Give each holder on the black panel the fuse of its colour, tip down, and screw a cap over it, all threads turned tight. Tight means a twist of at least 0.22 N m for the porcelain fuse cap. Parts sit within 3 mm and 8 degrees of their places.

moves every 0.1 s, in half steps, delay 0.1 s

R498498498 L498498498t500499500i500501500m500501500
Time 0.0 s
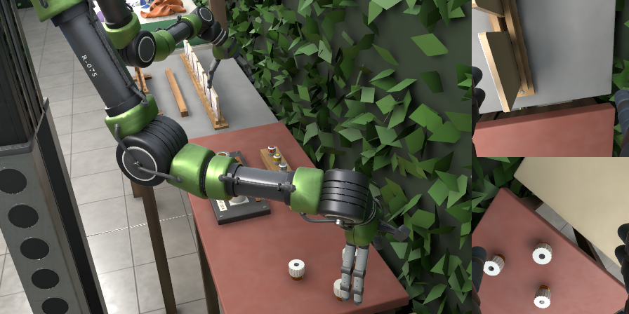C531 R547683444509600502448506415126t500425646i512574647m488574647e453619459 L483683684505600506600495500126t500575645i512426647m488426647e421621605

L500492490502500500500t500491500i500509500m500509500
L504482477504500497500t500488500i500512500m500512500
L512470447511502492500t500489500i500511500m500511500
L520462415517504484500t500489500i500511500m500511500
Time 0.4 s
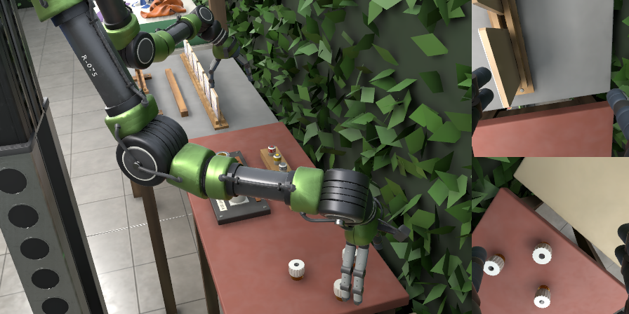C531 R547683444509600502448506415126t500425646i512574647m488574647e453619459 L483682682506600507600494500112t500565646i512436647m488436647e420621604

R498500498 L528462381524508475500t500489500i500511500m500511500
R498500498 L532466359528510468500t500489500i500511500m500511500
L534476349528512464500t500489500i500511500m500511500
L533488345525514461500t500489500i500511500m500511500
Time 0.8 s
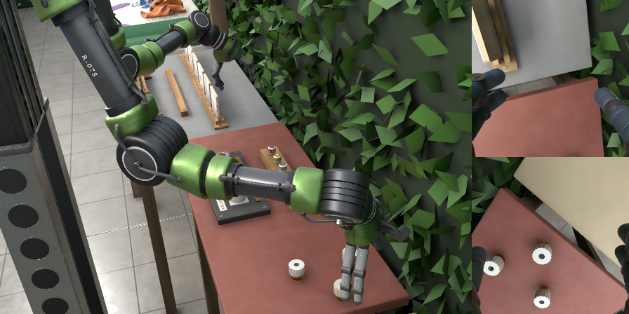C531 R547683444509600502448506415126t500425646i512574647m488574647e453619459 L490675660522595522597479493083t500551646i512451647m488451647e407625581

L536498346518518464500t500499500i500501500m500501500
L536506348510520468500t500495500i500504500m500504500
L536512350503522475500i500504500m500504500
L537518352497522482500
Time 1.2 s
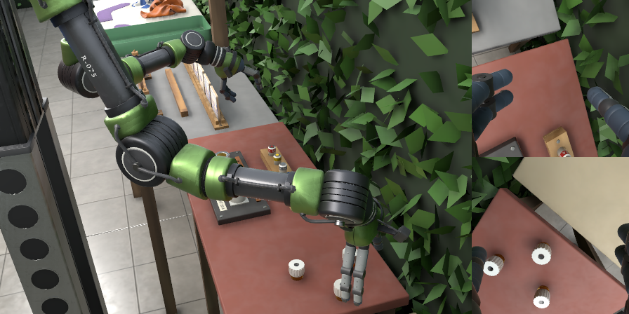C531 R547683444509600502448506415126t500425646i512574647m488574647e453619459 L496675638540588526591464482073t500545646i512456647m488456647e396623569

L539520352489524494500t500497500
L543522351485524507500t500490498i500508499m500508499
L545520353481526520500t500496499i500503499m500503499
L547520352482526532500t500502500i500499500m500499500
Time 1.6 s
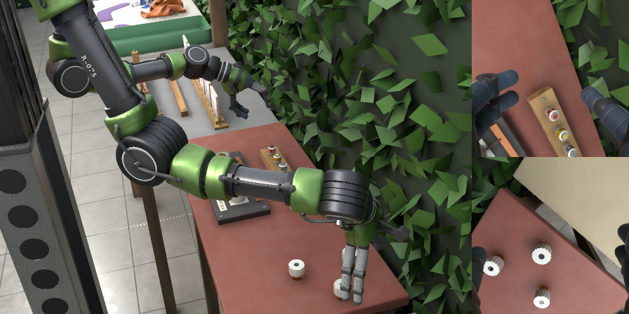C531 R547683444509600502448506415126t500425646i512574647m488574647e453619459 L504679610543589514588462471057t500537645i512463646m488463646e387622571

L547522352484524542500
L549528352485522550500
L546536361490518553500t500501500i500499500m500499500
L544542369493516550500
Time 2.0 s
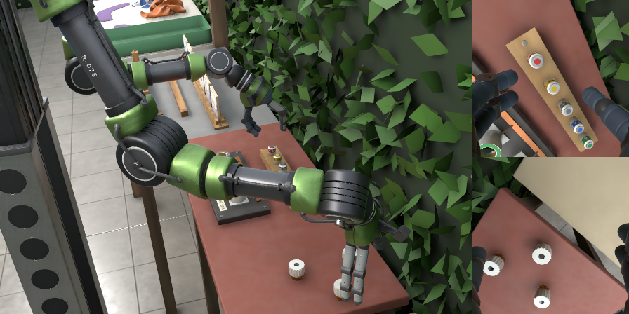C531 R547683444509600502448506415126t500425646i512574647m488574647e453619459 L511683588524597503590479462064t500541646i512460647m488460647e395624578

L534540394498512541500
L524530422497508529500
L511518453
L504508477499502506500
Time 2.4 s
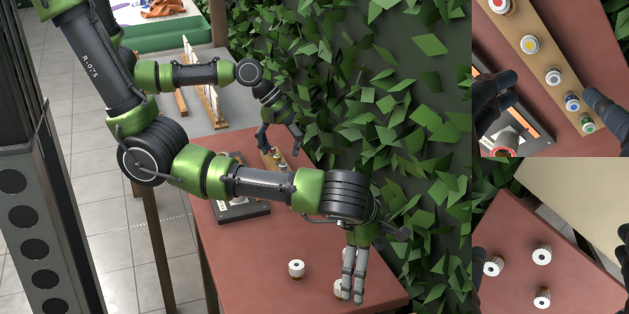C531 R547684444508600502448506415126t500425646i512574647m488574647e453619459 L517690570501600500590499457065t500541645i512460647m488460647e414624581

hold
hold
hold
hold
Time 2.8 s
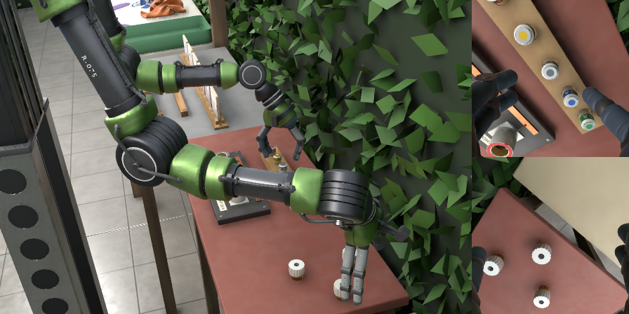C531 R547683444509600502448506415126t500425646i512574647m488574647e453619459 L517691569500600500590500456065t500541645i512460647m488460647e415624580

hold
hold
L498498502
L496498503
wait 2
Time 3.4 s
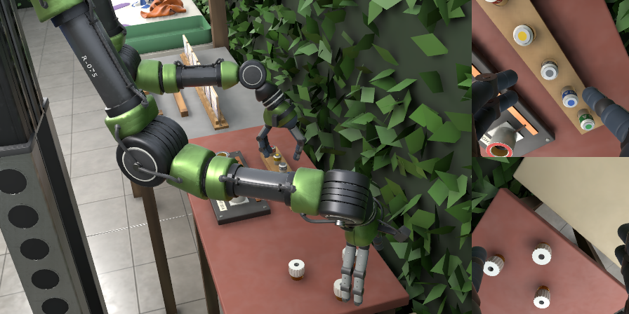C531 R547683444509600502448506415126t500425646i512574647m488574647e453619459 L517691569500600500590500456065t500541645i512460647m488460647e415624580

hold
L501508504t500495500i500505500m500505500
L502522508t500488500i500512500m500512500
L504538509t500488500i500512500m500512500
L502550508t500488500i500512500m500512500
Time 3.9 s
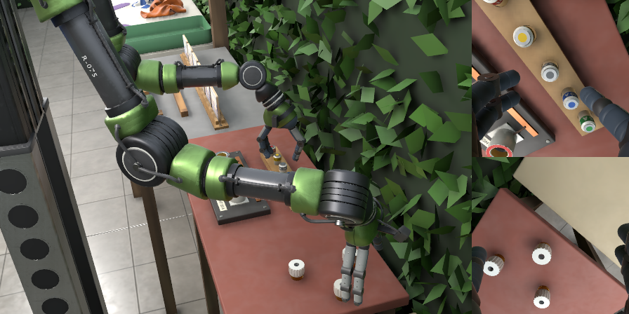C531 R547683444509600502448506415126t500425646i512574647m488574647e453619459 L517692569500600500590500456055t500537646i512464647m488464647e416624580

L501546504t500496499i500503499m500503499
L498536502t500497500i500503500m500503500
L498520502t500496499i500503499m500503499
Lt500490497i500508498m500508498
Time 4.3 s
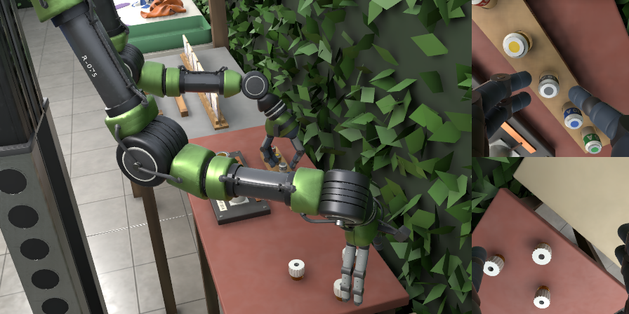C531 R547683444509600502448506415126t500425646i512574647m488574647e453619459 L518699570500600500590500456037t500527645i512473646m488473646e418624580

Lt500498500i500501500m500501500
L498500500t500494499i500505500m500505500
Lt500504502i500498501m500498501
hold
L498500500500502500500t500498502i500506501m500506501
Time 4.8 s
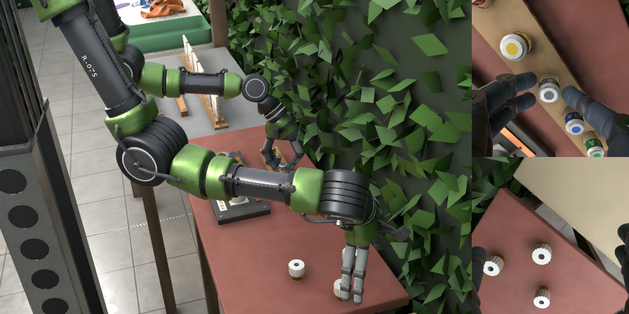C531 R547683444509600502448506415126t500425646i512574647m488574647e453619459 L518701570500600500590500456025t500520644i512479646m488479646e418624581

L498500500500504500500i500505501m500505501
L498498500500506500500t500495498i500503499m500503499
L498498500500506500500t500496500i500503500m500503500
L498498500500506500500t500495500i500505500m500505500
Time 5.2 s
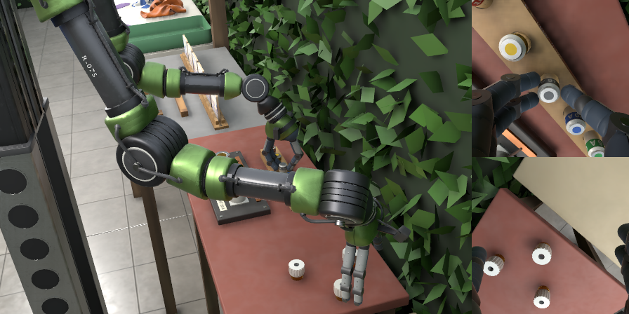C531 R547683444509600502448506415126t500425646i512574647m488574647e453619459 L518701570500600501589500454019t500518645i512482646m488482646e418624581

L498498502500506500500i500504500m500504500
L498498502498506500500t500499500i500501500m500502500
L498500502500506500500t500493497i500505498m500504498
L498494500t500487494i500510496m500508496
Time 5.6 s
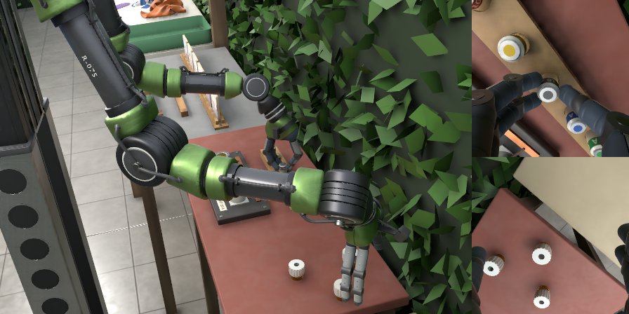C531 R547683444509600502448506415126t500425646i512574647m488574647e453619459 L518701570500600500587500452015t500516646i512483647m488485647e418624581

L498486500t500489495i500509496m500508497
L498466500i500510497
L496442501498498500500
L481428508
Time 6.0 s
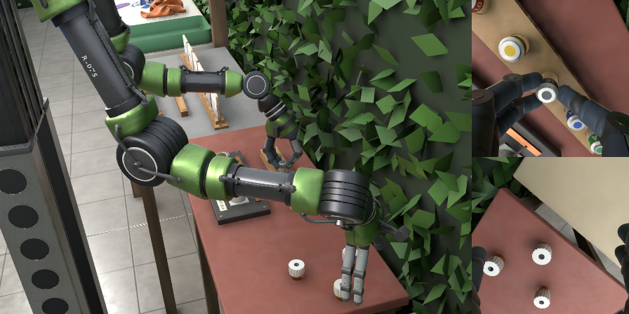C531 R547683444509600502448506415126t500425646i512574647m488574647e453619459 L518699570500600501587500450012t500514645i512484646m488485646e418624581

L455424519500500500500i500510496
L421440534
L391462546500504500500t500489496i500511496m500509497
L370484556t500487495i500512495m500510496
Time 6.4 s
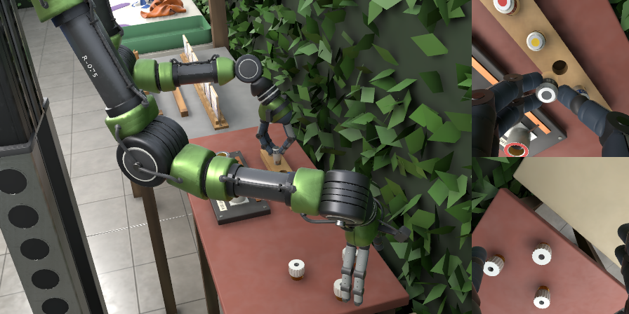C531 R547683444508600502448506415126t500425646i512574647m488574647e453619459 L510686574500600500587500450012t500514645i512484647m488486646e406625581

L363496559t500486494i500514495m500511496
L366500556
L376500552500496500500
L396498542
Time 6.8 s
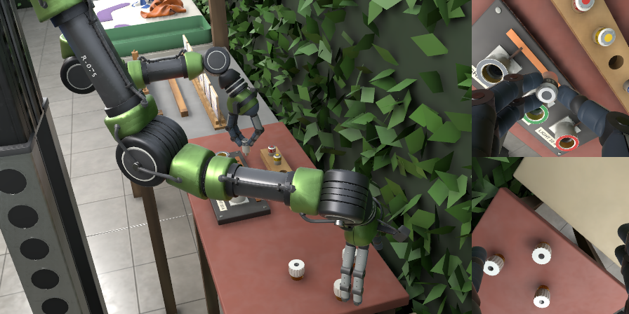C531 R547683444509600502448506415126t500425646i512574647m488574647e453619459 L488685583500600500586499449012t500514644i512484646m488486646e386622577

L423498531500494502500
L451500520
Lt500491497i500510497m500507498
Li500510496
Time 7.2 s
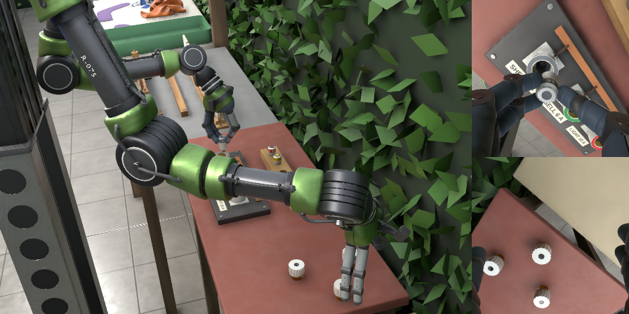C531 R547683444509600502448506415126t500425646i512574647m488574647e453619459 L476685587500600500587500452012t500514644i512484646m488486646e378620572

L496500503
hold
hold
L496502501502500500500
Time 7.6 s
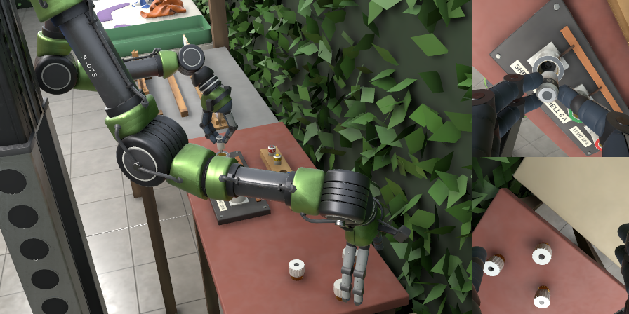C531 R547683444509600502448506415126t500425646i512574647m488574647e453619459 L475685588500600500588500452012t500515645i512484646m488486646e378619572

L498506500504500501500
L498514500507500503500
L498520502509500502500
L498530502
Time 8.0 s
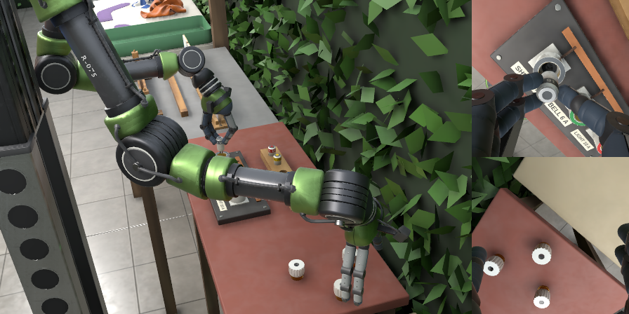C531 R547683444509600502448506415126t500425646i512574647m488574647e453619459 L475687588499600502588502452012t500515645i512485646m488486646e378620572

L498536502
L498540502
L498538500
L498530500
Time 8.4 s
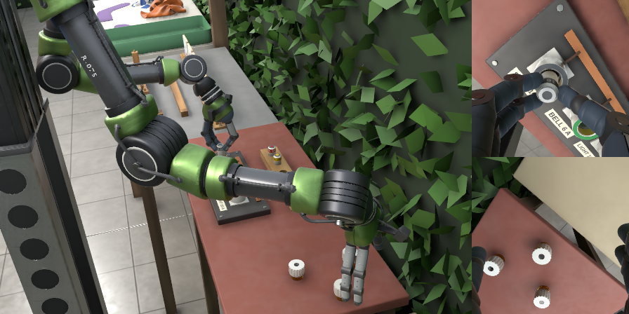C531 R547683444509600502448506415126t500425646i512574647m488574647e453619459 L475693588498600505588504452012t500515645i512485646m488486646e378620573

L498522500
hold
hold
Lt500490496i500511496
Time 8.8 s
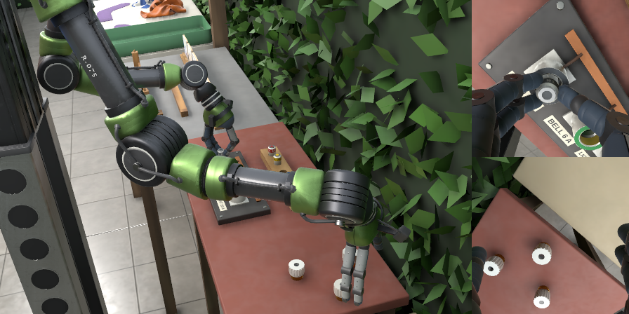C531 R547683444509600502448506415126t500425646i512574647m488574647e453619459 L475696588498600504588504452012t500514645i512484646m488486646e379620574

Lt500488495i500512495m500508497
Lt500486494i500513495m500510496
Li500514494
Lt500493497i500507497m500505498
Lt500501500i500501500m500500501
L498494500t500502500i500499500m500498500
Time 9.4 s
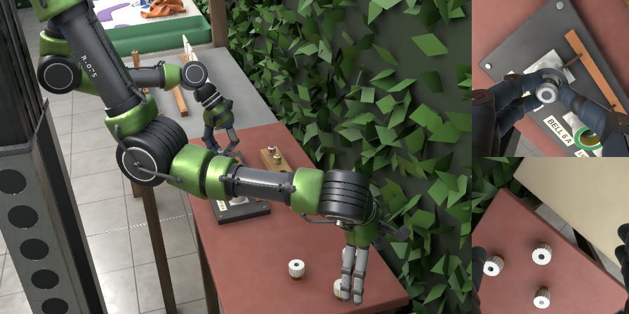C531 R547683444509600502448506415126t500425646i512574647m488574647e453619459 L475696588498600504588504452012t500514644i512484646m488486646e379620574

L498488500t500503500i500498500m500497500
L504472501500498500500t500504500i500496500m500496500
L513454504t500508501i500493500m500492500
L540448509498498500500
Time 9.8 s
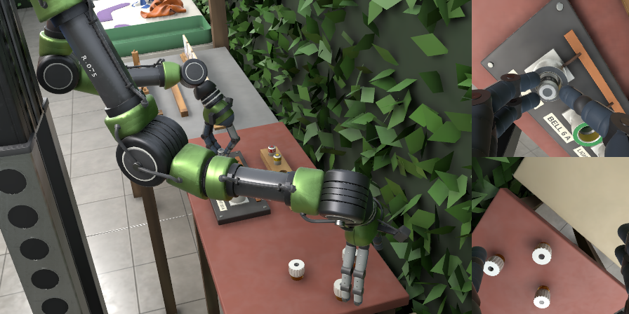C531 R547683444509600502448506415126t500425646i512574647m488574647e453619459 L476694588498600504588504452020t500518645i512481647m488482647e379620574

L577460518498498498500
L610480524496498499500i500499500
L627498526496496499500t500501500
L629508526496498499500
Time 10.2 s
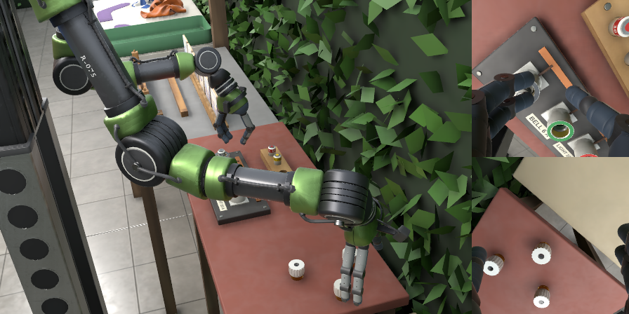C531 R547683444509600502448506415126t500425646i512574647m488574647e453619459 L489688591499600503588503453031t500524646i512476647m488476646e388623576

L616512522495498497500
L595510518
L566506514497498496500
L540504509
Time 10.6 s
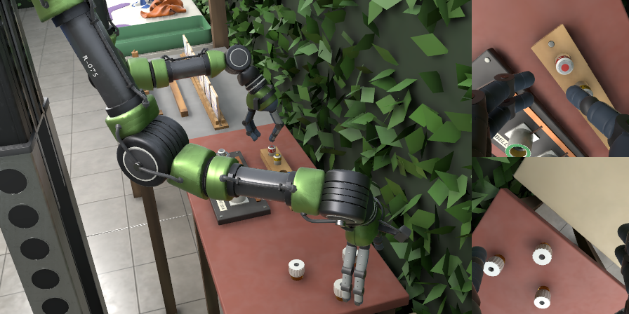C531 R547683444508600502448506415126t500425646i512574647m488574647e453619459 L508690595499600501589501454032t500525646i512476647m488476646e407625581

hold
hold
hold
hold
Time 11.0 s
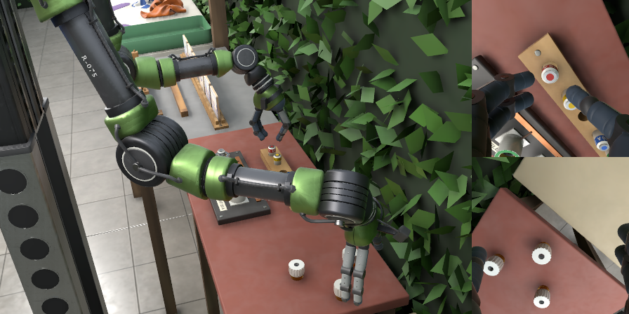C531 R547683444509600502448506415126t500425646i512574647m488574647e453619459 L512691595500600500589500455032t500525646i512476647m488476646e412625582

hold
hold
hold
hold
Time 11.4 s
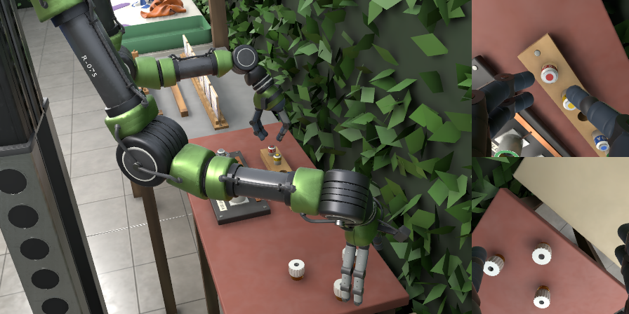C531 R547683444509600502448506415126t500425646i512574647m488574647e453619459 L512691595500600500589500455032t500525646i512476647m488476646e412625582

hold
hold
hold
hold
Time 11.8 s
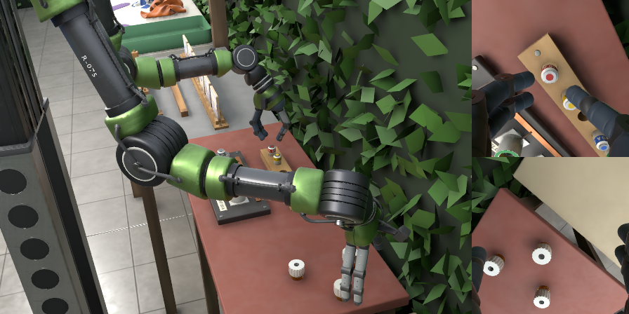C531 R547683444509600502448506415126t500425646i512574647m488574647e453619459 L512691595500600500589500455032t500525646i512476647m488476646e412625582

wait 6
L498500502
L498510502
L500522502
L500538502
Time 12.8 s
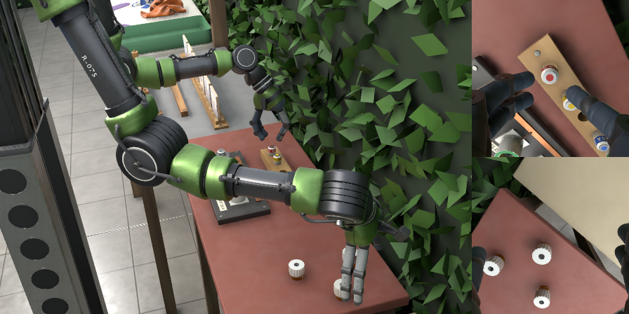C531 R547683444509600502448506415126t500425646i512574647m488574647e453619459 L512692596500600500589500455032t500525646i512476647m488476646e413625582

L500548502
L498546500
L498536500
hold
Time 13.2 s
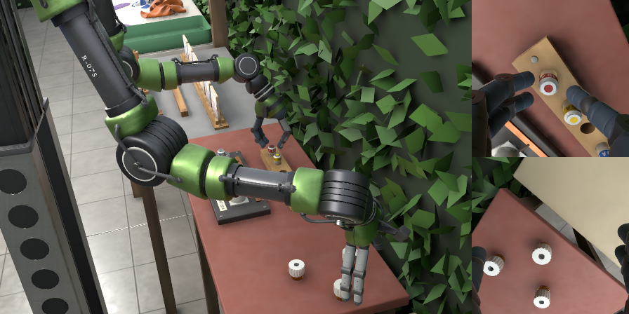C531 R547683444509600502448506415126t500425646i512574647m488574647e453619459 L512699596500600500589500455032t500525646i512476647m488476646e414624583

L498510500
hold
hold
hold
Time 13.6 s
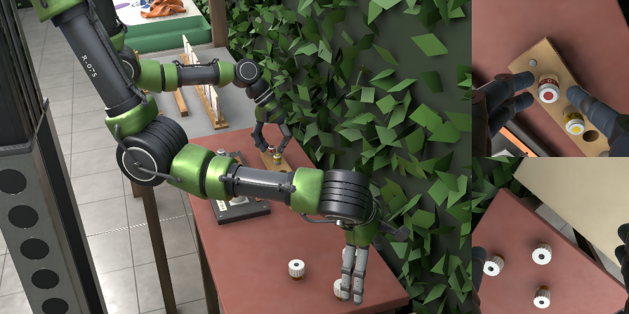C531 R547683444509600502448506415126t500425646i512574647m488574647e453619459 L512701596500600500589500455032t500525646i512476647m488476646e415624583

L498498500
Lt500491500i500509500m500508500
L498498500500502500500t500497500i500502500m500501500
L498498500500506500500t500493498i500506498m500505499
L498498500500506500500t500495500i500506500m500505500
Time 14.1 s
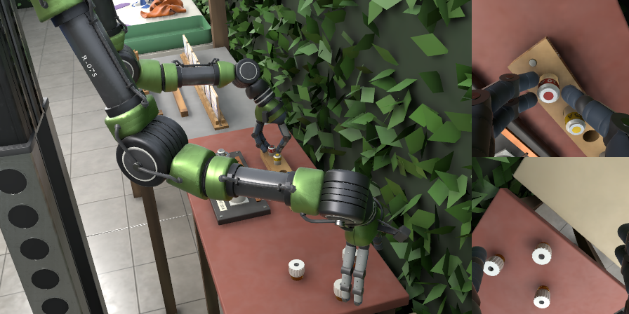C531 R547683444509600502448506415126t500425646i512574647m488574647e453619459 L512701596500600500589500454023t500520646i512480647m488480647e415624583

L498500500500506500500i500505500m500504500
L498500500500506500500t500497501i500504501m500504501
L498500500500506500500t500502500i500499500m500505500
L498500500500506500500t500496499i500503499m500502500
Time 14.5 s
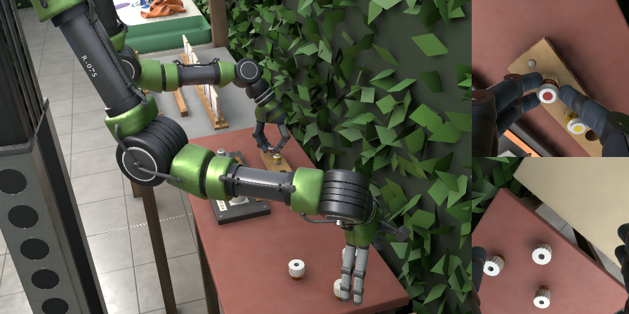C531 R547683444509600502448506415126t500425646i512574647m488574647e453619459 L512701596500600500587500451015t500516646i512484647m488484647e415624583

L498494500t500490496i500508497m500505498
L498484502t500486495i500509497m500506497
L498466502t500489496i500509497m500507497
L498444500t500489496i500510497m500509497
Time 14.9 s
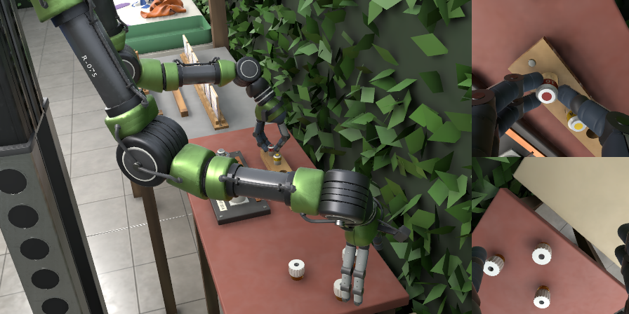C531 R547683444509600502448506415126t500425646i512574647m488574647e453619459 L512700596500600500586500449013t500514645i512484647m488484647e415624583

L491428487t500490496
L476424462
L460438432
L445462403
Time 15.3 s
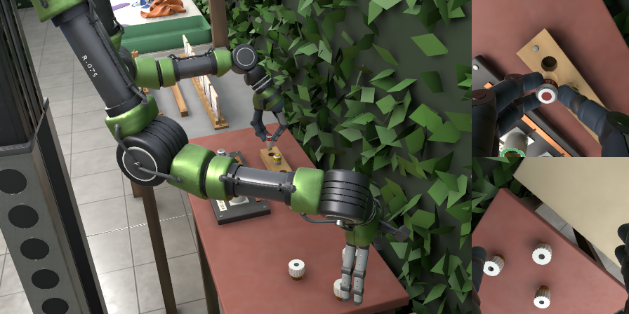C531 R547683444509600502448506415126t500425646i512574647m488574647e453619459 L510689592500600500586500449012t500514645i512485647m488485647e412625582

L435484384t500488495i500511496m500510496
L429496373498502500500t500489496m500509497
L428500371498506500500t500490496i500510496
L428500371498508500500t500489496i500511496
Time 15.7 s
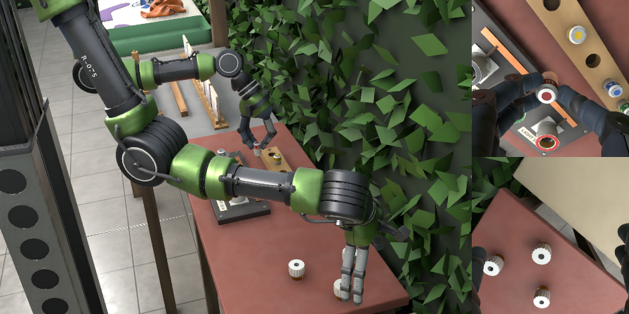C531 R547683444509600502448506415126t500425646i512574647m488574647e453619459 L500685573500600501586500449012t500514645i512485647m488485647e400624580

L431500377498508500500t500488495i500512496m500510496
L435500384498508500500t500486494i500513495m500512495
L445500405498508500500t500485494i500514495
L458500431
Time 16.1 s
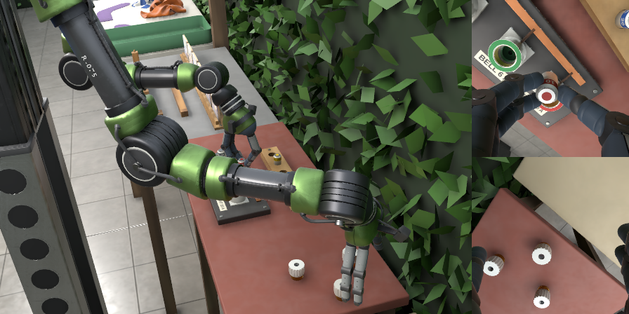C531 R547683444509600502448506415126t500425646i512574647m488574647e453619459 L490686553500600501583500445012t500514645i512485647m488485646e392623585

L473500456
Lt500490496i500510496m500508497
hold
hold
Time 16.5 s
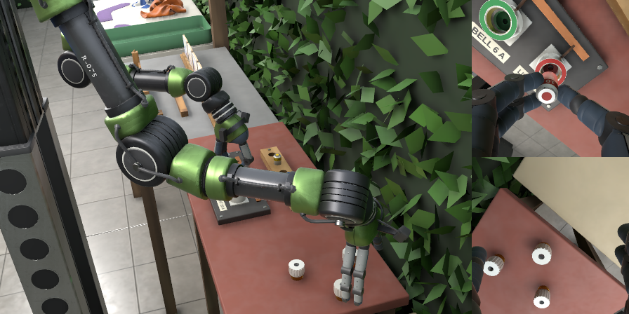C531 R547683444509600502448506415126t500425646i512574647m488574647e453619459 L485686545500600500582500443012t500514645i512485647m488485646e391623588

hold
L498502500
L500504498502500502500
L502512498505500503500
L503520495507500503500
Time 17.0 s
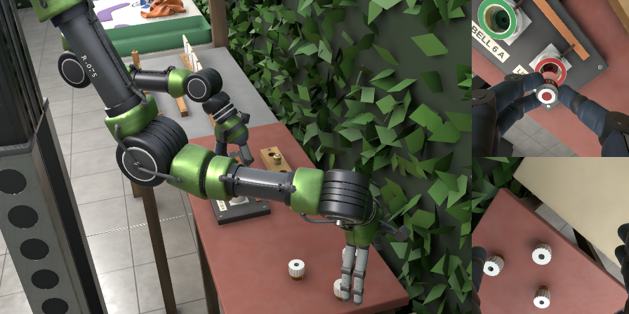C531 R547683444509600502448506415126t500425646i512574647m488574647e453619459 L486686545499600501582501443012t500514645i512485647m488485646e391623587

L502530498
L500534498502500502500
L498538500
L498536500
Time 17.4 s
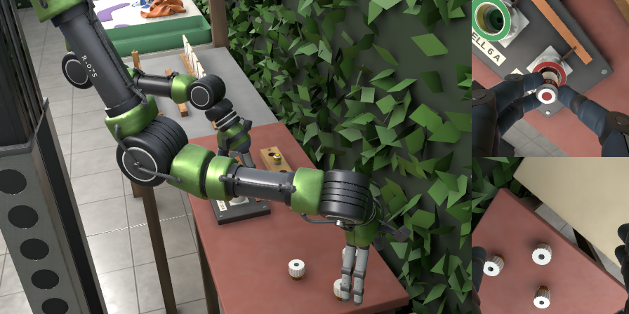C531 R547683444509600502448506415126t500425646i512574647m488574647e453619459 L486691544498600503582504443012t500514645i512485647m488485646e394624587

L496530503
L498522502
hold
hold
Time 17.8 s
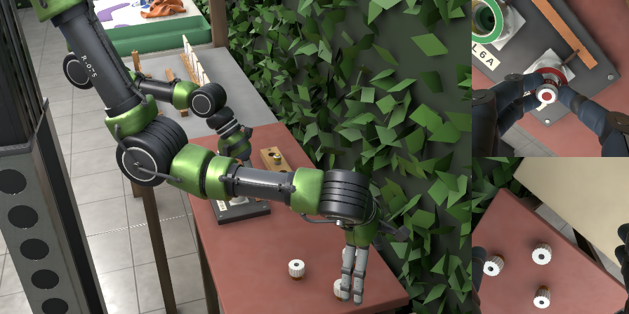C531 R547683444509600502448506415126t500425646i512574647m488574647e453619459 L486696544497600503582504443012t500514645i512485647m488485646e395624586

Li500511496m500509496
Lt500489496i500512496m500511496
Lt500487495i500514495m500512496
Lt500486494i500514494m500512495
Lt500493498i500507498m500506498
L496500501t500501500i500500501m500499500
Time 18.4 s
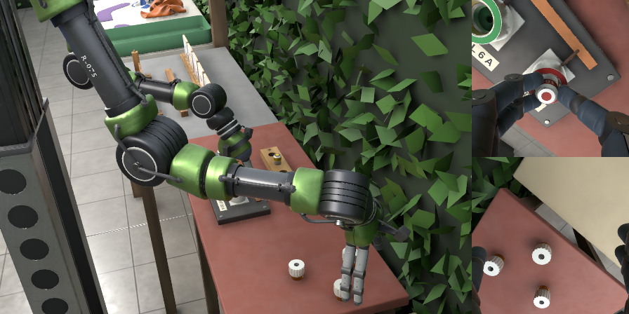C531 R547683444509600502448506415126t500425646i512574647m488574647e453619459 L486696544498600503582504443012t500514645i512485647m488485646e395624586

L496494501t500502500i500498500m500498500
L498488500t500503500i500498500m500498500
L504472501500498500500t500503500i500497499m500497500
L515452501500496498500t500508500i500493499m500493500
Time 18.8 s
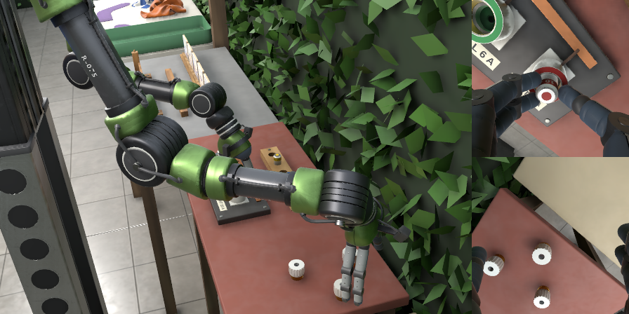C531 R547683444509600502448506415126t500425646i512574647m488574647e453619459 L486695544498600503582504443017t500517645i512482647m488482647e395624586

L543448502500492498500
L582460503498490498500t500506500m500496500
L615480502498488498500
L633498501498488498500
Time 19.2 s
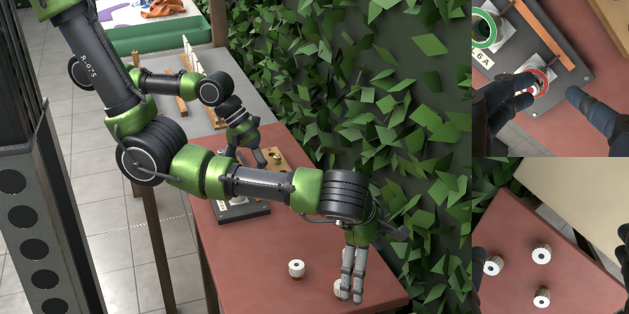C531 R547683444509600502448506415126t500425646i512574647m488574647e453619459 L495688544498600502585503447031t500524645i512476646m488476647e398624584

L633508503497488496500
L621512503497488496500
L596510504
L570508503498494498500
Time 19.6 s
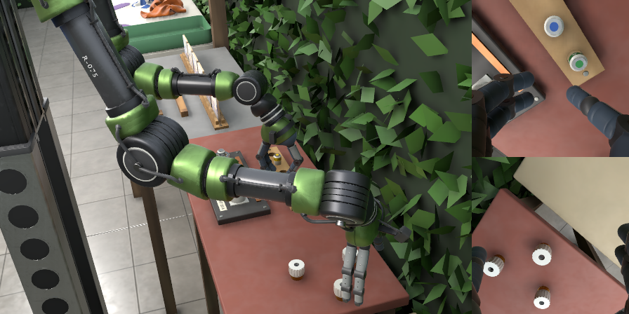C531 R548684444508600502448506415126t500425646i512574647m488574647e453619459 L516690545499600501588501453032t500525645i512476646m488476647e417624578

L541504502500496498500
hold
hold
hold
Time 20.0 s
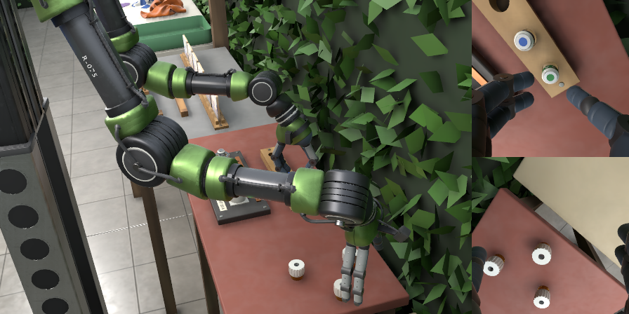C531 R547683444509600502448506415126t500425646i512574647m488574647e453619459 L524691545500600500589501455032t500525645i512476646m488476647e425623576

hold
L500510500
L500522502
L500540502
L500548502
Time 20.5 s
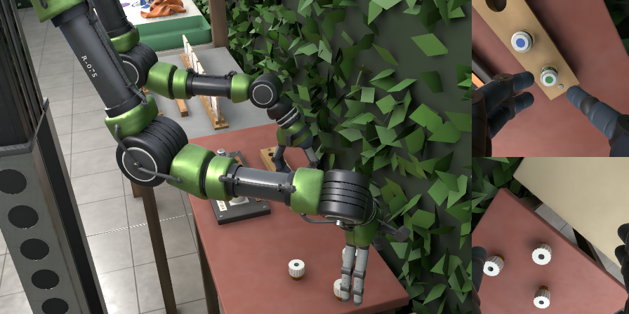C531 R547683444509600502448506415126t500425646i512574647m488574647e453619459 L524693545500600500589501455032t500525645i512476646m488476647e426623576

L498546500
L498534500
L498520500
hold
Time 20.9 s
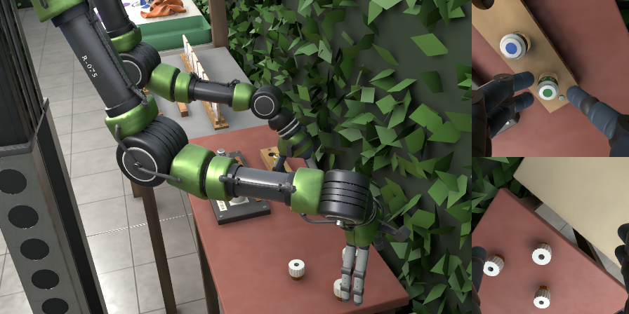C531 R547683444509600502448506415126t500425646i512574647m488574647e453619459 L524700545500600500589501455032t500525645i512476646m488476647e428622575

hold
hold
L496500503500502500500t500497500i500504500m500504500
L498500502500504500500t500489500i500511500m500512500
L498498502500506500500i500511500
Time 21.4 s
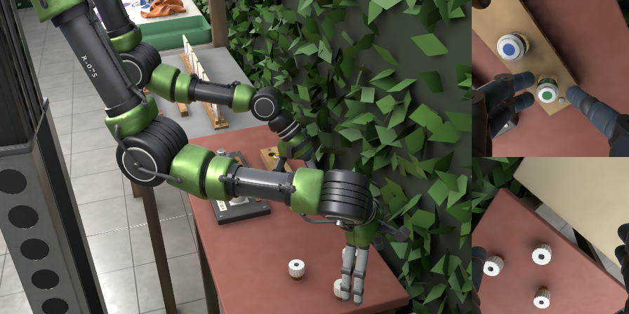C531 R547683444509600502448506415126t500425646i512574647m488574647e453619459 L524701545500600501589500454028t500523645i512478646m488478647e428622575

L498498500500506500500t500498499i500502499m500502499
L498498500500506500500t500494497i500505498m500505497
L498498500500506498500t500487495i500509497m500510496
L498498500498506498500t500485494i500511496m500511496
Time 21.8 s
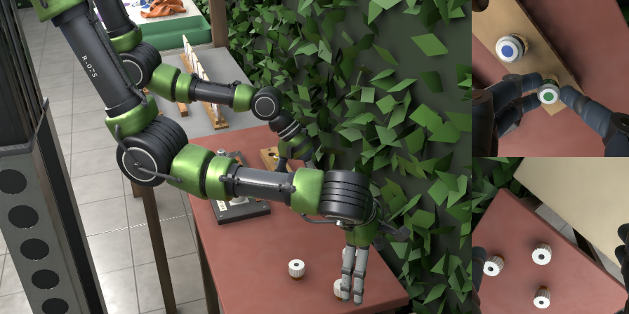C531 R547683444509600502448506415126t500425646i512574647m488574647e453619459 L524701545500600501587501451014t500516644i512484646m488485646e428622575

L496496501498506500500t500487495i500511496
L496488503m500511496
L498476502500500500500
L498452502
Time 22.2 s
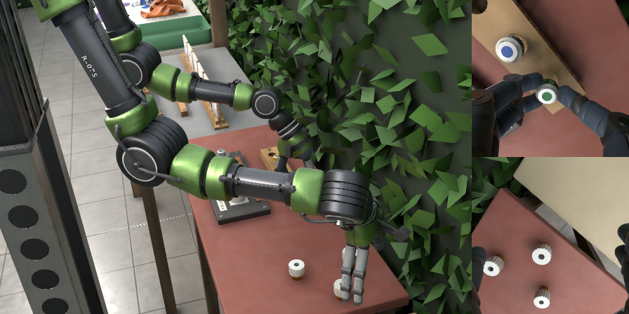C531 R547683444509600502448506415126t500425646i512574647m488574647e453619459 L524700545500600500586500449012t500514644i512485646m488486646e428622575

L493432503500496500500
L467424517
L433432533
L398454552500498500500
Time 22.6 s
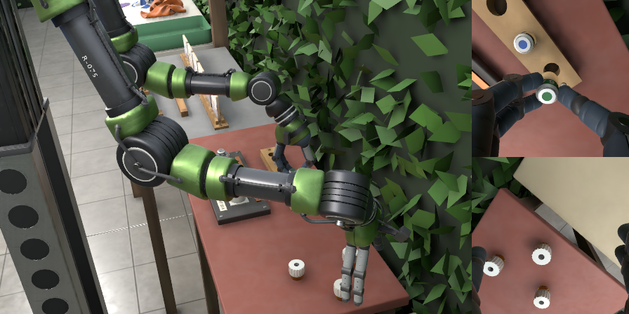C531 R547683443508600502448506415126t500425646i512574647m488574647e453619459 L522690546500600500587500450012t500514644i512485646m488486646e425623576

L376476563500496500500
L365492569
L363498569500496500500
L368498566500494500500
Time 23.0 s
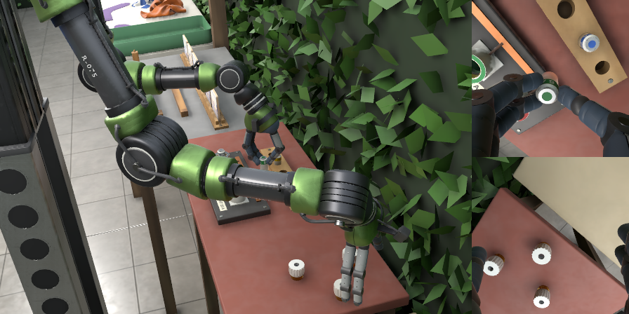C531 R547683444509600502448506415126t500425646i512574647m488574647e453619459 L499686557500600500588499452012t500514644i512485646m488486646e399624583

L381498560500494502500
L407500544500494502500
L437500531500494502500
L465500517
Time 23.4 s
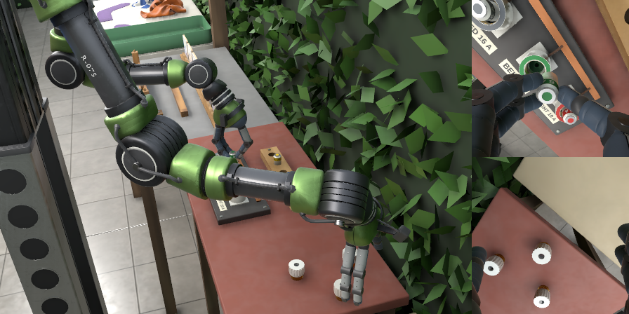C531 R547683444509600502448506415126t500425646i512574647m488574647e453619459 L483685565500600500589500455012t500514644i512485646m488486646e384622584

L483500509
hold
hold
hold
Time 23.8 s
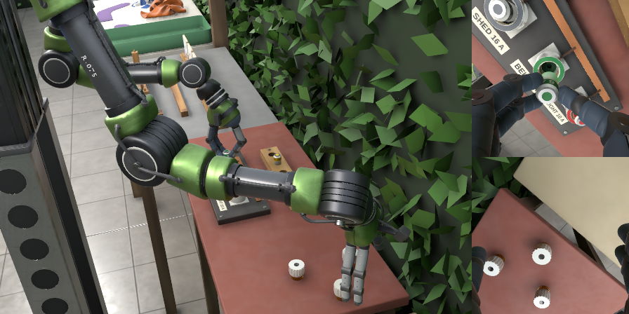C531 R547683444509600502448506415126t500425646i512574647m488574647e453619459 L481686566500600500590500456012t500514644i512485646m488486646e379620584

L498502500502500500500
L498504500504500501500
L498512500507500503500
L500520500509500502500t500489496i500512496m500510497
L498530498
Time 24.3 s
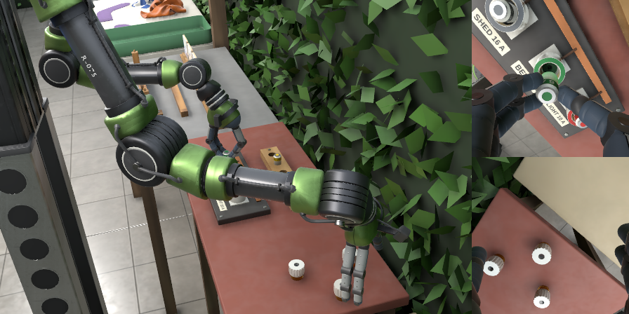C531 R547683444509600502448506415126t500425646i512574647m488574647e453619459 L480687566499600502590502456012t500514644i512485646m488486646e380621585

L500536498
L498538500
L498536502
L498530502
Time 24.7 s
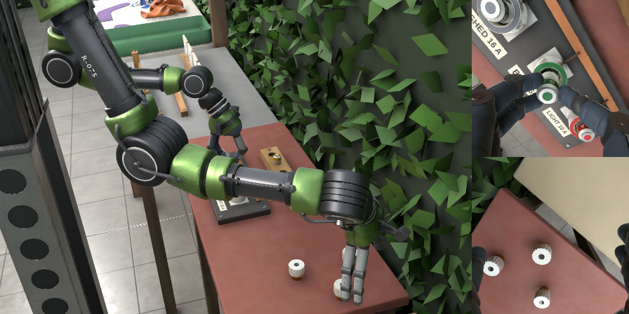C531 R547683444509600502448506415126t500425646i512574647m488574647e453619459 L481693566498600504590504456012t500515644i512485646m488486646e382621585

L498522500
L498512500
hold
hold
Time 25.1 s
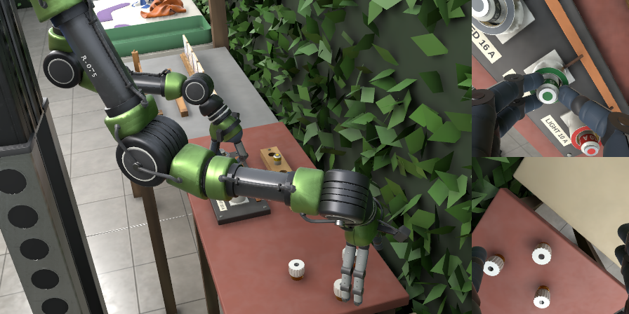C531 R547683444509600502448506415126t500425646i512574647m488574647e453619459 L481696566498600504590504456012t500515644i512485646m488486646e382621585

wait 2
Rt500504500i500496500m500496500 Lt500491497i500509497m500507498
R498498502500498500500t500512500i500488500m500488500 L498496500t500497499i500503499m500503499
R497498505497488496500 L498492500500504500500t500501500i500499500m500499500
R498498509495474493500t500511499i500490499m500490499 L498482500500512500500t500502500i500498500m500498500
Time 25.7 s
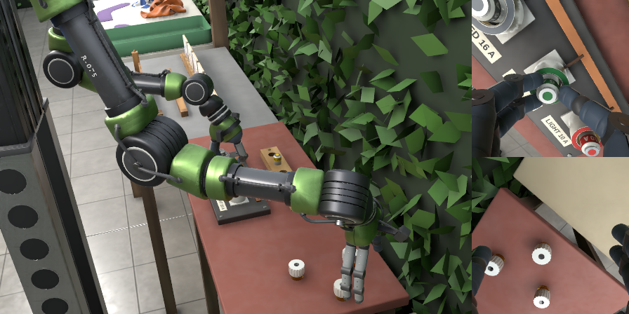C531 R547683444509600502450506414111t500435646i512563647m488563647e454619459 L481696566498600504590503456014t500516644i512484646m488486646e382621585

R495500515487448486500t500511499i500490499m500490499 L498464502500524502500t500503500i500497500m500497500
R494500523477422478500t500511500i500489500m500489500 L500446508500538502500t500504500i500496500m500496500
R492500530465398468500t500512500i500488500m500488500 L504432532504546497500t500513501i500487500m500486500
R492500534456382462500t500513500i500487500m500487500 L508428564505550493500t500520501i500481500m500479500
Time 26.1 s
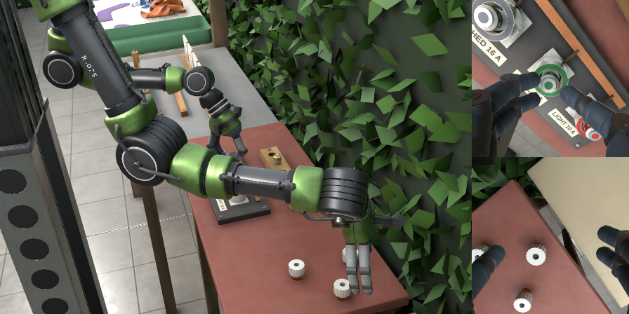C531 R547684447520598496487499401085t500448645i512551647m488551647e452619461 L481689568499600506580504440026t500522645i512478646m488480646e382621583

R491500536448376461500t500512500i500488500m500488500 L513438597510542488500
R491500538439374461500t500512500i500488500m500488500 L519450621513534485500i500490500
R491500538434378462500t500507500i500493500m500493500 L521462632515526483500t500504500
R491502538428380465500t500505500 L523466638517524482500
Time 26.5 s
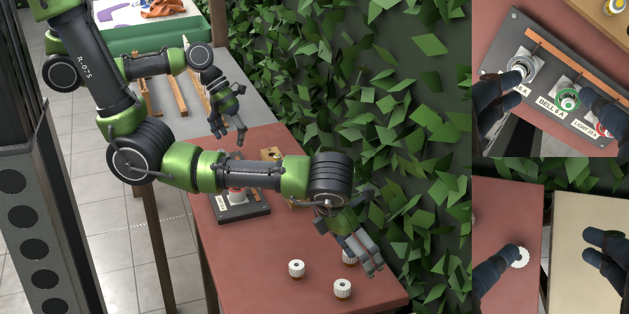C531 R546684451544589490543469415060t500461645i512538647m488538647e447621464 L483680583507599510567503426058t500538645i512463647m488463646e382621578

R493504536423384470500t500503500i500497500m500497500 L523468638517522482500
R495506536420388475500t500501500i500499500m500499500 L523468640519522484500
R494506534417390479500t500507499i500494500m500494500 L523468640519522484500
R494506534415392484500t500503500i500497500m500497500 L521468641521522484500
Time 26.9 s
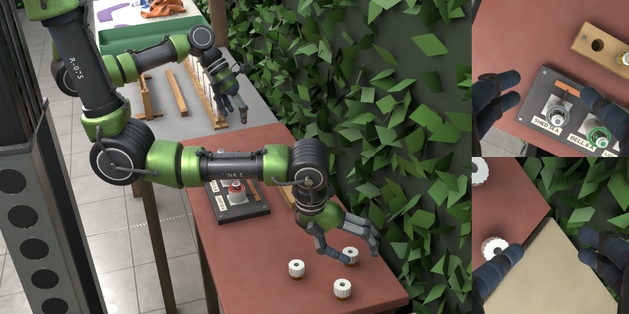C531 R546684457566575492572434478054t500465645i512535647m488535647e438624469 L487675606518597518557504418059t500539645i512462647m488462646e389622572

R496506533415394492500t500505499i500496499m500496499 L521468639521522484500
R498508533414394498500t500499500i500499500m500499500 L521468639522520486500
R500510533416394506500 L522468636522520486500
R500510533417394512500 L521470632522518488500
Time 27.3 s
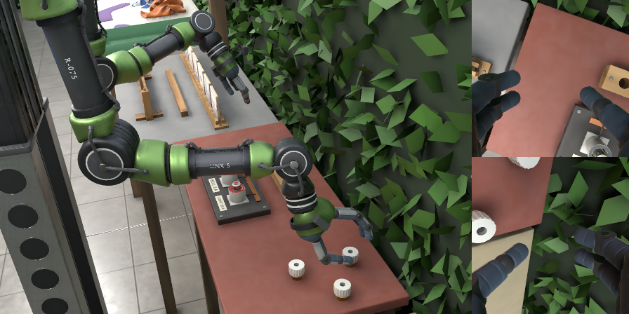C531 R546686464572569502554442561047t500468645i512532646m488532646e430624472 L492669632531591526546510412059t500539645i512462647m488462646e402624576

R500512533420392519500 L519472619520516488500
R502514532426388527500 L513476601517514491500
R504514532431384534500 L510482573513510493500
R504514532434382539500 L506488550509506496500
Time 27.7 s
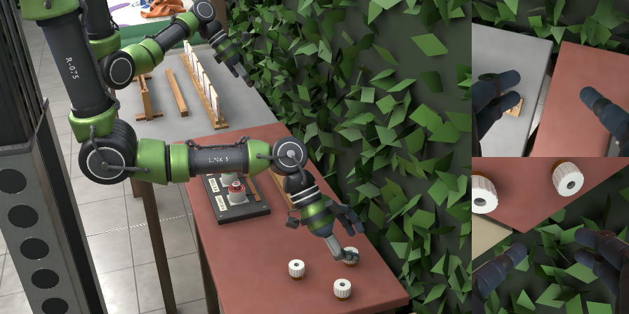C531 R546688469560579511512478597047t500467645i512532647m488532647e430624472 L495665649538587532540516410059t500539645i512462647m488462646e409625582

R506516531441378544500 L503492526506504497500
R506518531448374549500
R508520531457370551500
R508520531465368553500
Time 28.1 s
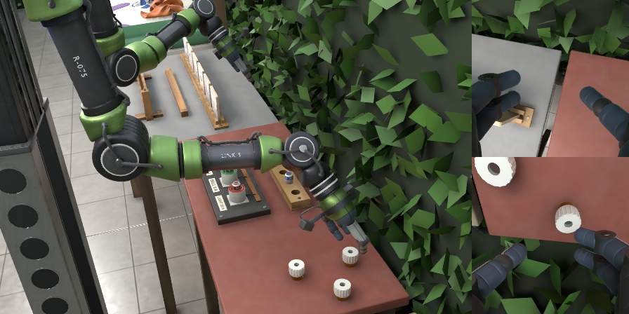C531 R547692475528595513447504584047t500467645i512532647m488532647e436624473 L496664654540585533538518409059t500539645i512462647m488462646e411625586

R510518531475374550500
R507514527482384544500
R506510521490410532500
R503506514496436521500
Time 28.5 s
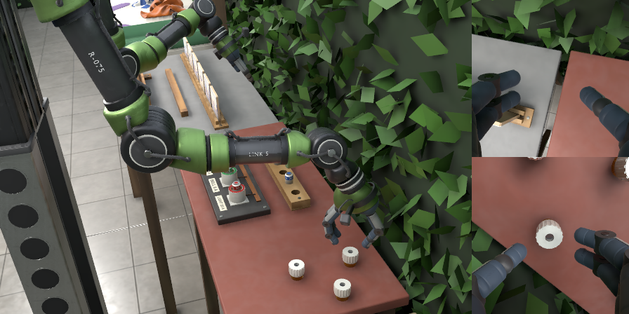C531 R548695480492600505405491530047t500467645i512532647m488532647e449621474 L496664654540585533538518409059t500539645i512462647m488462646e411625586

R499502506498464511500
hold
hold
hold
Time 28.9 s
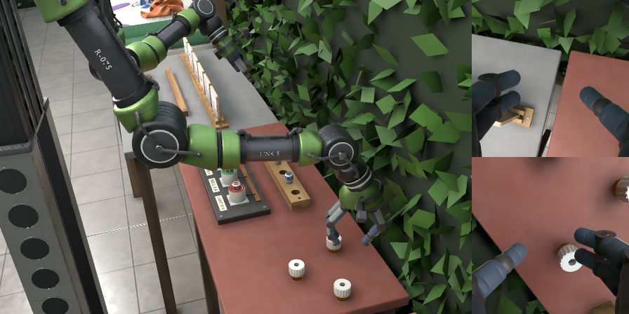C531 R548696481484599501402484509047t500467645i512532647m488532647e455619474 L496664654540585533538518409059t500539645i512462647m488462646e411625585

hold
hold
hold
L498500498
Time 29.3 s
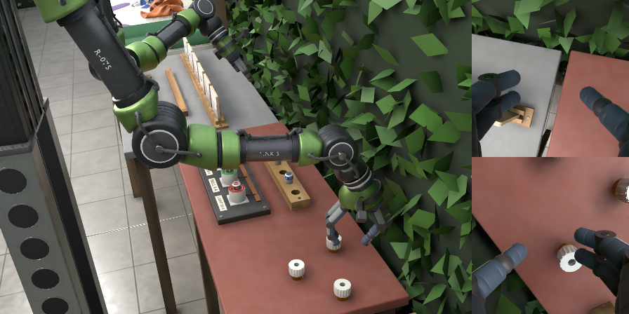C531 R548696481484599501402484509047t500467645i512532647m488532647e455619474 L496664654540585533538518409059t500539645i512462647m488462646e411625586

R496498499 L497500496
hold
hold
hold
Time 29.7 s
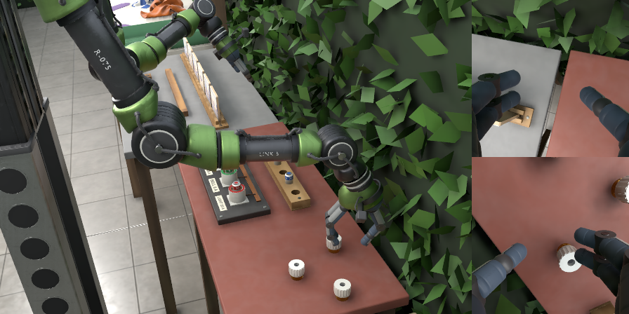C531 R547696481484599501402484509047t500467645i512532647m488532647e455619474 L495665654540585533538518409059t500539645i512462647m488462646e411625585

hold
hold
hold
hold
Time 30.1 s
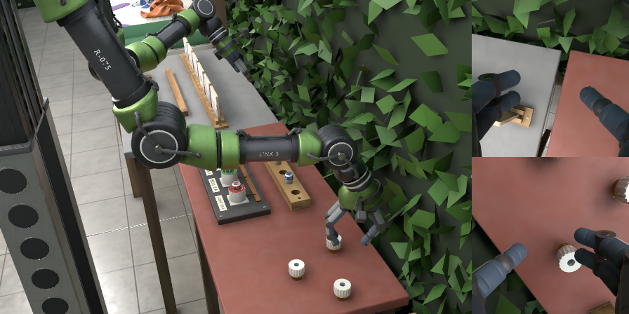C531 R547696481484599501402484509047t500467645i512532647m488532647e454619474 L496665654540585533538518409059t500539645i512462647m488462646e411625585

R492498510
R485498525
R472500554
R463506574
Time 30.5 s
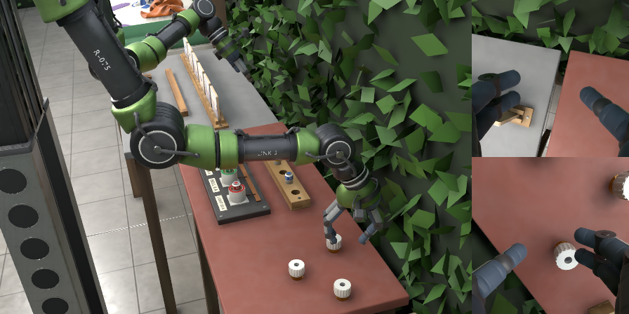C531 R546696484484599501402484509047t500467645i512532647m488532647e454619475 L496665654540585534538518409059t500539645i512462647m488462646e411625585

R466524566
R476542543
R487550519
R495550507
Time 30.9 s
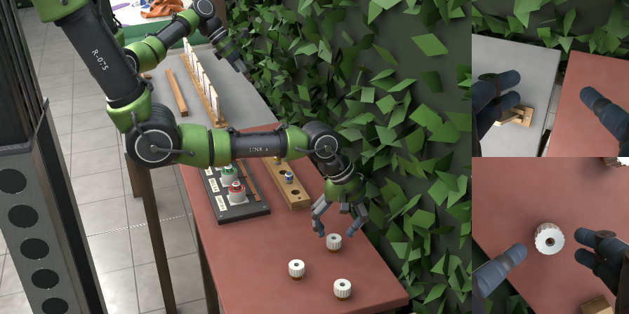C531 R541700494484599501402484509047t500467645i512532647m488532647e450620477 L495665654540585533538518409059t500539645i512462647m488462646e411625585

R498538500
R498526498
R498514498
hold
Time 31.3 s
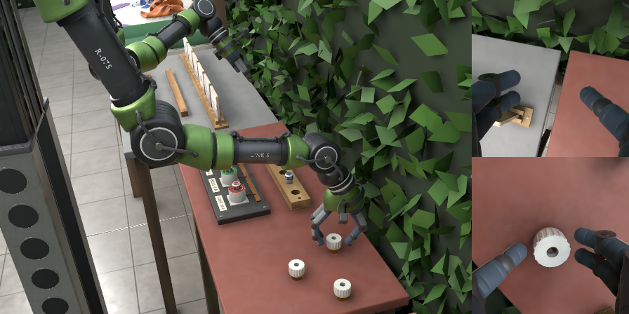C531 R541706494484599501402484509047t500467645i512532647m488532647e452620478 L496665654540585533538518409059t500539645i512462647m488462646e411625585

hold
hold
R500498498500498500500t500504500i500496500m500496500
R500498498500496500500t500511500i500489500m500489500
R498498498500494500500t500504500i500497500m500497500
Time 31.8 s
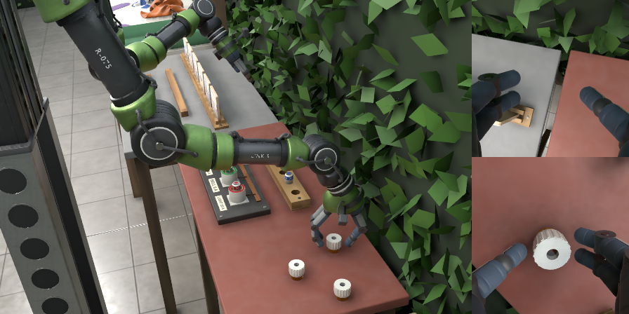C531 R541707494484599501402484509046t500468645i512531647m488531647e453620478 L495665654540585533538518409059t500539645i512462647m488462646e411625585

R498498500502494500500t500501500i500498500m500498500
R498498500502494500500t500501500i500499500m500499500
R498498500500494500500t500508499i500493499m500493499
R498500498500494500500t500502500i500497500m500497500
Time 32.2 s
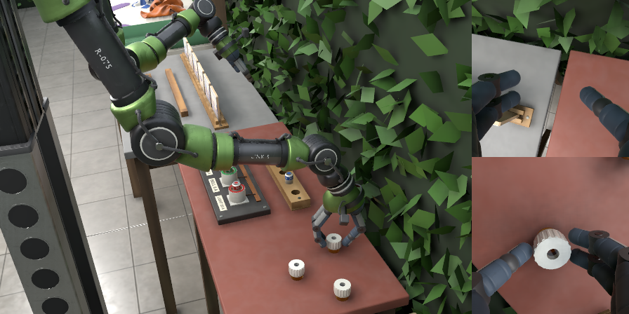C531 R541707494484599501401484506035t500473645i512526647m488526647e453620478 L496665654540585533538518409059t500539645i512462647m488462646e411625585

R498498498500494500500t500501500
R498490498t500506499i500495499m500496499
R498476498t500512496i500490497m500491497
R498452498t500514495i500488496m500489496
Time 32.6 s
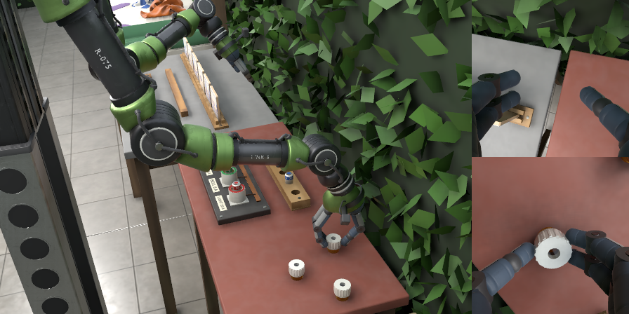C531 R541707494484599500401484502028t500477645i512523647m488522646e452620478 L496665654540585533538518409059t500539645i512462647m488462646e411625585

R498430500i500488496m500490497
R494410503500498500500t500514495i500487496m500489497
R489400514500496500500
R466418545500486500500
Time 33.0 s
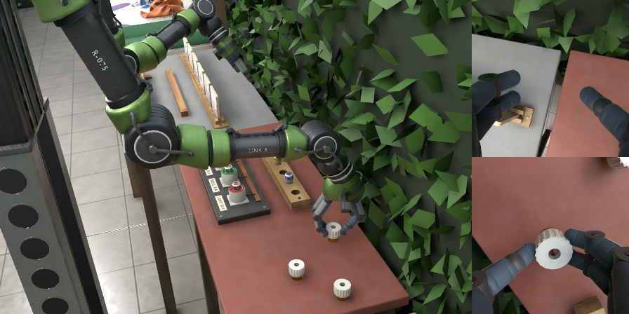C531 R541697494484599501401484502025t500479644i512522646m488520646e449621477 L496665654540585533538518409059t500539645i512462647m488462646e411625585

R444446580500476500500
R425474606500468500500
R417488620500464502500
R412496625500460502500
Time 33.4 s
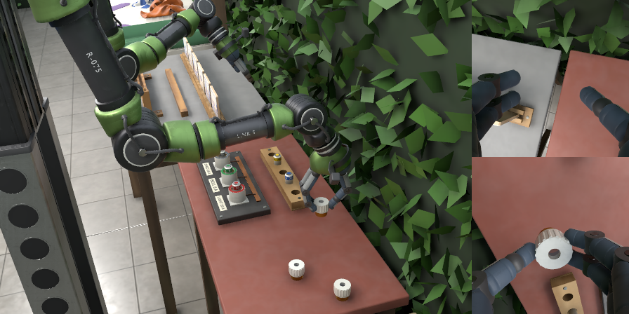C531 R534686505485599498402485491025t500479644i512522646m488520646e442622478 L496665654540585534538518409059t500539645i512462647m488462646e411625585

R412498625500460502500
R412500625500458500500
R412500625502458500500
R412500625502458500500
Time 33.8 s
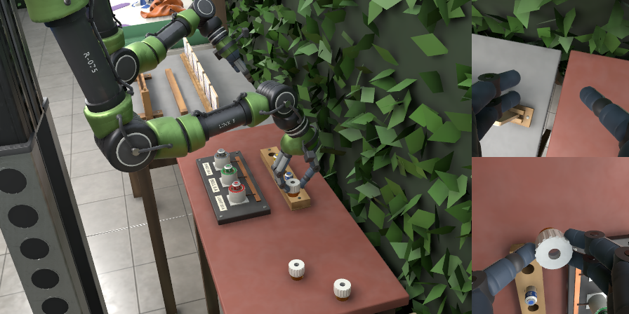C531 R519686526485599494406484469025t500479644i512522646m488520646e436623479 L495665654540585533538518409059t500539645i512462647m488462646e411625585

R412500623502458502500
R412498625502460502500
R412498625502460502500
R412498625502460502500
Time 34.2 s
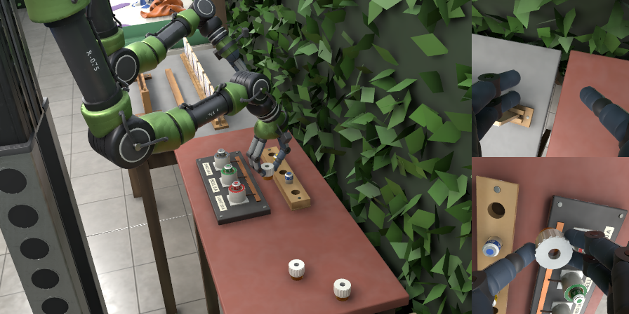C531 R505686546487599491416484447025t500479644i512522646m488520646e435623483 L495665654540585533538518409059t500539645i512462647m488462646e411625585

R412498625502460500500
R412500623500462500500
R412500623500464500500
R416502614500468502500
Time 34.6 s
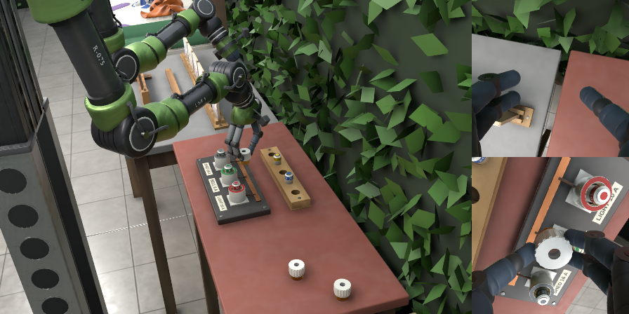C531 R490686567490599488431484430025t500479644i512522646m488520646e435622490 L496665654540585533538518409059t500539645i512462647m488462646e411625585

R424502604502472502500
R442504578502480502500
R460504555502486500500
hold
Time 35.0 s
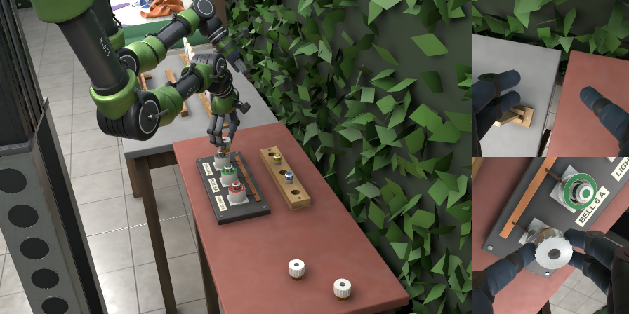C531 R477687585491599486444484419025t500479644i512522646m488520646e436619500 L495665654540585533538518409059t500539645i512462647m488462646e411625585

R490500510
hold
hold
hold
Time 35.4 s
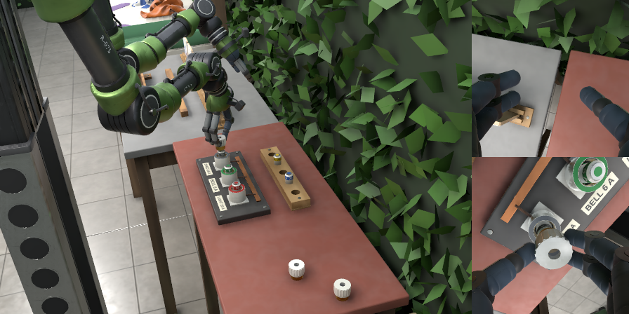C531 R475687589492599486446484417025t500479644i512522646m488520646e436618503 L495665654540585533538518409059t500539645i512462647m488462646e411625585

R498502500
R500506500502500500500
R500512500
R500520498502500498500
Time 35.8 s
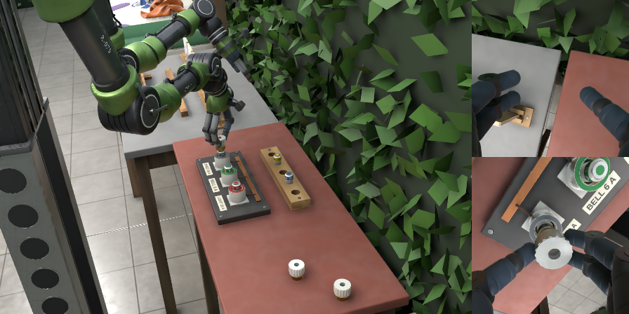C531 R475688589492599487446485417025t500479644i512522646m488520646e436618503 L495665654540585533538518409059t500539645i512462647m488462646e411625585

R498526498
R498528498
R498524498
R500518498
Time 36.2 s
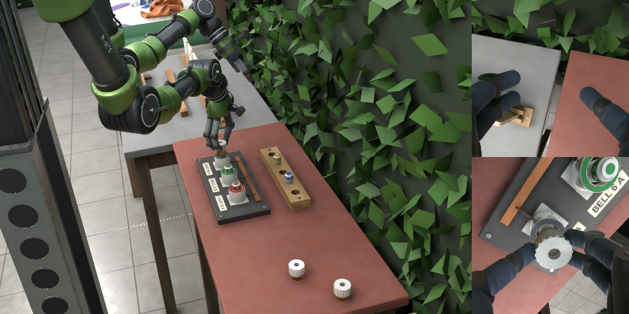C531 R475692589493599487446485417025t500479644i512522646m488520646e436618503 L495665654540585533538518409059t500539645i512462647m488462646e411625585

R500512498502506500500
R500504498502516500500
R499502496500540502500
R499502496500564502500
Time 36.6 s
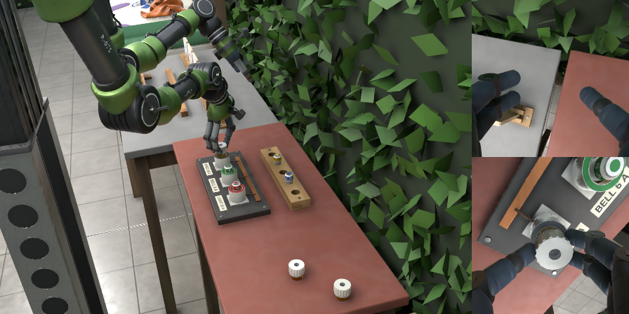C531 R475694589492599488442486420024t500480644i512522646m488520646e436618504 L495665654540585533538518409059t500539645i512462647m488462646e411625585

R501504496500596502500
R499504494500622502500
R499504494500638502500
R499502494500644500500
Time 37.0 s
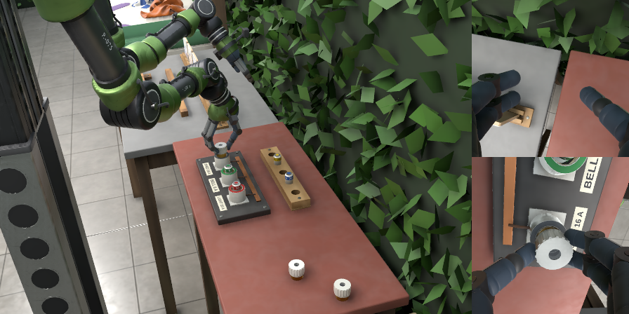C531 R475694589485599495409484461024t500479644i512522646m488520646e437617506 L496665654540585533538518409059t500539645i512462647m488462646e411625585

R499502494498646500500
R497502494498648500500
R497502494498648500500
R495502495498648500500
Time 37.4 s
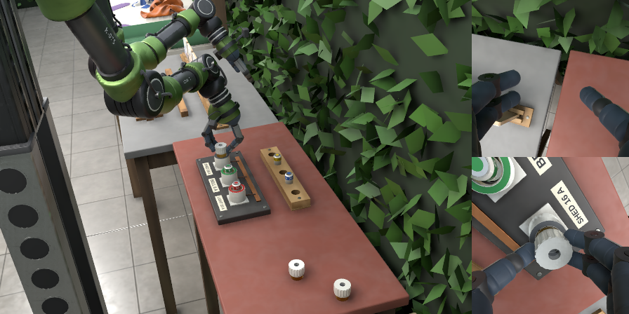C531 R476694588486599509415484550024t500479644i512521646m488520646e439613514 L496665654540585533538518409059t500539645i512462647m488462646e411625585

R495502495498646502500
R495502497498646502500
R493502497498646502500
R494502499498646502500
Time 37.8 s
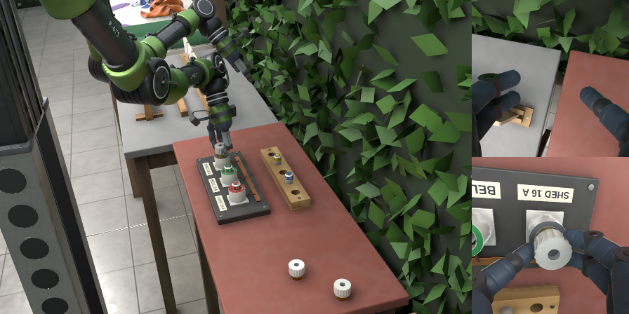C531 R475694588495599516470483594024t500479644i512521646m488519646e441610519 L495665654540585533538518409059t500539645i512462647m488462646e411625585

R494502499498646502500
R494502499500646502500
R494502501500648502500
R494502501500648502500
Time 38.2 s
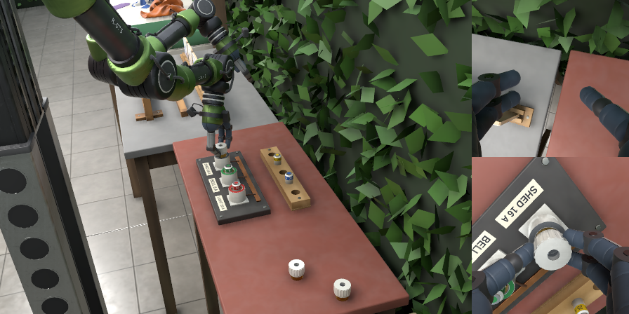C531 R475694588509599514549483586024t500478644i512520646m488519646e445608521 L495665654540585533538518409059t500539645i512462647m488462646e411625585

R494502503500648502500
R496502503500646502500
R497502505502646502500
R499502504502646502500
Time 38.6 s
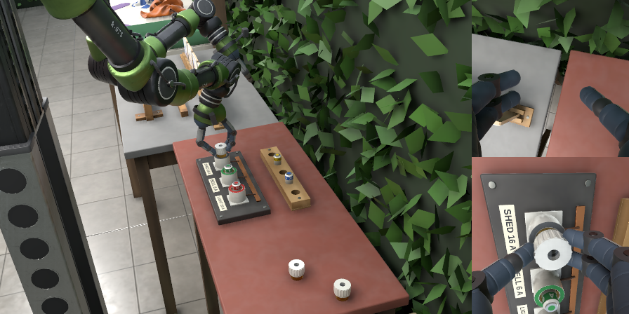C531 R474694588517599503596483521024t500478644i512520646m488519646e445610517 L495665654540585533538518409059t500539645i512462647m488462646e411625585

R499502504502648502500
R501502504502648502500
R501502504502648502500 L500498498
R503502504502646500500
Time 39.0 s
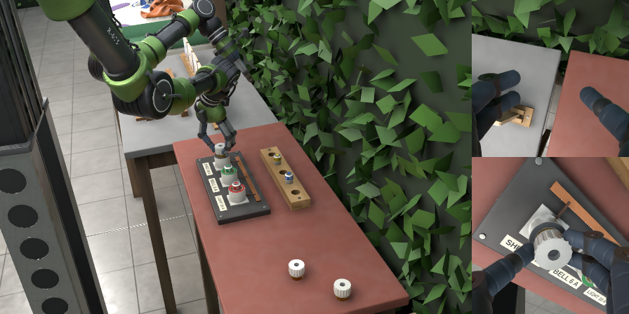C531 R474694589513599490580483443024t500479644i512521646m488519646e443614511 L495665654540585533538518409059t500539645i512462647m488462646e411625585

R502502502502646500500
R502502502502644500500
R502500502504628499500
R502500500504606499500
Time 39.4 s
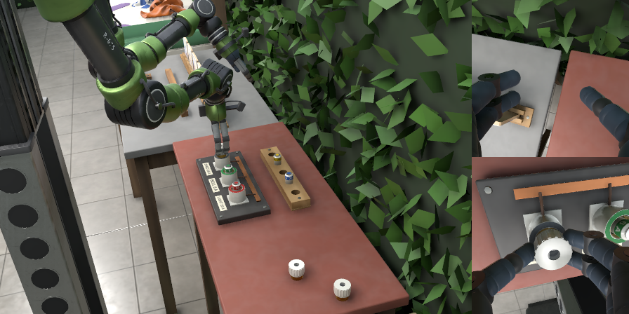C531 R475694589502598483513483402024t500479644i512521646m488520646e440617506 L495664654540585533538518409059t500539645i512462647m488462646e411625585

R502500500504568497500
R500500500502536498500
hold
hold
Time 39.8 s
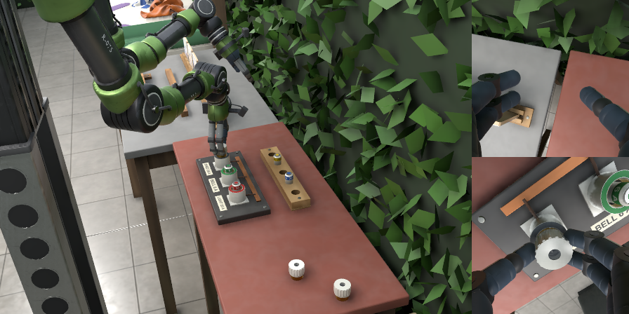C531 R475694589496599485475484404024t500479644i512521646m488520646e438618504 L496664654540585533538518409059t500539645i512462647m488462646e411625585

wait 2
Rt500506498i500493498m500494498
R500496498500498500500t500499500i500499500m500499500
R498490498500490500500t500498500i500501500m500501500
R499480496500476500500t500497500i500502500m500502500
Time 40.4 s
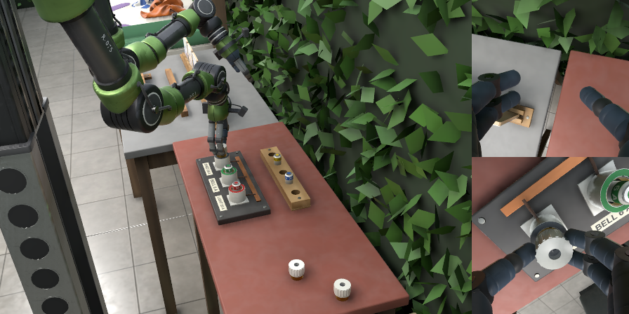C531 R475694589496599485476484404028t500477644i512523646m488521646e438618504 L496665654540585533538518409059t500539645i512462647m488462646e411625585

R500458490502448500500t500497500i500503500m500504500
R506440477506418497500t500492501i500508500m500509500
R517444442513394485500i500507500m500509500
R533458408524380475500t500494501m500506500
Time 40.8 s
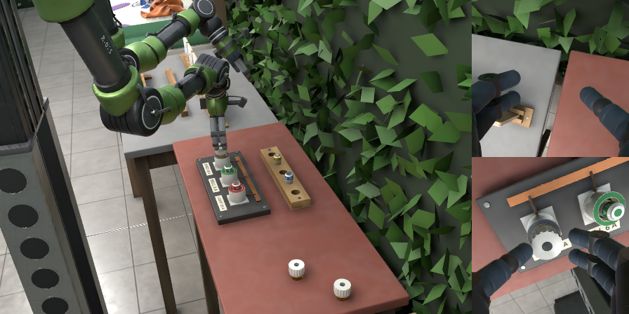C531 R476688587502599486506485401039t500472645i512528646m488527646e437618502 L496665654540585533538518409059t500539645i512462647m488462646e411625585

R544474380529372460500
R551482364529372448500
R552486360520376437500
R552490360510382427500
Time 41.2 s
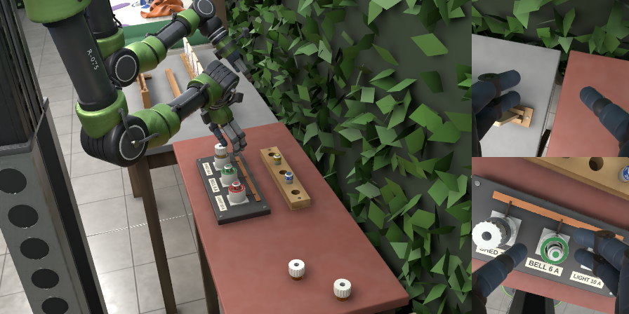C531 R484683569527596511568490427046t500468645i512531646m488531646e431624483 L496664654540585533538518409059t500539645i512462647m488462646e411625585

R553492362497388419500
R555494361484394416500
R555496361465400415500
R557498361450406418500
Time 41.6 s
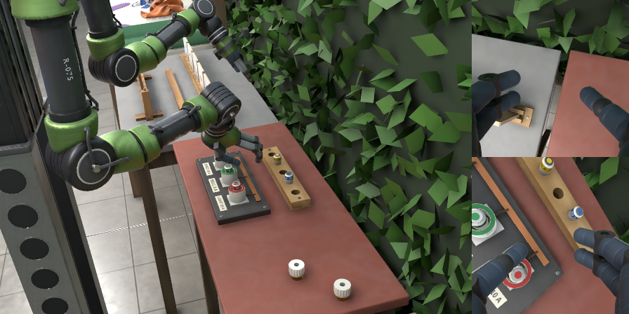C531 R496681544553575539584447487046t500468645i512531646m488531646e415624465 L495664654540585533538518409059t500539645i512462647m488462646e411625585

R557500361434412423500
R561500360424416431500
R561500362414418443500
R563500364406420455500
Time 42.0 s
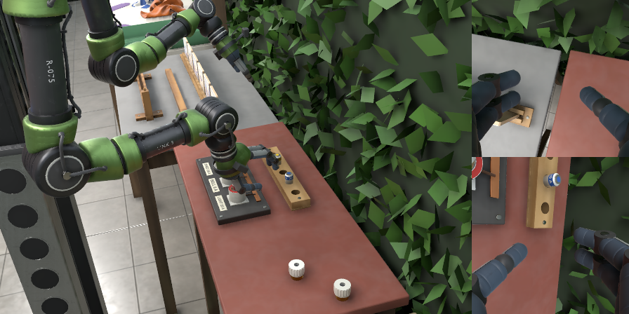C531 R505681525561567542553426540046t500468645i512531646m488531646e408623462 L496664654540585533538518409059t500539645i512462647m488462646e411625585

R566500365400418468500
R568502365399416483500
R570502364400412499500
R570504364405408512500
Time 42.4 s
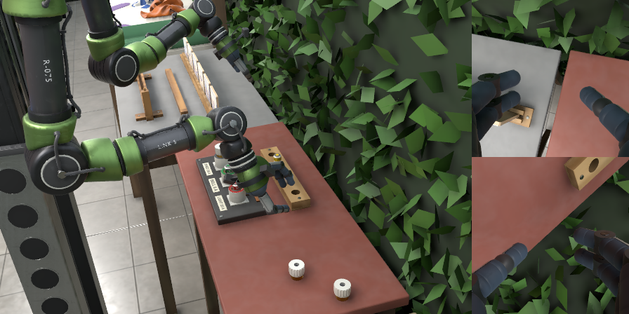C531 R516681503555577532509456589046t500468645i512531646m488531646e407623464 L496664654540585533538518409059t500539645i512462647m488462646e411625585

R572506366413400525500
R572510366423394535500
R572524366437388543500
R570542368451384544500
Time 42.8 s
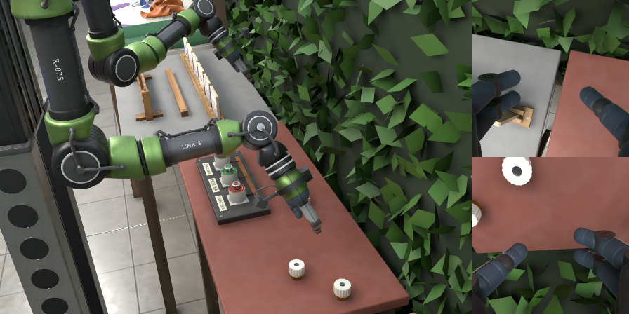C531 R527683482528595517457497590046t500468645i512531646m488531646e417625470 L496664654540585533538518409059t500539645i512462647m488462646e411625585

R564554378467388541500
R558558391478396535500
R545546416488418525500
R531532441495442515500
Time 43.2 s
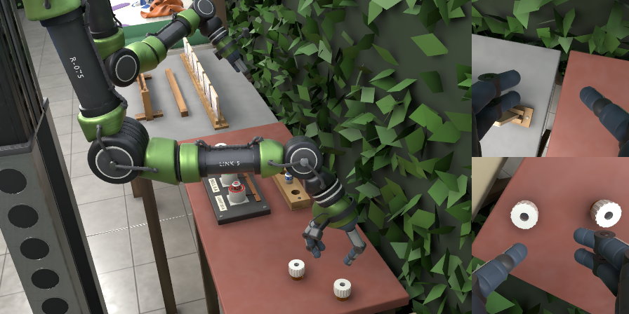C531 R537693461494600505410493543046t500468645i512531646m488531646e439623471 L496664654540585533538518409059t500539645i512462647m488462646e411625585

R514516467497466507500
R505508483
hold
hold
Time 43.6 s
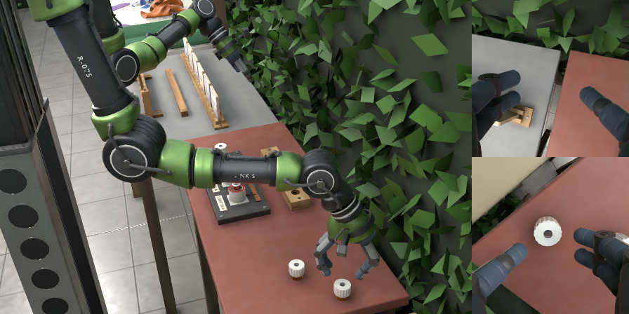C531 R539696457490599503405490530046t500468645i512531646m488531646e443622469 L496664654540585533538518409059t500539645i512462647m488462646e411625585

R498498500
hold
R498502500
R498510498
R498520498
R498532498
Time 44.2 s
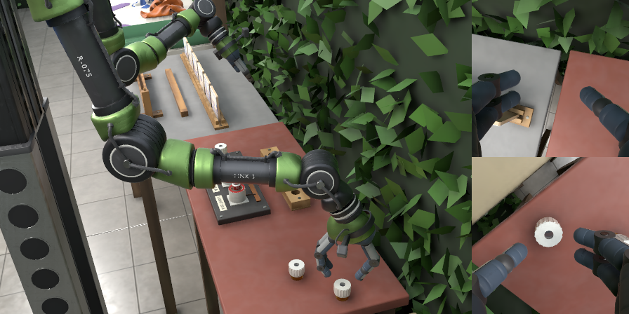C531 R540696457491600503405490530046t500468645i512531646m488531646e443622469 L496664654540585533538518409059t500539645i512462647m488462646e411625585

R498540500
R498546500
R498540500
R498532498
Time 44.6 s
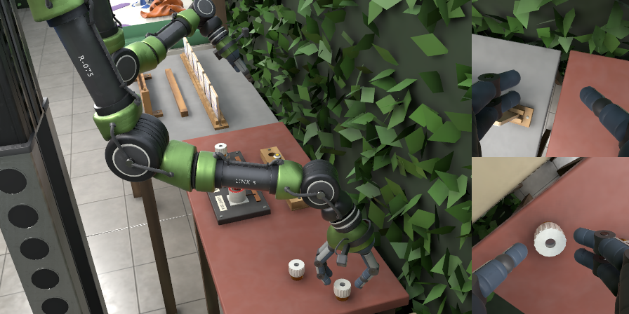C531 R539702457490599503405490530046t500468645i512531646m488531646e445622469 L496664654540585533538518409059t500539645i512462647m488462646e411625585

R498520498
hold
hold
hold
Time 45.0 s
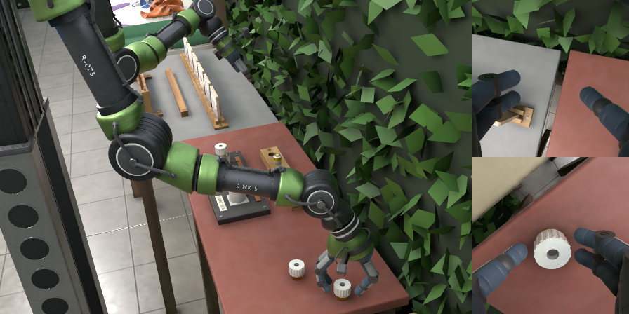C531 R539707457491600503405490530046t500468645i512531646m488531646e446622469 L496664654540585533538518409059t500539645i512462647m488462646e411625585

hold
R500498500500502500500t500507500i500493500m500493500
R500498500500504500500t500501500i500499500m500499500
R500498500500506500500t500507498i500495499m500495499
R498498500500506500500t500505500i500495500m500495500
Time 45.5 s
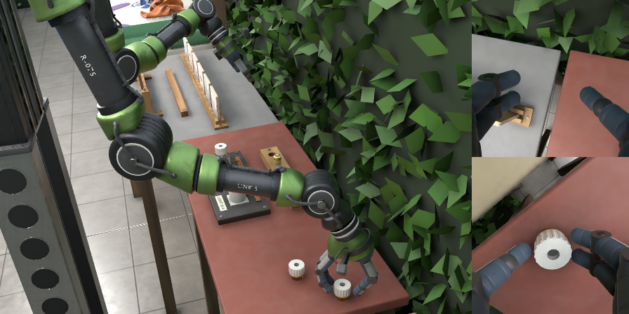C531 R540707457491600503405490531040t500471645i512528646m488528646e446622469 L496664654540585533538518409059t500539645i512462647m488462646e411625585

R498498498500506500500t500504500i500496500m500496500
R498498498500506500500t500503501i500496501m500496501
R498500498500506500500t500503500i500496500m500496500
R498498500500506500500t500505499i500496499m500496499
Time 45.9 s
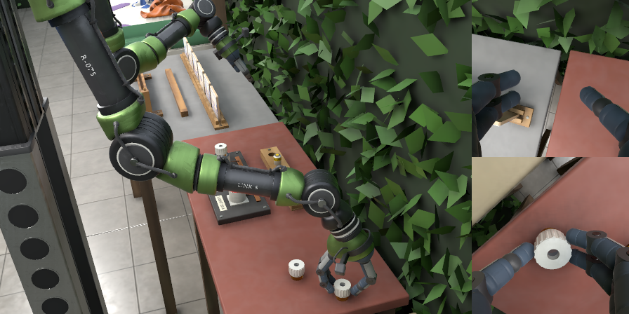C531 R540707457491600503407490534030t500476645i512523647m488524647e447622469 L496664654540585533538518409059t500539645i512462647m488462646e411625585

R498490500t500511496i500492497m500492497
R498476500t500516494i500488496m500489496
R498454498500498500500
R496432501
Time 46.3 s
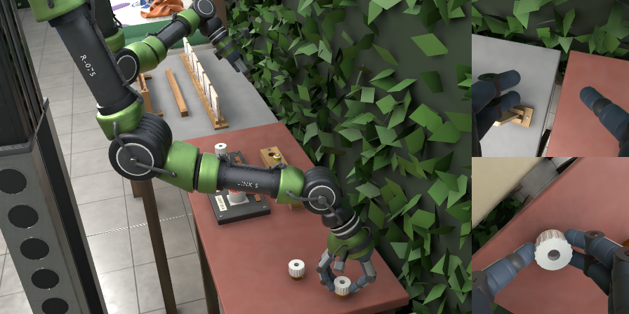C531 R540705457491600504407490536025t500479644i512522646m488521646e446622469 L496664654540585534538518409059t500539645i512462647m488462646e411625585

R493410505500496500500m500489497
R487404519500492500500
R465424553500484500500
R446452588500474500500
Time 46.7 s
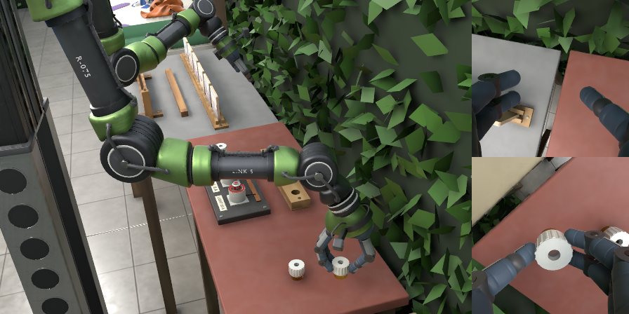C531 R538689460491600503406490532025t500480644i512522646m488521646e440623470 L496664654540585534538518409059t500539645i512462647m488462646e411625585

R429478616500468500500
R424490625500464500500
R421498629502460502500
R421500629502458502500
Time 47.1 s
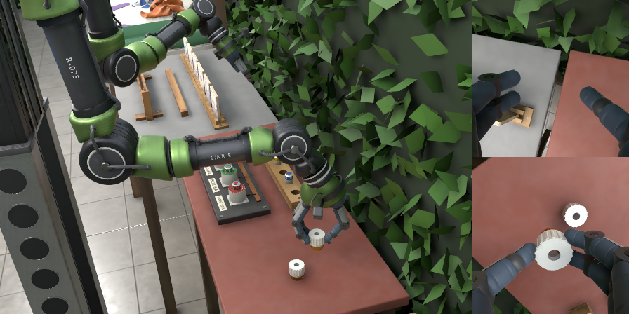C531 R527687477491600501402491516025t500480644i512522646m488521646e430624472 L496664654540585534538518409059t500539645i512462647m488462646e411625585

R421500629502456502500
R421500629502454500500
R421500629502452500500
R421500629502452500500
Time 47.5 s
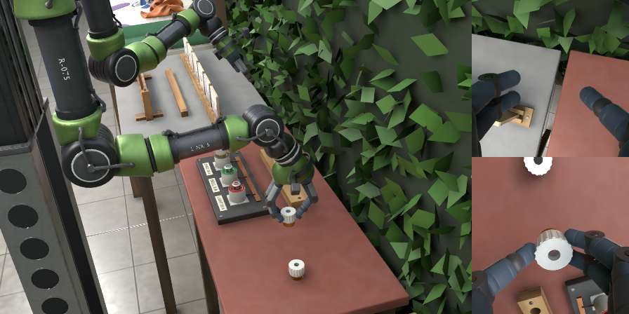C531 R514687498490600498401490490025t500480644i512522646m488521646e421625471 L496664654540585534538518409059t500539645i512462647m488462646e411625585

R421500629502450502500
R419500630502450502500
R419500630502450502500
R421500629502450500500
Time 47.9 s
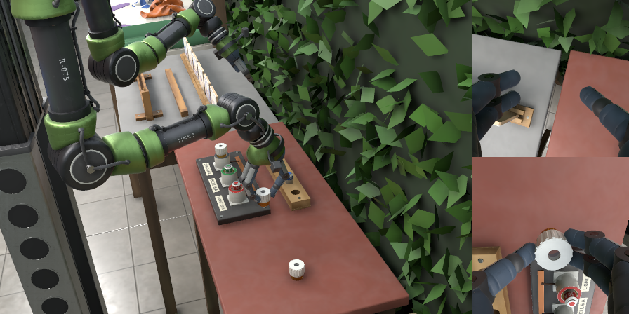C531 R499687522491599495409490460025t500480644i512522646m488521646e418625468 L496664654540585533538518409059t500539645i512462647m488462646e411625585

R426500622502454500500
R433500609502458502500
R447500584502468502500
R462500558502476502500
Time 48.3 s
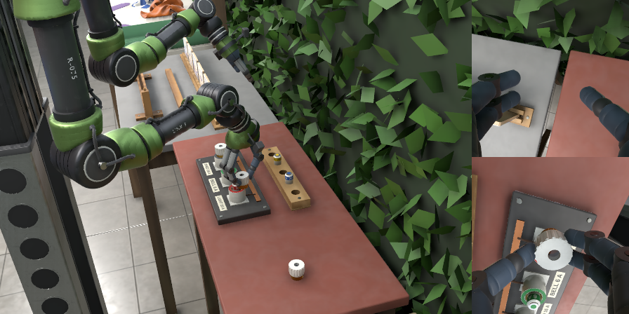C531 R489687539492599493420490440025t500480644i512522646m488521646e420625468 L496664654540585533538518409059t500539645i512462647m488462646e411625585

R480498532
hold
hold
hold
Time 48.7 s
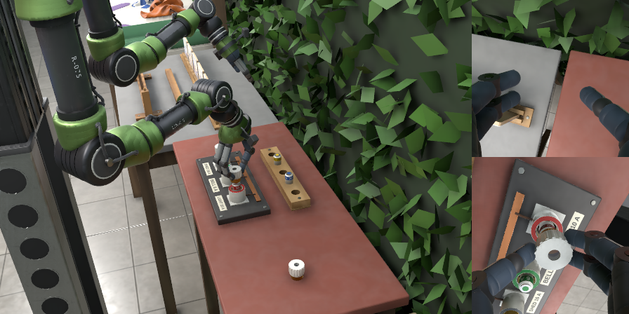C531 R486687545493600494425490434025t500480644i512522646m488521646e422625470 L496665654540585533538518409059t500539645i512462647m488462646e411625585

hold
R498502500 Lt500495500i500505500m500505500
R498508500500500498500
R500514502 Lt500495500i500505500m500505500
R500522500 Li500502500m500502500
R500526500 Lt500492498i500506499m500506499
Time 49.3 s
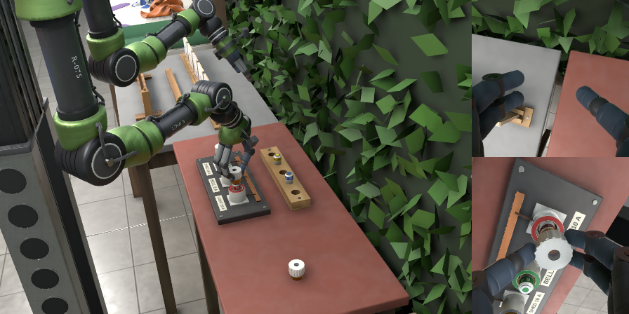C531 R486688545493600493425490434025t500480644i512522646m488521646e422625470 L496665654540585533538518409051t500534646i512467647m488466646e411625585

R498530500 Lt500497500i500502500m500502500
R498526500 Lt500501500
R500520498 L497498496500498500500
R500512498502506498500 L493502485496492501500i500499500
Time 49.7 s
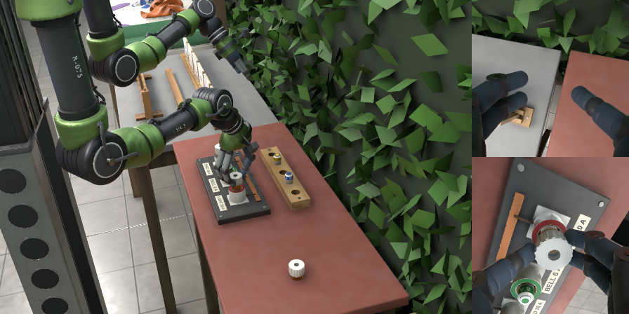C531 R486693545493600493425490434025t500480644i512522646m488521646e422625471 L496665654540585533538518409045t500531645i512469647m488469646e411625585

R500504498502516498500 L487506466490482502500
R500504498500540500500 L479516433482462503500
R499504496500566502500t500512496i500488496 L471524402474444505500
R499504496501598504500 L464532377469428510500
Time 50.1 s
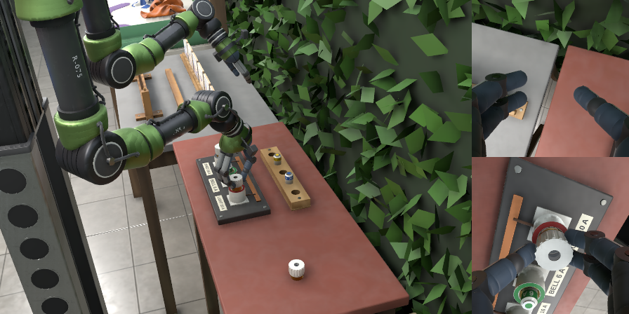C531 R486694545493600494418491444024t500480644i512522646m488521646e423625471 L493666647534588533550513414047t500533645i512469647m488469646e406625579

R497504494500624502500 L457536362468420514500
R497504494500642502500 L456538354467418521500
R497504494500650500500 L455540352470420524500
R497504496498652500500 L456540354471422528500
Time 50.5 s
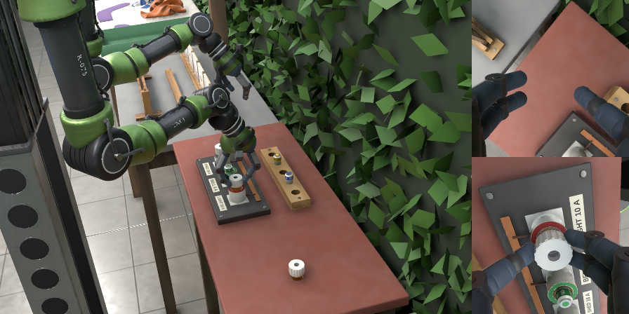C531 R486694545489599500401489498024t500479644i512521645m488520646e425625475 L488672628515595528578506438047t500533645i512469647m488469646e396624572

R497504496498654500500 L454540356473426532500
R495502497498654500500 L457538362476432535500
R495502497498650500500 L461536373478442535500
R496502499496632501500 L471528400483456528500
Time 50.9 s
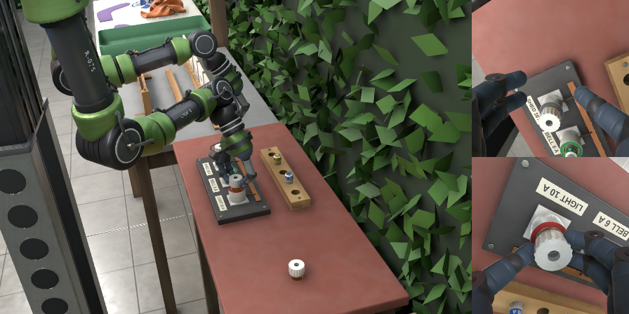C531 R486694544493599509435489575024t500479644i512521645m488520646e430624482 L480679603488598515595515474047t500533645i512469647m488469646e387622575

R496502499496608503500 L478520429488470521500
R498502498498570502500 L486512460492482512500
hold
hold
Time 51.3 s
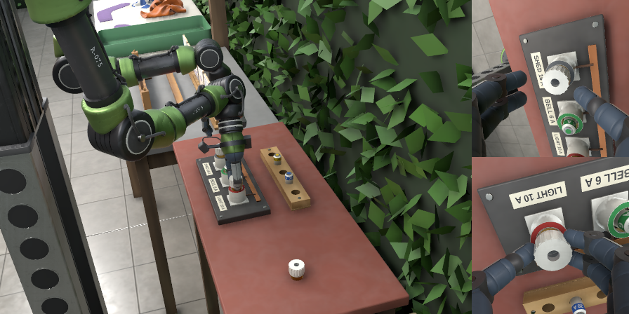C531 R486694544500599510493490599024t500479644i512521645m488520646e434623487 L476683589473596503596527493047t500533645i512469646m488469646e388623578

hold
R498502500500502500500 L498498498
hold
hold
hold
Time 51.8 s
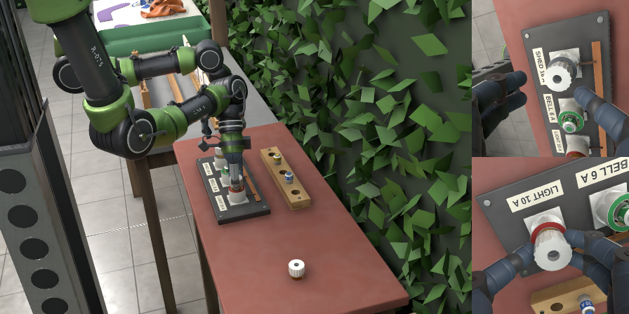C531 R485694544500600510499490600024t500479644i512521645m488520646e435623488 L475683588473596502596527494047t500533645i512469646m488469646e388623579

R500502500500498500500t500507498i500495499m500495499 L498502500t500498500i500502500m500501500
R500502500500494500500t500499500i500499500m500499500 L498506500500500498500t500493499i500506499m500505499
R500502500502488500500t500498500i500501500m500501500 L498510498499500496500t500497500i500502500m500502500
R500502500502476500500t500498500i500503500m500503500 L498516498501500494500t500492498i500507499m500507499
R500502498504452501500t500498500i500503500m500504500 L498522498500500492500t500502501i500498501m500499501
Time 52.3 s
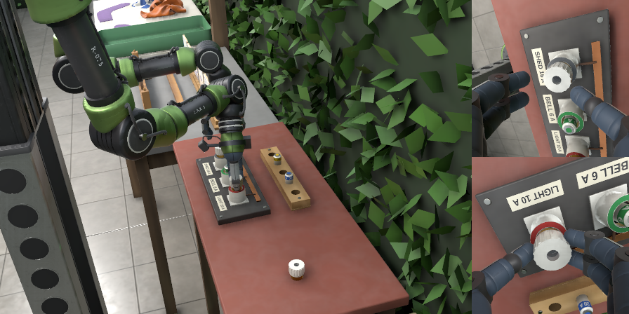C531 R486694544500599510495490599028t500476644i512522646m488521646e434623487 L475684589474596501596526494039t500528645i512472646m488472646e387623578

R500500498506424501500m500503500 L498526498t500503501
R500498498507398503500 L498526498
R500498498507380503500t500499500i500501500m500502500 L498526498m500498500
R502496500507372505500t500498501i500502501 L500526498500500498500
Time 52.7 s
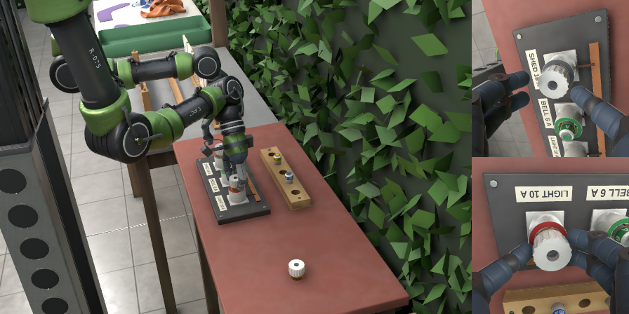C531 R486695545494599512461487591032t500475644i512524646m488524646e432623484 L475688589476597502597524494041t500530645i512471647m488472647e386622578

R500498500507368505500m500502501 L500526498
R502498502505366507500t500498501 L500522498
R500498502505368505500i500501500 L500518500
R502498502503382506500m500501500 L498512500
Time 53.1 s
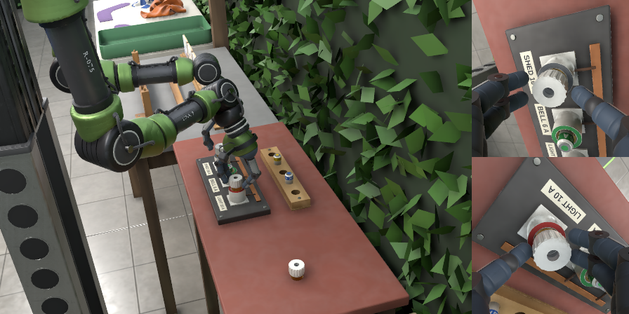C531 R486694545482598507410481540036t500473645i512526647m488526647e429624479 L476693588477597501597523494043t500530645i512470647m488471647e386622578

R500498500501402504500t500499500i500501500 L498508500
R500498500500436502500 L498504498
R500498500500466500500
hold
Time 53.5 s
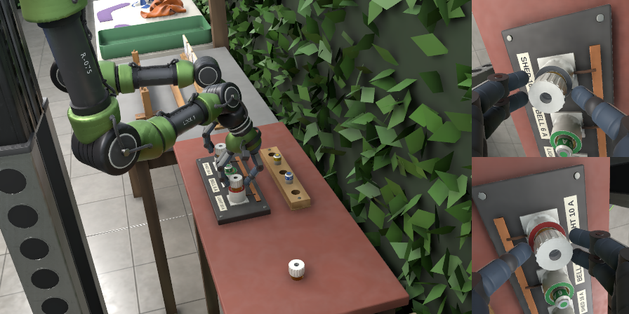C531 R486694545478597496404477483038t500472645i512527647m488527647e428624478 L476694589477597501597523494043t500530645i512470647m488470647e387622578

hold
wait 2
R498500498 L498500498
Re500490500 Le502490500
Re502480502 Le504480501
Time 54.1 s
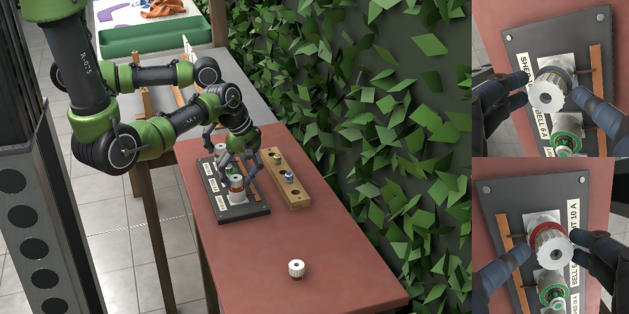C531 R486694545478597494405478477038t500472645i512527647m488527647e428624478 L476695588477597501597523494043t500530645i512470647m488470647e387622578

Re503472504 Le506474501
R498498498 L498498500
hold
hold
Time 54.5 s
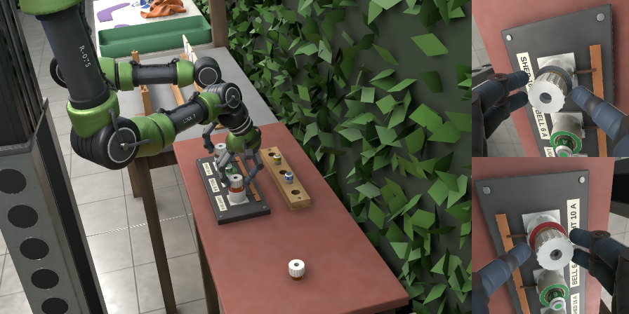C531 R486694545478597494405478477038t500472645i512527647m488527647e428621478 L476695588477597501597523494043t500530645i512470647m488470647e387619578

L498498498
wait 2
Rt500505500i500495500m500495500 L500498498t500495500i500506500m500505500
R498500498500502500500 L500498498500502500500
R498500498500504500500t500505500i500495500m500495500 L500498498500504500500t500495500i500506500m500505500
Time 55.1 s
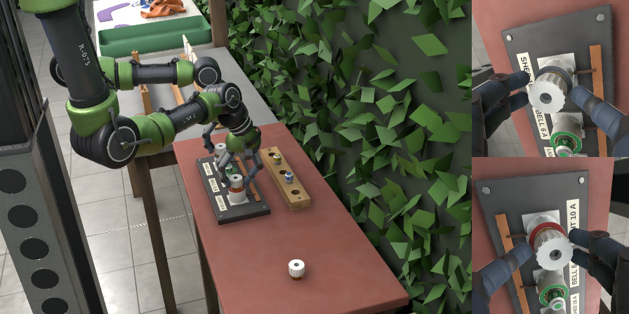C531 R486694545478597494405478477034t500474645i512525647m488525647e428621478 L476695588477597501597523494038t500528645i512473647m488473647e387619578

R498500498500506500500i500498500 L498498498500506500500t500495500i500505500m500505500
R498498500500508500500t500507497i500494498m500494498 L498498498500508500500t500498499i500502499m500502499
R498498498500514500500t500513495i500490497m500490497 L498498498500514500500t500493498i500507498m500505499
R498498498500534500500t500514494i500488496m500489496 L498498498500534500500t500487495i500511496m500509497
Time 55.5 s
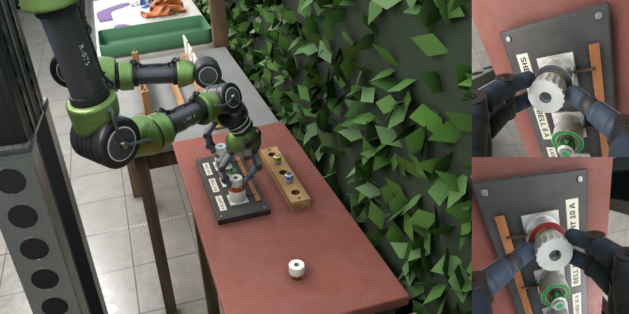C531 R486694545478597495404477481027t500477645i512522646m488522646e428621478 L476694588477597502597523490030t500524645i512477647m488477646e387619578

R497498496500560500500t500514495m500489496 L497498496500560500500t500484495i500513496m500511497
R497498496500592500500t500514495i500488496m500489496 L497498496500592500500t500485495i500513496
R497498494500618500500t500516494i500487496m500487496 L495498495500618500500t500487496
R495498495500634500500t500517494i500486496 L495498497500636498500t500486495i500514496m500510497
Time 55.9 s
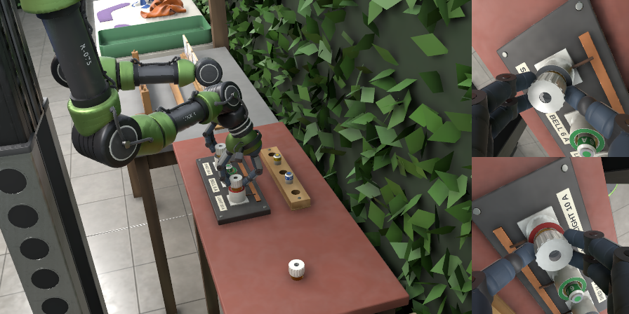C531 R486694545477597504404477516025t500478644i512521646m488521646e428621479 L475695588479597511587524456026t500522644i512478646m488479646e388619578

R495498495500642500500 L495498497500642498500t500484494i500515495m500511496
R495498495500644500500i500487496 L495498497498644498500t500483494m500512496
R493498497500644502500 L496498499498644500500
R494498499498644502500 L496498499498644500500t500484494m500511496
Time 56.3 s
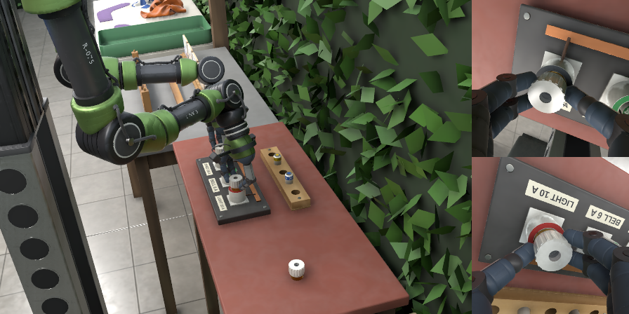C531 R486694544488597520445477580025t500478644i512520646m488520646e430620481 L475695588494597522529523407025t500521644i512478646m488480646e389619578

R494498499498644502500 L496498501500644500500
R494498501498644502500 L496498501500644500500
R492498502500644502500 L498498500500646502500
R494498503500644502500t500516495i500488496m500489496 L498498502500646502500
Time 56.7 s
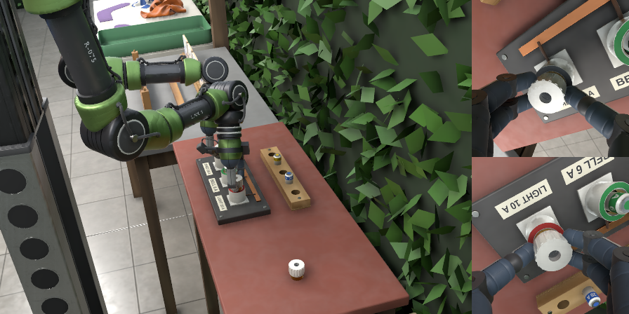C531 R485694544506597522522477595025t500478644i512520646m488520646e432620483 L474695588512597520452524416025t500521644i512478646m488480646e392620578

R494498503500644502500 L500498502500644502500
R495498505502644502500 L500498502500644502500
R497498505502644502500i500489496 L500498502502644502500
R497498507502644502500t500515495 L502498502502644500500
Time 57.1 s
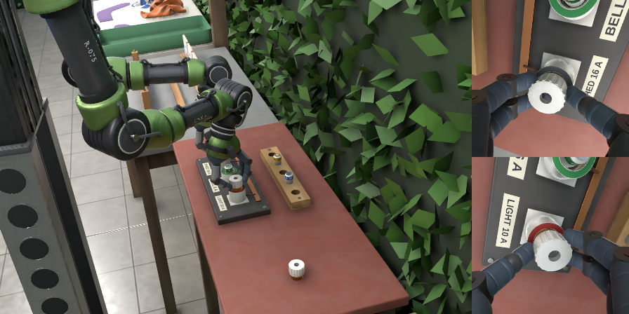C531 R485695544521597511584477549025t500478645i512520646m488520646e433620483 L474695589523597505405523478025t500522644i512479646m488480645e394620579

R499498506502646502500m500490497 L502498502502644500500
R499498506502646502500 L502498502502646500500
R501498506504646501500 L504498499502646500500
R503498506504644499500 L504498499502646500500
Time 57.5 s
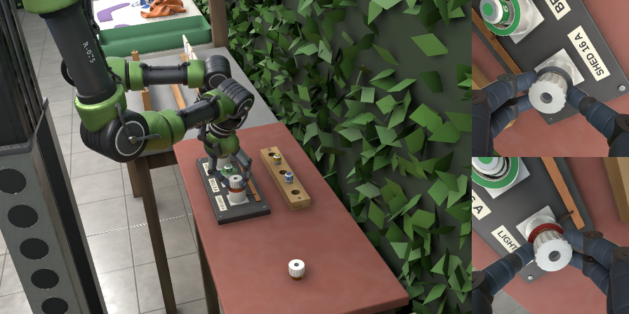C531 R485695545522597492593477471025t500478644i512520646m488520646e432620482 L475695589519597486420523555025t500522644i512479646m488480645e394620580

R503498504504644499500 L504498499502644500500
R503498504502644500500 L504498497502644500500
R504498501502644500500 L504498497502644498500
R504498501502644500500 L503498495502646498500
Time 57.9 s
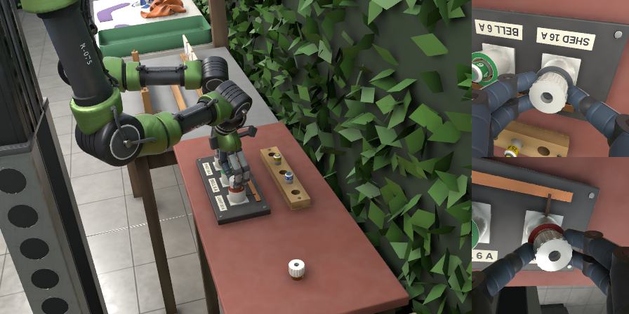C531 R485695545509597478542476412025t500478644i512520646m488520646e430620479 L475695589503597477486523596025t500523644i512479646m488481645e392620580

R504498499502640498500 L503498495502642498500t500482493m500510497
R504498499502626498500 L503498495502628498500
R502498500502604498500 L501498496502604498500
R502498500502568498500 L502498498500568498500
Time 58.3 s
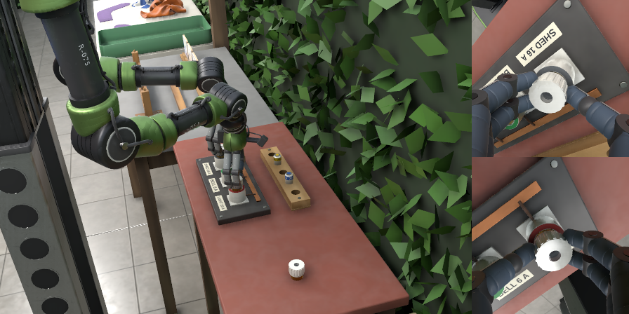C531 R486695545492597478468477408025t500478644i512520646m488520646e428621478 L475695589486597482557523579025t500522644i512479646m488481645e389619580

L500498498
Lt500485495i500513496m500508497
Lt500489497i500511497m500506498
Rt500513496i500489497
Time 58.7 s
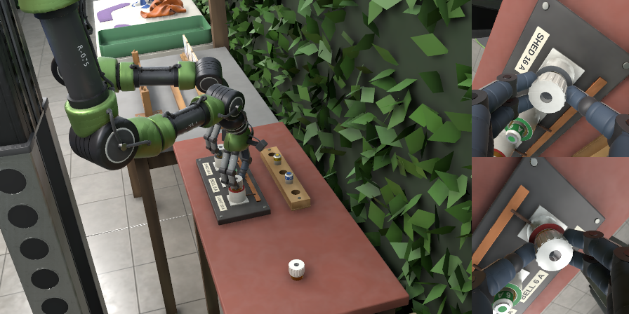C531 R486695545488597481449478417025t500478644i512521646m488521646e428621477 L476695589483597485573523564025t500522644i512479646m488480645e388619579

hold
R498498498500498500500t500506498i500495498m500495498 Lt500494498i500506498m500503499
R498498498500496500500t500499500i500499500m500499500 Lt500500499i500501500m500501500
R498498498500492500500t500498500i500501500m500501500 L498498498500496500500t500501500i500499500m500499500
R498498498500484500500t500498500i500502500m500502500 L498498498500490500500t500502500i500497500m500497500
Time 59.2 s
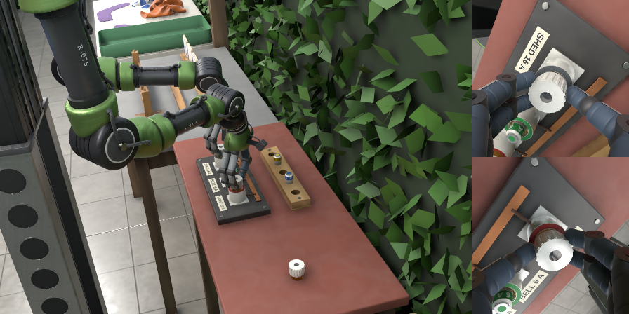C531 R486695545489597481450477416028t500477645i512522646m488522647e428621477 L476695589483597485573523564028t500523644i512478647m488479646e388619579

R498498500500464500500t500497500i500503500m500504500 L498498500500478500500t500503500i500497500m500497500
R496500501500438500500 L496498501500464500500t500502500
R494500499500408500500i500503500m500503500 L496498501500446500500
R493500497500386500500t500498500m500502500 L496498501500432500500i500498500m500498501
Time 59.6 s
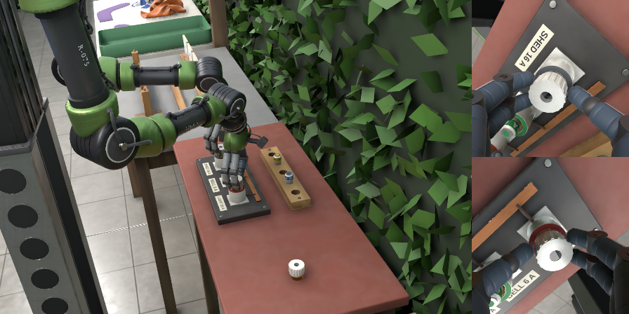C531 R486695545493597478471477407034t500474645i512525647m488525647e428621477 L475695589485597482563523574033t500526644i512475647m488476646e388619579

R494498499500370500500t500498501 L496498501502424500500t500501501m500497501
R494498499500362500500i500501500m500501500 L496500501502420500500t500502501
R494498499502360500500 L496500501502420500500m500498500
R493500497502360500500 L496498499500418500500
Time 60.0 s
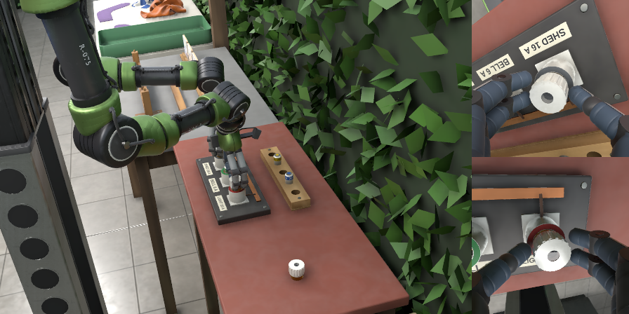C531 R485695545510597478541476412038t500472646i512527647m488527647e429621479 L475695589494597478526523594037t500527645i512473647m488474647e389619580

R495500497502360502500 L496498499500418500500
R495498497500358500500 L496498499500418500500
R497498496500358500500 L496498499500418500500
R497498494500360500500 L496498499500420500500
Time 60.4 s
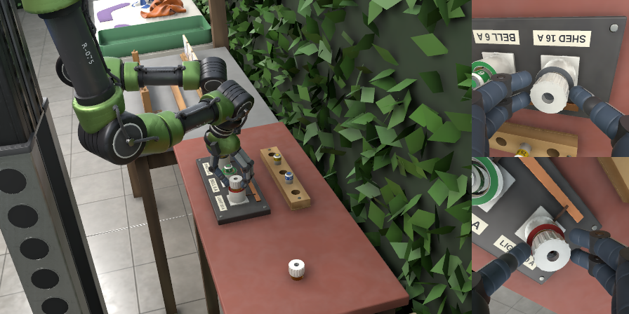C531 R485695545523597495595476478038t500472646i512527647m488527647e432620481 L475695589506597478475523594038t500528645i512473647m488473647e391620580

R497498496498360500500 L496498499500420500500
R499498496498360500500 L495498497500418500500
R499500496498360500500 L495498497500418500500
R499500496498360500500 L495498497500418502500
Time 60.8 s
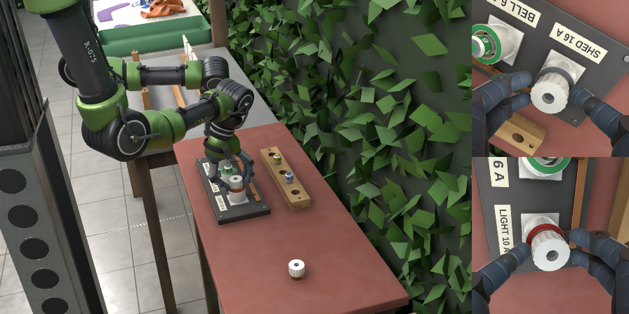C531 R485695545521597511586476545038t500472646i512527647m488527647e433620482 L475695589515597482440523576038t500528645i512473647m488473647e392620580

R499500496498360500500 L497498496500418502500
R499498496498358500500 L497498496500418500500
R501498496500358500500 L497500496500418500500
R502498498500358500500 L495500497500420500500
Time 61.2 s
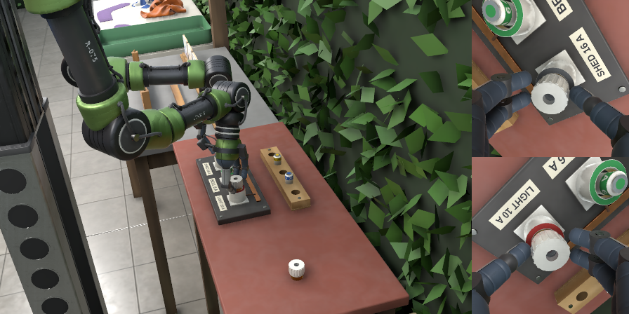C531 R486695545504597523518476596038t500472646i512527647m488527647e432620483 L475695589522597492409523535038t500528645i512473647m488473647e394620580

R502500498500360498500 L497498496500420500500
R502498500498360498500 L497498496500418500500
R502498500498360498500 L499498496498418500500
R502498502500358498500 L499498496498418500500
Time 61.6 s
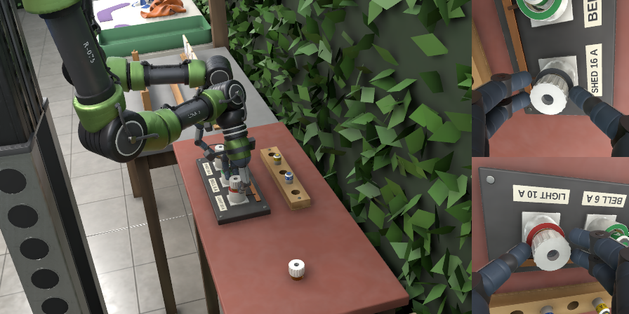C531 R486695545488597520451476584038t500472646i512527647m488527647e431620482 L474695588523597501403523496038t500528645i512473647m488473647e394620580

R500500502500358498500 L499498496500418500500
R500500500500360498500 L499498496500418500500
R500498500500370498500 L499498496500424500500
R500498502502386498500 L498498498500434500500
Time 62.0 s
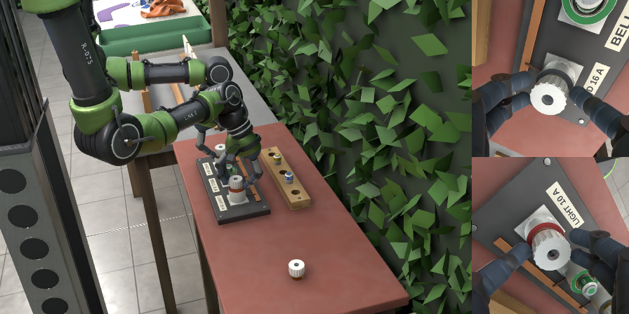C531 R486695545477597505406476523038t500472646i512527647m488527647e429620480 L475695588520597512415523452038t500528645i512473647m488473647e395620579

R500498502502416498500 L498500498500452500500
R500500500502450498500 L498500498500472500500
hold
hold
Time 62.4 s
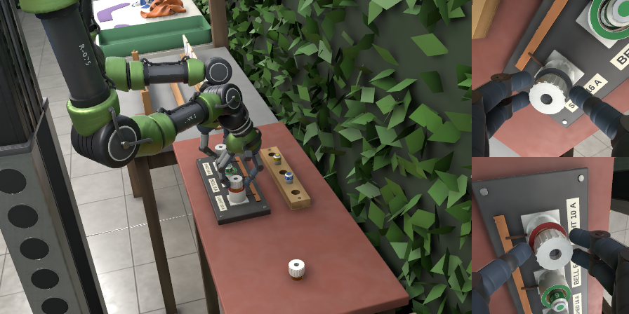C531 R486695545478597495405477478038t500472646i512527647m488527647e428621478 L475695588516597516431523432038t500528645i512473647m488473647e394620579

R498498498
hold
Rt500505500i500496500m500496500 Lt500496500i500505500m500504500
R498498498500502500500i500495500m500495500 Li500506500m500505500
R498498500500506500500t500505500i500495500m500495500 L496498501500502500500t500495500m500505500
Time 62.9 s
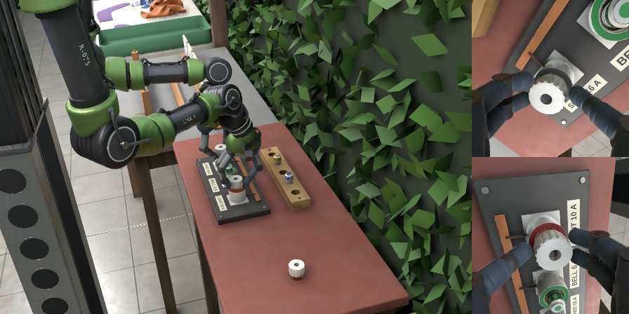C531 R486695545478597495405477477034t500474646i512525647m488525647e428621478 L475695588516597516431523431034t500526645i512475647m488475647e394620579

R498498500500508500500t500503499i500498499m500498499 L496498501500506500500t500498499i500502499m500502499
R498498498500514500500t500509497i500494498m500494498 L496498501500510500500t500491497i500507498m500507498
R498498498500534500500t500515495i500489497m500489497 L498500498500522500500t500484494i500512496m500512496
R497498496500560500500t500516495i500488497m500489497 L496498501500540500500t500482493i500515495m500514495
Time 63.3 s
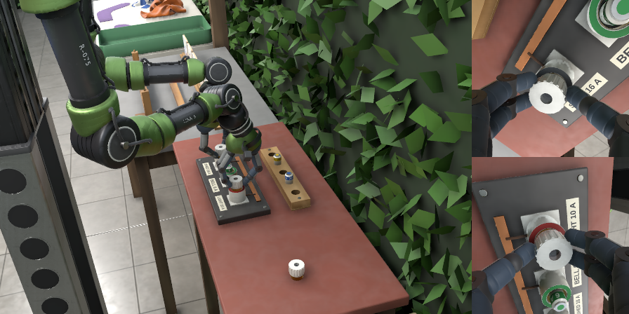C531 R486695545478597496404477483027t500478645i512522646m488521646e428621478 L474695588516597516429523434027t500523645i512479646m488478646e394620579

R497498496500592500500t500515495 L496498501500562500500t500483494m500514496
R497498494500618500500m500489497 L496498503500578500500
R495498495500636500500m500490497 L496498503500588500500
R495498495498642500500t500513495i500491497m500491497 L496498503500594500500
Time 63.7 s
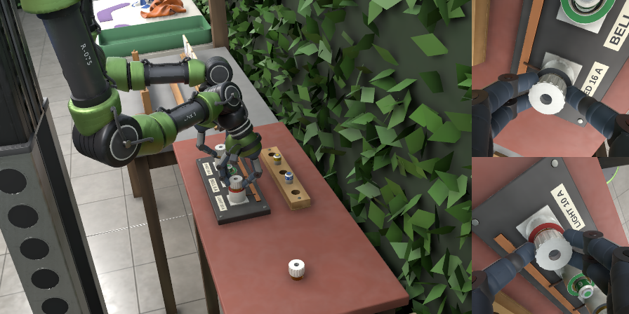C531 R486695545479597508408477533025t500478645i512520646m488520646e429621479 L474695588521597509410523462025t500522644i512480646m488479646e394620579

R495498495498644502500t500512496i500492498m500493498 L499498504500596500500
R493498497498644502500t500511497i500493498 L499498504500596500500
R493498497500644502500m500494498 L499498504500596500500
R494498499498644502500 L501498504502596498500
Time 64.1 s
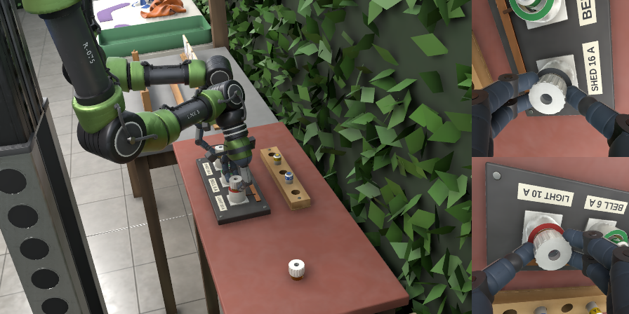C531 R486695544491597522462477589025t500478645i512520646m488520646e431620481 L474695588522597496404522515025t500522644i512480646m488479646e394620579

R494498501498644502500t500511497i500494498 L500498502502596498500
R492498502498646502500t500510497m500495498 L500498502500596500500
R494500503500646502500i500495498 L502498502500596500500
R494500503500644502500 L502498502500594500500
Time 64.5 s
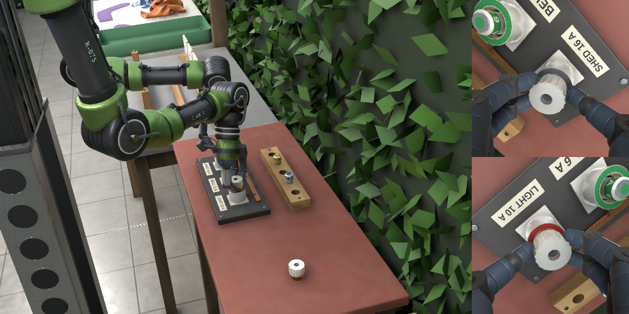C531 R485695544510597521540477589026t500477645i512520646m488520646e432620483 L474695589517597485426523563025t500522644i512480646m488479646e393620580

R495498505500644502500m500495499 L502498502500594498500
R495498505502644502500t500512496i500493498m500494498 L504498499500596498500
R497498507502646502500t500513496m500493498 L504498499500596498500
R499498506502646502500 L504498499502596500500t500484495i500512496m500513496
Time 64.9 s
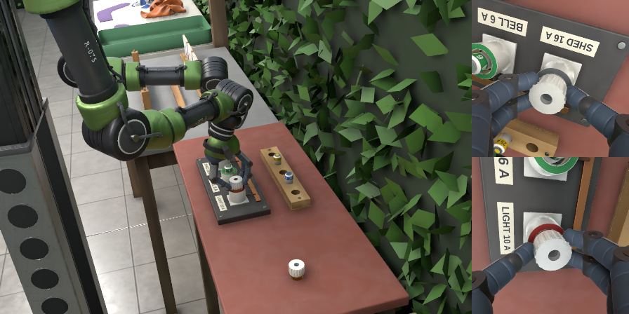C531 R485695545523597507592477531025t500478645i512520646m488520646e433620483 L474695589507597478469523592025t500522644i512480646m488479646e392620580

R501498506502646502500t500512496 L504498497502596498500
R501498506502646502500 L504498497500596498500
R503498506502646500500 L504498497500594498500
R503498504502646500500 L503498495500594500500t500485495i500511496m500512496
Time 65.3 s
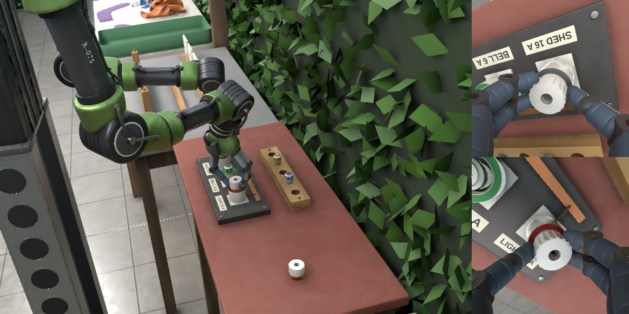C531 R485695545520597488585477453025t500478645i512521646m488520646e432620481 L475695589495597478522523595025t500522644i512480646m488479646e390619580

R505498503504644499500 L503498495500594500500m500511496
R504498501504644499500 L503498495500596500500
R506498501502644498500 L503498493498596498500
R504498499502642498500 L501498494498594498500
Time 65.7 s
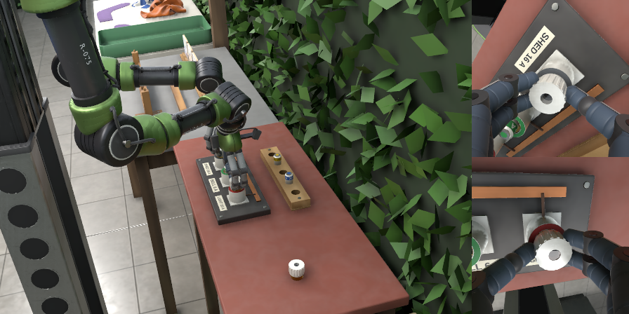C531 R485695545505597477523476406025t500478645i512521646m488520646e430621479 L475695589483597484568523569026t500522644i512480646m488479646e388619580

R504500499502626498500 L501498494500582498500
R504498497502604498500 L501498494500568500500
R502498498502568498500 L499498494500544500500
R500498500502536498500
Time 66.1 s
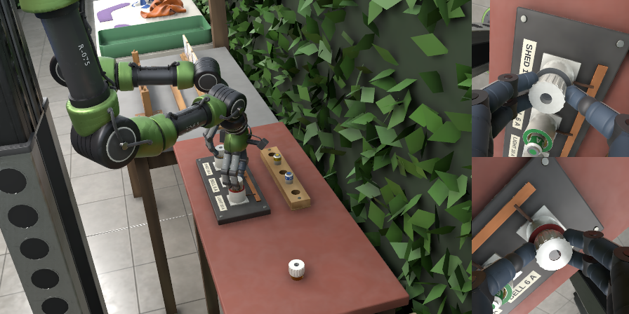C531 R486696545489597479458477413025t500478645i512521646m488520646e428621478 L475696589478597493592523532026t500522644i512480646m488479646e387619579

Rt500511497
Ri500491498m500492498
Ri500491497
hold
R500498498500498500500t500505499i500495499m500496499 Lt500493498i500506498m500506498
R500498498500496500500t500499500i500500501m500499500 Lt500501500i500501500m500501500
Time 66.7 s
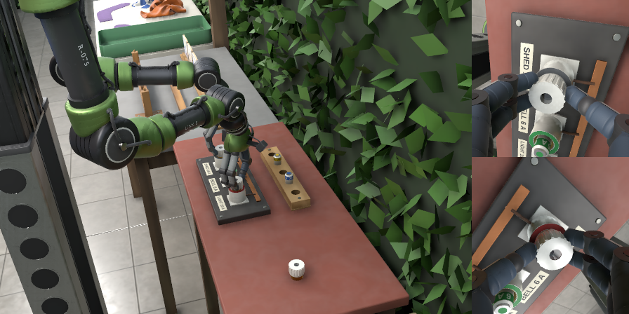C531 R486696546488597481449478417025t500479645i512521646m488521646e428621477 L475696589478597495594522526026t500522644i512480646m488479646e387619579

R498498498500492500500t500498500i500502500m500501500 L497498496498494500500t500502500i500499500m500499500
R498498498500484500500t500497500i500503500m500503500 L497498496498488500500t500502500i500497500m500497500
R498498498500464500500t500497500i500504500m500504500 L498498498500474500500t500503500i500497500m500496500
R496498499500438500500t500497500i500503500 L498500498500456500500
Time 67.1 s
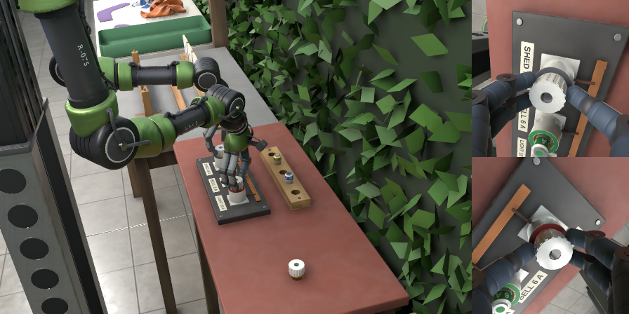C531 R486695546489597480452477415030t500476645i512523647m488523647e428621477 L475695589479597493593522528030t500525645i512478647m488477646e387619579

R494498499500408500500m500503500 L496500501500438500500i500498500
R494498499500386500500t500498500 L496500501500422500500i500497500
R494498499500370500500i500501500 L496498503500414500500t500501501m500499500
R494498499502362500500 L496498503500408500500
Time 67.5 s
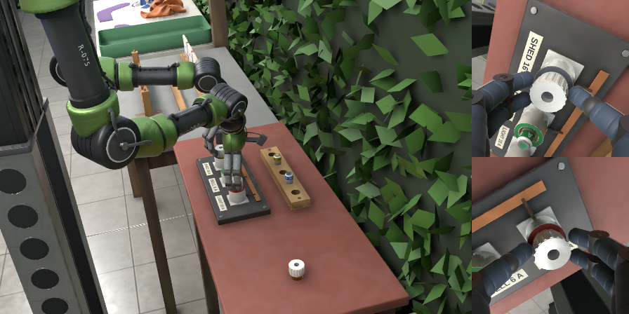C531 R485695545501597477503477403036t500473645i512526647m488527647e429621478 L475695589482597486577523560036t500527645i512474647m488474646e388619579

R494500499502360500500t500499500 L496498503500408500500m500499500
R495500497502360500500 L494498501500406502500t500501500
R495498497502360500500 L494498501500406502500
R495498497500358500500 L496498499502406500500
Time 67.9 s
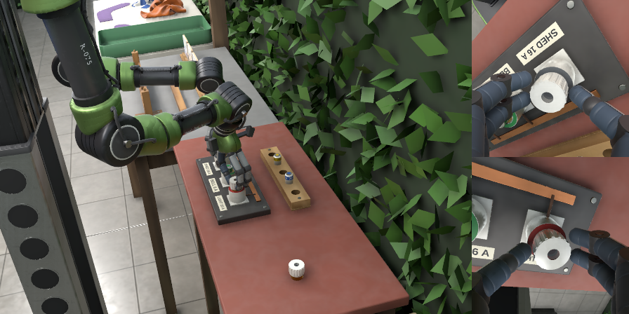C531 R485695545516597483565477428038t500472645i512527647m488527647e430620479 L475695589490597479542523588038t500528646i512473647m488473646e389619580

R495498497500358500500 L496498499502406500500
R497498494500360500500 L496498499502408500500
R499498494500360500500 L496498499500408500500
R499498496498360500500 L496498499500408500500
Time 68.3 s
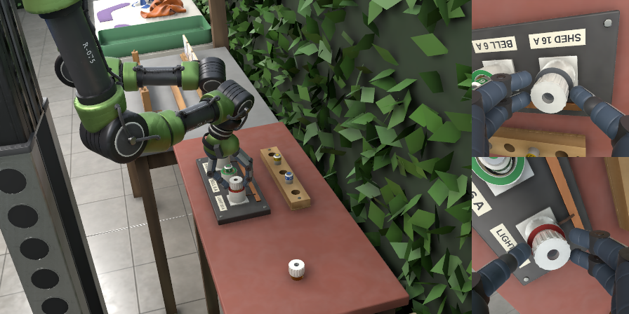C531 R485695545524597500597476498038t500472645i512527647m488527647e432620482 L475695589503597477490523597038t500529645i512473647m488473646e390619580

R499498496498360500500 L496498499500406500500
R499498496498360500500 L496498499500406500500
R499498496498360500500 L495498497500406500500
R501498496498360500500 L495498497500408500500
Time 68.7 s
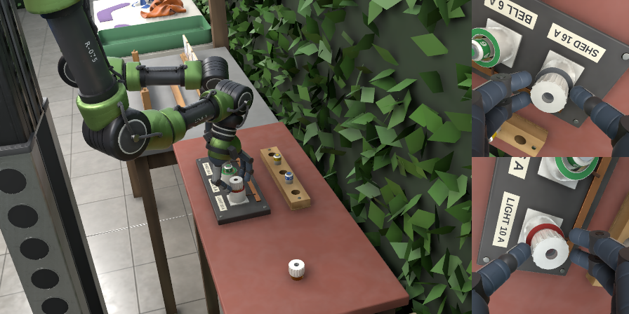C531 R485695545517597517569476568038t500472645i512527647m488527647e433620483 L475695589514597482442523578038t500529645i512473647m488473646e392620580

R502498498498358500500 L495498497500408502500
R502498498500358500500 L497498496498408502500
R502498498500358498500 L497498496498406500500
R502498498500360498500 L497498496500406500500
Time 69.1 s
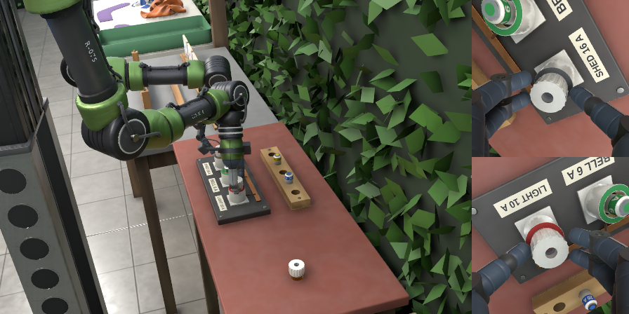C531 R486695545499597523498477597038t500472645i512527647m488527647e432620483 L474695589521597491410523538038t500529645i512473647m488473646e394620580

R500498500500360498500 L497498496500406500500
R500498502500360498500 L499498494500408500500
R500498502500358498500 L499500496500408500500
R500498502500360498500 L499500496500408500500
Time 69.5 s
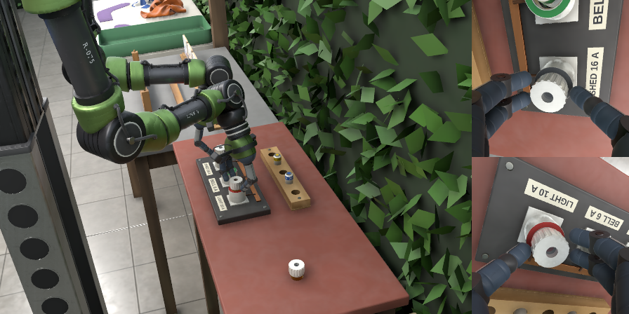C531 R486695545482597516428476566038t500472645i512527647m488527647e430620481 L474695588523597503404523486038t500529645i512473647m488473646e394620579

R500498502499368496500 L499498496500412500500
R500498502501386496500 L497498496500424500500
R500498500502416498500 L498498498500444500500
R500498498500452498500 L498498498498468500500
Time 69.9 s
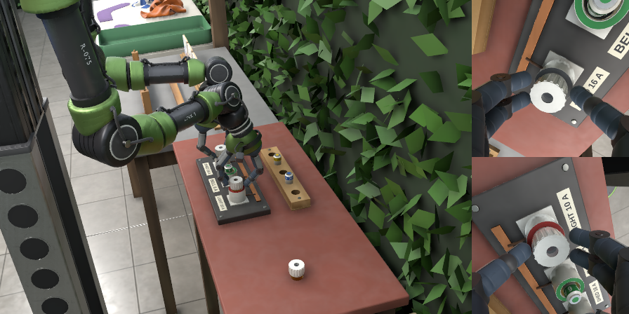C531 R486695545477597499403477498038t500472645i512527647m488527647e429621479 L475695588518597514422523442038t500529645i512473647m488473646e394620579

R500498498500478500500
hold
hold
hold
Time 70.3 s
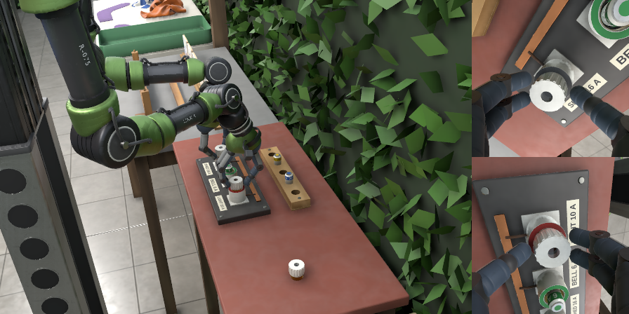C531 R486695545478597494405477477038t500472645i512527647m488527647e428621478 L474695588516597516431522431038t500529645i512473647m488473646e394620579

R498500498500502500500t500504500i500495500m500496500 L498500498t500496500i500504500m500504500
R498500498500506500500t500505500i500494500m500495500 L498500498502502500500t500495500i500505500m500505500
R498502498500508500500m500495500 L498500498502504500500t500495500i500505500
R498500498500514500500m500498500 L498500500500510500500t500498500i500502500m500501500
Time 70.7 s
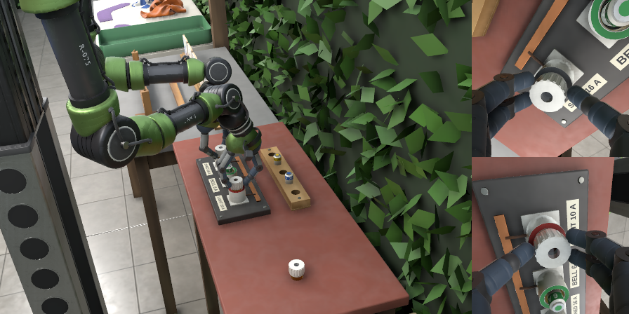C531 R486695545477597495405477479031t500475645i512523647m488523647e428621478 L474695588516597516431523431031t500525645i512477647m488476646e394620579

R498500498500534500500t500508497i500493497m500494498 L498500500500524500500t500492497i500506498m500506498
R498500498500560500500t500515494i500488495m500488496 L496500501500540500500t500486495i500511497m500511497
R497500496500592500500t500518493i500486495m500487495 L496500501500562500500t500482493i500514495m500514495
R497498494500618500500m500488496 L496498503500578500500m500513496
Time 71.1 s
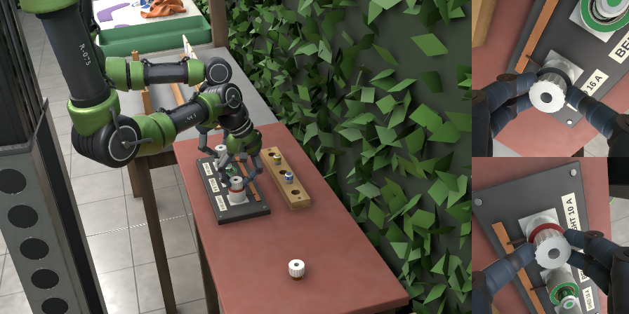C531 R486695545477597500403477500026t500478644i512521646m488520646e428621478 L474695588518597513421523443026t500522644i512479646m488479646e394620579

R497498494500636500500t500517494i500486496m500488496 L496498503500590500500t500483494i500514496m500514496
R495498495498642500500 L498498502500594500500i500513496
R495498495498644500500 L498498502500594500500
R493498497498644500500 L498498502500594500500m500513496
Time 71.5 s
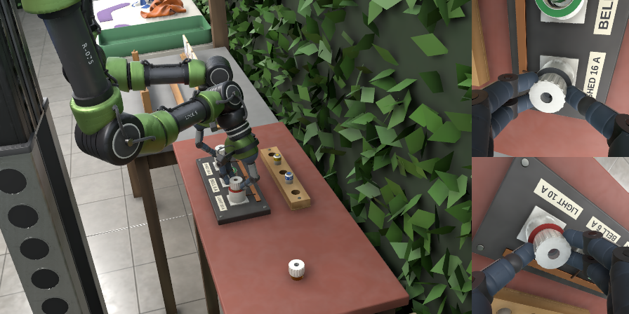C531 R486695544483597516429477567025t500478644i512520646m488520646e430620480 L474695588522597503403523488025t500521644i512480646m488479646e394620579

R493498497498644500500 L498498502500596500500
R494498499500646502500 L500498502502596500500t500484495i500512496m500512496
R494498501500646502500 L500498502502596500500
R494498501500644502500 L500498502500596498500t500485495
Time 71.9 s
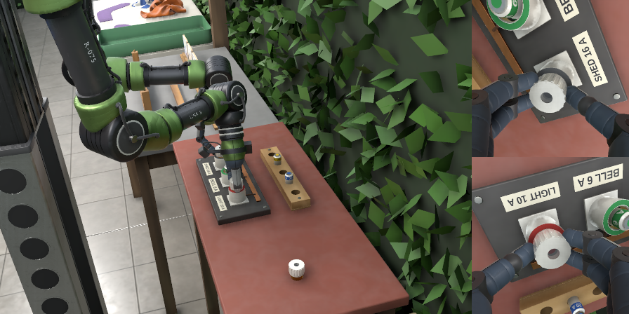C531 R485695544501597523501477597025t500478644i512520646m488520646e431620482 L474695589520597491411522540025t500522644i512480646m488479646e394620580

R494498503500644502500 L502498502500596498500i500511496m500511496
R494498503500644502500 L502500502500596500500t500486495
R495498505500644502500 L502498500500596500500i500510497m500511497
R497498505502644502500 L502498500500596500500
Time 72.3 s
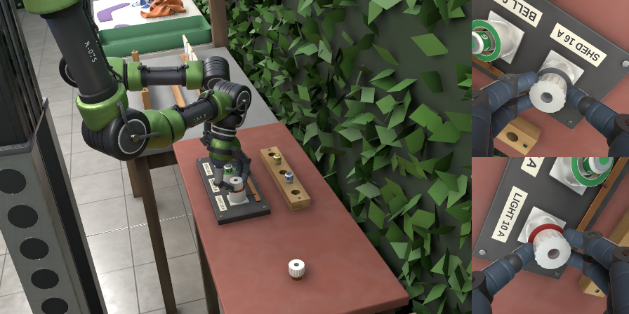C531 R485695544518597515572477565025t500478644i512520646m488520646e433620483 L474695589512597481445523580025t500522644i512480646m488479646e393620580

R497498507502646502500 L502500500500596498500
R499498506502646502500 L502500498500596498500
R499498506502646502500 L504500497500596498500t500487496
R501498506502646502500 L504500497500596498500m500510497
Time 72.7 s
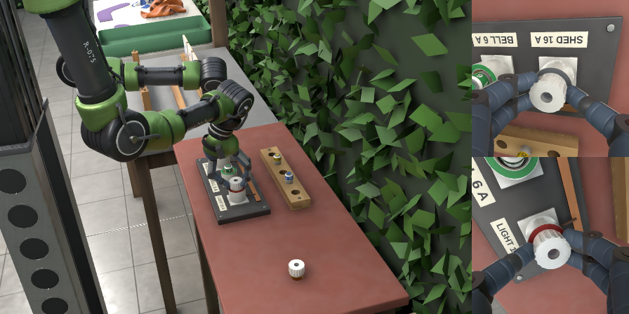C531 R485695545523597497597476492025t500478644i512520646m488520646e432620482 L475695589501597477495523597025t500522644i512480646m488479646e391620580

R503498506504646501500 L501500496500596498500
R503498504504646499500 L501500496500594498500i500510497
R505498503502644500500 L501498496500594498500
R505498503502644500500 L501498494500594500500t500488496i500509497m500509497
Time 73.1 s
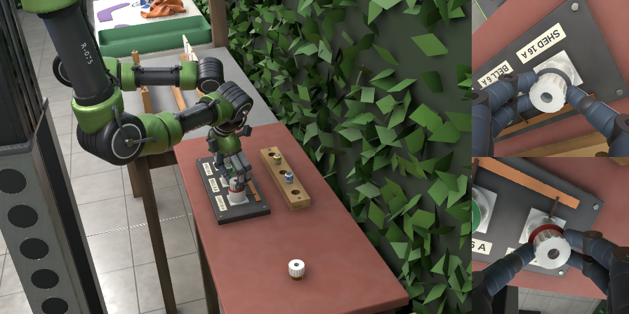C531 R485695545514597481559477423025t500478644i512520646m488520646e431620480 L475696589489597480547523585025t500522645i512480646m488479646e389619580

R504500501502644498500 L501500494500596500500
R504500499502642498500 L501500494500594500500
R504500499502626498500 L499500494498584498500
R504500499502604498500 L499498494498568498500
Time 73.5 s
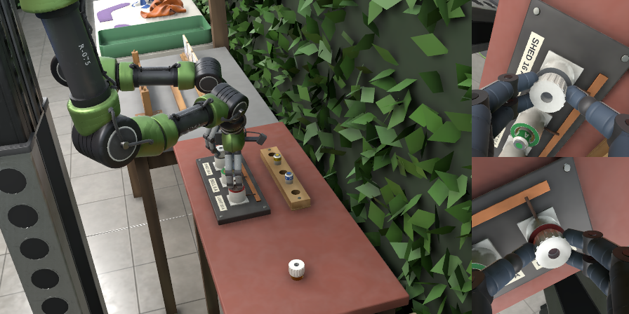C531 R485696545496597477484476404025t500478644i512520646m488520646e429621478 L475696589480597489584523549025t500522645i512480646m488479646e388619579

R502498500502568498500 L499498496500544498500
L499498496500522500500
hold
hold
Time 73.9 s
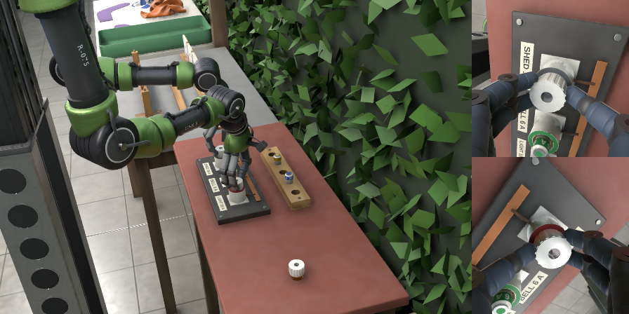C531 R486696545488597481450478417025t500478644i512521646m488520646e428621477 L475696589478597494594522527025t500522645i512480646m488479646e387619579

hold
Rt500516495i500486495
Rt500508498i500493498m500494499 Lt500494499i500505499m500505499
R500498498500498500500t500500499i500499500m500499500 L498498498500496500500t500501500i500501500m500501500
R500498498500492500500t500498500i500501500m500501500 L498498498500490500500t500502500i500499500m500499500
R498498498500484500500t500497500i500502500m500502500 L498500498500482498500t500503500i500497500m500497500
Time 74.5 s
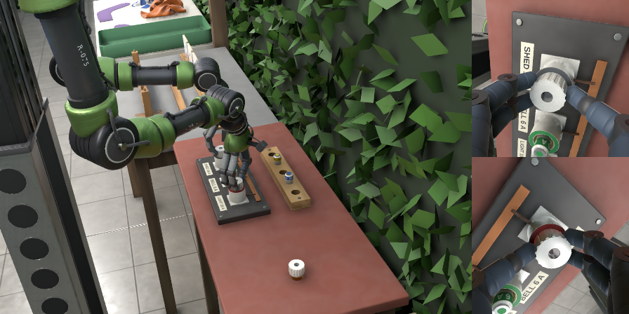C531 R486696545489597481450478417027t500477644i512522647m488522646e428621477 L475696589478597494594522527028t500524645i512479647m488479646e387619579

R496500499502464500500t500497500i500503500m500503500 L498500498500464498500t500503500i500496500m500496500
R496500499506438499500 L496500501501438496500
R496500499508410498500t500499500m500502499 L496500501505412495500i500497500m500497500
R495500497510392498500i500503500m500502500 L494500501507392493500i500497500
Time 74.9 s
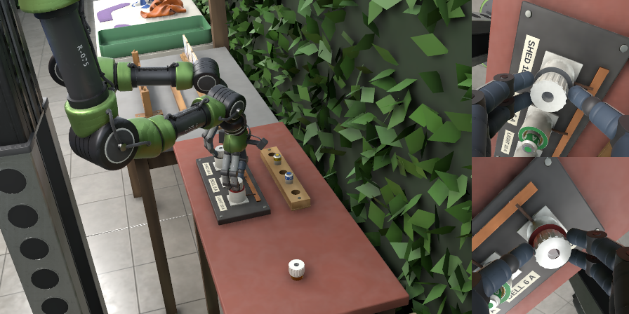C531 R486696545493598480471479407033t500474644i512524647m488524646e428621477 L475696589482598489585521548034t500527645i512475647m488475647e387619579

R493502497512380500500t500499501m500502500 L496500501509380492500t500501500
R495502497513374502500t500498501 L496500501511374494500m500499500
R498500498513372504500 L498500500511372496500
R498500500511372504500m500501500 L498500500514372497500
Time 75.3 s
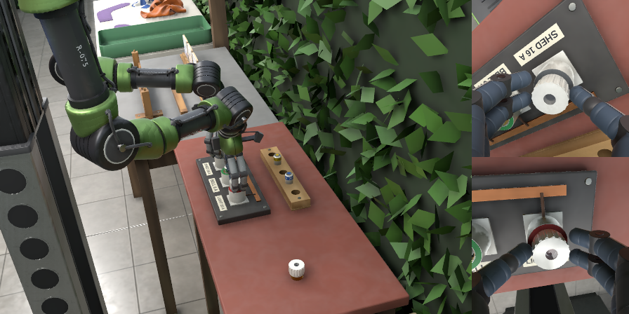C531 R485696545505599485536484408037t500473645i512527647m488526646e428621477 L475696589494599485536516592037t500528645i512473647m488474647e387619581

R498500500509380506500 L498500498512380498500
R498500498507392507500 L498500498510392500500
R498500498505420507500 L498500498509418502500
R498498498503452504500
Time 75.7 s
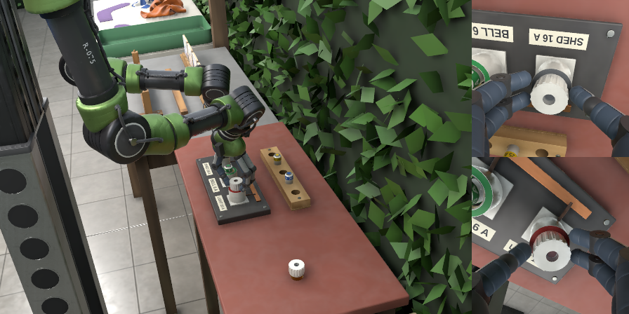C531 R485696545509600495586490450038t500472645i512527647m488527646e433620481 L475696589503600491471510595038t500528645i512473647m488473647e393620582

L498498498502480502500
hold
L498498498500498500500
L498500500
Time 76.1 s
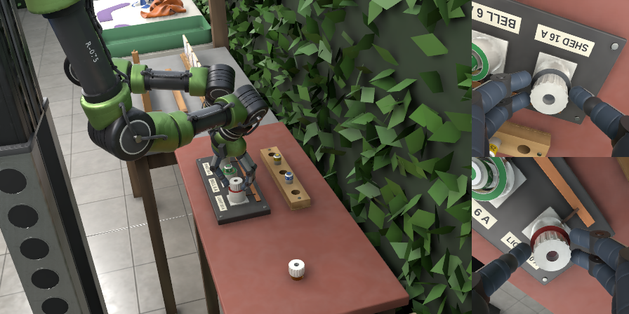C531 R485696545508600497593492463038t500472645i512527647m488527646e435620483 L475696589503600493457508590038t500528645i512473647m488473647e396620581

Rt500504500i500495499m500497500 Lt500497501i500505500m500504500
R498500498500502500500m500491500 L498500500500502500500t500491501m500505500
R498500498500506500500t500504500i500495500m500496500 L500500500500504500500t500496500i500506500m500505500
R498500498500508500500t500504500i500496500m500496500 L498498498500508500500t500494500i500506500m500505500
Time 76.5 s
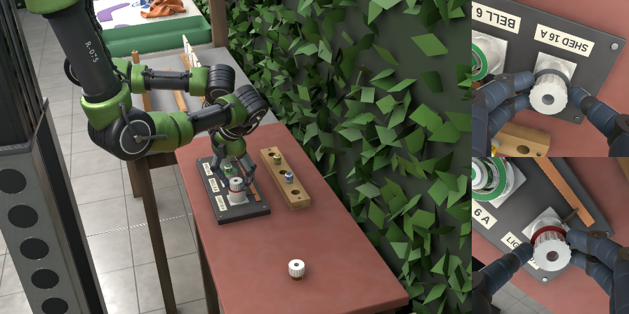C531 R485696545508600497592492463030t500475645i512523646m488522646e435620483 L475696589503600493458508590030t500523646i512477647m488477647e396620581

R498500498500514500500t500501500i500496500m500501500 L500498498500514500500t500500499i500505500m500502500
R498500498500534500500i500499500m500499500 L500500498500534500500t500486495i500509497m500509497
R498500500500558500500t500512496i500491497m500490497 L500500500500558500500t500474488i500518492m500518493
R498500500500582500500t500522491i500484494m500482494 L500500500500584498500t500467483i500524489m500523490
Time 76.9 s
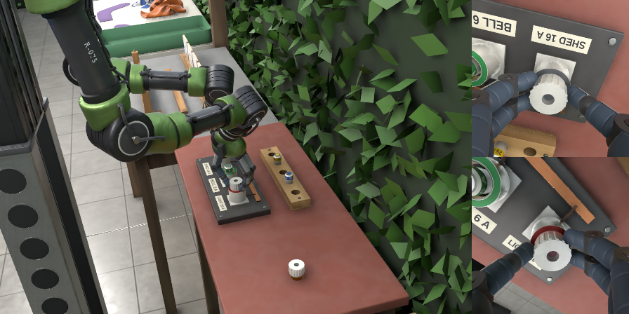C531 R485696545507600496585492447027t500477645i512521646m488522646e434620481 L475697589501600492473508596025t500522645i512480647m488479646e394620582

R498500500500598500500t500520492i500486495m500484495 L500498498500600498500m500523490
R500498500500608500500t500521491i500483494m500482494 L499498496500608498500i500524489m500524490
R500498498502612500500t500523490i500481493m500480493 L499498496500612500500
R500498498502612500500t500526488i500479492m500478491 L499498496500612500500
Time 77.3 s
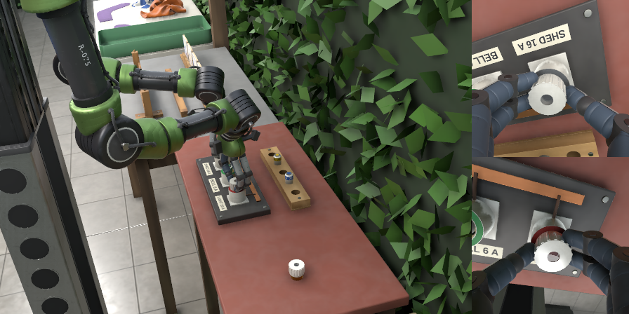C531 R485697545503600492541491409023t500479644i512520646m488520646e428621477 L475697589497600492531509595023t500520644i512480646m488480646e387619582

R500498498502612500500t500529485i500477490m500475489 L499496496500612498500
R498498498502610500500 L497496496500610498500
R496498499502606500500i500479491 L495498497502606498500
R495498497502594500500 L496496499502594498500t500470485i500527489m500521491
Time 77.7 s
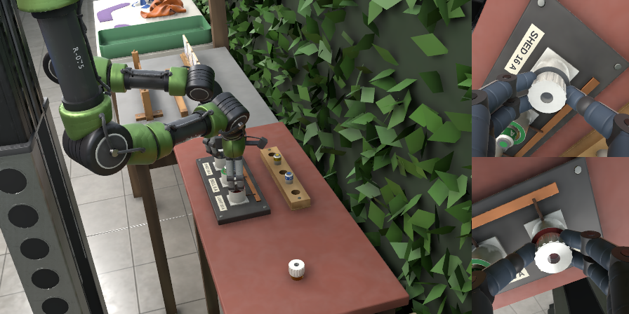C531 R486697545499600491488491401022t500480644i512517645m488522646e425621473 L476697589493600494576509565022t500520644i512478646m488482646e383618581

R490498500502578500500t500528486i500483493m500472488 L492496502502578498500
R488498500500552500500 L491496506500552498500i500531487m500516493
Ri500485492m500473489 L491498508
Li500529488m500515492
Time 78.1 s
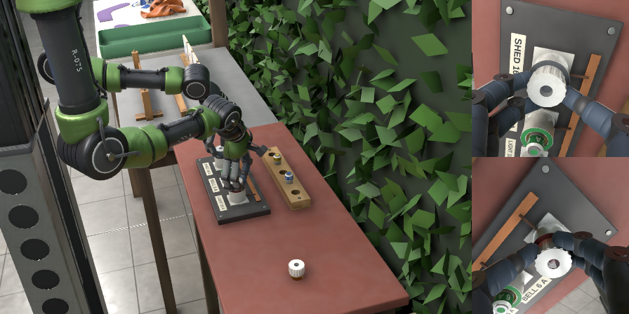C531 R487697544496600494449493414018t500481643i512510644m488523646e423621471 L476697587493600498595508529018t500517643i512475647m488488644e379617579

Lt500474487i500528489m500513493
Lt500475488i500527490
hold
Rt500514495i500494497m500486496 Lt500487495i500514496m500506497
R483498507498498500500t500499500i500500501m500499500 Lt500501500i500501500m500501500
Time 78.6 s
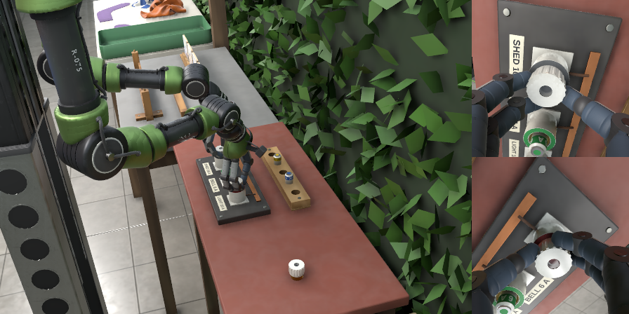C531 R487697544496600494448493415018t500481643i512510643m488523646e422621471 L476697587493600498596507528018t500517643i512475647m488488644e379617579

R483498507498494500500t500499500i500502500m500501500 L488498512500496502500t500502500i500499500m500499500
R483498507498490500500t500498500i500502500m500502500 L488498512500490502500t500502500i500498500m500498500
R485498507500476502500t500497500i500504499m500503500 L490500512500476502500t500502500i500497500m500497500
R485498507500458502500t500495501i500511501m500504500 L490500510500458502500t500505500i500496499m500490500
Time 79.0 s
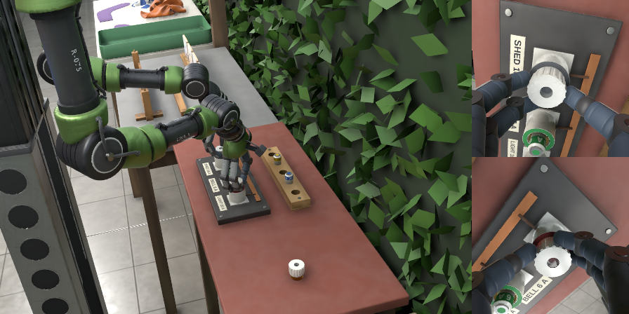C531 R487697544497600493451493413023t500478644i512512644m488525647e422621471 L476696587493600497595508531024t500520644i512472648m488486645e379617579

R485498507500452500500t500493501i500516501m500502499 L490500510500452502500t500508501i500499499m500487500
R487498507498460500500t500493502i500517502m500501500 L489498508500460500500t500509502i500501500m500486501
R494498503498466500500t500498501i500513501 L496498503500466500500t500506502i500502500m500492501
R502500500500460500500i500503501 L500500500500460500500t500501501i500502500m500498501
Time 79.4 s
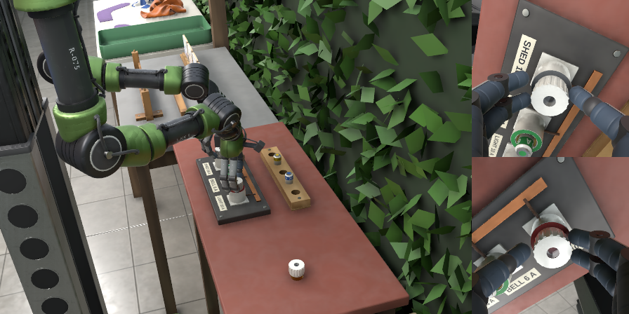C531 R485696546498600492473492404040t500471645i512528646m488528647e423621471 L474696589493600496585508552040t500529645i512471647m488472646e380617580

R501500496500460500500i500498501m500499500 L504500497500462500500m500502500
L502500498502472500500m500502500
R500498498500486500500i500497500
hold
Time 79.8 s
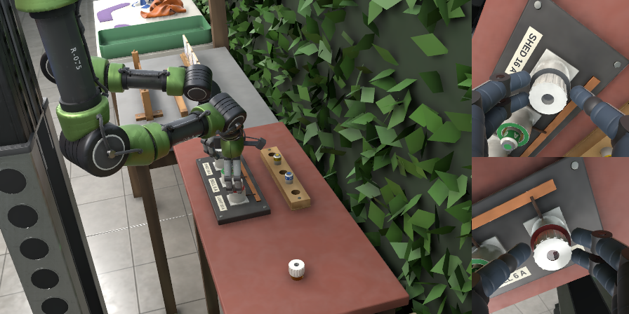C531 R485697545500600492492492401039t500472645i512528647m488527647e424621473 L475697589494600495574508567039t500529646i512472647m488472646e382617581

hold
hold
hold
hold
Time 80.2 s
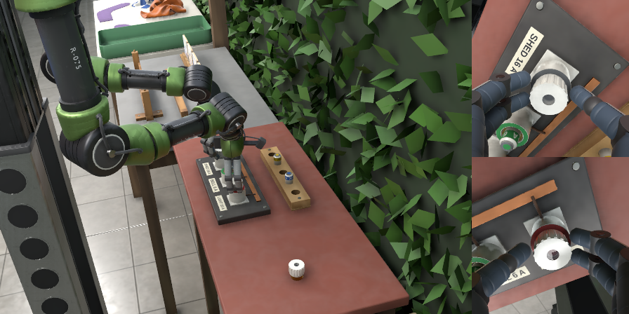C531 R485696545500600492493492401039t500472645i512527647m488527647e424621473 L475696589494600495573508568039t500529646i512472647m488472646e382618581

R498500498500502500500t500508500i500495500m500495500 L500498498500502500500t500495500i500506500m500508500
R498500500500504500500t500510500 Lm500510500
R498498500500506500500t500505500i500495500m500495500 L500496500500504500500t500495500i500506500m500504500
R498498500500508500500t500499500i500495500m500495500 L498498500500508500500t500495500i500506500m500505500
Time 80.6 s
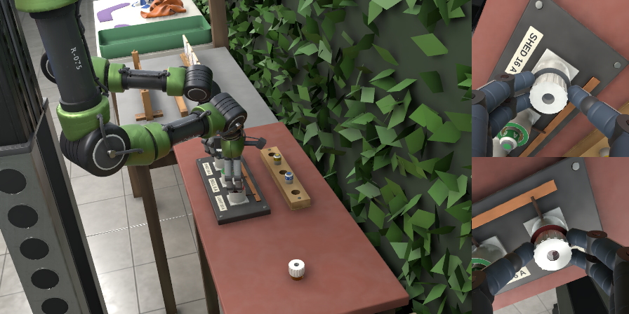C531 R485696545499600492492492401029t500478646i512524647m488523647e424621473 L475696589494600495573508567030t500525646i512477647m488479647e382618581

R498498498500520500500i500499500m500495500 L498498498500522500500t500499500i500501500m500501500
R498498498500536500500t500513495i500491497m500491497 L498498498500536500500t500490496i500509497m500510497
R498500500500550500500t500526489i500483494m500483494 L498498498500550500500t500479491i500517494m500517494
R500500500500556500500t500528488i500481493m500482493 L500498500500556500500t500469484i500524489m500524489
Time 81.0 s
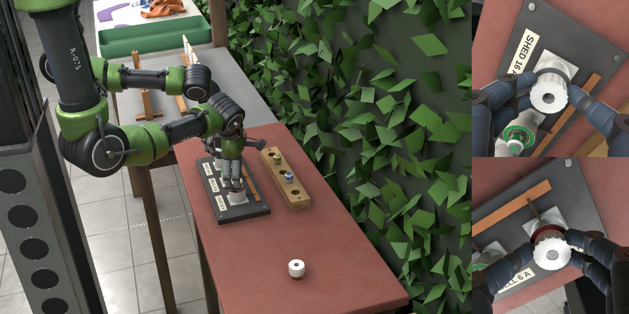C531 R485696545498600492478492403025t500478645i512521646m488520647e424621472 L475696589493600496582508557026t500523645i512479647m488480646e381617581

R500498498500554500500t500525489 L500498500500554498500t500469484i500525489m500525489
R498498498502546500500t500526488i500480492m500480492 L498496498500546498500i500525489m500525489
R496498499502532500500t500529486i500478491m500476490 L498496500500532498500i500526488
Rt500530485i500478491m500474489 Lt500471486
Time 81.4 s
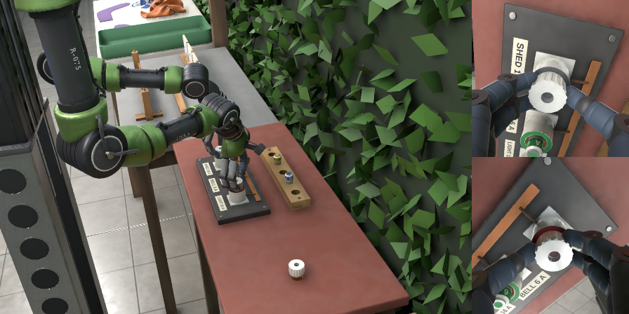C531 R486696545496600493452492413023t500481644i512520646m488521647e423621471 L476696588492600497594508532022t500520644i512479646m488482646e380617579

hold
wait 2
R494496499t500523489i500483493m500480492 L496496503t500478490i500521492m500518493
R494494499498502500500t500508497i500494498m500493498 L496494503t500492497i500508498m500506498
R494488499498494500500t500499500i500501500m500501500 L496488503500498500500t500501500i500499500m500499500
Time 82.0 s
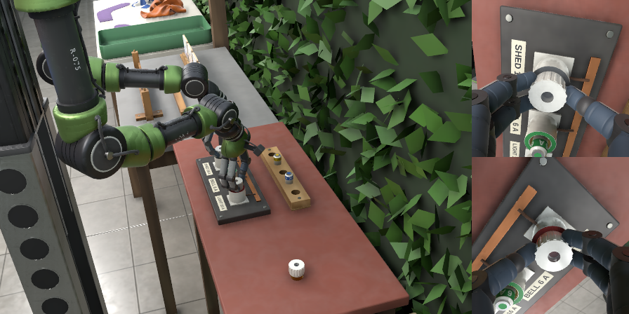C531 R486696545496600494449493414023t500480644i512519646m488521647e422621471 L476696588493600497596508528023t500520644i512479646m488482646e379617579

R494478499500480500500t500498500i500502500m500502500 L496480503500492500500t500502500i500498500m500498500
R497458494502452498500t500498500i500503500m500504500 L496462503502478500500t500503500i500497500m500497500
R501444485503424493500t500497500i500503500m500505500 L497446505502462500500t500503500i500496500m500497500
R508446468506398480500t500491500i500509500m500508500 L499436515503444495500t500514501i500488500m500486500
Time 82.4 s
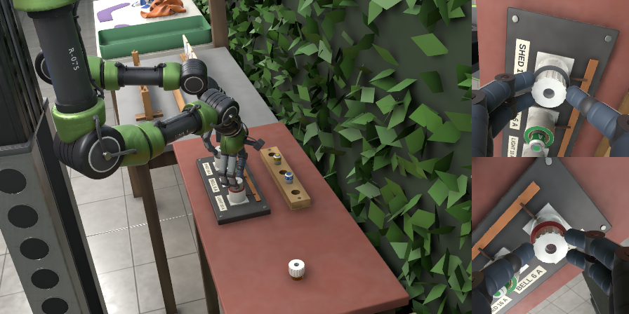C531 R485692545498600493463493407030t500476645i512522646m488524647e422621471 L475693589493600497593508535030t500524644i512476647m488478647e379617579

R513456453512384469500m500507500 L503434526504430491500t500515501i500487500m500484500
R517470438514374455500 L504442542507418484500
R519480431511370441500t500498501 L504450554510412478500m500494500
R521486427502370428500 L504460564509408474500
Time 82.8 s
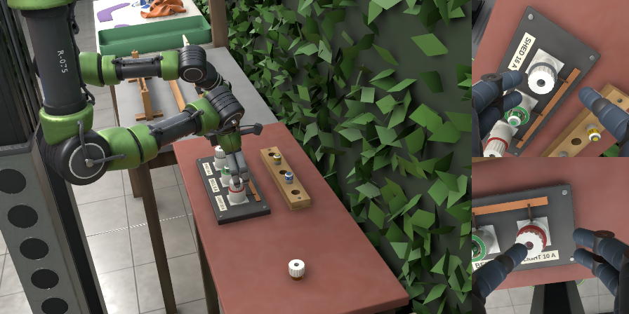C531 R489685535522597506536498407046t500468645i512531646m488531647e414620465 L476682595501600499568500574058t500538645i512463647m488463647e377616580

R521488427493374420500 L505464570509408472500
R521490429477380415500 L506466572506408470500i500499500
R523492428463386411500 L508466574506408468500
R525494428449392414500 L508468574502408467500
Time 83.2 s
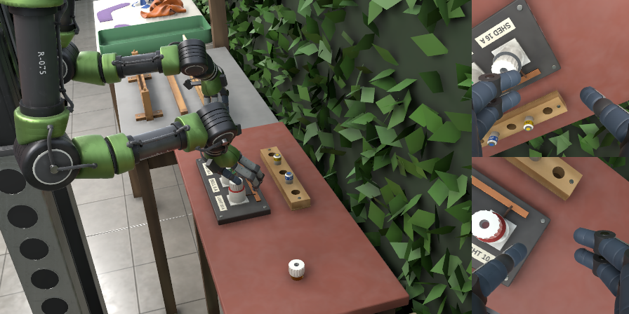C531 R494683523554580525579462452047t500468646i512531646m488532647e403618461 L477676607517598507520489597059t500539645i512463647m488462647e379616578

R524496426437396418500 L508468572499410465500
R526498426427400427500 L506470572497410464500
R529498427416404435500 L506468572495412462500
R531498427408404444500 L508470572490412461500
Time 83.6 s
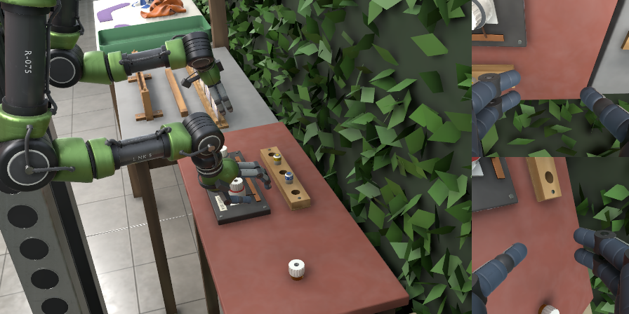C531 R498683513567566534567426510047t500468646i512531646m488532647e397616459 L478671618529594517473491596060t500539645i512462647m488462647e382617577

R533498428404404455500 L507470570489416461500
R535500430401402470500 L508472564487424464500
R535502430399400485500 L505476556488436468500
R538504432402394499500 L504482542491452475500
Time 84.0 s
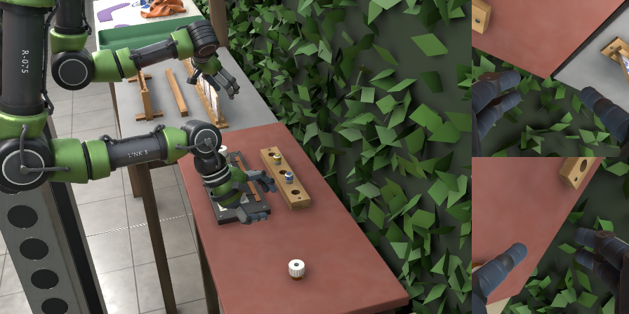C531 R503683501563568537523438575047t500468646i512531646m488532647e395616458 L480666630539588527432508573060t500539645i512462647m488462647e388619575

R540510431408390510500 L501488528493468483500
R540518433416386520500 L501492516496482491500
R540526435426382528500
R537532438438380536500
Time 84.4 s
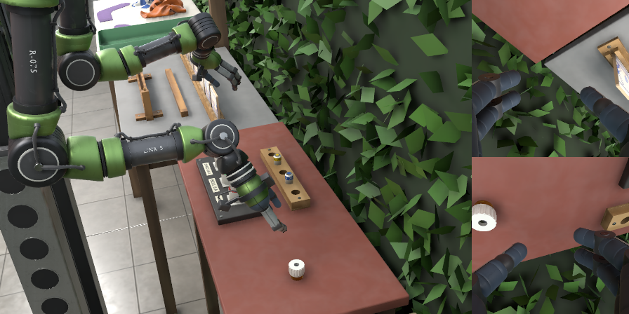C531 R510686489532591527460486591047t500468646i512531646m488532647e403619466 L481664635542585531421518559060t500539645i512462647m488462647e392619574

R535536440449380540500
R534536443461382542500
R532534445473384540500
R529530450482398534500 L498500498
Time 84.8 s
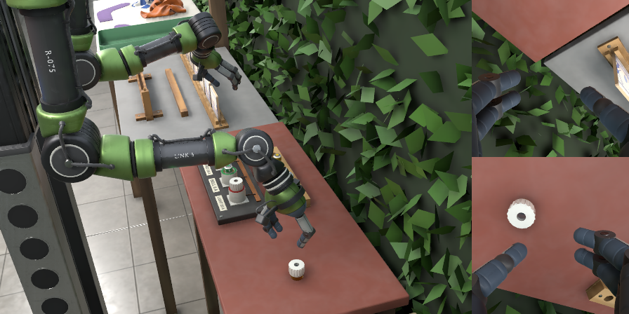C531 R514692480498599514417490556047t500468646i512531646m488532647e414621470 L481664635542585531421518558060t500539645i512462647m488462647e392619574

R521522461490422524500
R512512475494448513500
R504506487497472507500
hold
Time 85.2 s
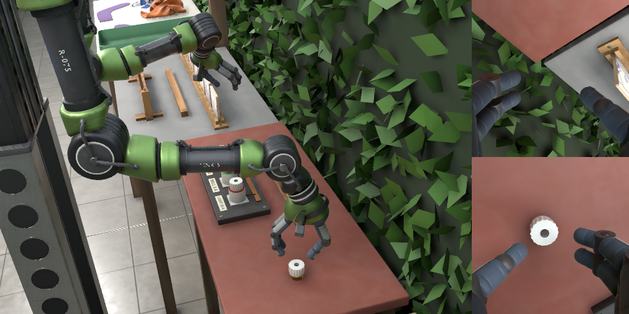C531 R518696474480598504404480517047t500468646i512531646m488532647e426621472 L481664635542585531421517559060t500539645i512462647m488462647e392619574

hold
hold
hold
R500510500
R500524498
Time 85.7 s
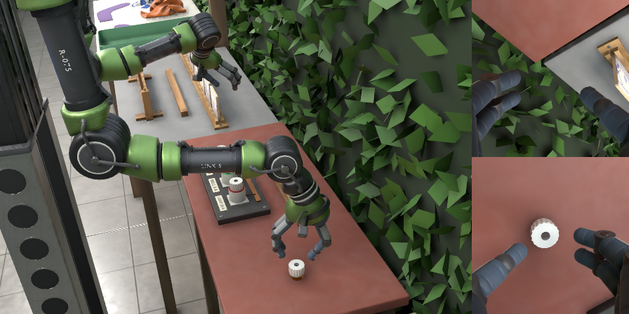C531 R518696474479598503403479514047t500468646i512531646m488532647e427621472 L481664635542585531421518559060t500539645i512462647m488462647e392619574

R498542498
R498552498
R498548500
R498538500
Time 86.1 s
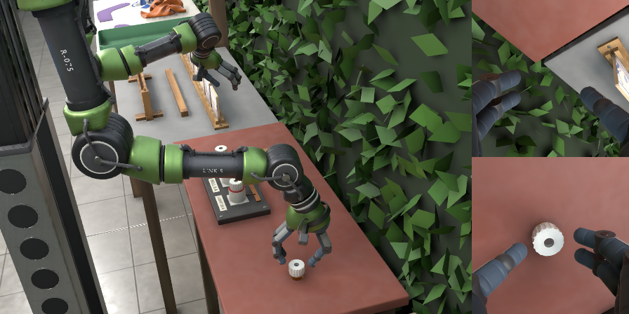C531 R518702474479598503403479514047t500468646i512531646m488532647e429621472 L481664635542585531421518559060t500539645i512462647m488462647e392619574

R498522500
hold
hold
hold
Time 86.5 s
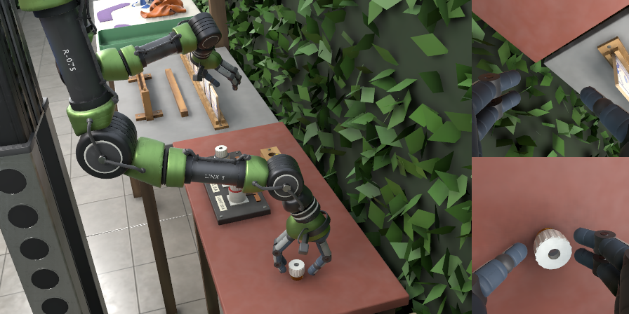C531 R518707474479598503403479514047t500468646i512531646m488532647e430621472 L481664635542585531421518559060t500539645i512462647m488462647e392619574

R498500498500502500500t500505500i500496501m500495500
R498500498500504500500t500511500i500489501m500489500
R498498498500506500500t500505499i500497500m500496500
R498498500500506500500t500503500i500497500m500498500
R498498500500506500500t500502499i500497499m500498499
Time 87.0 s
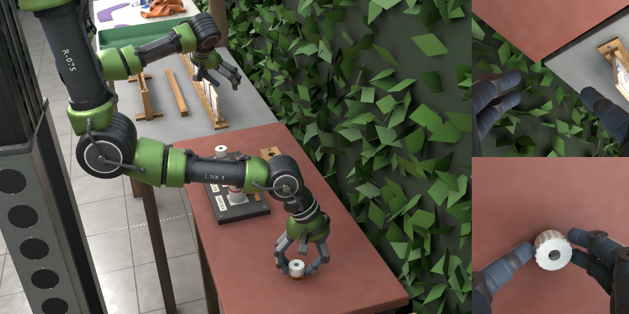C531 R518707474480598503403479516032t500475646i512525647m488525647e430621472 L481664635542585531421518559060t500539645i512462647m488462647e391619574

R498500500500506500500t500509498i500492498m500493498
R500498500500506500500t500503500i500496500m500496500
R500496500500506500500t500503499i500497499m500498499
R498488500t500509497i500493498m500493498
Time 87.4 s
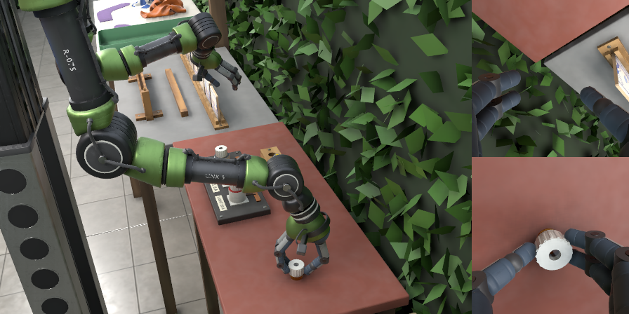C531 R518707474480598504404479519028t500478645i512522646m488523646e430621472 L481664635542585531421518559060t500539645i512462647m488462647e392619574

R498478500t500515494i500488496m500489496
R498454498500498500500
R498432500t500514495i500488496m500489497
R498410500500496500500
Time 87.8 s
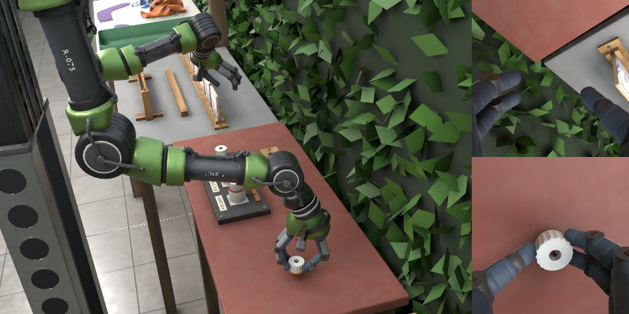C531 R518704474480598504404479521025t500479644i512522646m488522646e429621472 L481664635542585531421518559060t500539645i512462647m488462647e392619574

R494400509500494500500
R482412542500484500500
R467436582500472500500
R453464615500462500500
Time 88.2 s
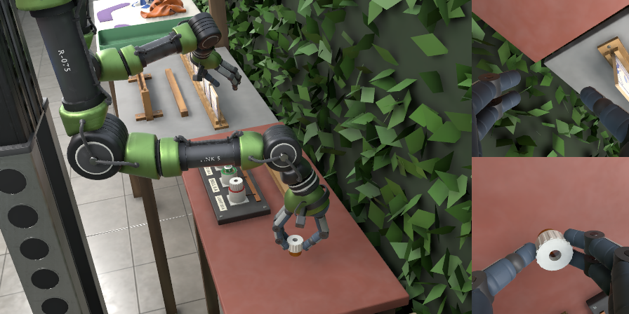C531 R517689476480598503404480517025t500479644i512521646m488522646e425621472 L481664635542585531421518559060t500539645i512462647m488462647e391619574

R448484632500454500500
R443496639502450502500
R444498641502450502500
R442500642502450502500
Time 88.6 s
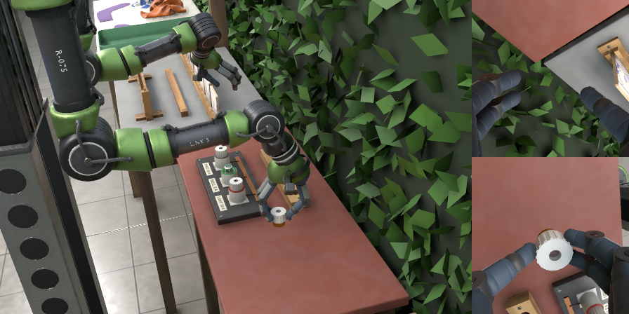C531 R509684496480598498402480494025t500479644i512521646m488522646e421621471 L481664635542585531421518559060t500539645i512462647m488462647e392619574

R442500642502450500500
R442500644502450500500
R442500644502450502500
R442500644502452502500
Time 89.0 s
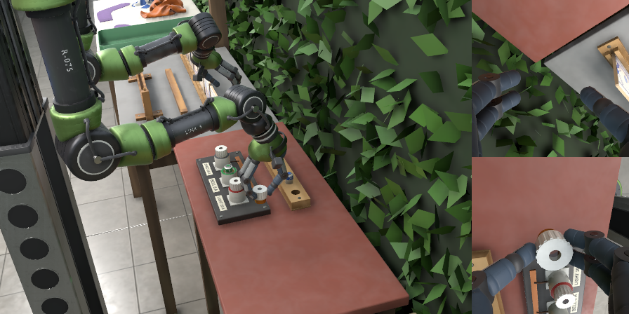C531 R500684519481598492408480466025t500479644i512521646m488522646e422621471 L481664635542585531421517559060t500539645i512462647m488462647e392619574

R442500644502454502500
R442500642502456500500
R442502642502458500500
R446506633502462500500
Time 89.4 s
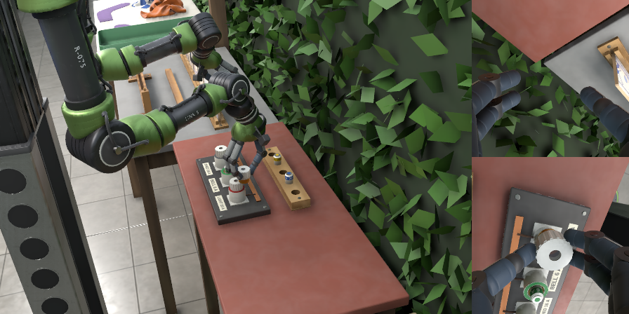C531 R490684542483598487421479442025t500479644i512521646m488522646e427621476 L481664635542585531421517559060t500539645i512462647m488462647e392619574

R452510619502468502500
R463512593502476502500
R473510562500484502500
R484506534502490500500
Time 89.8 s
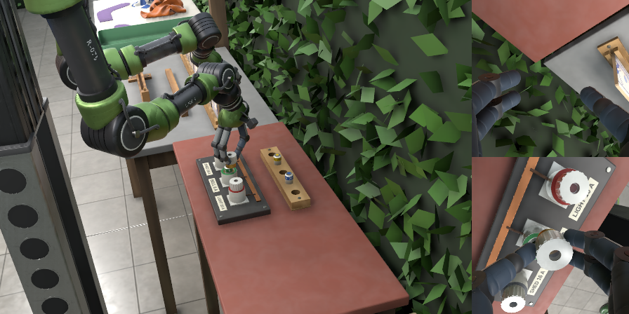C531 R482686563486598484434479428025t500479644i512521646m488522646e432619486 L481664635542585531421518558060t500539645i512462647m488462647e392619574

hold
R496500503
hold
hold
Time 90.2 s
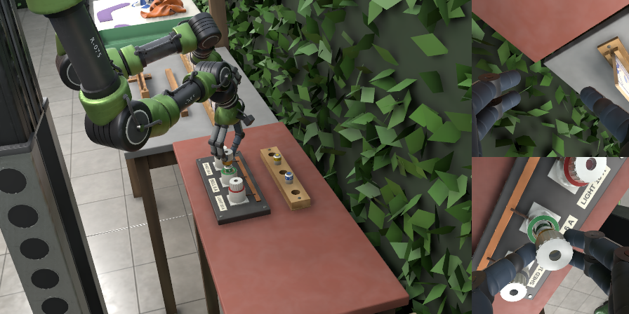C531 R480687567487598484437479425025t500479644i512521646m488522646e433619489 L481664635542585531421518559060t500539645i512462647m488462647e391619574

hold
R500502498
R500506498500500498500
R502514498
R502520498502500498500
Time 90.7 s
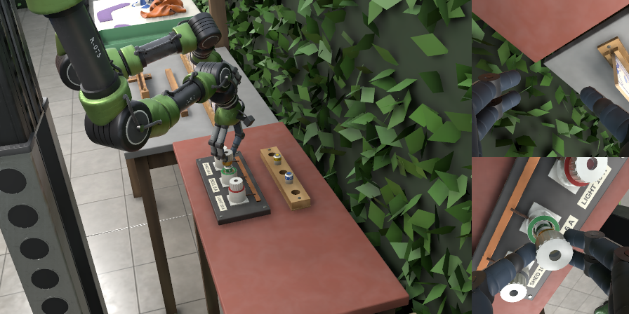C531 R480687567487598484437480425025t500479644i512521646m488522646e433619489 L481664635542585531421518559060t500539645i512462647m488462647e391619574

R500526498502500498500
R500530498
R498526498
R498520498
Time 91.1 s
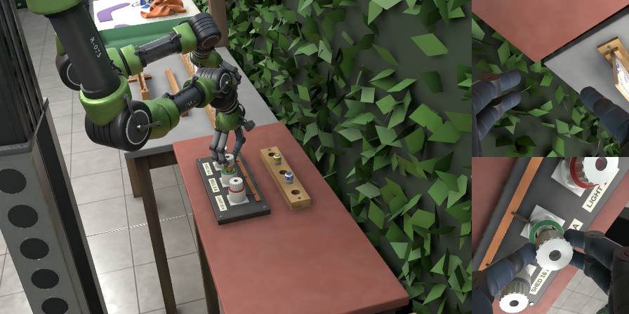C531 R481691567488598485437481425025t500479644i512521646m488522646e433619489 L481664635542585531421518559060t500539645i512462647m488462647e392619574

R498512498500506500500
R500506498500518500500
R499504496500540500500
R501504494500566500500
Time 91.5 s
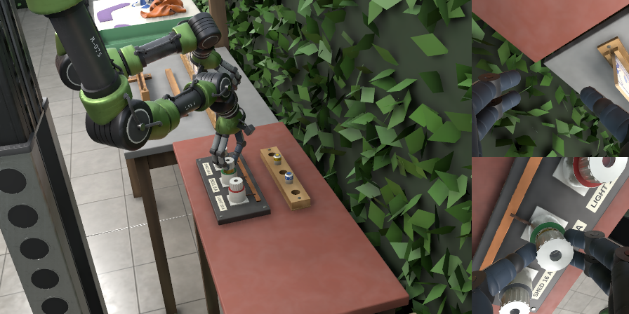C531 R481694567488598485434481427025t500480644i512521646m488522646e433619490 L481664635542585531421518559060t500539645i512462647m488462647e392619574

R501504494500596502500
R498504492500620502500
R498504492500636502500
R498504492500644502500
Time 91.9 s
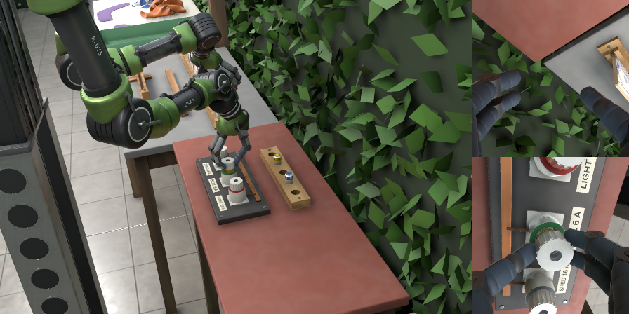C531 R481694567481598493409480464025t500480644i512521646m488522646e434618491 L481664635542585531421518559060t500539645i512462647m488462647e392619574

R497504493500648500500
R495504493500648500500
R495504495498648500500
R493504497498646502500
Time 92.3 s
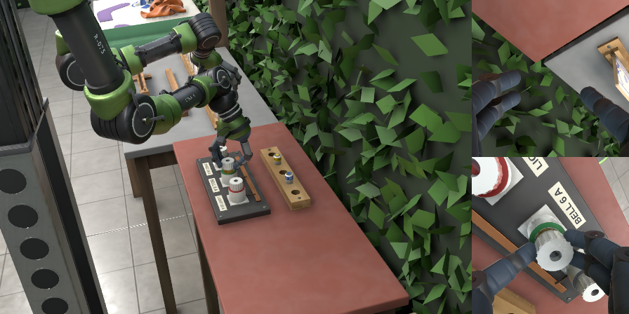C531 R481694566482598510412479542025t500479644i512521646m488521646e435617494 L481664635542585531421518559060t500539645i512462647m488462647e392619574

R493504497498646502500
R494504499498646502500
R494504499498646502500
R494502501498646502500
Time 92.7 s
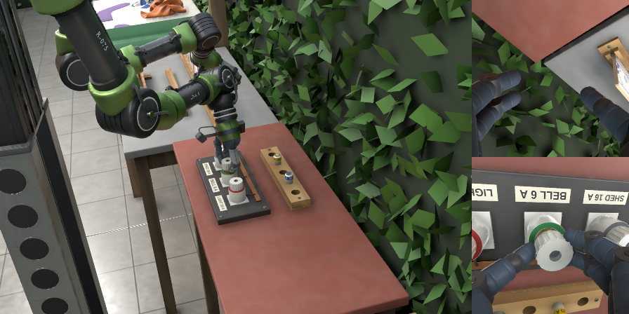C531 R480694566495598521472478594025t500479644i512521646m488521646e437616498 L481664634542585531421518559060t500539645i512462647m488462647e392619574

R494502503500646502500
R496502503500648502500
R497502505500648502500
R499502504500648502500
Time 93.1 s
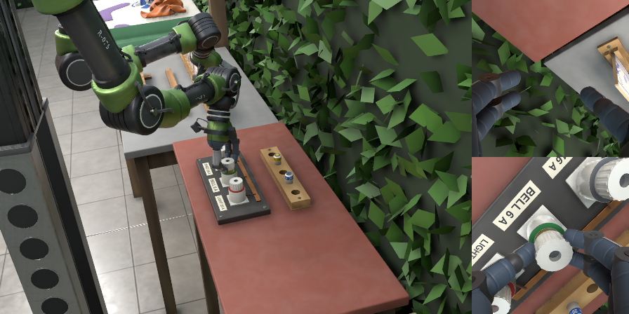C531 R480694566512598518550478584025t500479644i512521646m488521646e439616499 L480664635542585531421518559060t500539645i512462647m488462647e392619574

R499502504500646502500
R501502506500646502500
R501502506502646502500
R503502504502648502500
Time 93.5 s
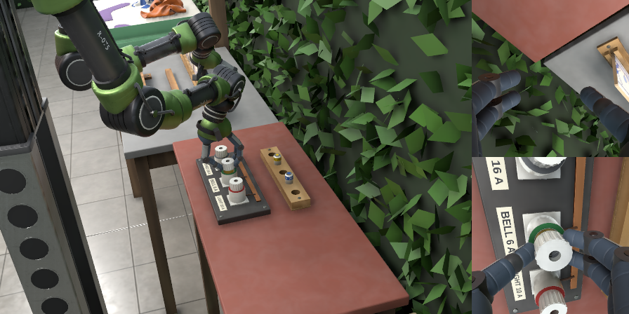C531 R479694567521598501597479510025t500479644i512520645m488521646e439616497 L480664635542585531421518558060t500539645i512462647m488462647e392619574

R503502504502648502500
R505502503502648500500
R504502501502648500500
R506502501502646500500
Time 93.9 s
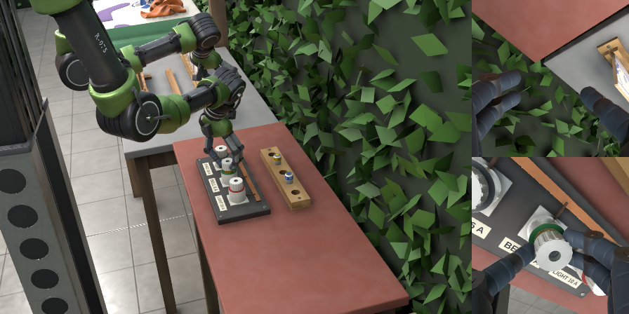C531 R480694567517598487579479442025t500479644i512520645m488521646e438617494 L480664635542585531421518558060t500539645i512462647m488462647e392619574

R506502499502646500500
R506502499502642500500
R506502497502628500500
R504502497502606500500
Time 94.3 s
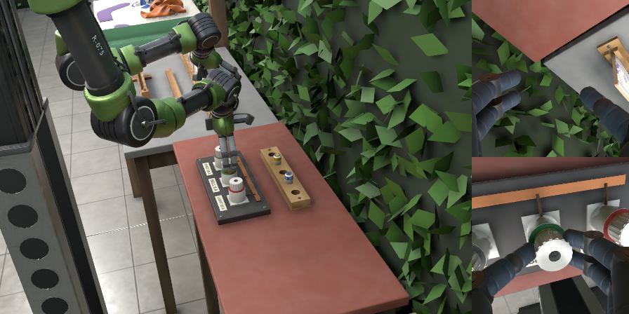C531 R480695567502598478510478403025t500479644i512520646m488521646e435618491 L480664635542585531421518558060t500539645i512462647m488462647e392619574

R502502498502570498500
hold
Rt500513496i500489497m500489496
hold
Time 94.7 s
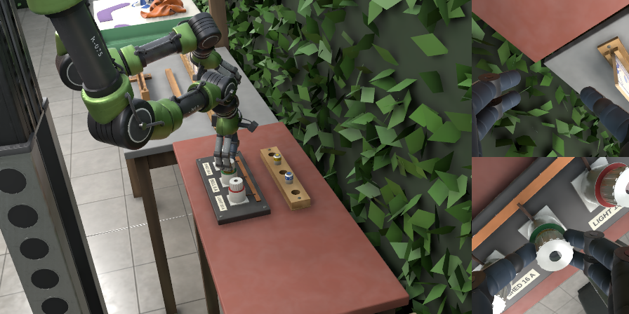C531 R480695567492598481465479409025t500479644i512521646m488521646e434619490 L481664635542585531421518559060t500539645i512462647m488462647e392619574

hold
hold
R499502496500498500500t500506498i500494498m500494498
R499502496500494500500t500499500i500499500m500499500
R499502496500488500500t500498500i500501500m500501500
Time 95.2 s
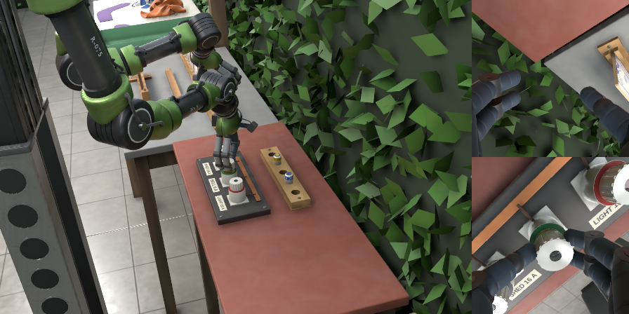C531 R481695567493598481464480409026t500479644i512522646m488522646e434619490 L481664635542585531421518559060t500539645i512462647m488462647e392619574

R499502496500476500500t500497500i500502500m500502500
R497502496498452500500i500503500m500503500
R496500499500424500500
R494498499500394500500t500499500
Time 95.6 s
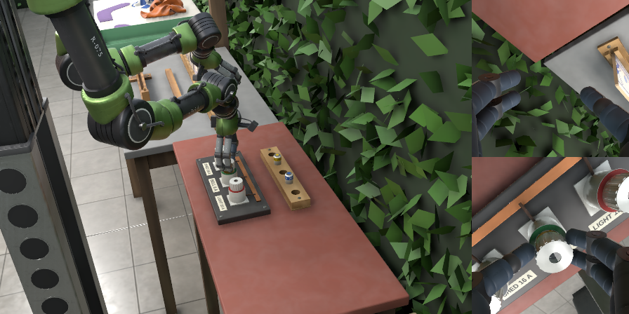C531 R481695567496598479480479404032t500476644i512524646m488525646e435618490 L481664635542585531421518559060t500539645i512462647m488462647e392619574

R493498497500374500500
R493498497502364500500
R495498497502360500500
R495498497502358500500
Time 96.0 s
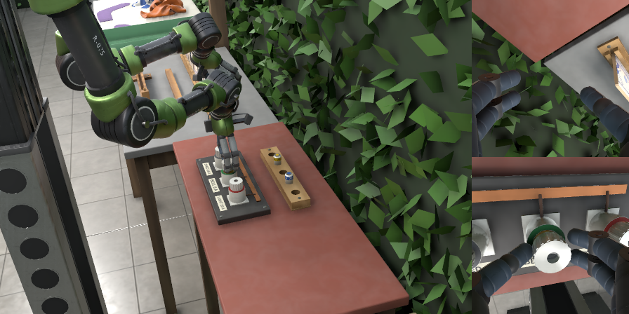C531 R480695567509598480538478410034t500474644i512525646m488525646e436618491 L481664635542585531421518559060t500539645i512462647m488462647e392619574

R495498497500356500500t500501500
R497498496500356500500
R497498494500358502500
R497498494500358502500t500502500
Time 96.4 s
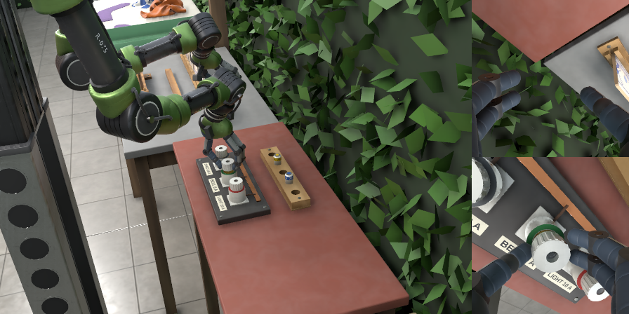C531 R480695567521598493592478467034t500474644i512525646m488525646e438617495 L481664635542585531421518559060t500539645i512462647m488462647e391619574

R499498494500358500500
R499498494498358500500t500502499
R501498494498358500500
R501498496498358500500t500502499
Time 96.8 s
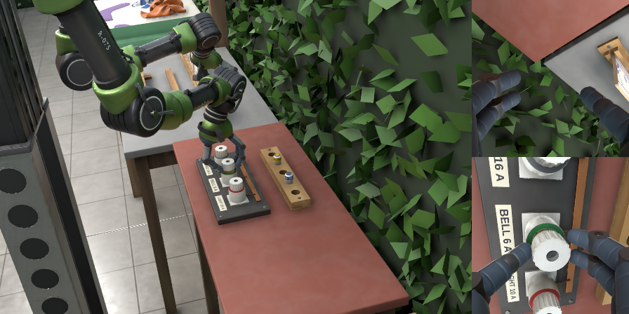C531 R480695566519598510587478544034t500474644i512525646m488525646e440616498 L481664635542585531421518559060t500539645i512462647m488462647e391619574

R502498498500358500500
R502500498500358500500t500502500
R502500498500358498500
R502498498500358498500
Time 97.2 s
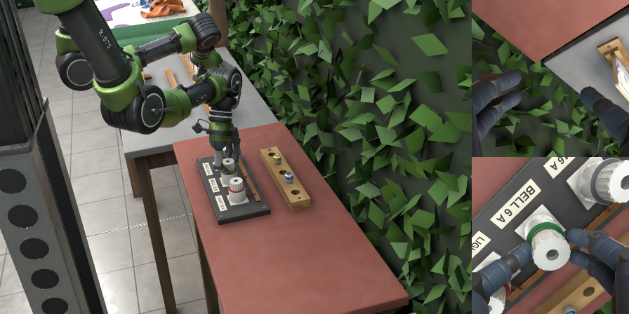C531 R480695566506598521528478594034t500475644i512525646m488525646e439615499 L481664635542585531421518559060t500539645i512462647m488462647e392619574

R502498498498356498500t500502500
R502498500498356498500
R500498500500358498500
R500498500500358498500
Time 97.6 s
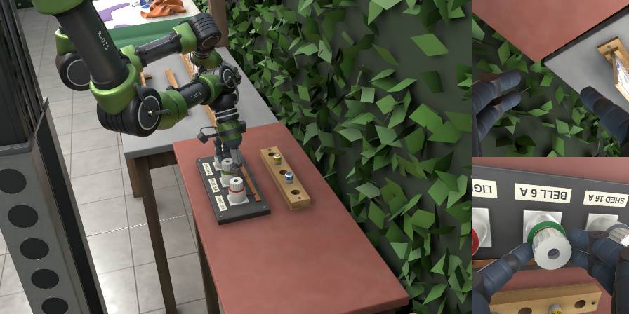C531 R481695567489598518450479584032t500476644i512525646m488525646e437616498 L481664635542585531421518559060t500539645i512462647m488462647e392619574

R500498500500358498500
R500498502500358498500
R498498502502358498500
R498498502502358498500
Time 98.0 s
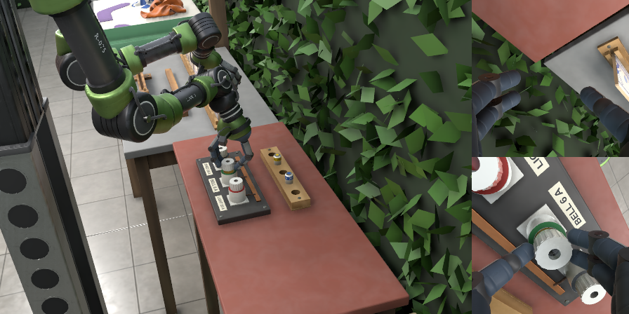C531 R481695567479598504405478521032t500476644i512525646m488525646e435617494 L481664635542585531421518559060t500539645i512462647m488462647e392619574

R498498502502360498500t500500499
R498500500502376498500
R498498500502398498500
R500498500502434498500
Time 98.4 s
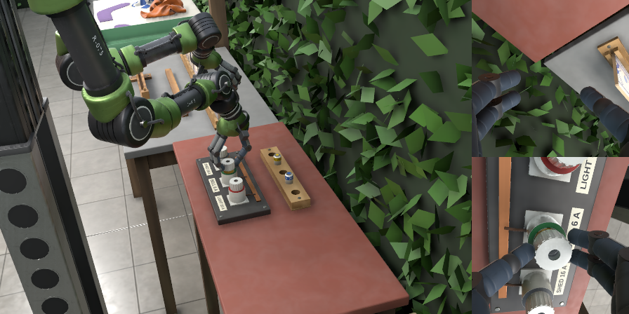C531 R481695567483598487422478441032t500476643i512525646m488525646e434618491 L481664635542585531421518559060t500539645i512462647m488462647e391619574

Rt500500501
Rt500499501
R497500496500496500500t500497501i500501500m500501500
Rt500497501
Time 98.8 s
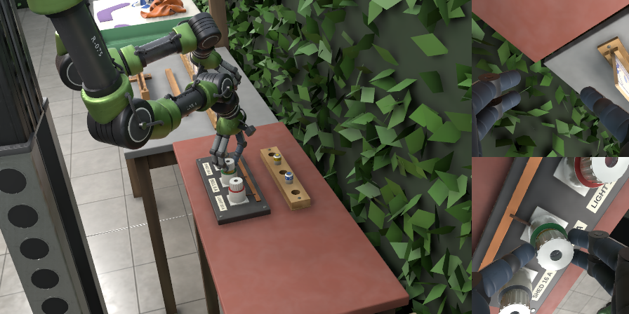C531 R481695567487598484436479426033t500476644i512525646m488525646e434619490 L481664635542585531421518559060t500539645i512462647m488462647e391619574

Rt500497501i500502500
Rm500501501
hold
R500498498t500503500i500497500m500497500
R500498498500502500500t500504500i500496500m500495500
R500498498500506500500t500504500m500495500
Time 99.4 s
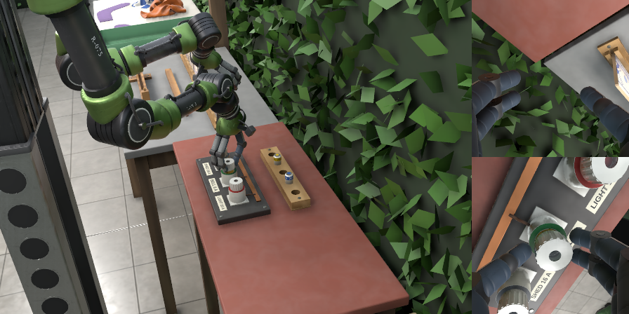C531 R481695567487598484437479425037t500473645i512527646m488526647e434619490 L481664635542585531421518559060t500539645i512462647m488462647e392619574

R498498498500508500500t500504500i500496500m500496500
R498498498500514500500t500502500i500499500m500498500
R500498498500534500500t500507498i500495499m500494498
R499500496500560500500t500512496i500492498m500490497
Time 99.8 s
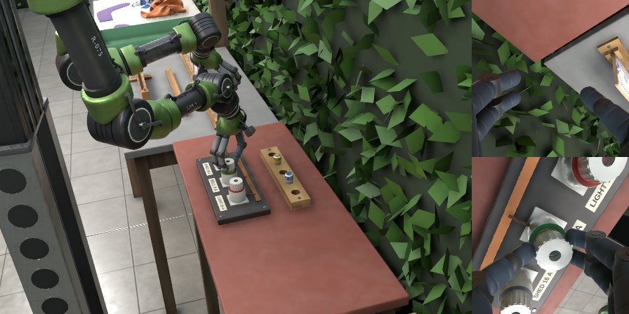C531 R481694567486598484434479428029t500476645i512523646m488523647e434619490 L481664635542585531421518559060t500539645i512462647m488462647e392619574

R499500496500592500500t500513495i500491497m500490496
R499500494500618500500t500514495i500490497m500488496
R499498494500636500500t500515495i500490497
R499498494500644500500t500517494i500489497m500487496
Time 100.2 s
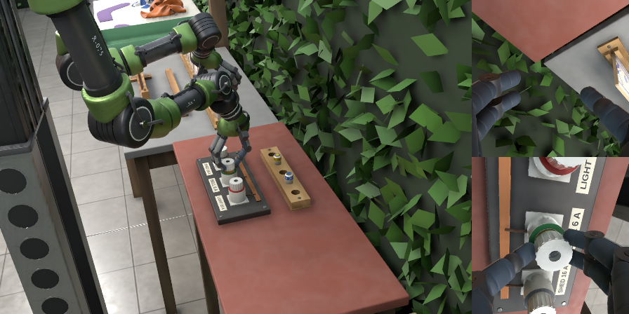C531 R481695567480598492409479464026t500478645i512521646m488521646e434618491 L481664635542585531421518559060t500539645i512462647m488462647e392619574

R497498494500646498500t500518493i500488496m500485495
R497498494500646498500
R495498497498646500500
R495498497498646500500
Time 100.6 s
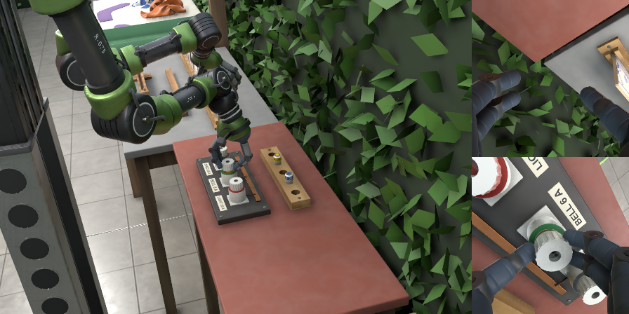C531 R481695566482598512417479551025t500478644i512521646m488521646e436617495 L481664635542585531421518559060t500539645i512462647m488462647e391619574

R496498499498646502500
R496498499500646502500
R496498499500646502500
R494498501500646502500
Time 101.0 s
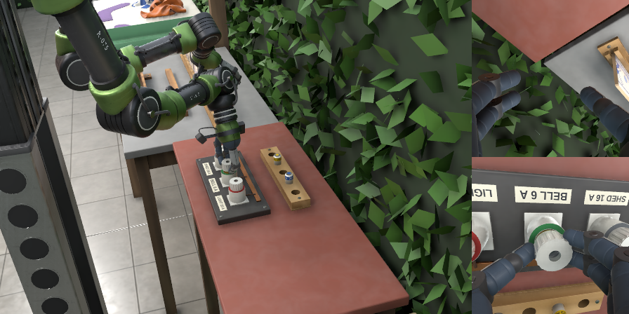C531 R480695566497598521482479596025t500478644i512521646m488521646e438616498 L481664635542585531421518559060t500539645i512462647m488462647e392619574

R494498503498646502500
R496498503500646502500
R496498503500646502500
R499498504502646502500
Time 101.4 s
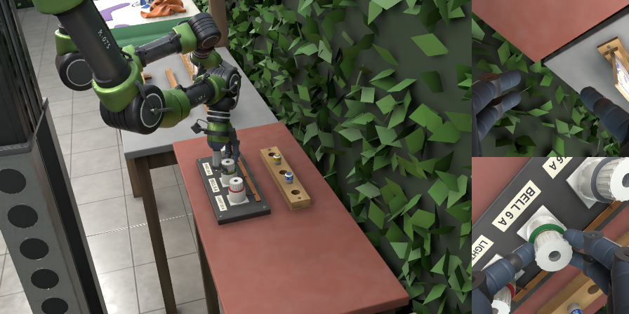C531 R480695566512598518550479584025t500478644i512521646m488521646e439615499 L481664635542585531421518559060t500539645i512462647m488462647e392619574

R499498504502646502500
R499498504502646502500
R501498504502646502500
R501498504502646502500
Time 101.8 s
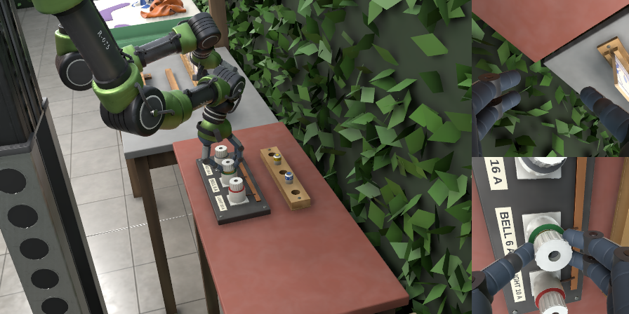C531 R480695567522598503596478519025t500478644i512520646m488520646e439616497 L480664635542585531421518558060t500539645i512462647m488462647e392619574

R503498504502646502500
R503498504504648501500
R502498502504648499500
R504498501504646499500
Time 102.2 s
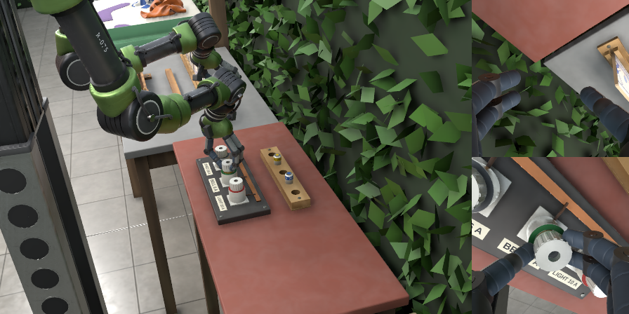C531 R480695567517598486579478442025t500478644i512520645m488520646e438617494 L481664635542585531421518558060t500539645i512462647m488462647e392619574

R504498499502646500500
R504498499502642500500
R504498499502628498500
R502498500502604498500
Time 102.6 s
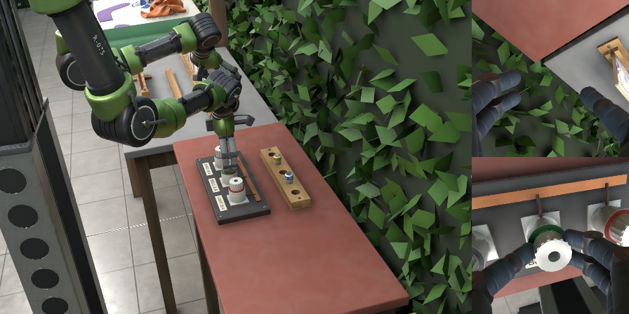C531 R480695567501598478510478403025t500478644i512520645m488520646e436618491 L481664635542585531421518558060t500539645i512462647m488462647e392619574

R502498500502568498500
hold
hold
hold
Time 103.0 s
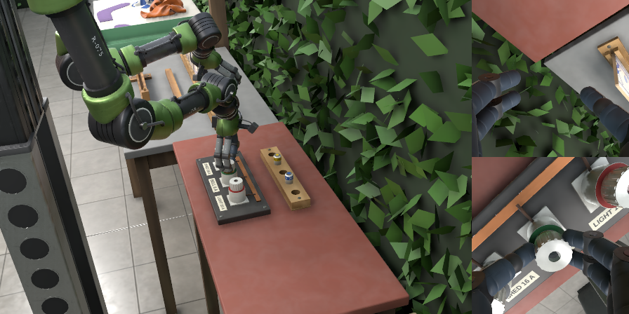C531 R481695567492598480465479409025t500478644i512520646m488521646e434618490 L481664635542585531421518559060t500539645i512462647m488462647e392619574

hold
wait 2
R498498498500498500500t500513496i500491498m500489497
R498498498500496500500t500505499i500497499m500496499
R498498498500488500500t500499500i500501500m500501500
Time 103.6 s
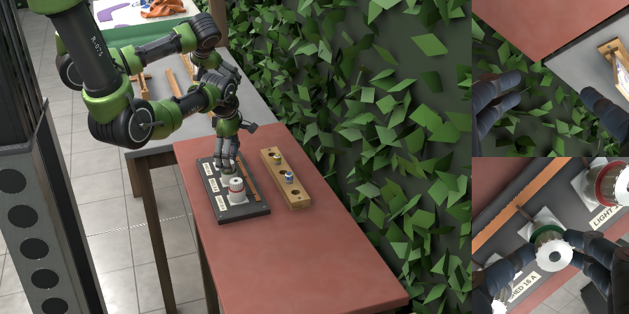C531 R481696567492598480464479409025t500478644i512521646m488521646e434618490 L481664635542585531421518559060t500539645i512462647m488462647e392619574

R498498498500476500500t500498500i500502500m500502500
R496498499500450500500t500497500i500503500m500503500
R496498499500424500500
R493498497500396500500
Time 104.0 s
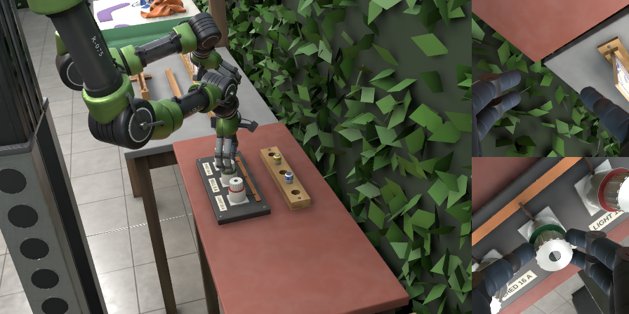C531 R480695567495598479476479405031t500476645i512523646m488524647e435618490 L481664635542585531421518559060t500539645i512462647m488462647e392619574

R493498497502376500500t500499500i500502500m500502500
R495498497502364500500t500498500i500502500m500502500
R495498497502358500500
R495498497502358500500t500498501
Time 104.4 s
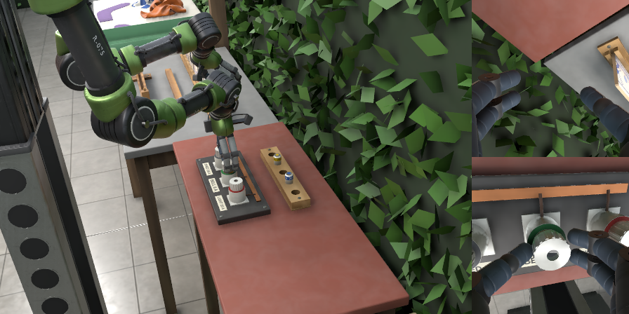C531 R480695567508598480538478410035t500474645i512526646m488526647e436618491 L481664635542585531421518559060t500539645i512462647m488462647e391619574

R495498497500356500500
R495498497500358502500
R497498496500358502500i500501500
R497498496500358502500
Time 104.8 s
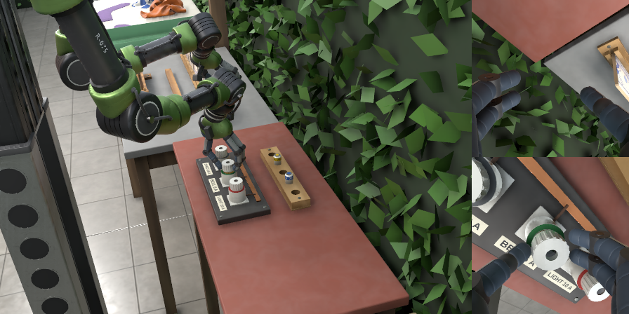C531 R480695567521598493592478467038t500472646i512526646m488527647e438617495 L481664635542585531421518559060t500539645i512462647m488462647e391619574

R499498496500358500500
R499500494500358500500
R499498494498358500500
R499498496498358500500
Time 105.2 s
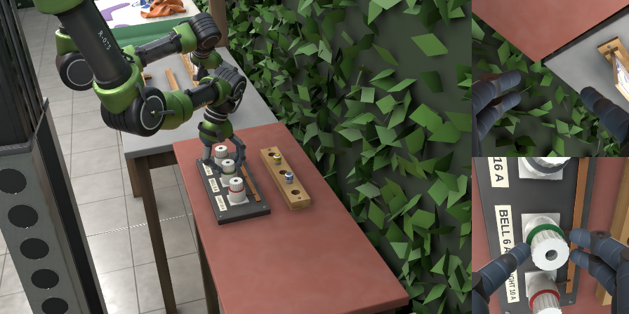C531 R480695567519598510587478544038t500472646i512527646m488527647e440616498 L481664635542585531421518559060t500539645i512462647m488462647e391619574

R499498496498358500500
R501498496498358500500
R501498496500358500500
R501498496500358498500
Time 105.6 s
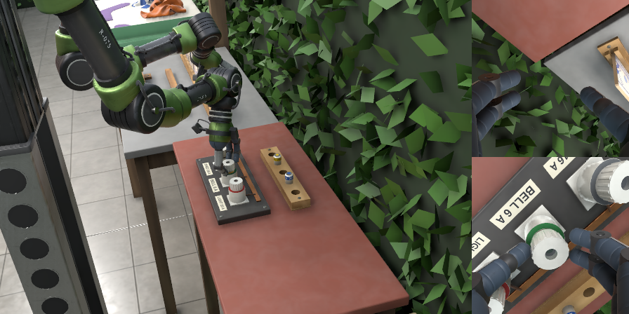C531 R480695567506598520528479594038t500472646i512527646m488527647e439615499 L481664635542585531421518559060t500539645i512462647m488462647e391619574

R502498498500356498500
R502498500500356498500
R502498500500356498500
R500498500500358498500
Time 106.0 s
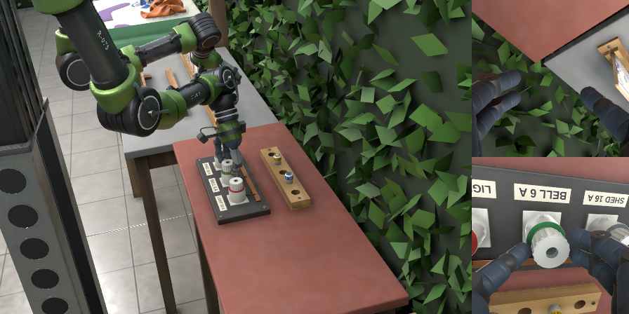C531 R481695567489598519450478584038t500472646i512527646m488527647e437616498 L481664635542585531421518559060t500539645i512462647m488462647e392619574

R500498500500358498500
R500498500500358498500
R498498500500358498500
R498498500502358498500
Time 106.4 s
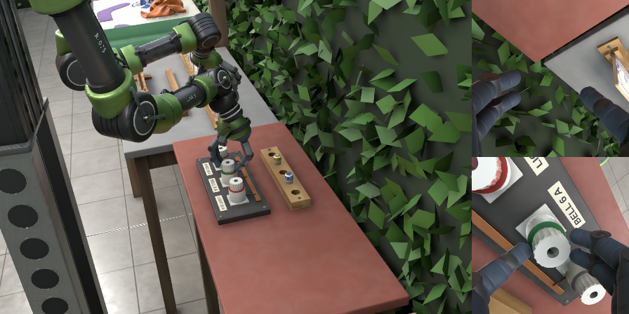C531 R481695567479598504405478521038t500472646i512527646m488527647e435617494 L481664635542585531421518559060t500539645i512462647m488462647e392619574

R498498502502362498500
R500498500502376498500
R500498502502398498500
R500498500502434498500
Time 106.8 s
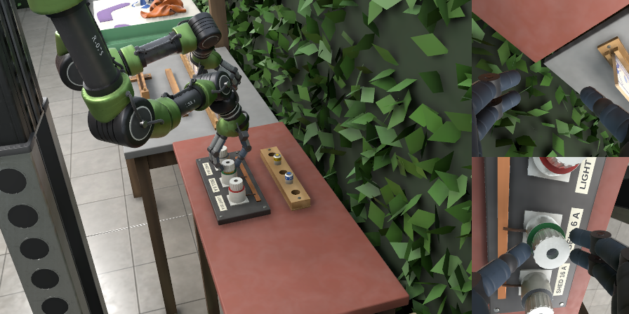C531 R480695567482598488418478447038t500472646i512527646m488527647e434618491 L481664635542585531421518559060t500539645i512462647m488462647e392619574

R500500500502466498500
hold
hold
R497498496
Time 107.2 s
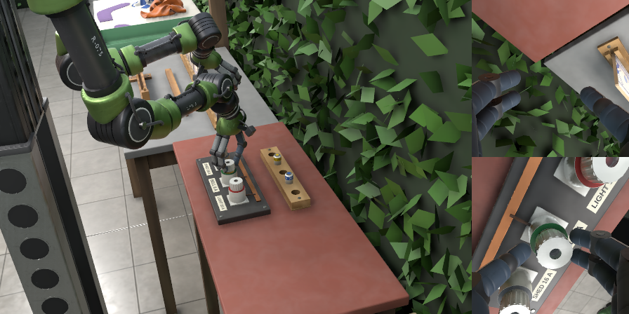C531 R481695567487598484437479426038t500472646i512527646m488527647e434618490 L481664635542585531421518559060t500539645i512462647m488462647e392619574

hold
hold
R498500498500502502500t500505500i500496500m500495500
R498500498500504502500
R498498498500508500500t500505500i500496500m500495500
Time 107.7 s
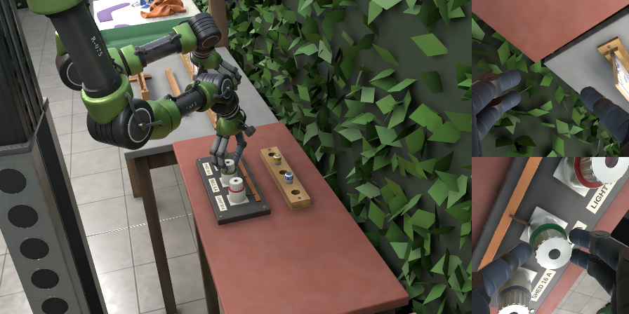C531 R481695567487598484436479426034t500474646i512526646m488525647e434619490 L481664635542585531421518559060t500539645i512462647m488462647e392619574

R500498498500514500500t500503500i500496500
R499498496500534500500t500505499m500496499
R499500496500560500500t500511496i500493498m500491497
R499500496500592500500t500515494i500490497m500488496
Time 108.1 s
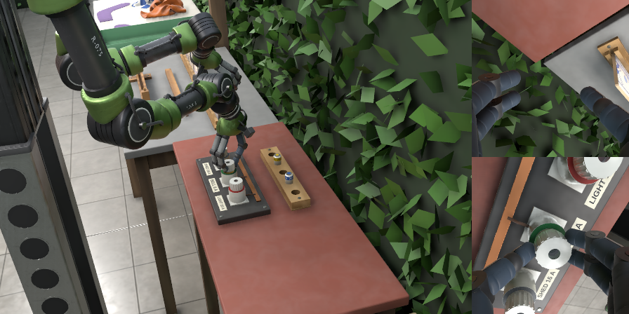C531 R481695567484598487425479438027t500478645i512522646m488521646e434618490 L481664635542585531421518559060t500539645i512462647m488462647e392619574

R499500494500618500500t500513495i500492497m500490497
R499498494500636500500t500514496i500492498m500489497
R499498494500644500500t500514496i500491498
R499498494498646500500t500515495
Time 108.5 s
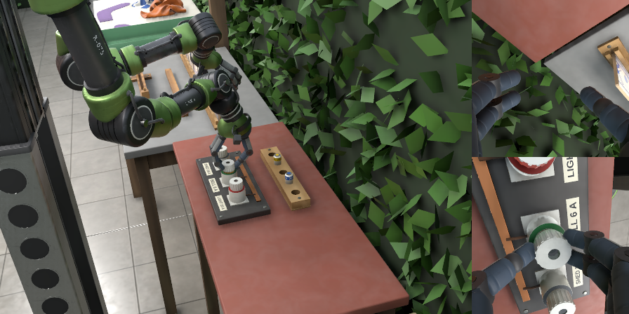C531 R481695567478598499403478492025t500478645i512521646m488521646e434618492 L481664635542585531421518559060t500539645i512462647m488462647e392619574

R497500494498646500500t500514495
R495498495498646500500t500513496i500493498m500490497
R495498497498646500500t500511497m500491498
R495498497498646500500i500494498m500492498
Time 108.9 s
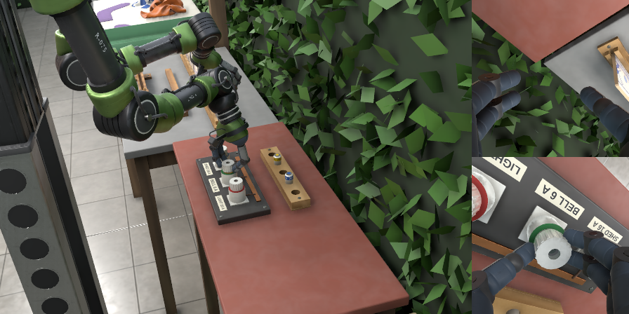C531 R481695566485598515429478567025t500478645i512521646m488521646e436617495 L481664635542585531421518559060t500539645i512462647m488462647e391619574

R494500499498646500500t500510497
R494500499498646502500i500495498m500493498
R494500501500646502500t500509497i500496499m500494498
R494498501500644502500
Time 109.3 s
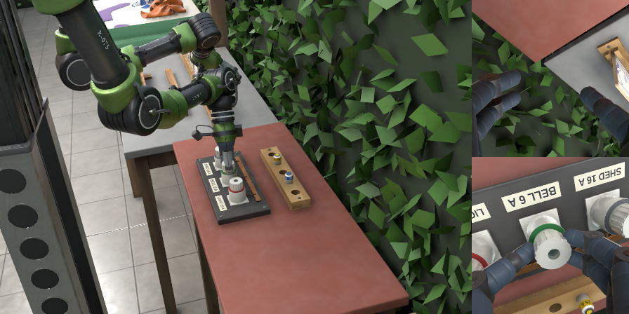C531 R480695566504598521512479597026t500478645i512521646m488521647e439616499 L481664635542585531421518559060t500539645i512462647m488462647e392619574

R494498503500644502500
R496498503500646502500t500511497i500495499m500493498
R496498503501646504500i500494498
R497500505503646504500
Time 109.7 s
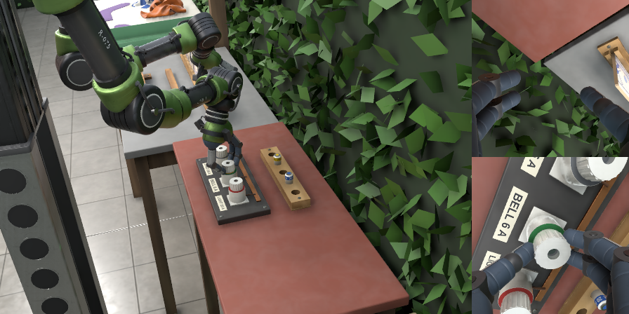C531 R480695566517598513573478565026t500478645i512521646m488520646e439615499 L481664635542585531421518559060t500539645i512462647m488462647e392619574

R499500504502646502500m500493498
R499498504502648502500
R501498504502648502500i500495499
R503500504502648502500
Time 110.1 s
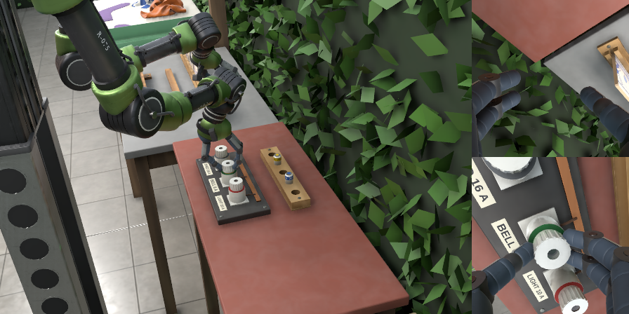C531 R480695567522598497597478489026t500477645i512520646m488520646e439616497 L480664635542585531421518558060t500539645i512462647m488462647e392619574

R503500504502646502500
R503498504502646500500
R504498501504646499500t500510497i500496499m500494498
R504500501504646497500
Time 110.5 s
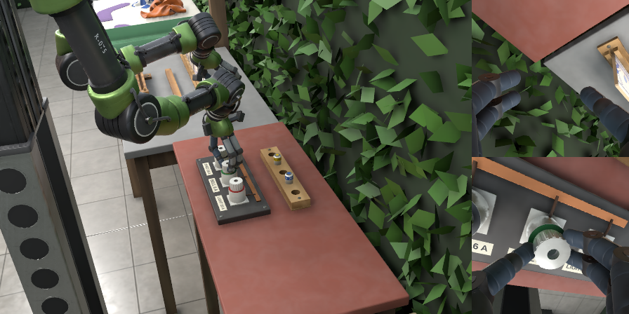C531 R480695567512598481557478421026t500477645i512520646m488520646e437617493 L481664635542585531421518558060t500539645i512462647m488462647e392619574

R504500499504642497500
R504500499502626498500
R504500499504604499500
R502498500502568500500
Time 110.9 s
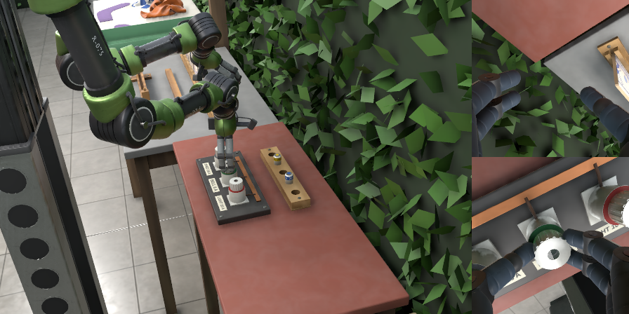C531 R480696567496598478484478404026t500477645i512521646m488520646e435618491 L481664635542585531421518559060t500539645i512462647m488462647e392619574

R500498500502536498500
hold
R500498498
hold
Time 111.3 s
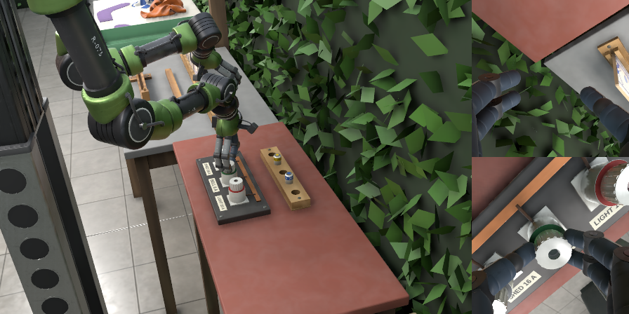C531 R480696567492598481463479409026t500478645i512521646m488521646e434618490 L481664635542585531421518559060t500539645i512462647m488462647e392619574

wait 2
R500498498500498500500t500507498m500494498
R500498498500494500500t500502500i500498500m500498500
R498498498502488500500t500499500i500501500m500501500
R498498498502476500500t500498500i500502500m500502500
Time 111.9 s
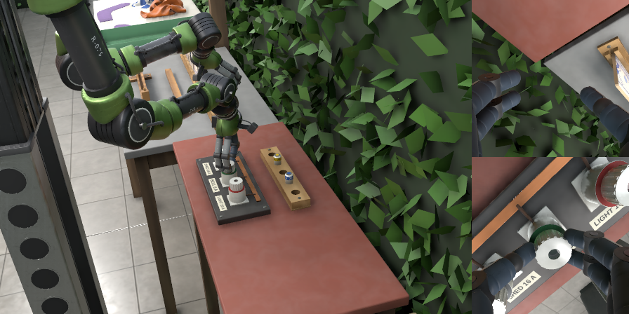C531 R480696567493598480466479408028t500477645i512522647m488522647e434618490 L481664635542585531421518559060t500539645i512462647m488462647e392619574

R498500498504450499500t500497500i500503500m500503500
R495500497504422499500t500496500i500504500m500504500
R493500497506394499500
R493500497506374501500
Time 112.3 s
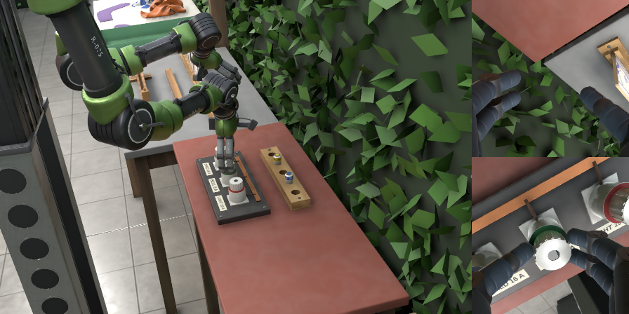C531 R480696567499598480494480402034t500474645i512525647m488525647e434619490 L481664635542585531421518559060t500539645i512462647m488462647e392619574

R495500497509360502500t500499500
R498500498509354504500t500499500i500501500m500501500
R498500498509354506500
R498500498507354507500
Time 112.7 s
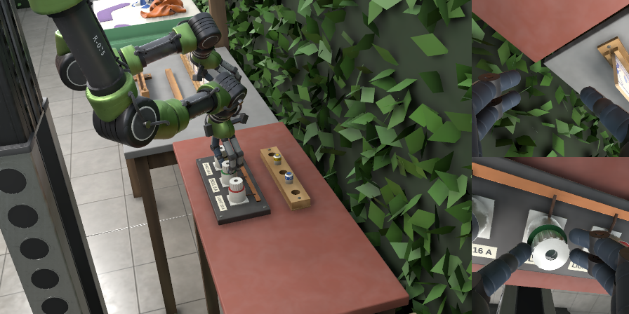C531 R480696567511599488566484426037t500472645i512527647m488527647e437618491 L481664635542585531421518559060t500539645i512462647m488462647e392619574

R498498498504354509500
R497498496502356510500
R499498496500372508500
R497498496499394506500
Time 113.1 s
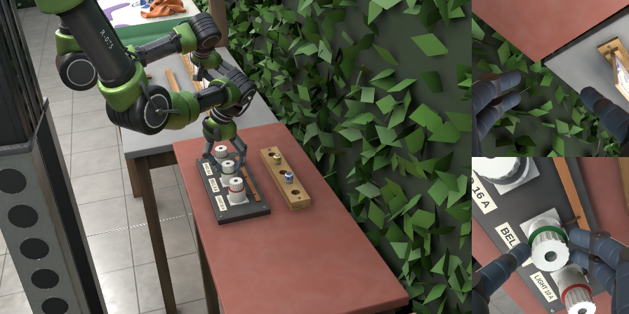C531 R480696567510599501599490508038t500472645i512527647m488527647e443614500 L481664635542585531421518559060t500539645i512462647m488462647e391619574

R498498498499432504500
hold
hold
hold
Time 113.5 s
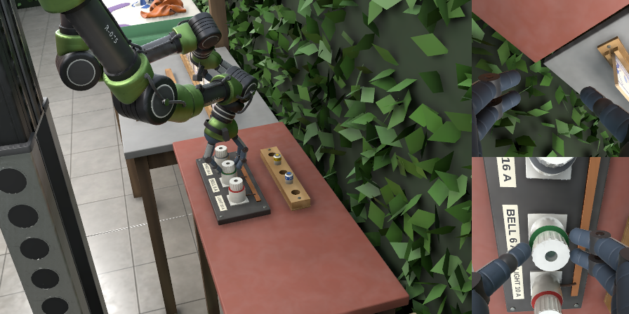C531 R480696567508600503593492536038t500472645i512527647m488527647e445613503 L481664635542585531421518559060t500539645i512462647m488462647e391619574

hold
R498500498500502500500t500504500i500496500m500495500
R497500496500504500500t500505500i500495500m500494500
R497500496500508500500t500505500i500495500
R497498496500514500500t500505500i500495500m500494500
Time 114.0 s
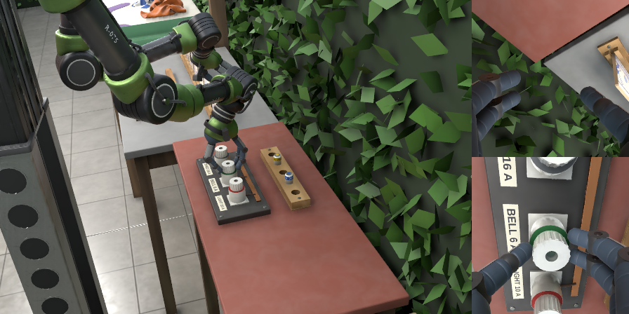C531 R480696567508600503593492536032t500475645i512524647m488524647e445612504 L481664635542585531421518559060t500539645i512462647m488462647e391619574

R500498498500534500500t500500501i500495500
R500498500500560500500t500506498i500496499m500495498
R498500500502590500500t500519492i500487495m500486494
R498500500502614500500t500530485i500480492m500479491
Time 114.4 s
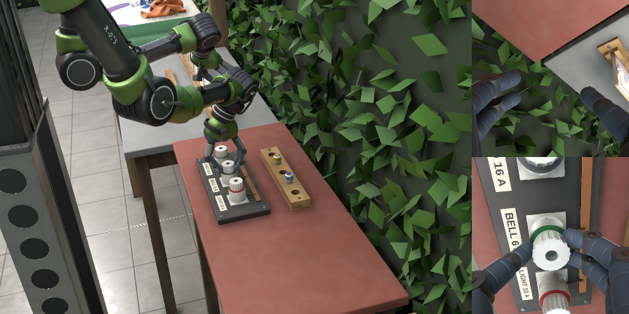C531 R480696567508600501598492520027t500476646i512520647m488520647e445613502 L481664635542585531421518559060t500539645i512462647m488462647e391619574

R500498500502628500500t500529485i500480491m500478491
R500498500500634500500t500530485i500478491m500477490
R502498500500636502500t500530485m500476490
R502496500502636502500
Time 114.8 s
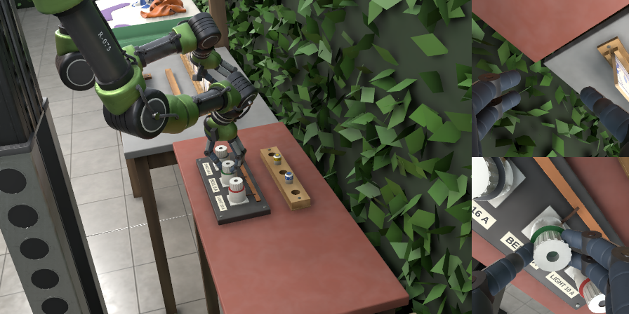C531 R480697567507600495583491446023t500479644i512519646m488519646e439617493 L480664635542585531421518558060t500539645i512462647m488462647e391619574

R502496498502636500500
R502496498502634498500
R502496498502626498500
R502496498504614497500
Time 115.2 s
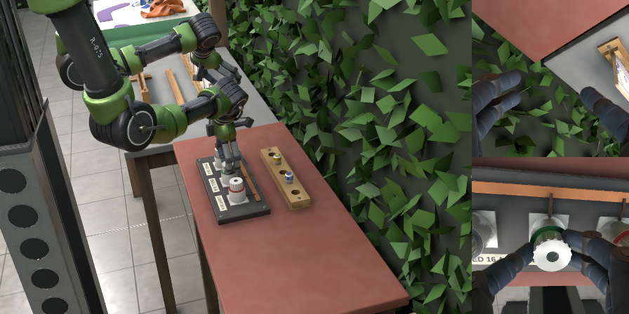C531 R480697567501600491522491403023t500479644i512519646m488519646e433619486 L481664635542585531421518558060t500539645i512462647m488462647e392619574

R500496498504596499500
R497496496502578500500m500474488
R493498497502552500500i500482491m500472487
Rt500528486i500484492m500470487
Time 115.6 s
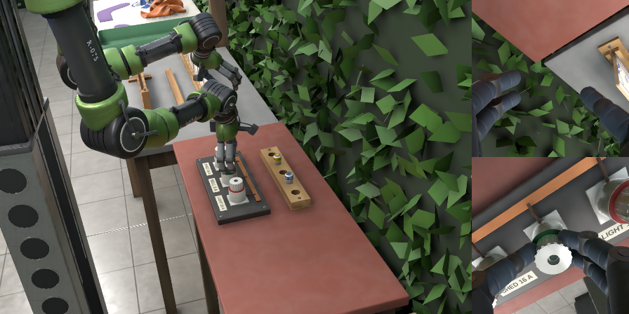C531 R481696567497600493474492404022t500480644i512515645m488522647e431620484 L481665635542585531421517559060t500539645i512462647m488462647e392619574

R490498500
hold
hold
R488498500498502500500
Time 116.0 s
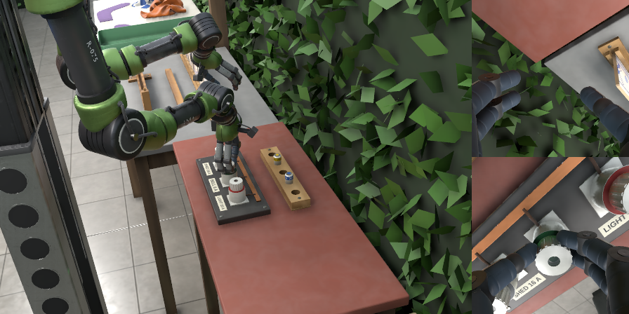C531 R482697567497600494463493407021t500480644i512514645m488523647e430620483 L481664634542585531421517559060t500539645i512462647m488462647e391619574

Ri500485493m500469486
hold
R488496500t500515494i500492497m500483494
Rt500500501i500500501m500499500
R488490500498498500500t500499500i500502500m500501500
R488484500498492500500t500498500i500503500m500502500
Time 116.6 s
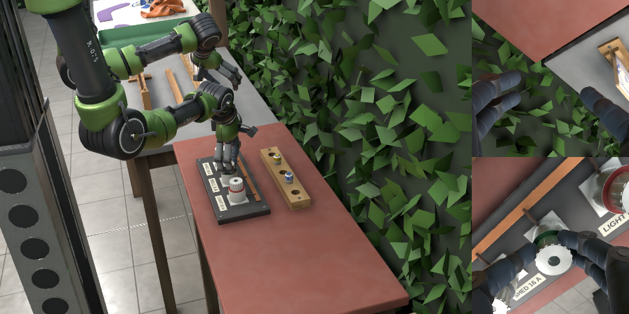C531 R481696567497600493463492407025t500478645i512517646m488524647e430620483 L481664635542585531421517559060t500539645i512462647m488462647e391619574

R490468500500480498500t500497499i500503499m500503500
R495448497502464498500t500493500i500509499m500508500
R506426480510452488500t500481500i500520499m500514499
R522410453525446471500t500480501i500524500m500516499
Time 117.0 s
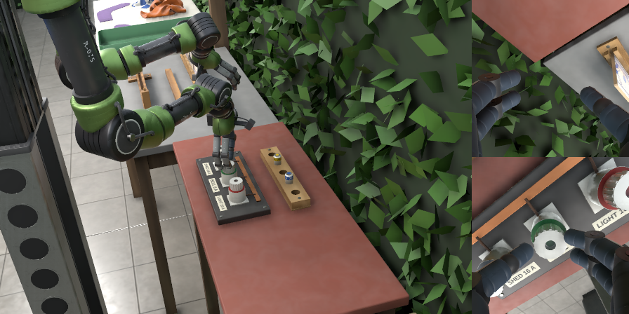C531 R480690567499600493475493403037t500472644i512524646m488529647e430620482 L480664635542585531421518558060t500539645i512462647m488462647e391619574

R531406429540448454500t500487501i500516501
R538412411550458442500
R541420405553466437500i500501500
R541430407551472437500
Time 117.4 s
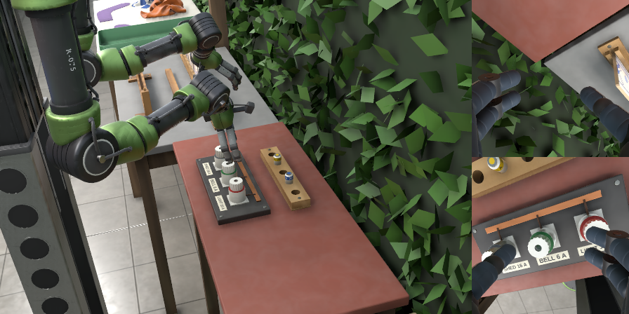C531 R486676557522596518505518402070t500456645i512543647m488542646e419621467 L481664635542585531421518559060t500539645i512462647m488462647e392619574

R539440417546478440500
R533454437536486452500
R524468457524492467500
R514482477513496481500
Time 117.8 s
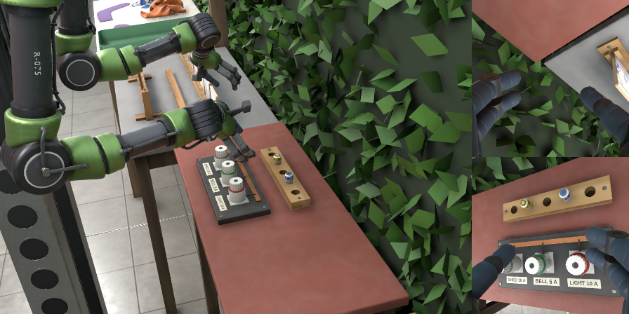C531 R493666545544578545525537411070t500456645i512543646m488543646e402618457 L480664634542585531421518559060t500539645i512462647m488462647e392619574

R506492489506498491500
hold
hold
hold
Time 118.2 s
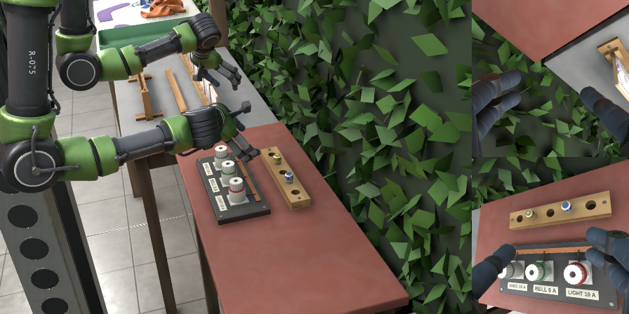C531 R494664543548573549529539413070t500456645i512543646m488543646e399617457 L481664635542585531421518559060t500539645i512462647m488462647e392619574

hold
hold
hold
hold
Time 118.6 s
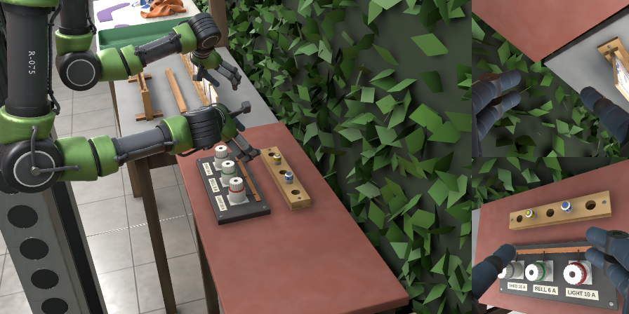C531 R494664543548573549529539413070t500456645i512543646m488543646e399617457 L481664635542585531421518559060t500539645i512462647m488462647e392619574

hold
hold
hold
hold
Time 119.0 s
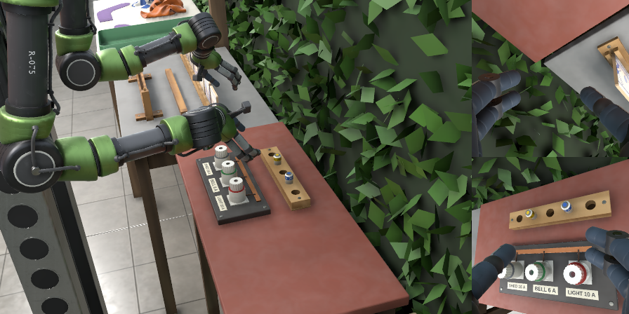C531 R494664543548573549529539413070t500456645i512543646m488543646e399617457 L481664635542585531421518559060t500539645i512462647m488462647e392619574

done
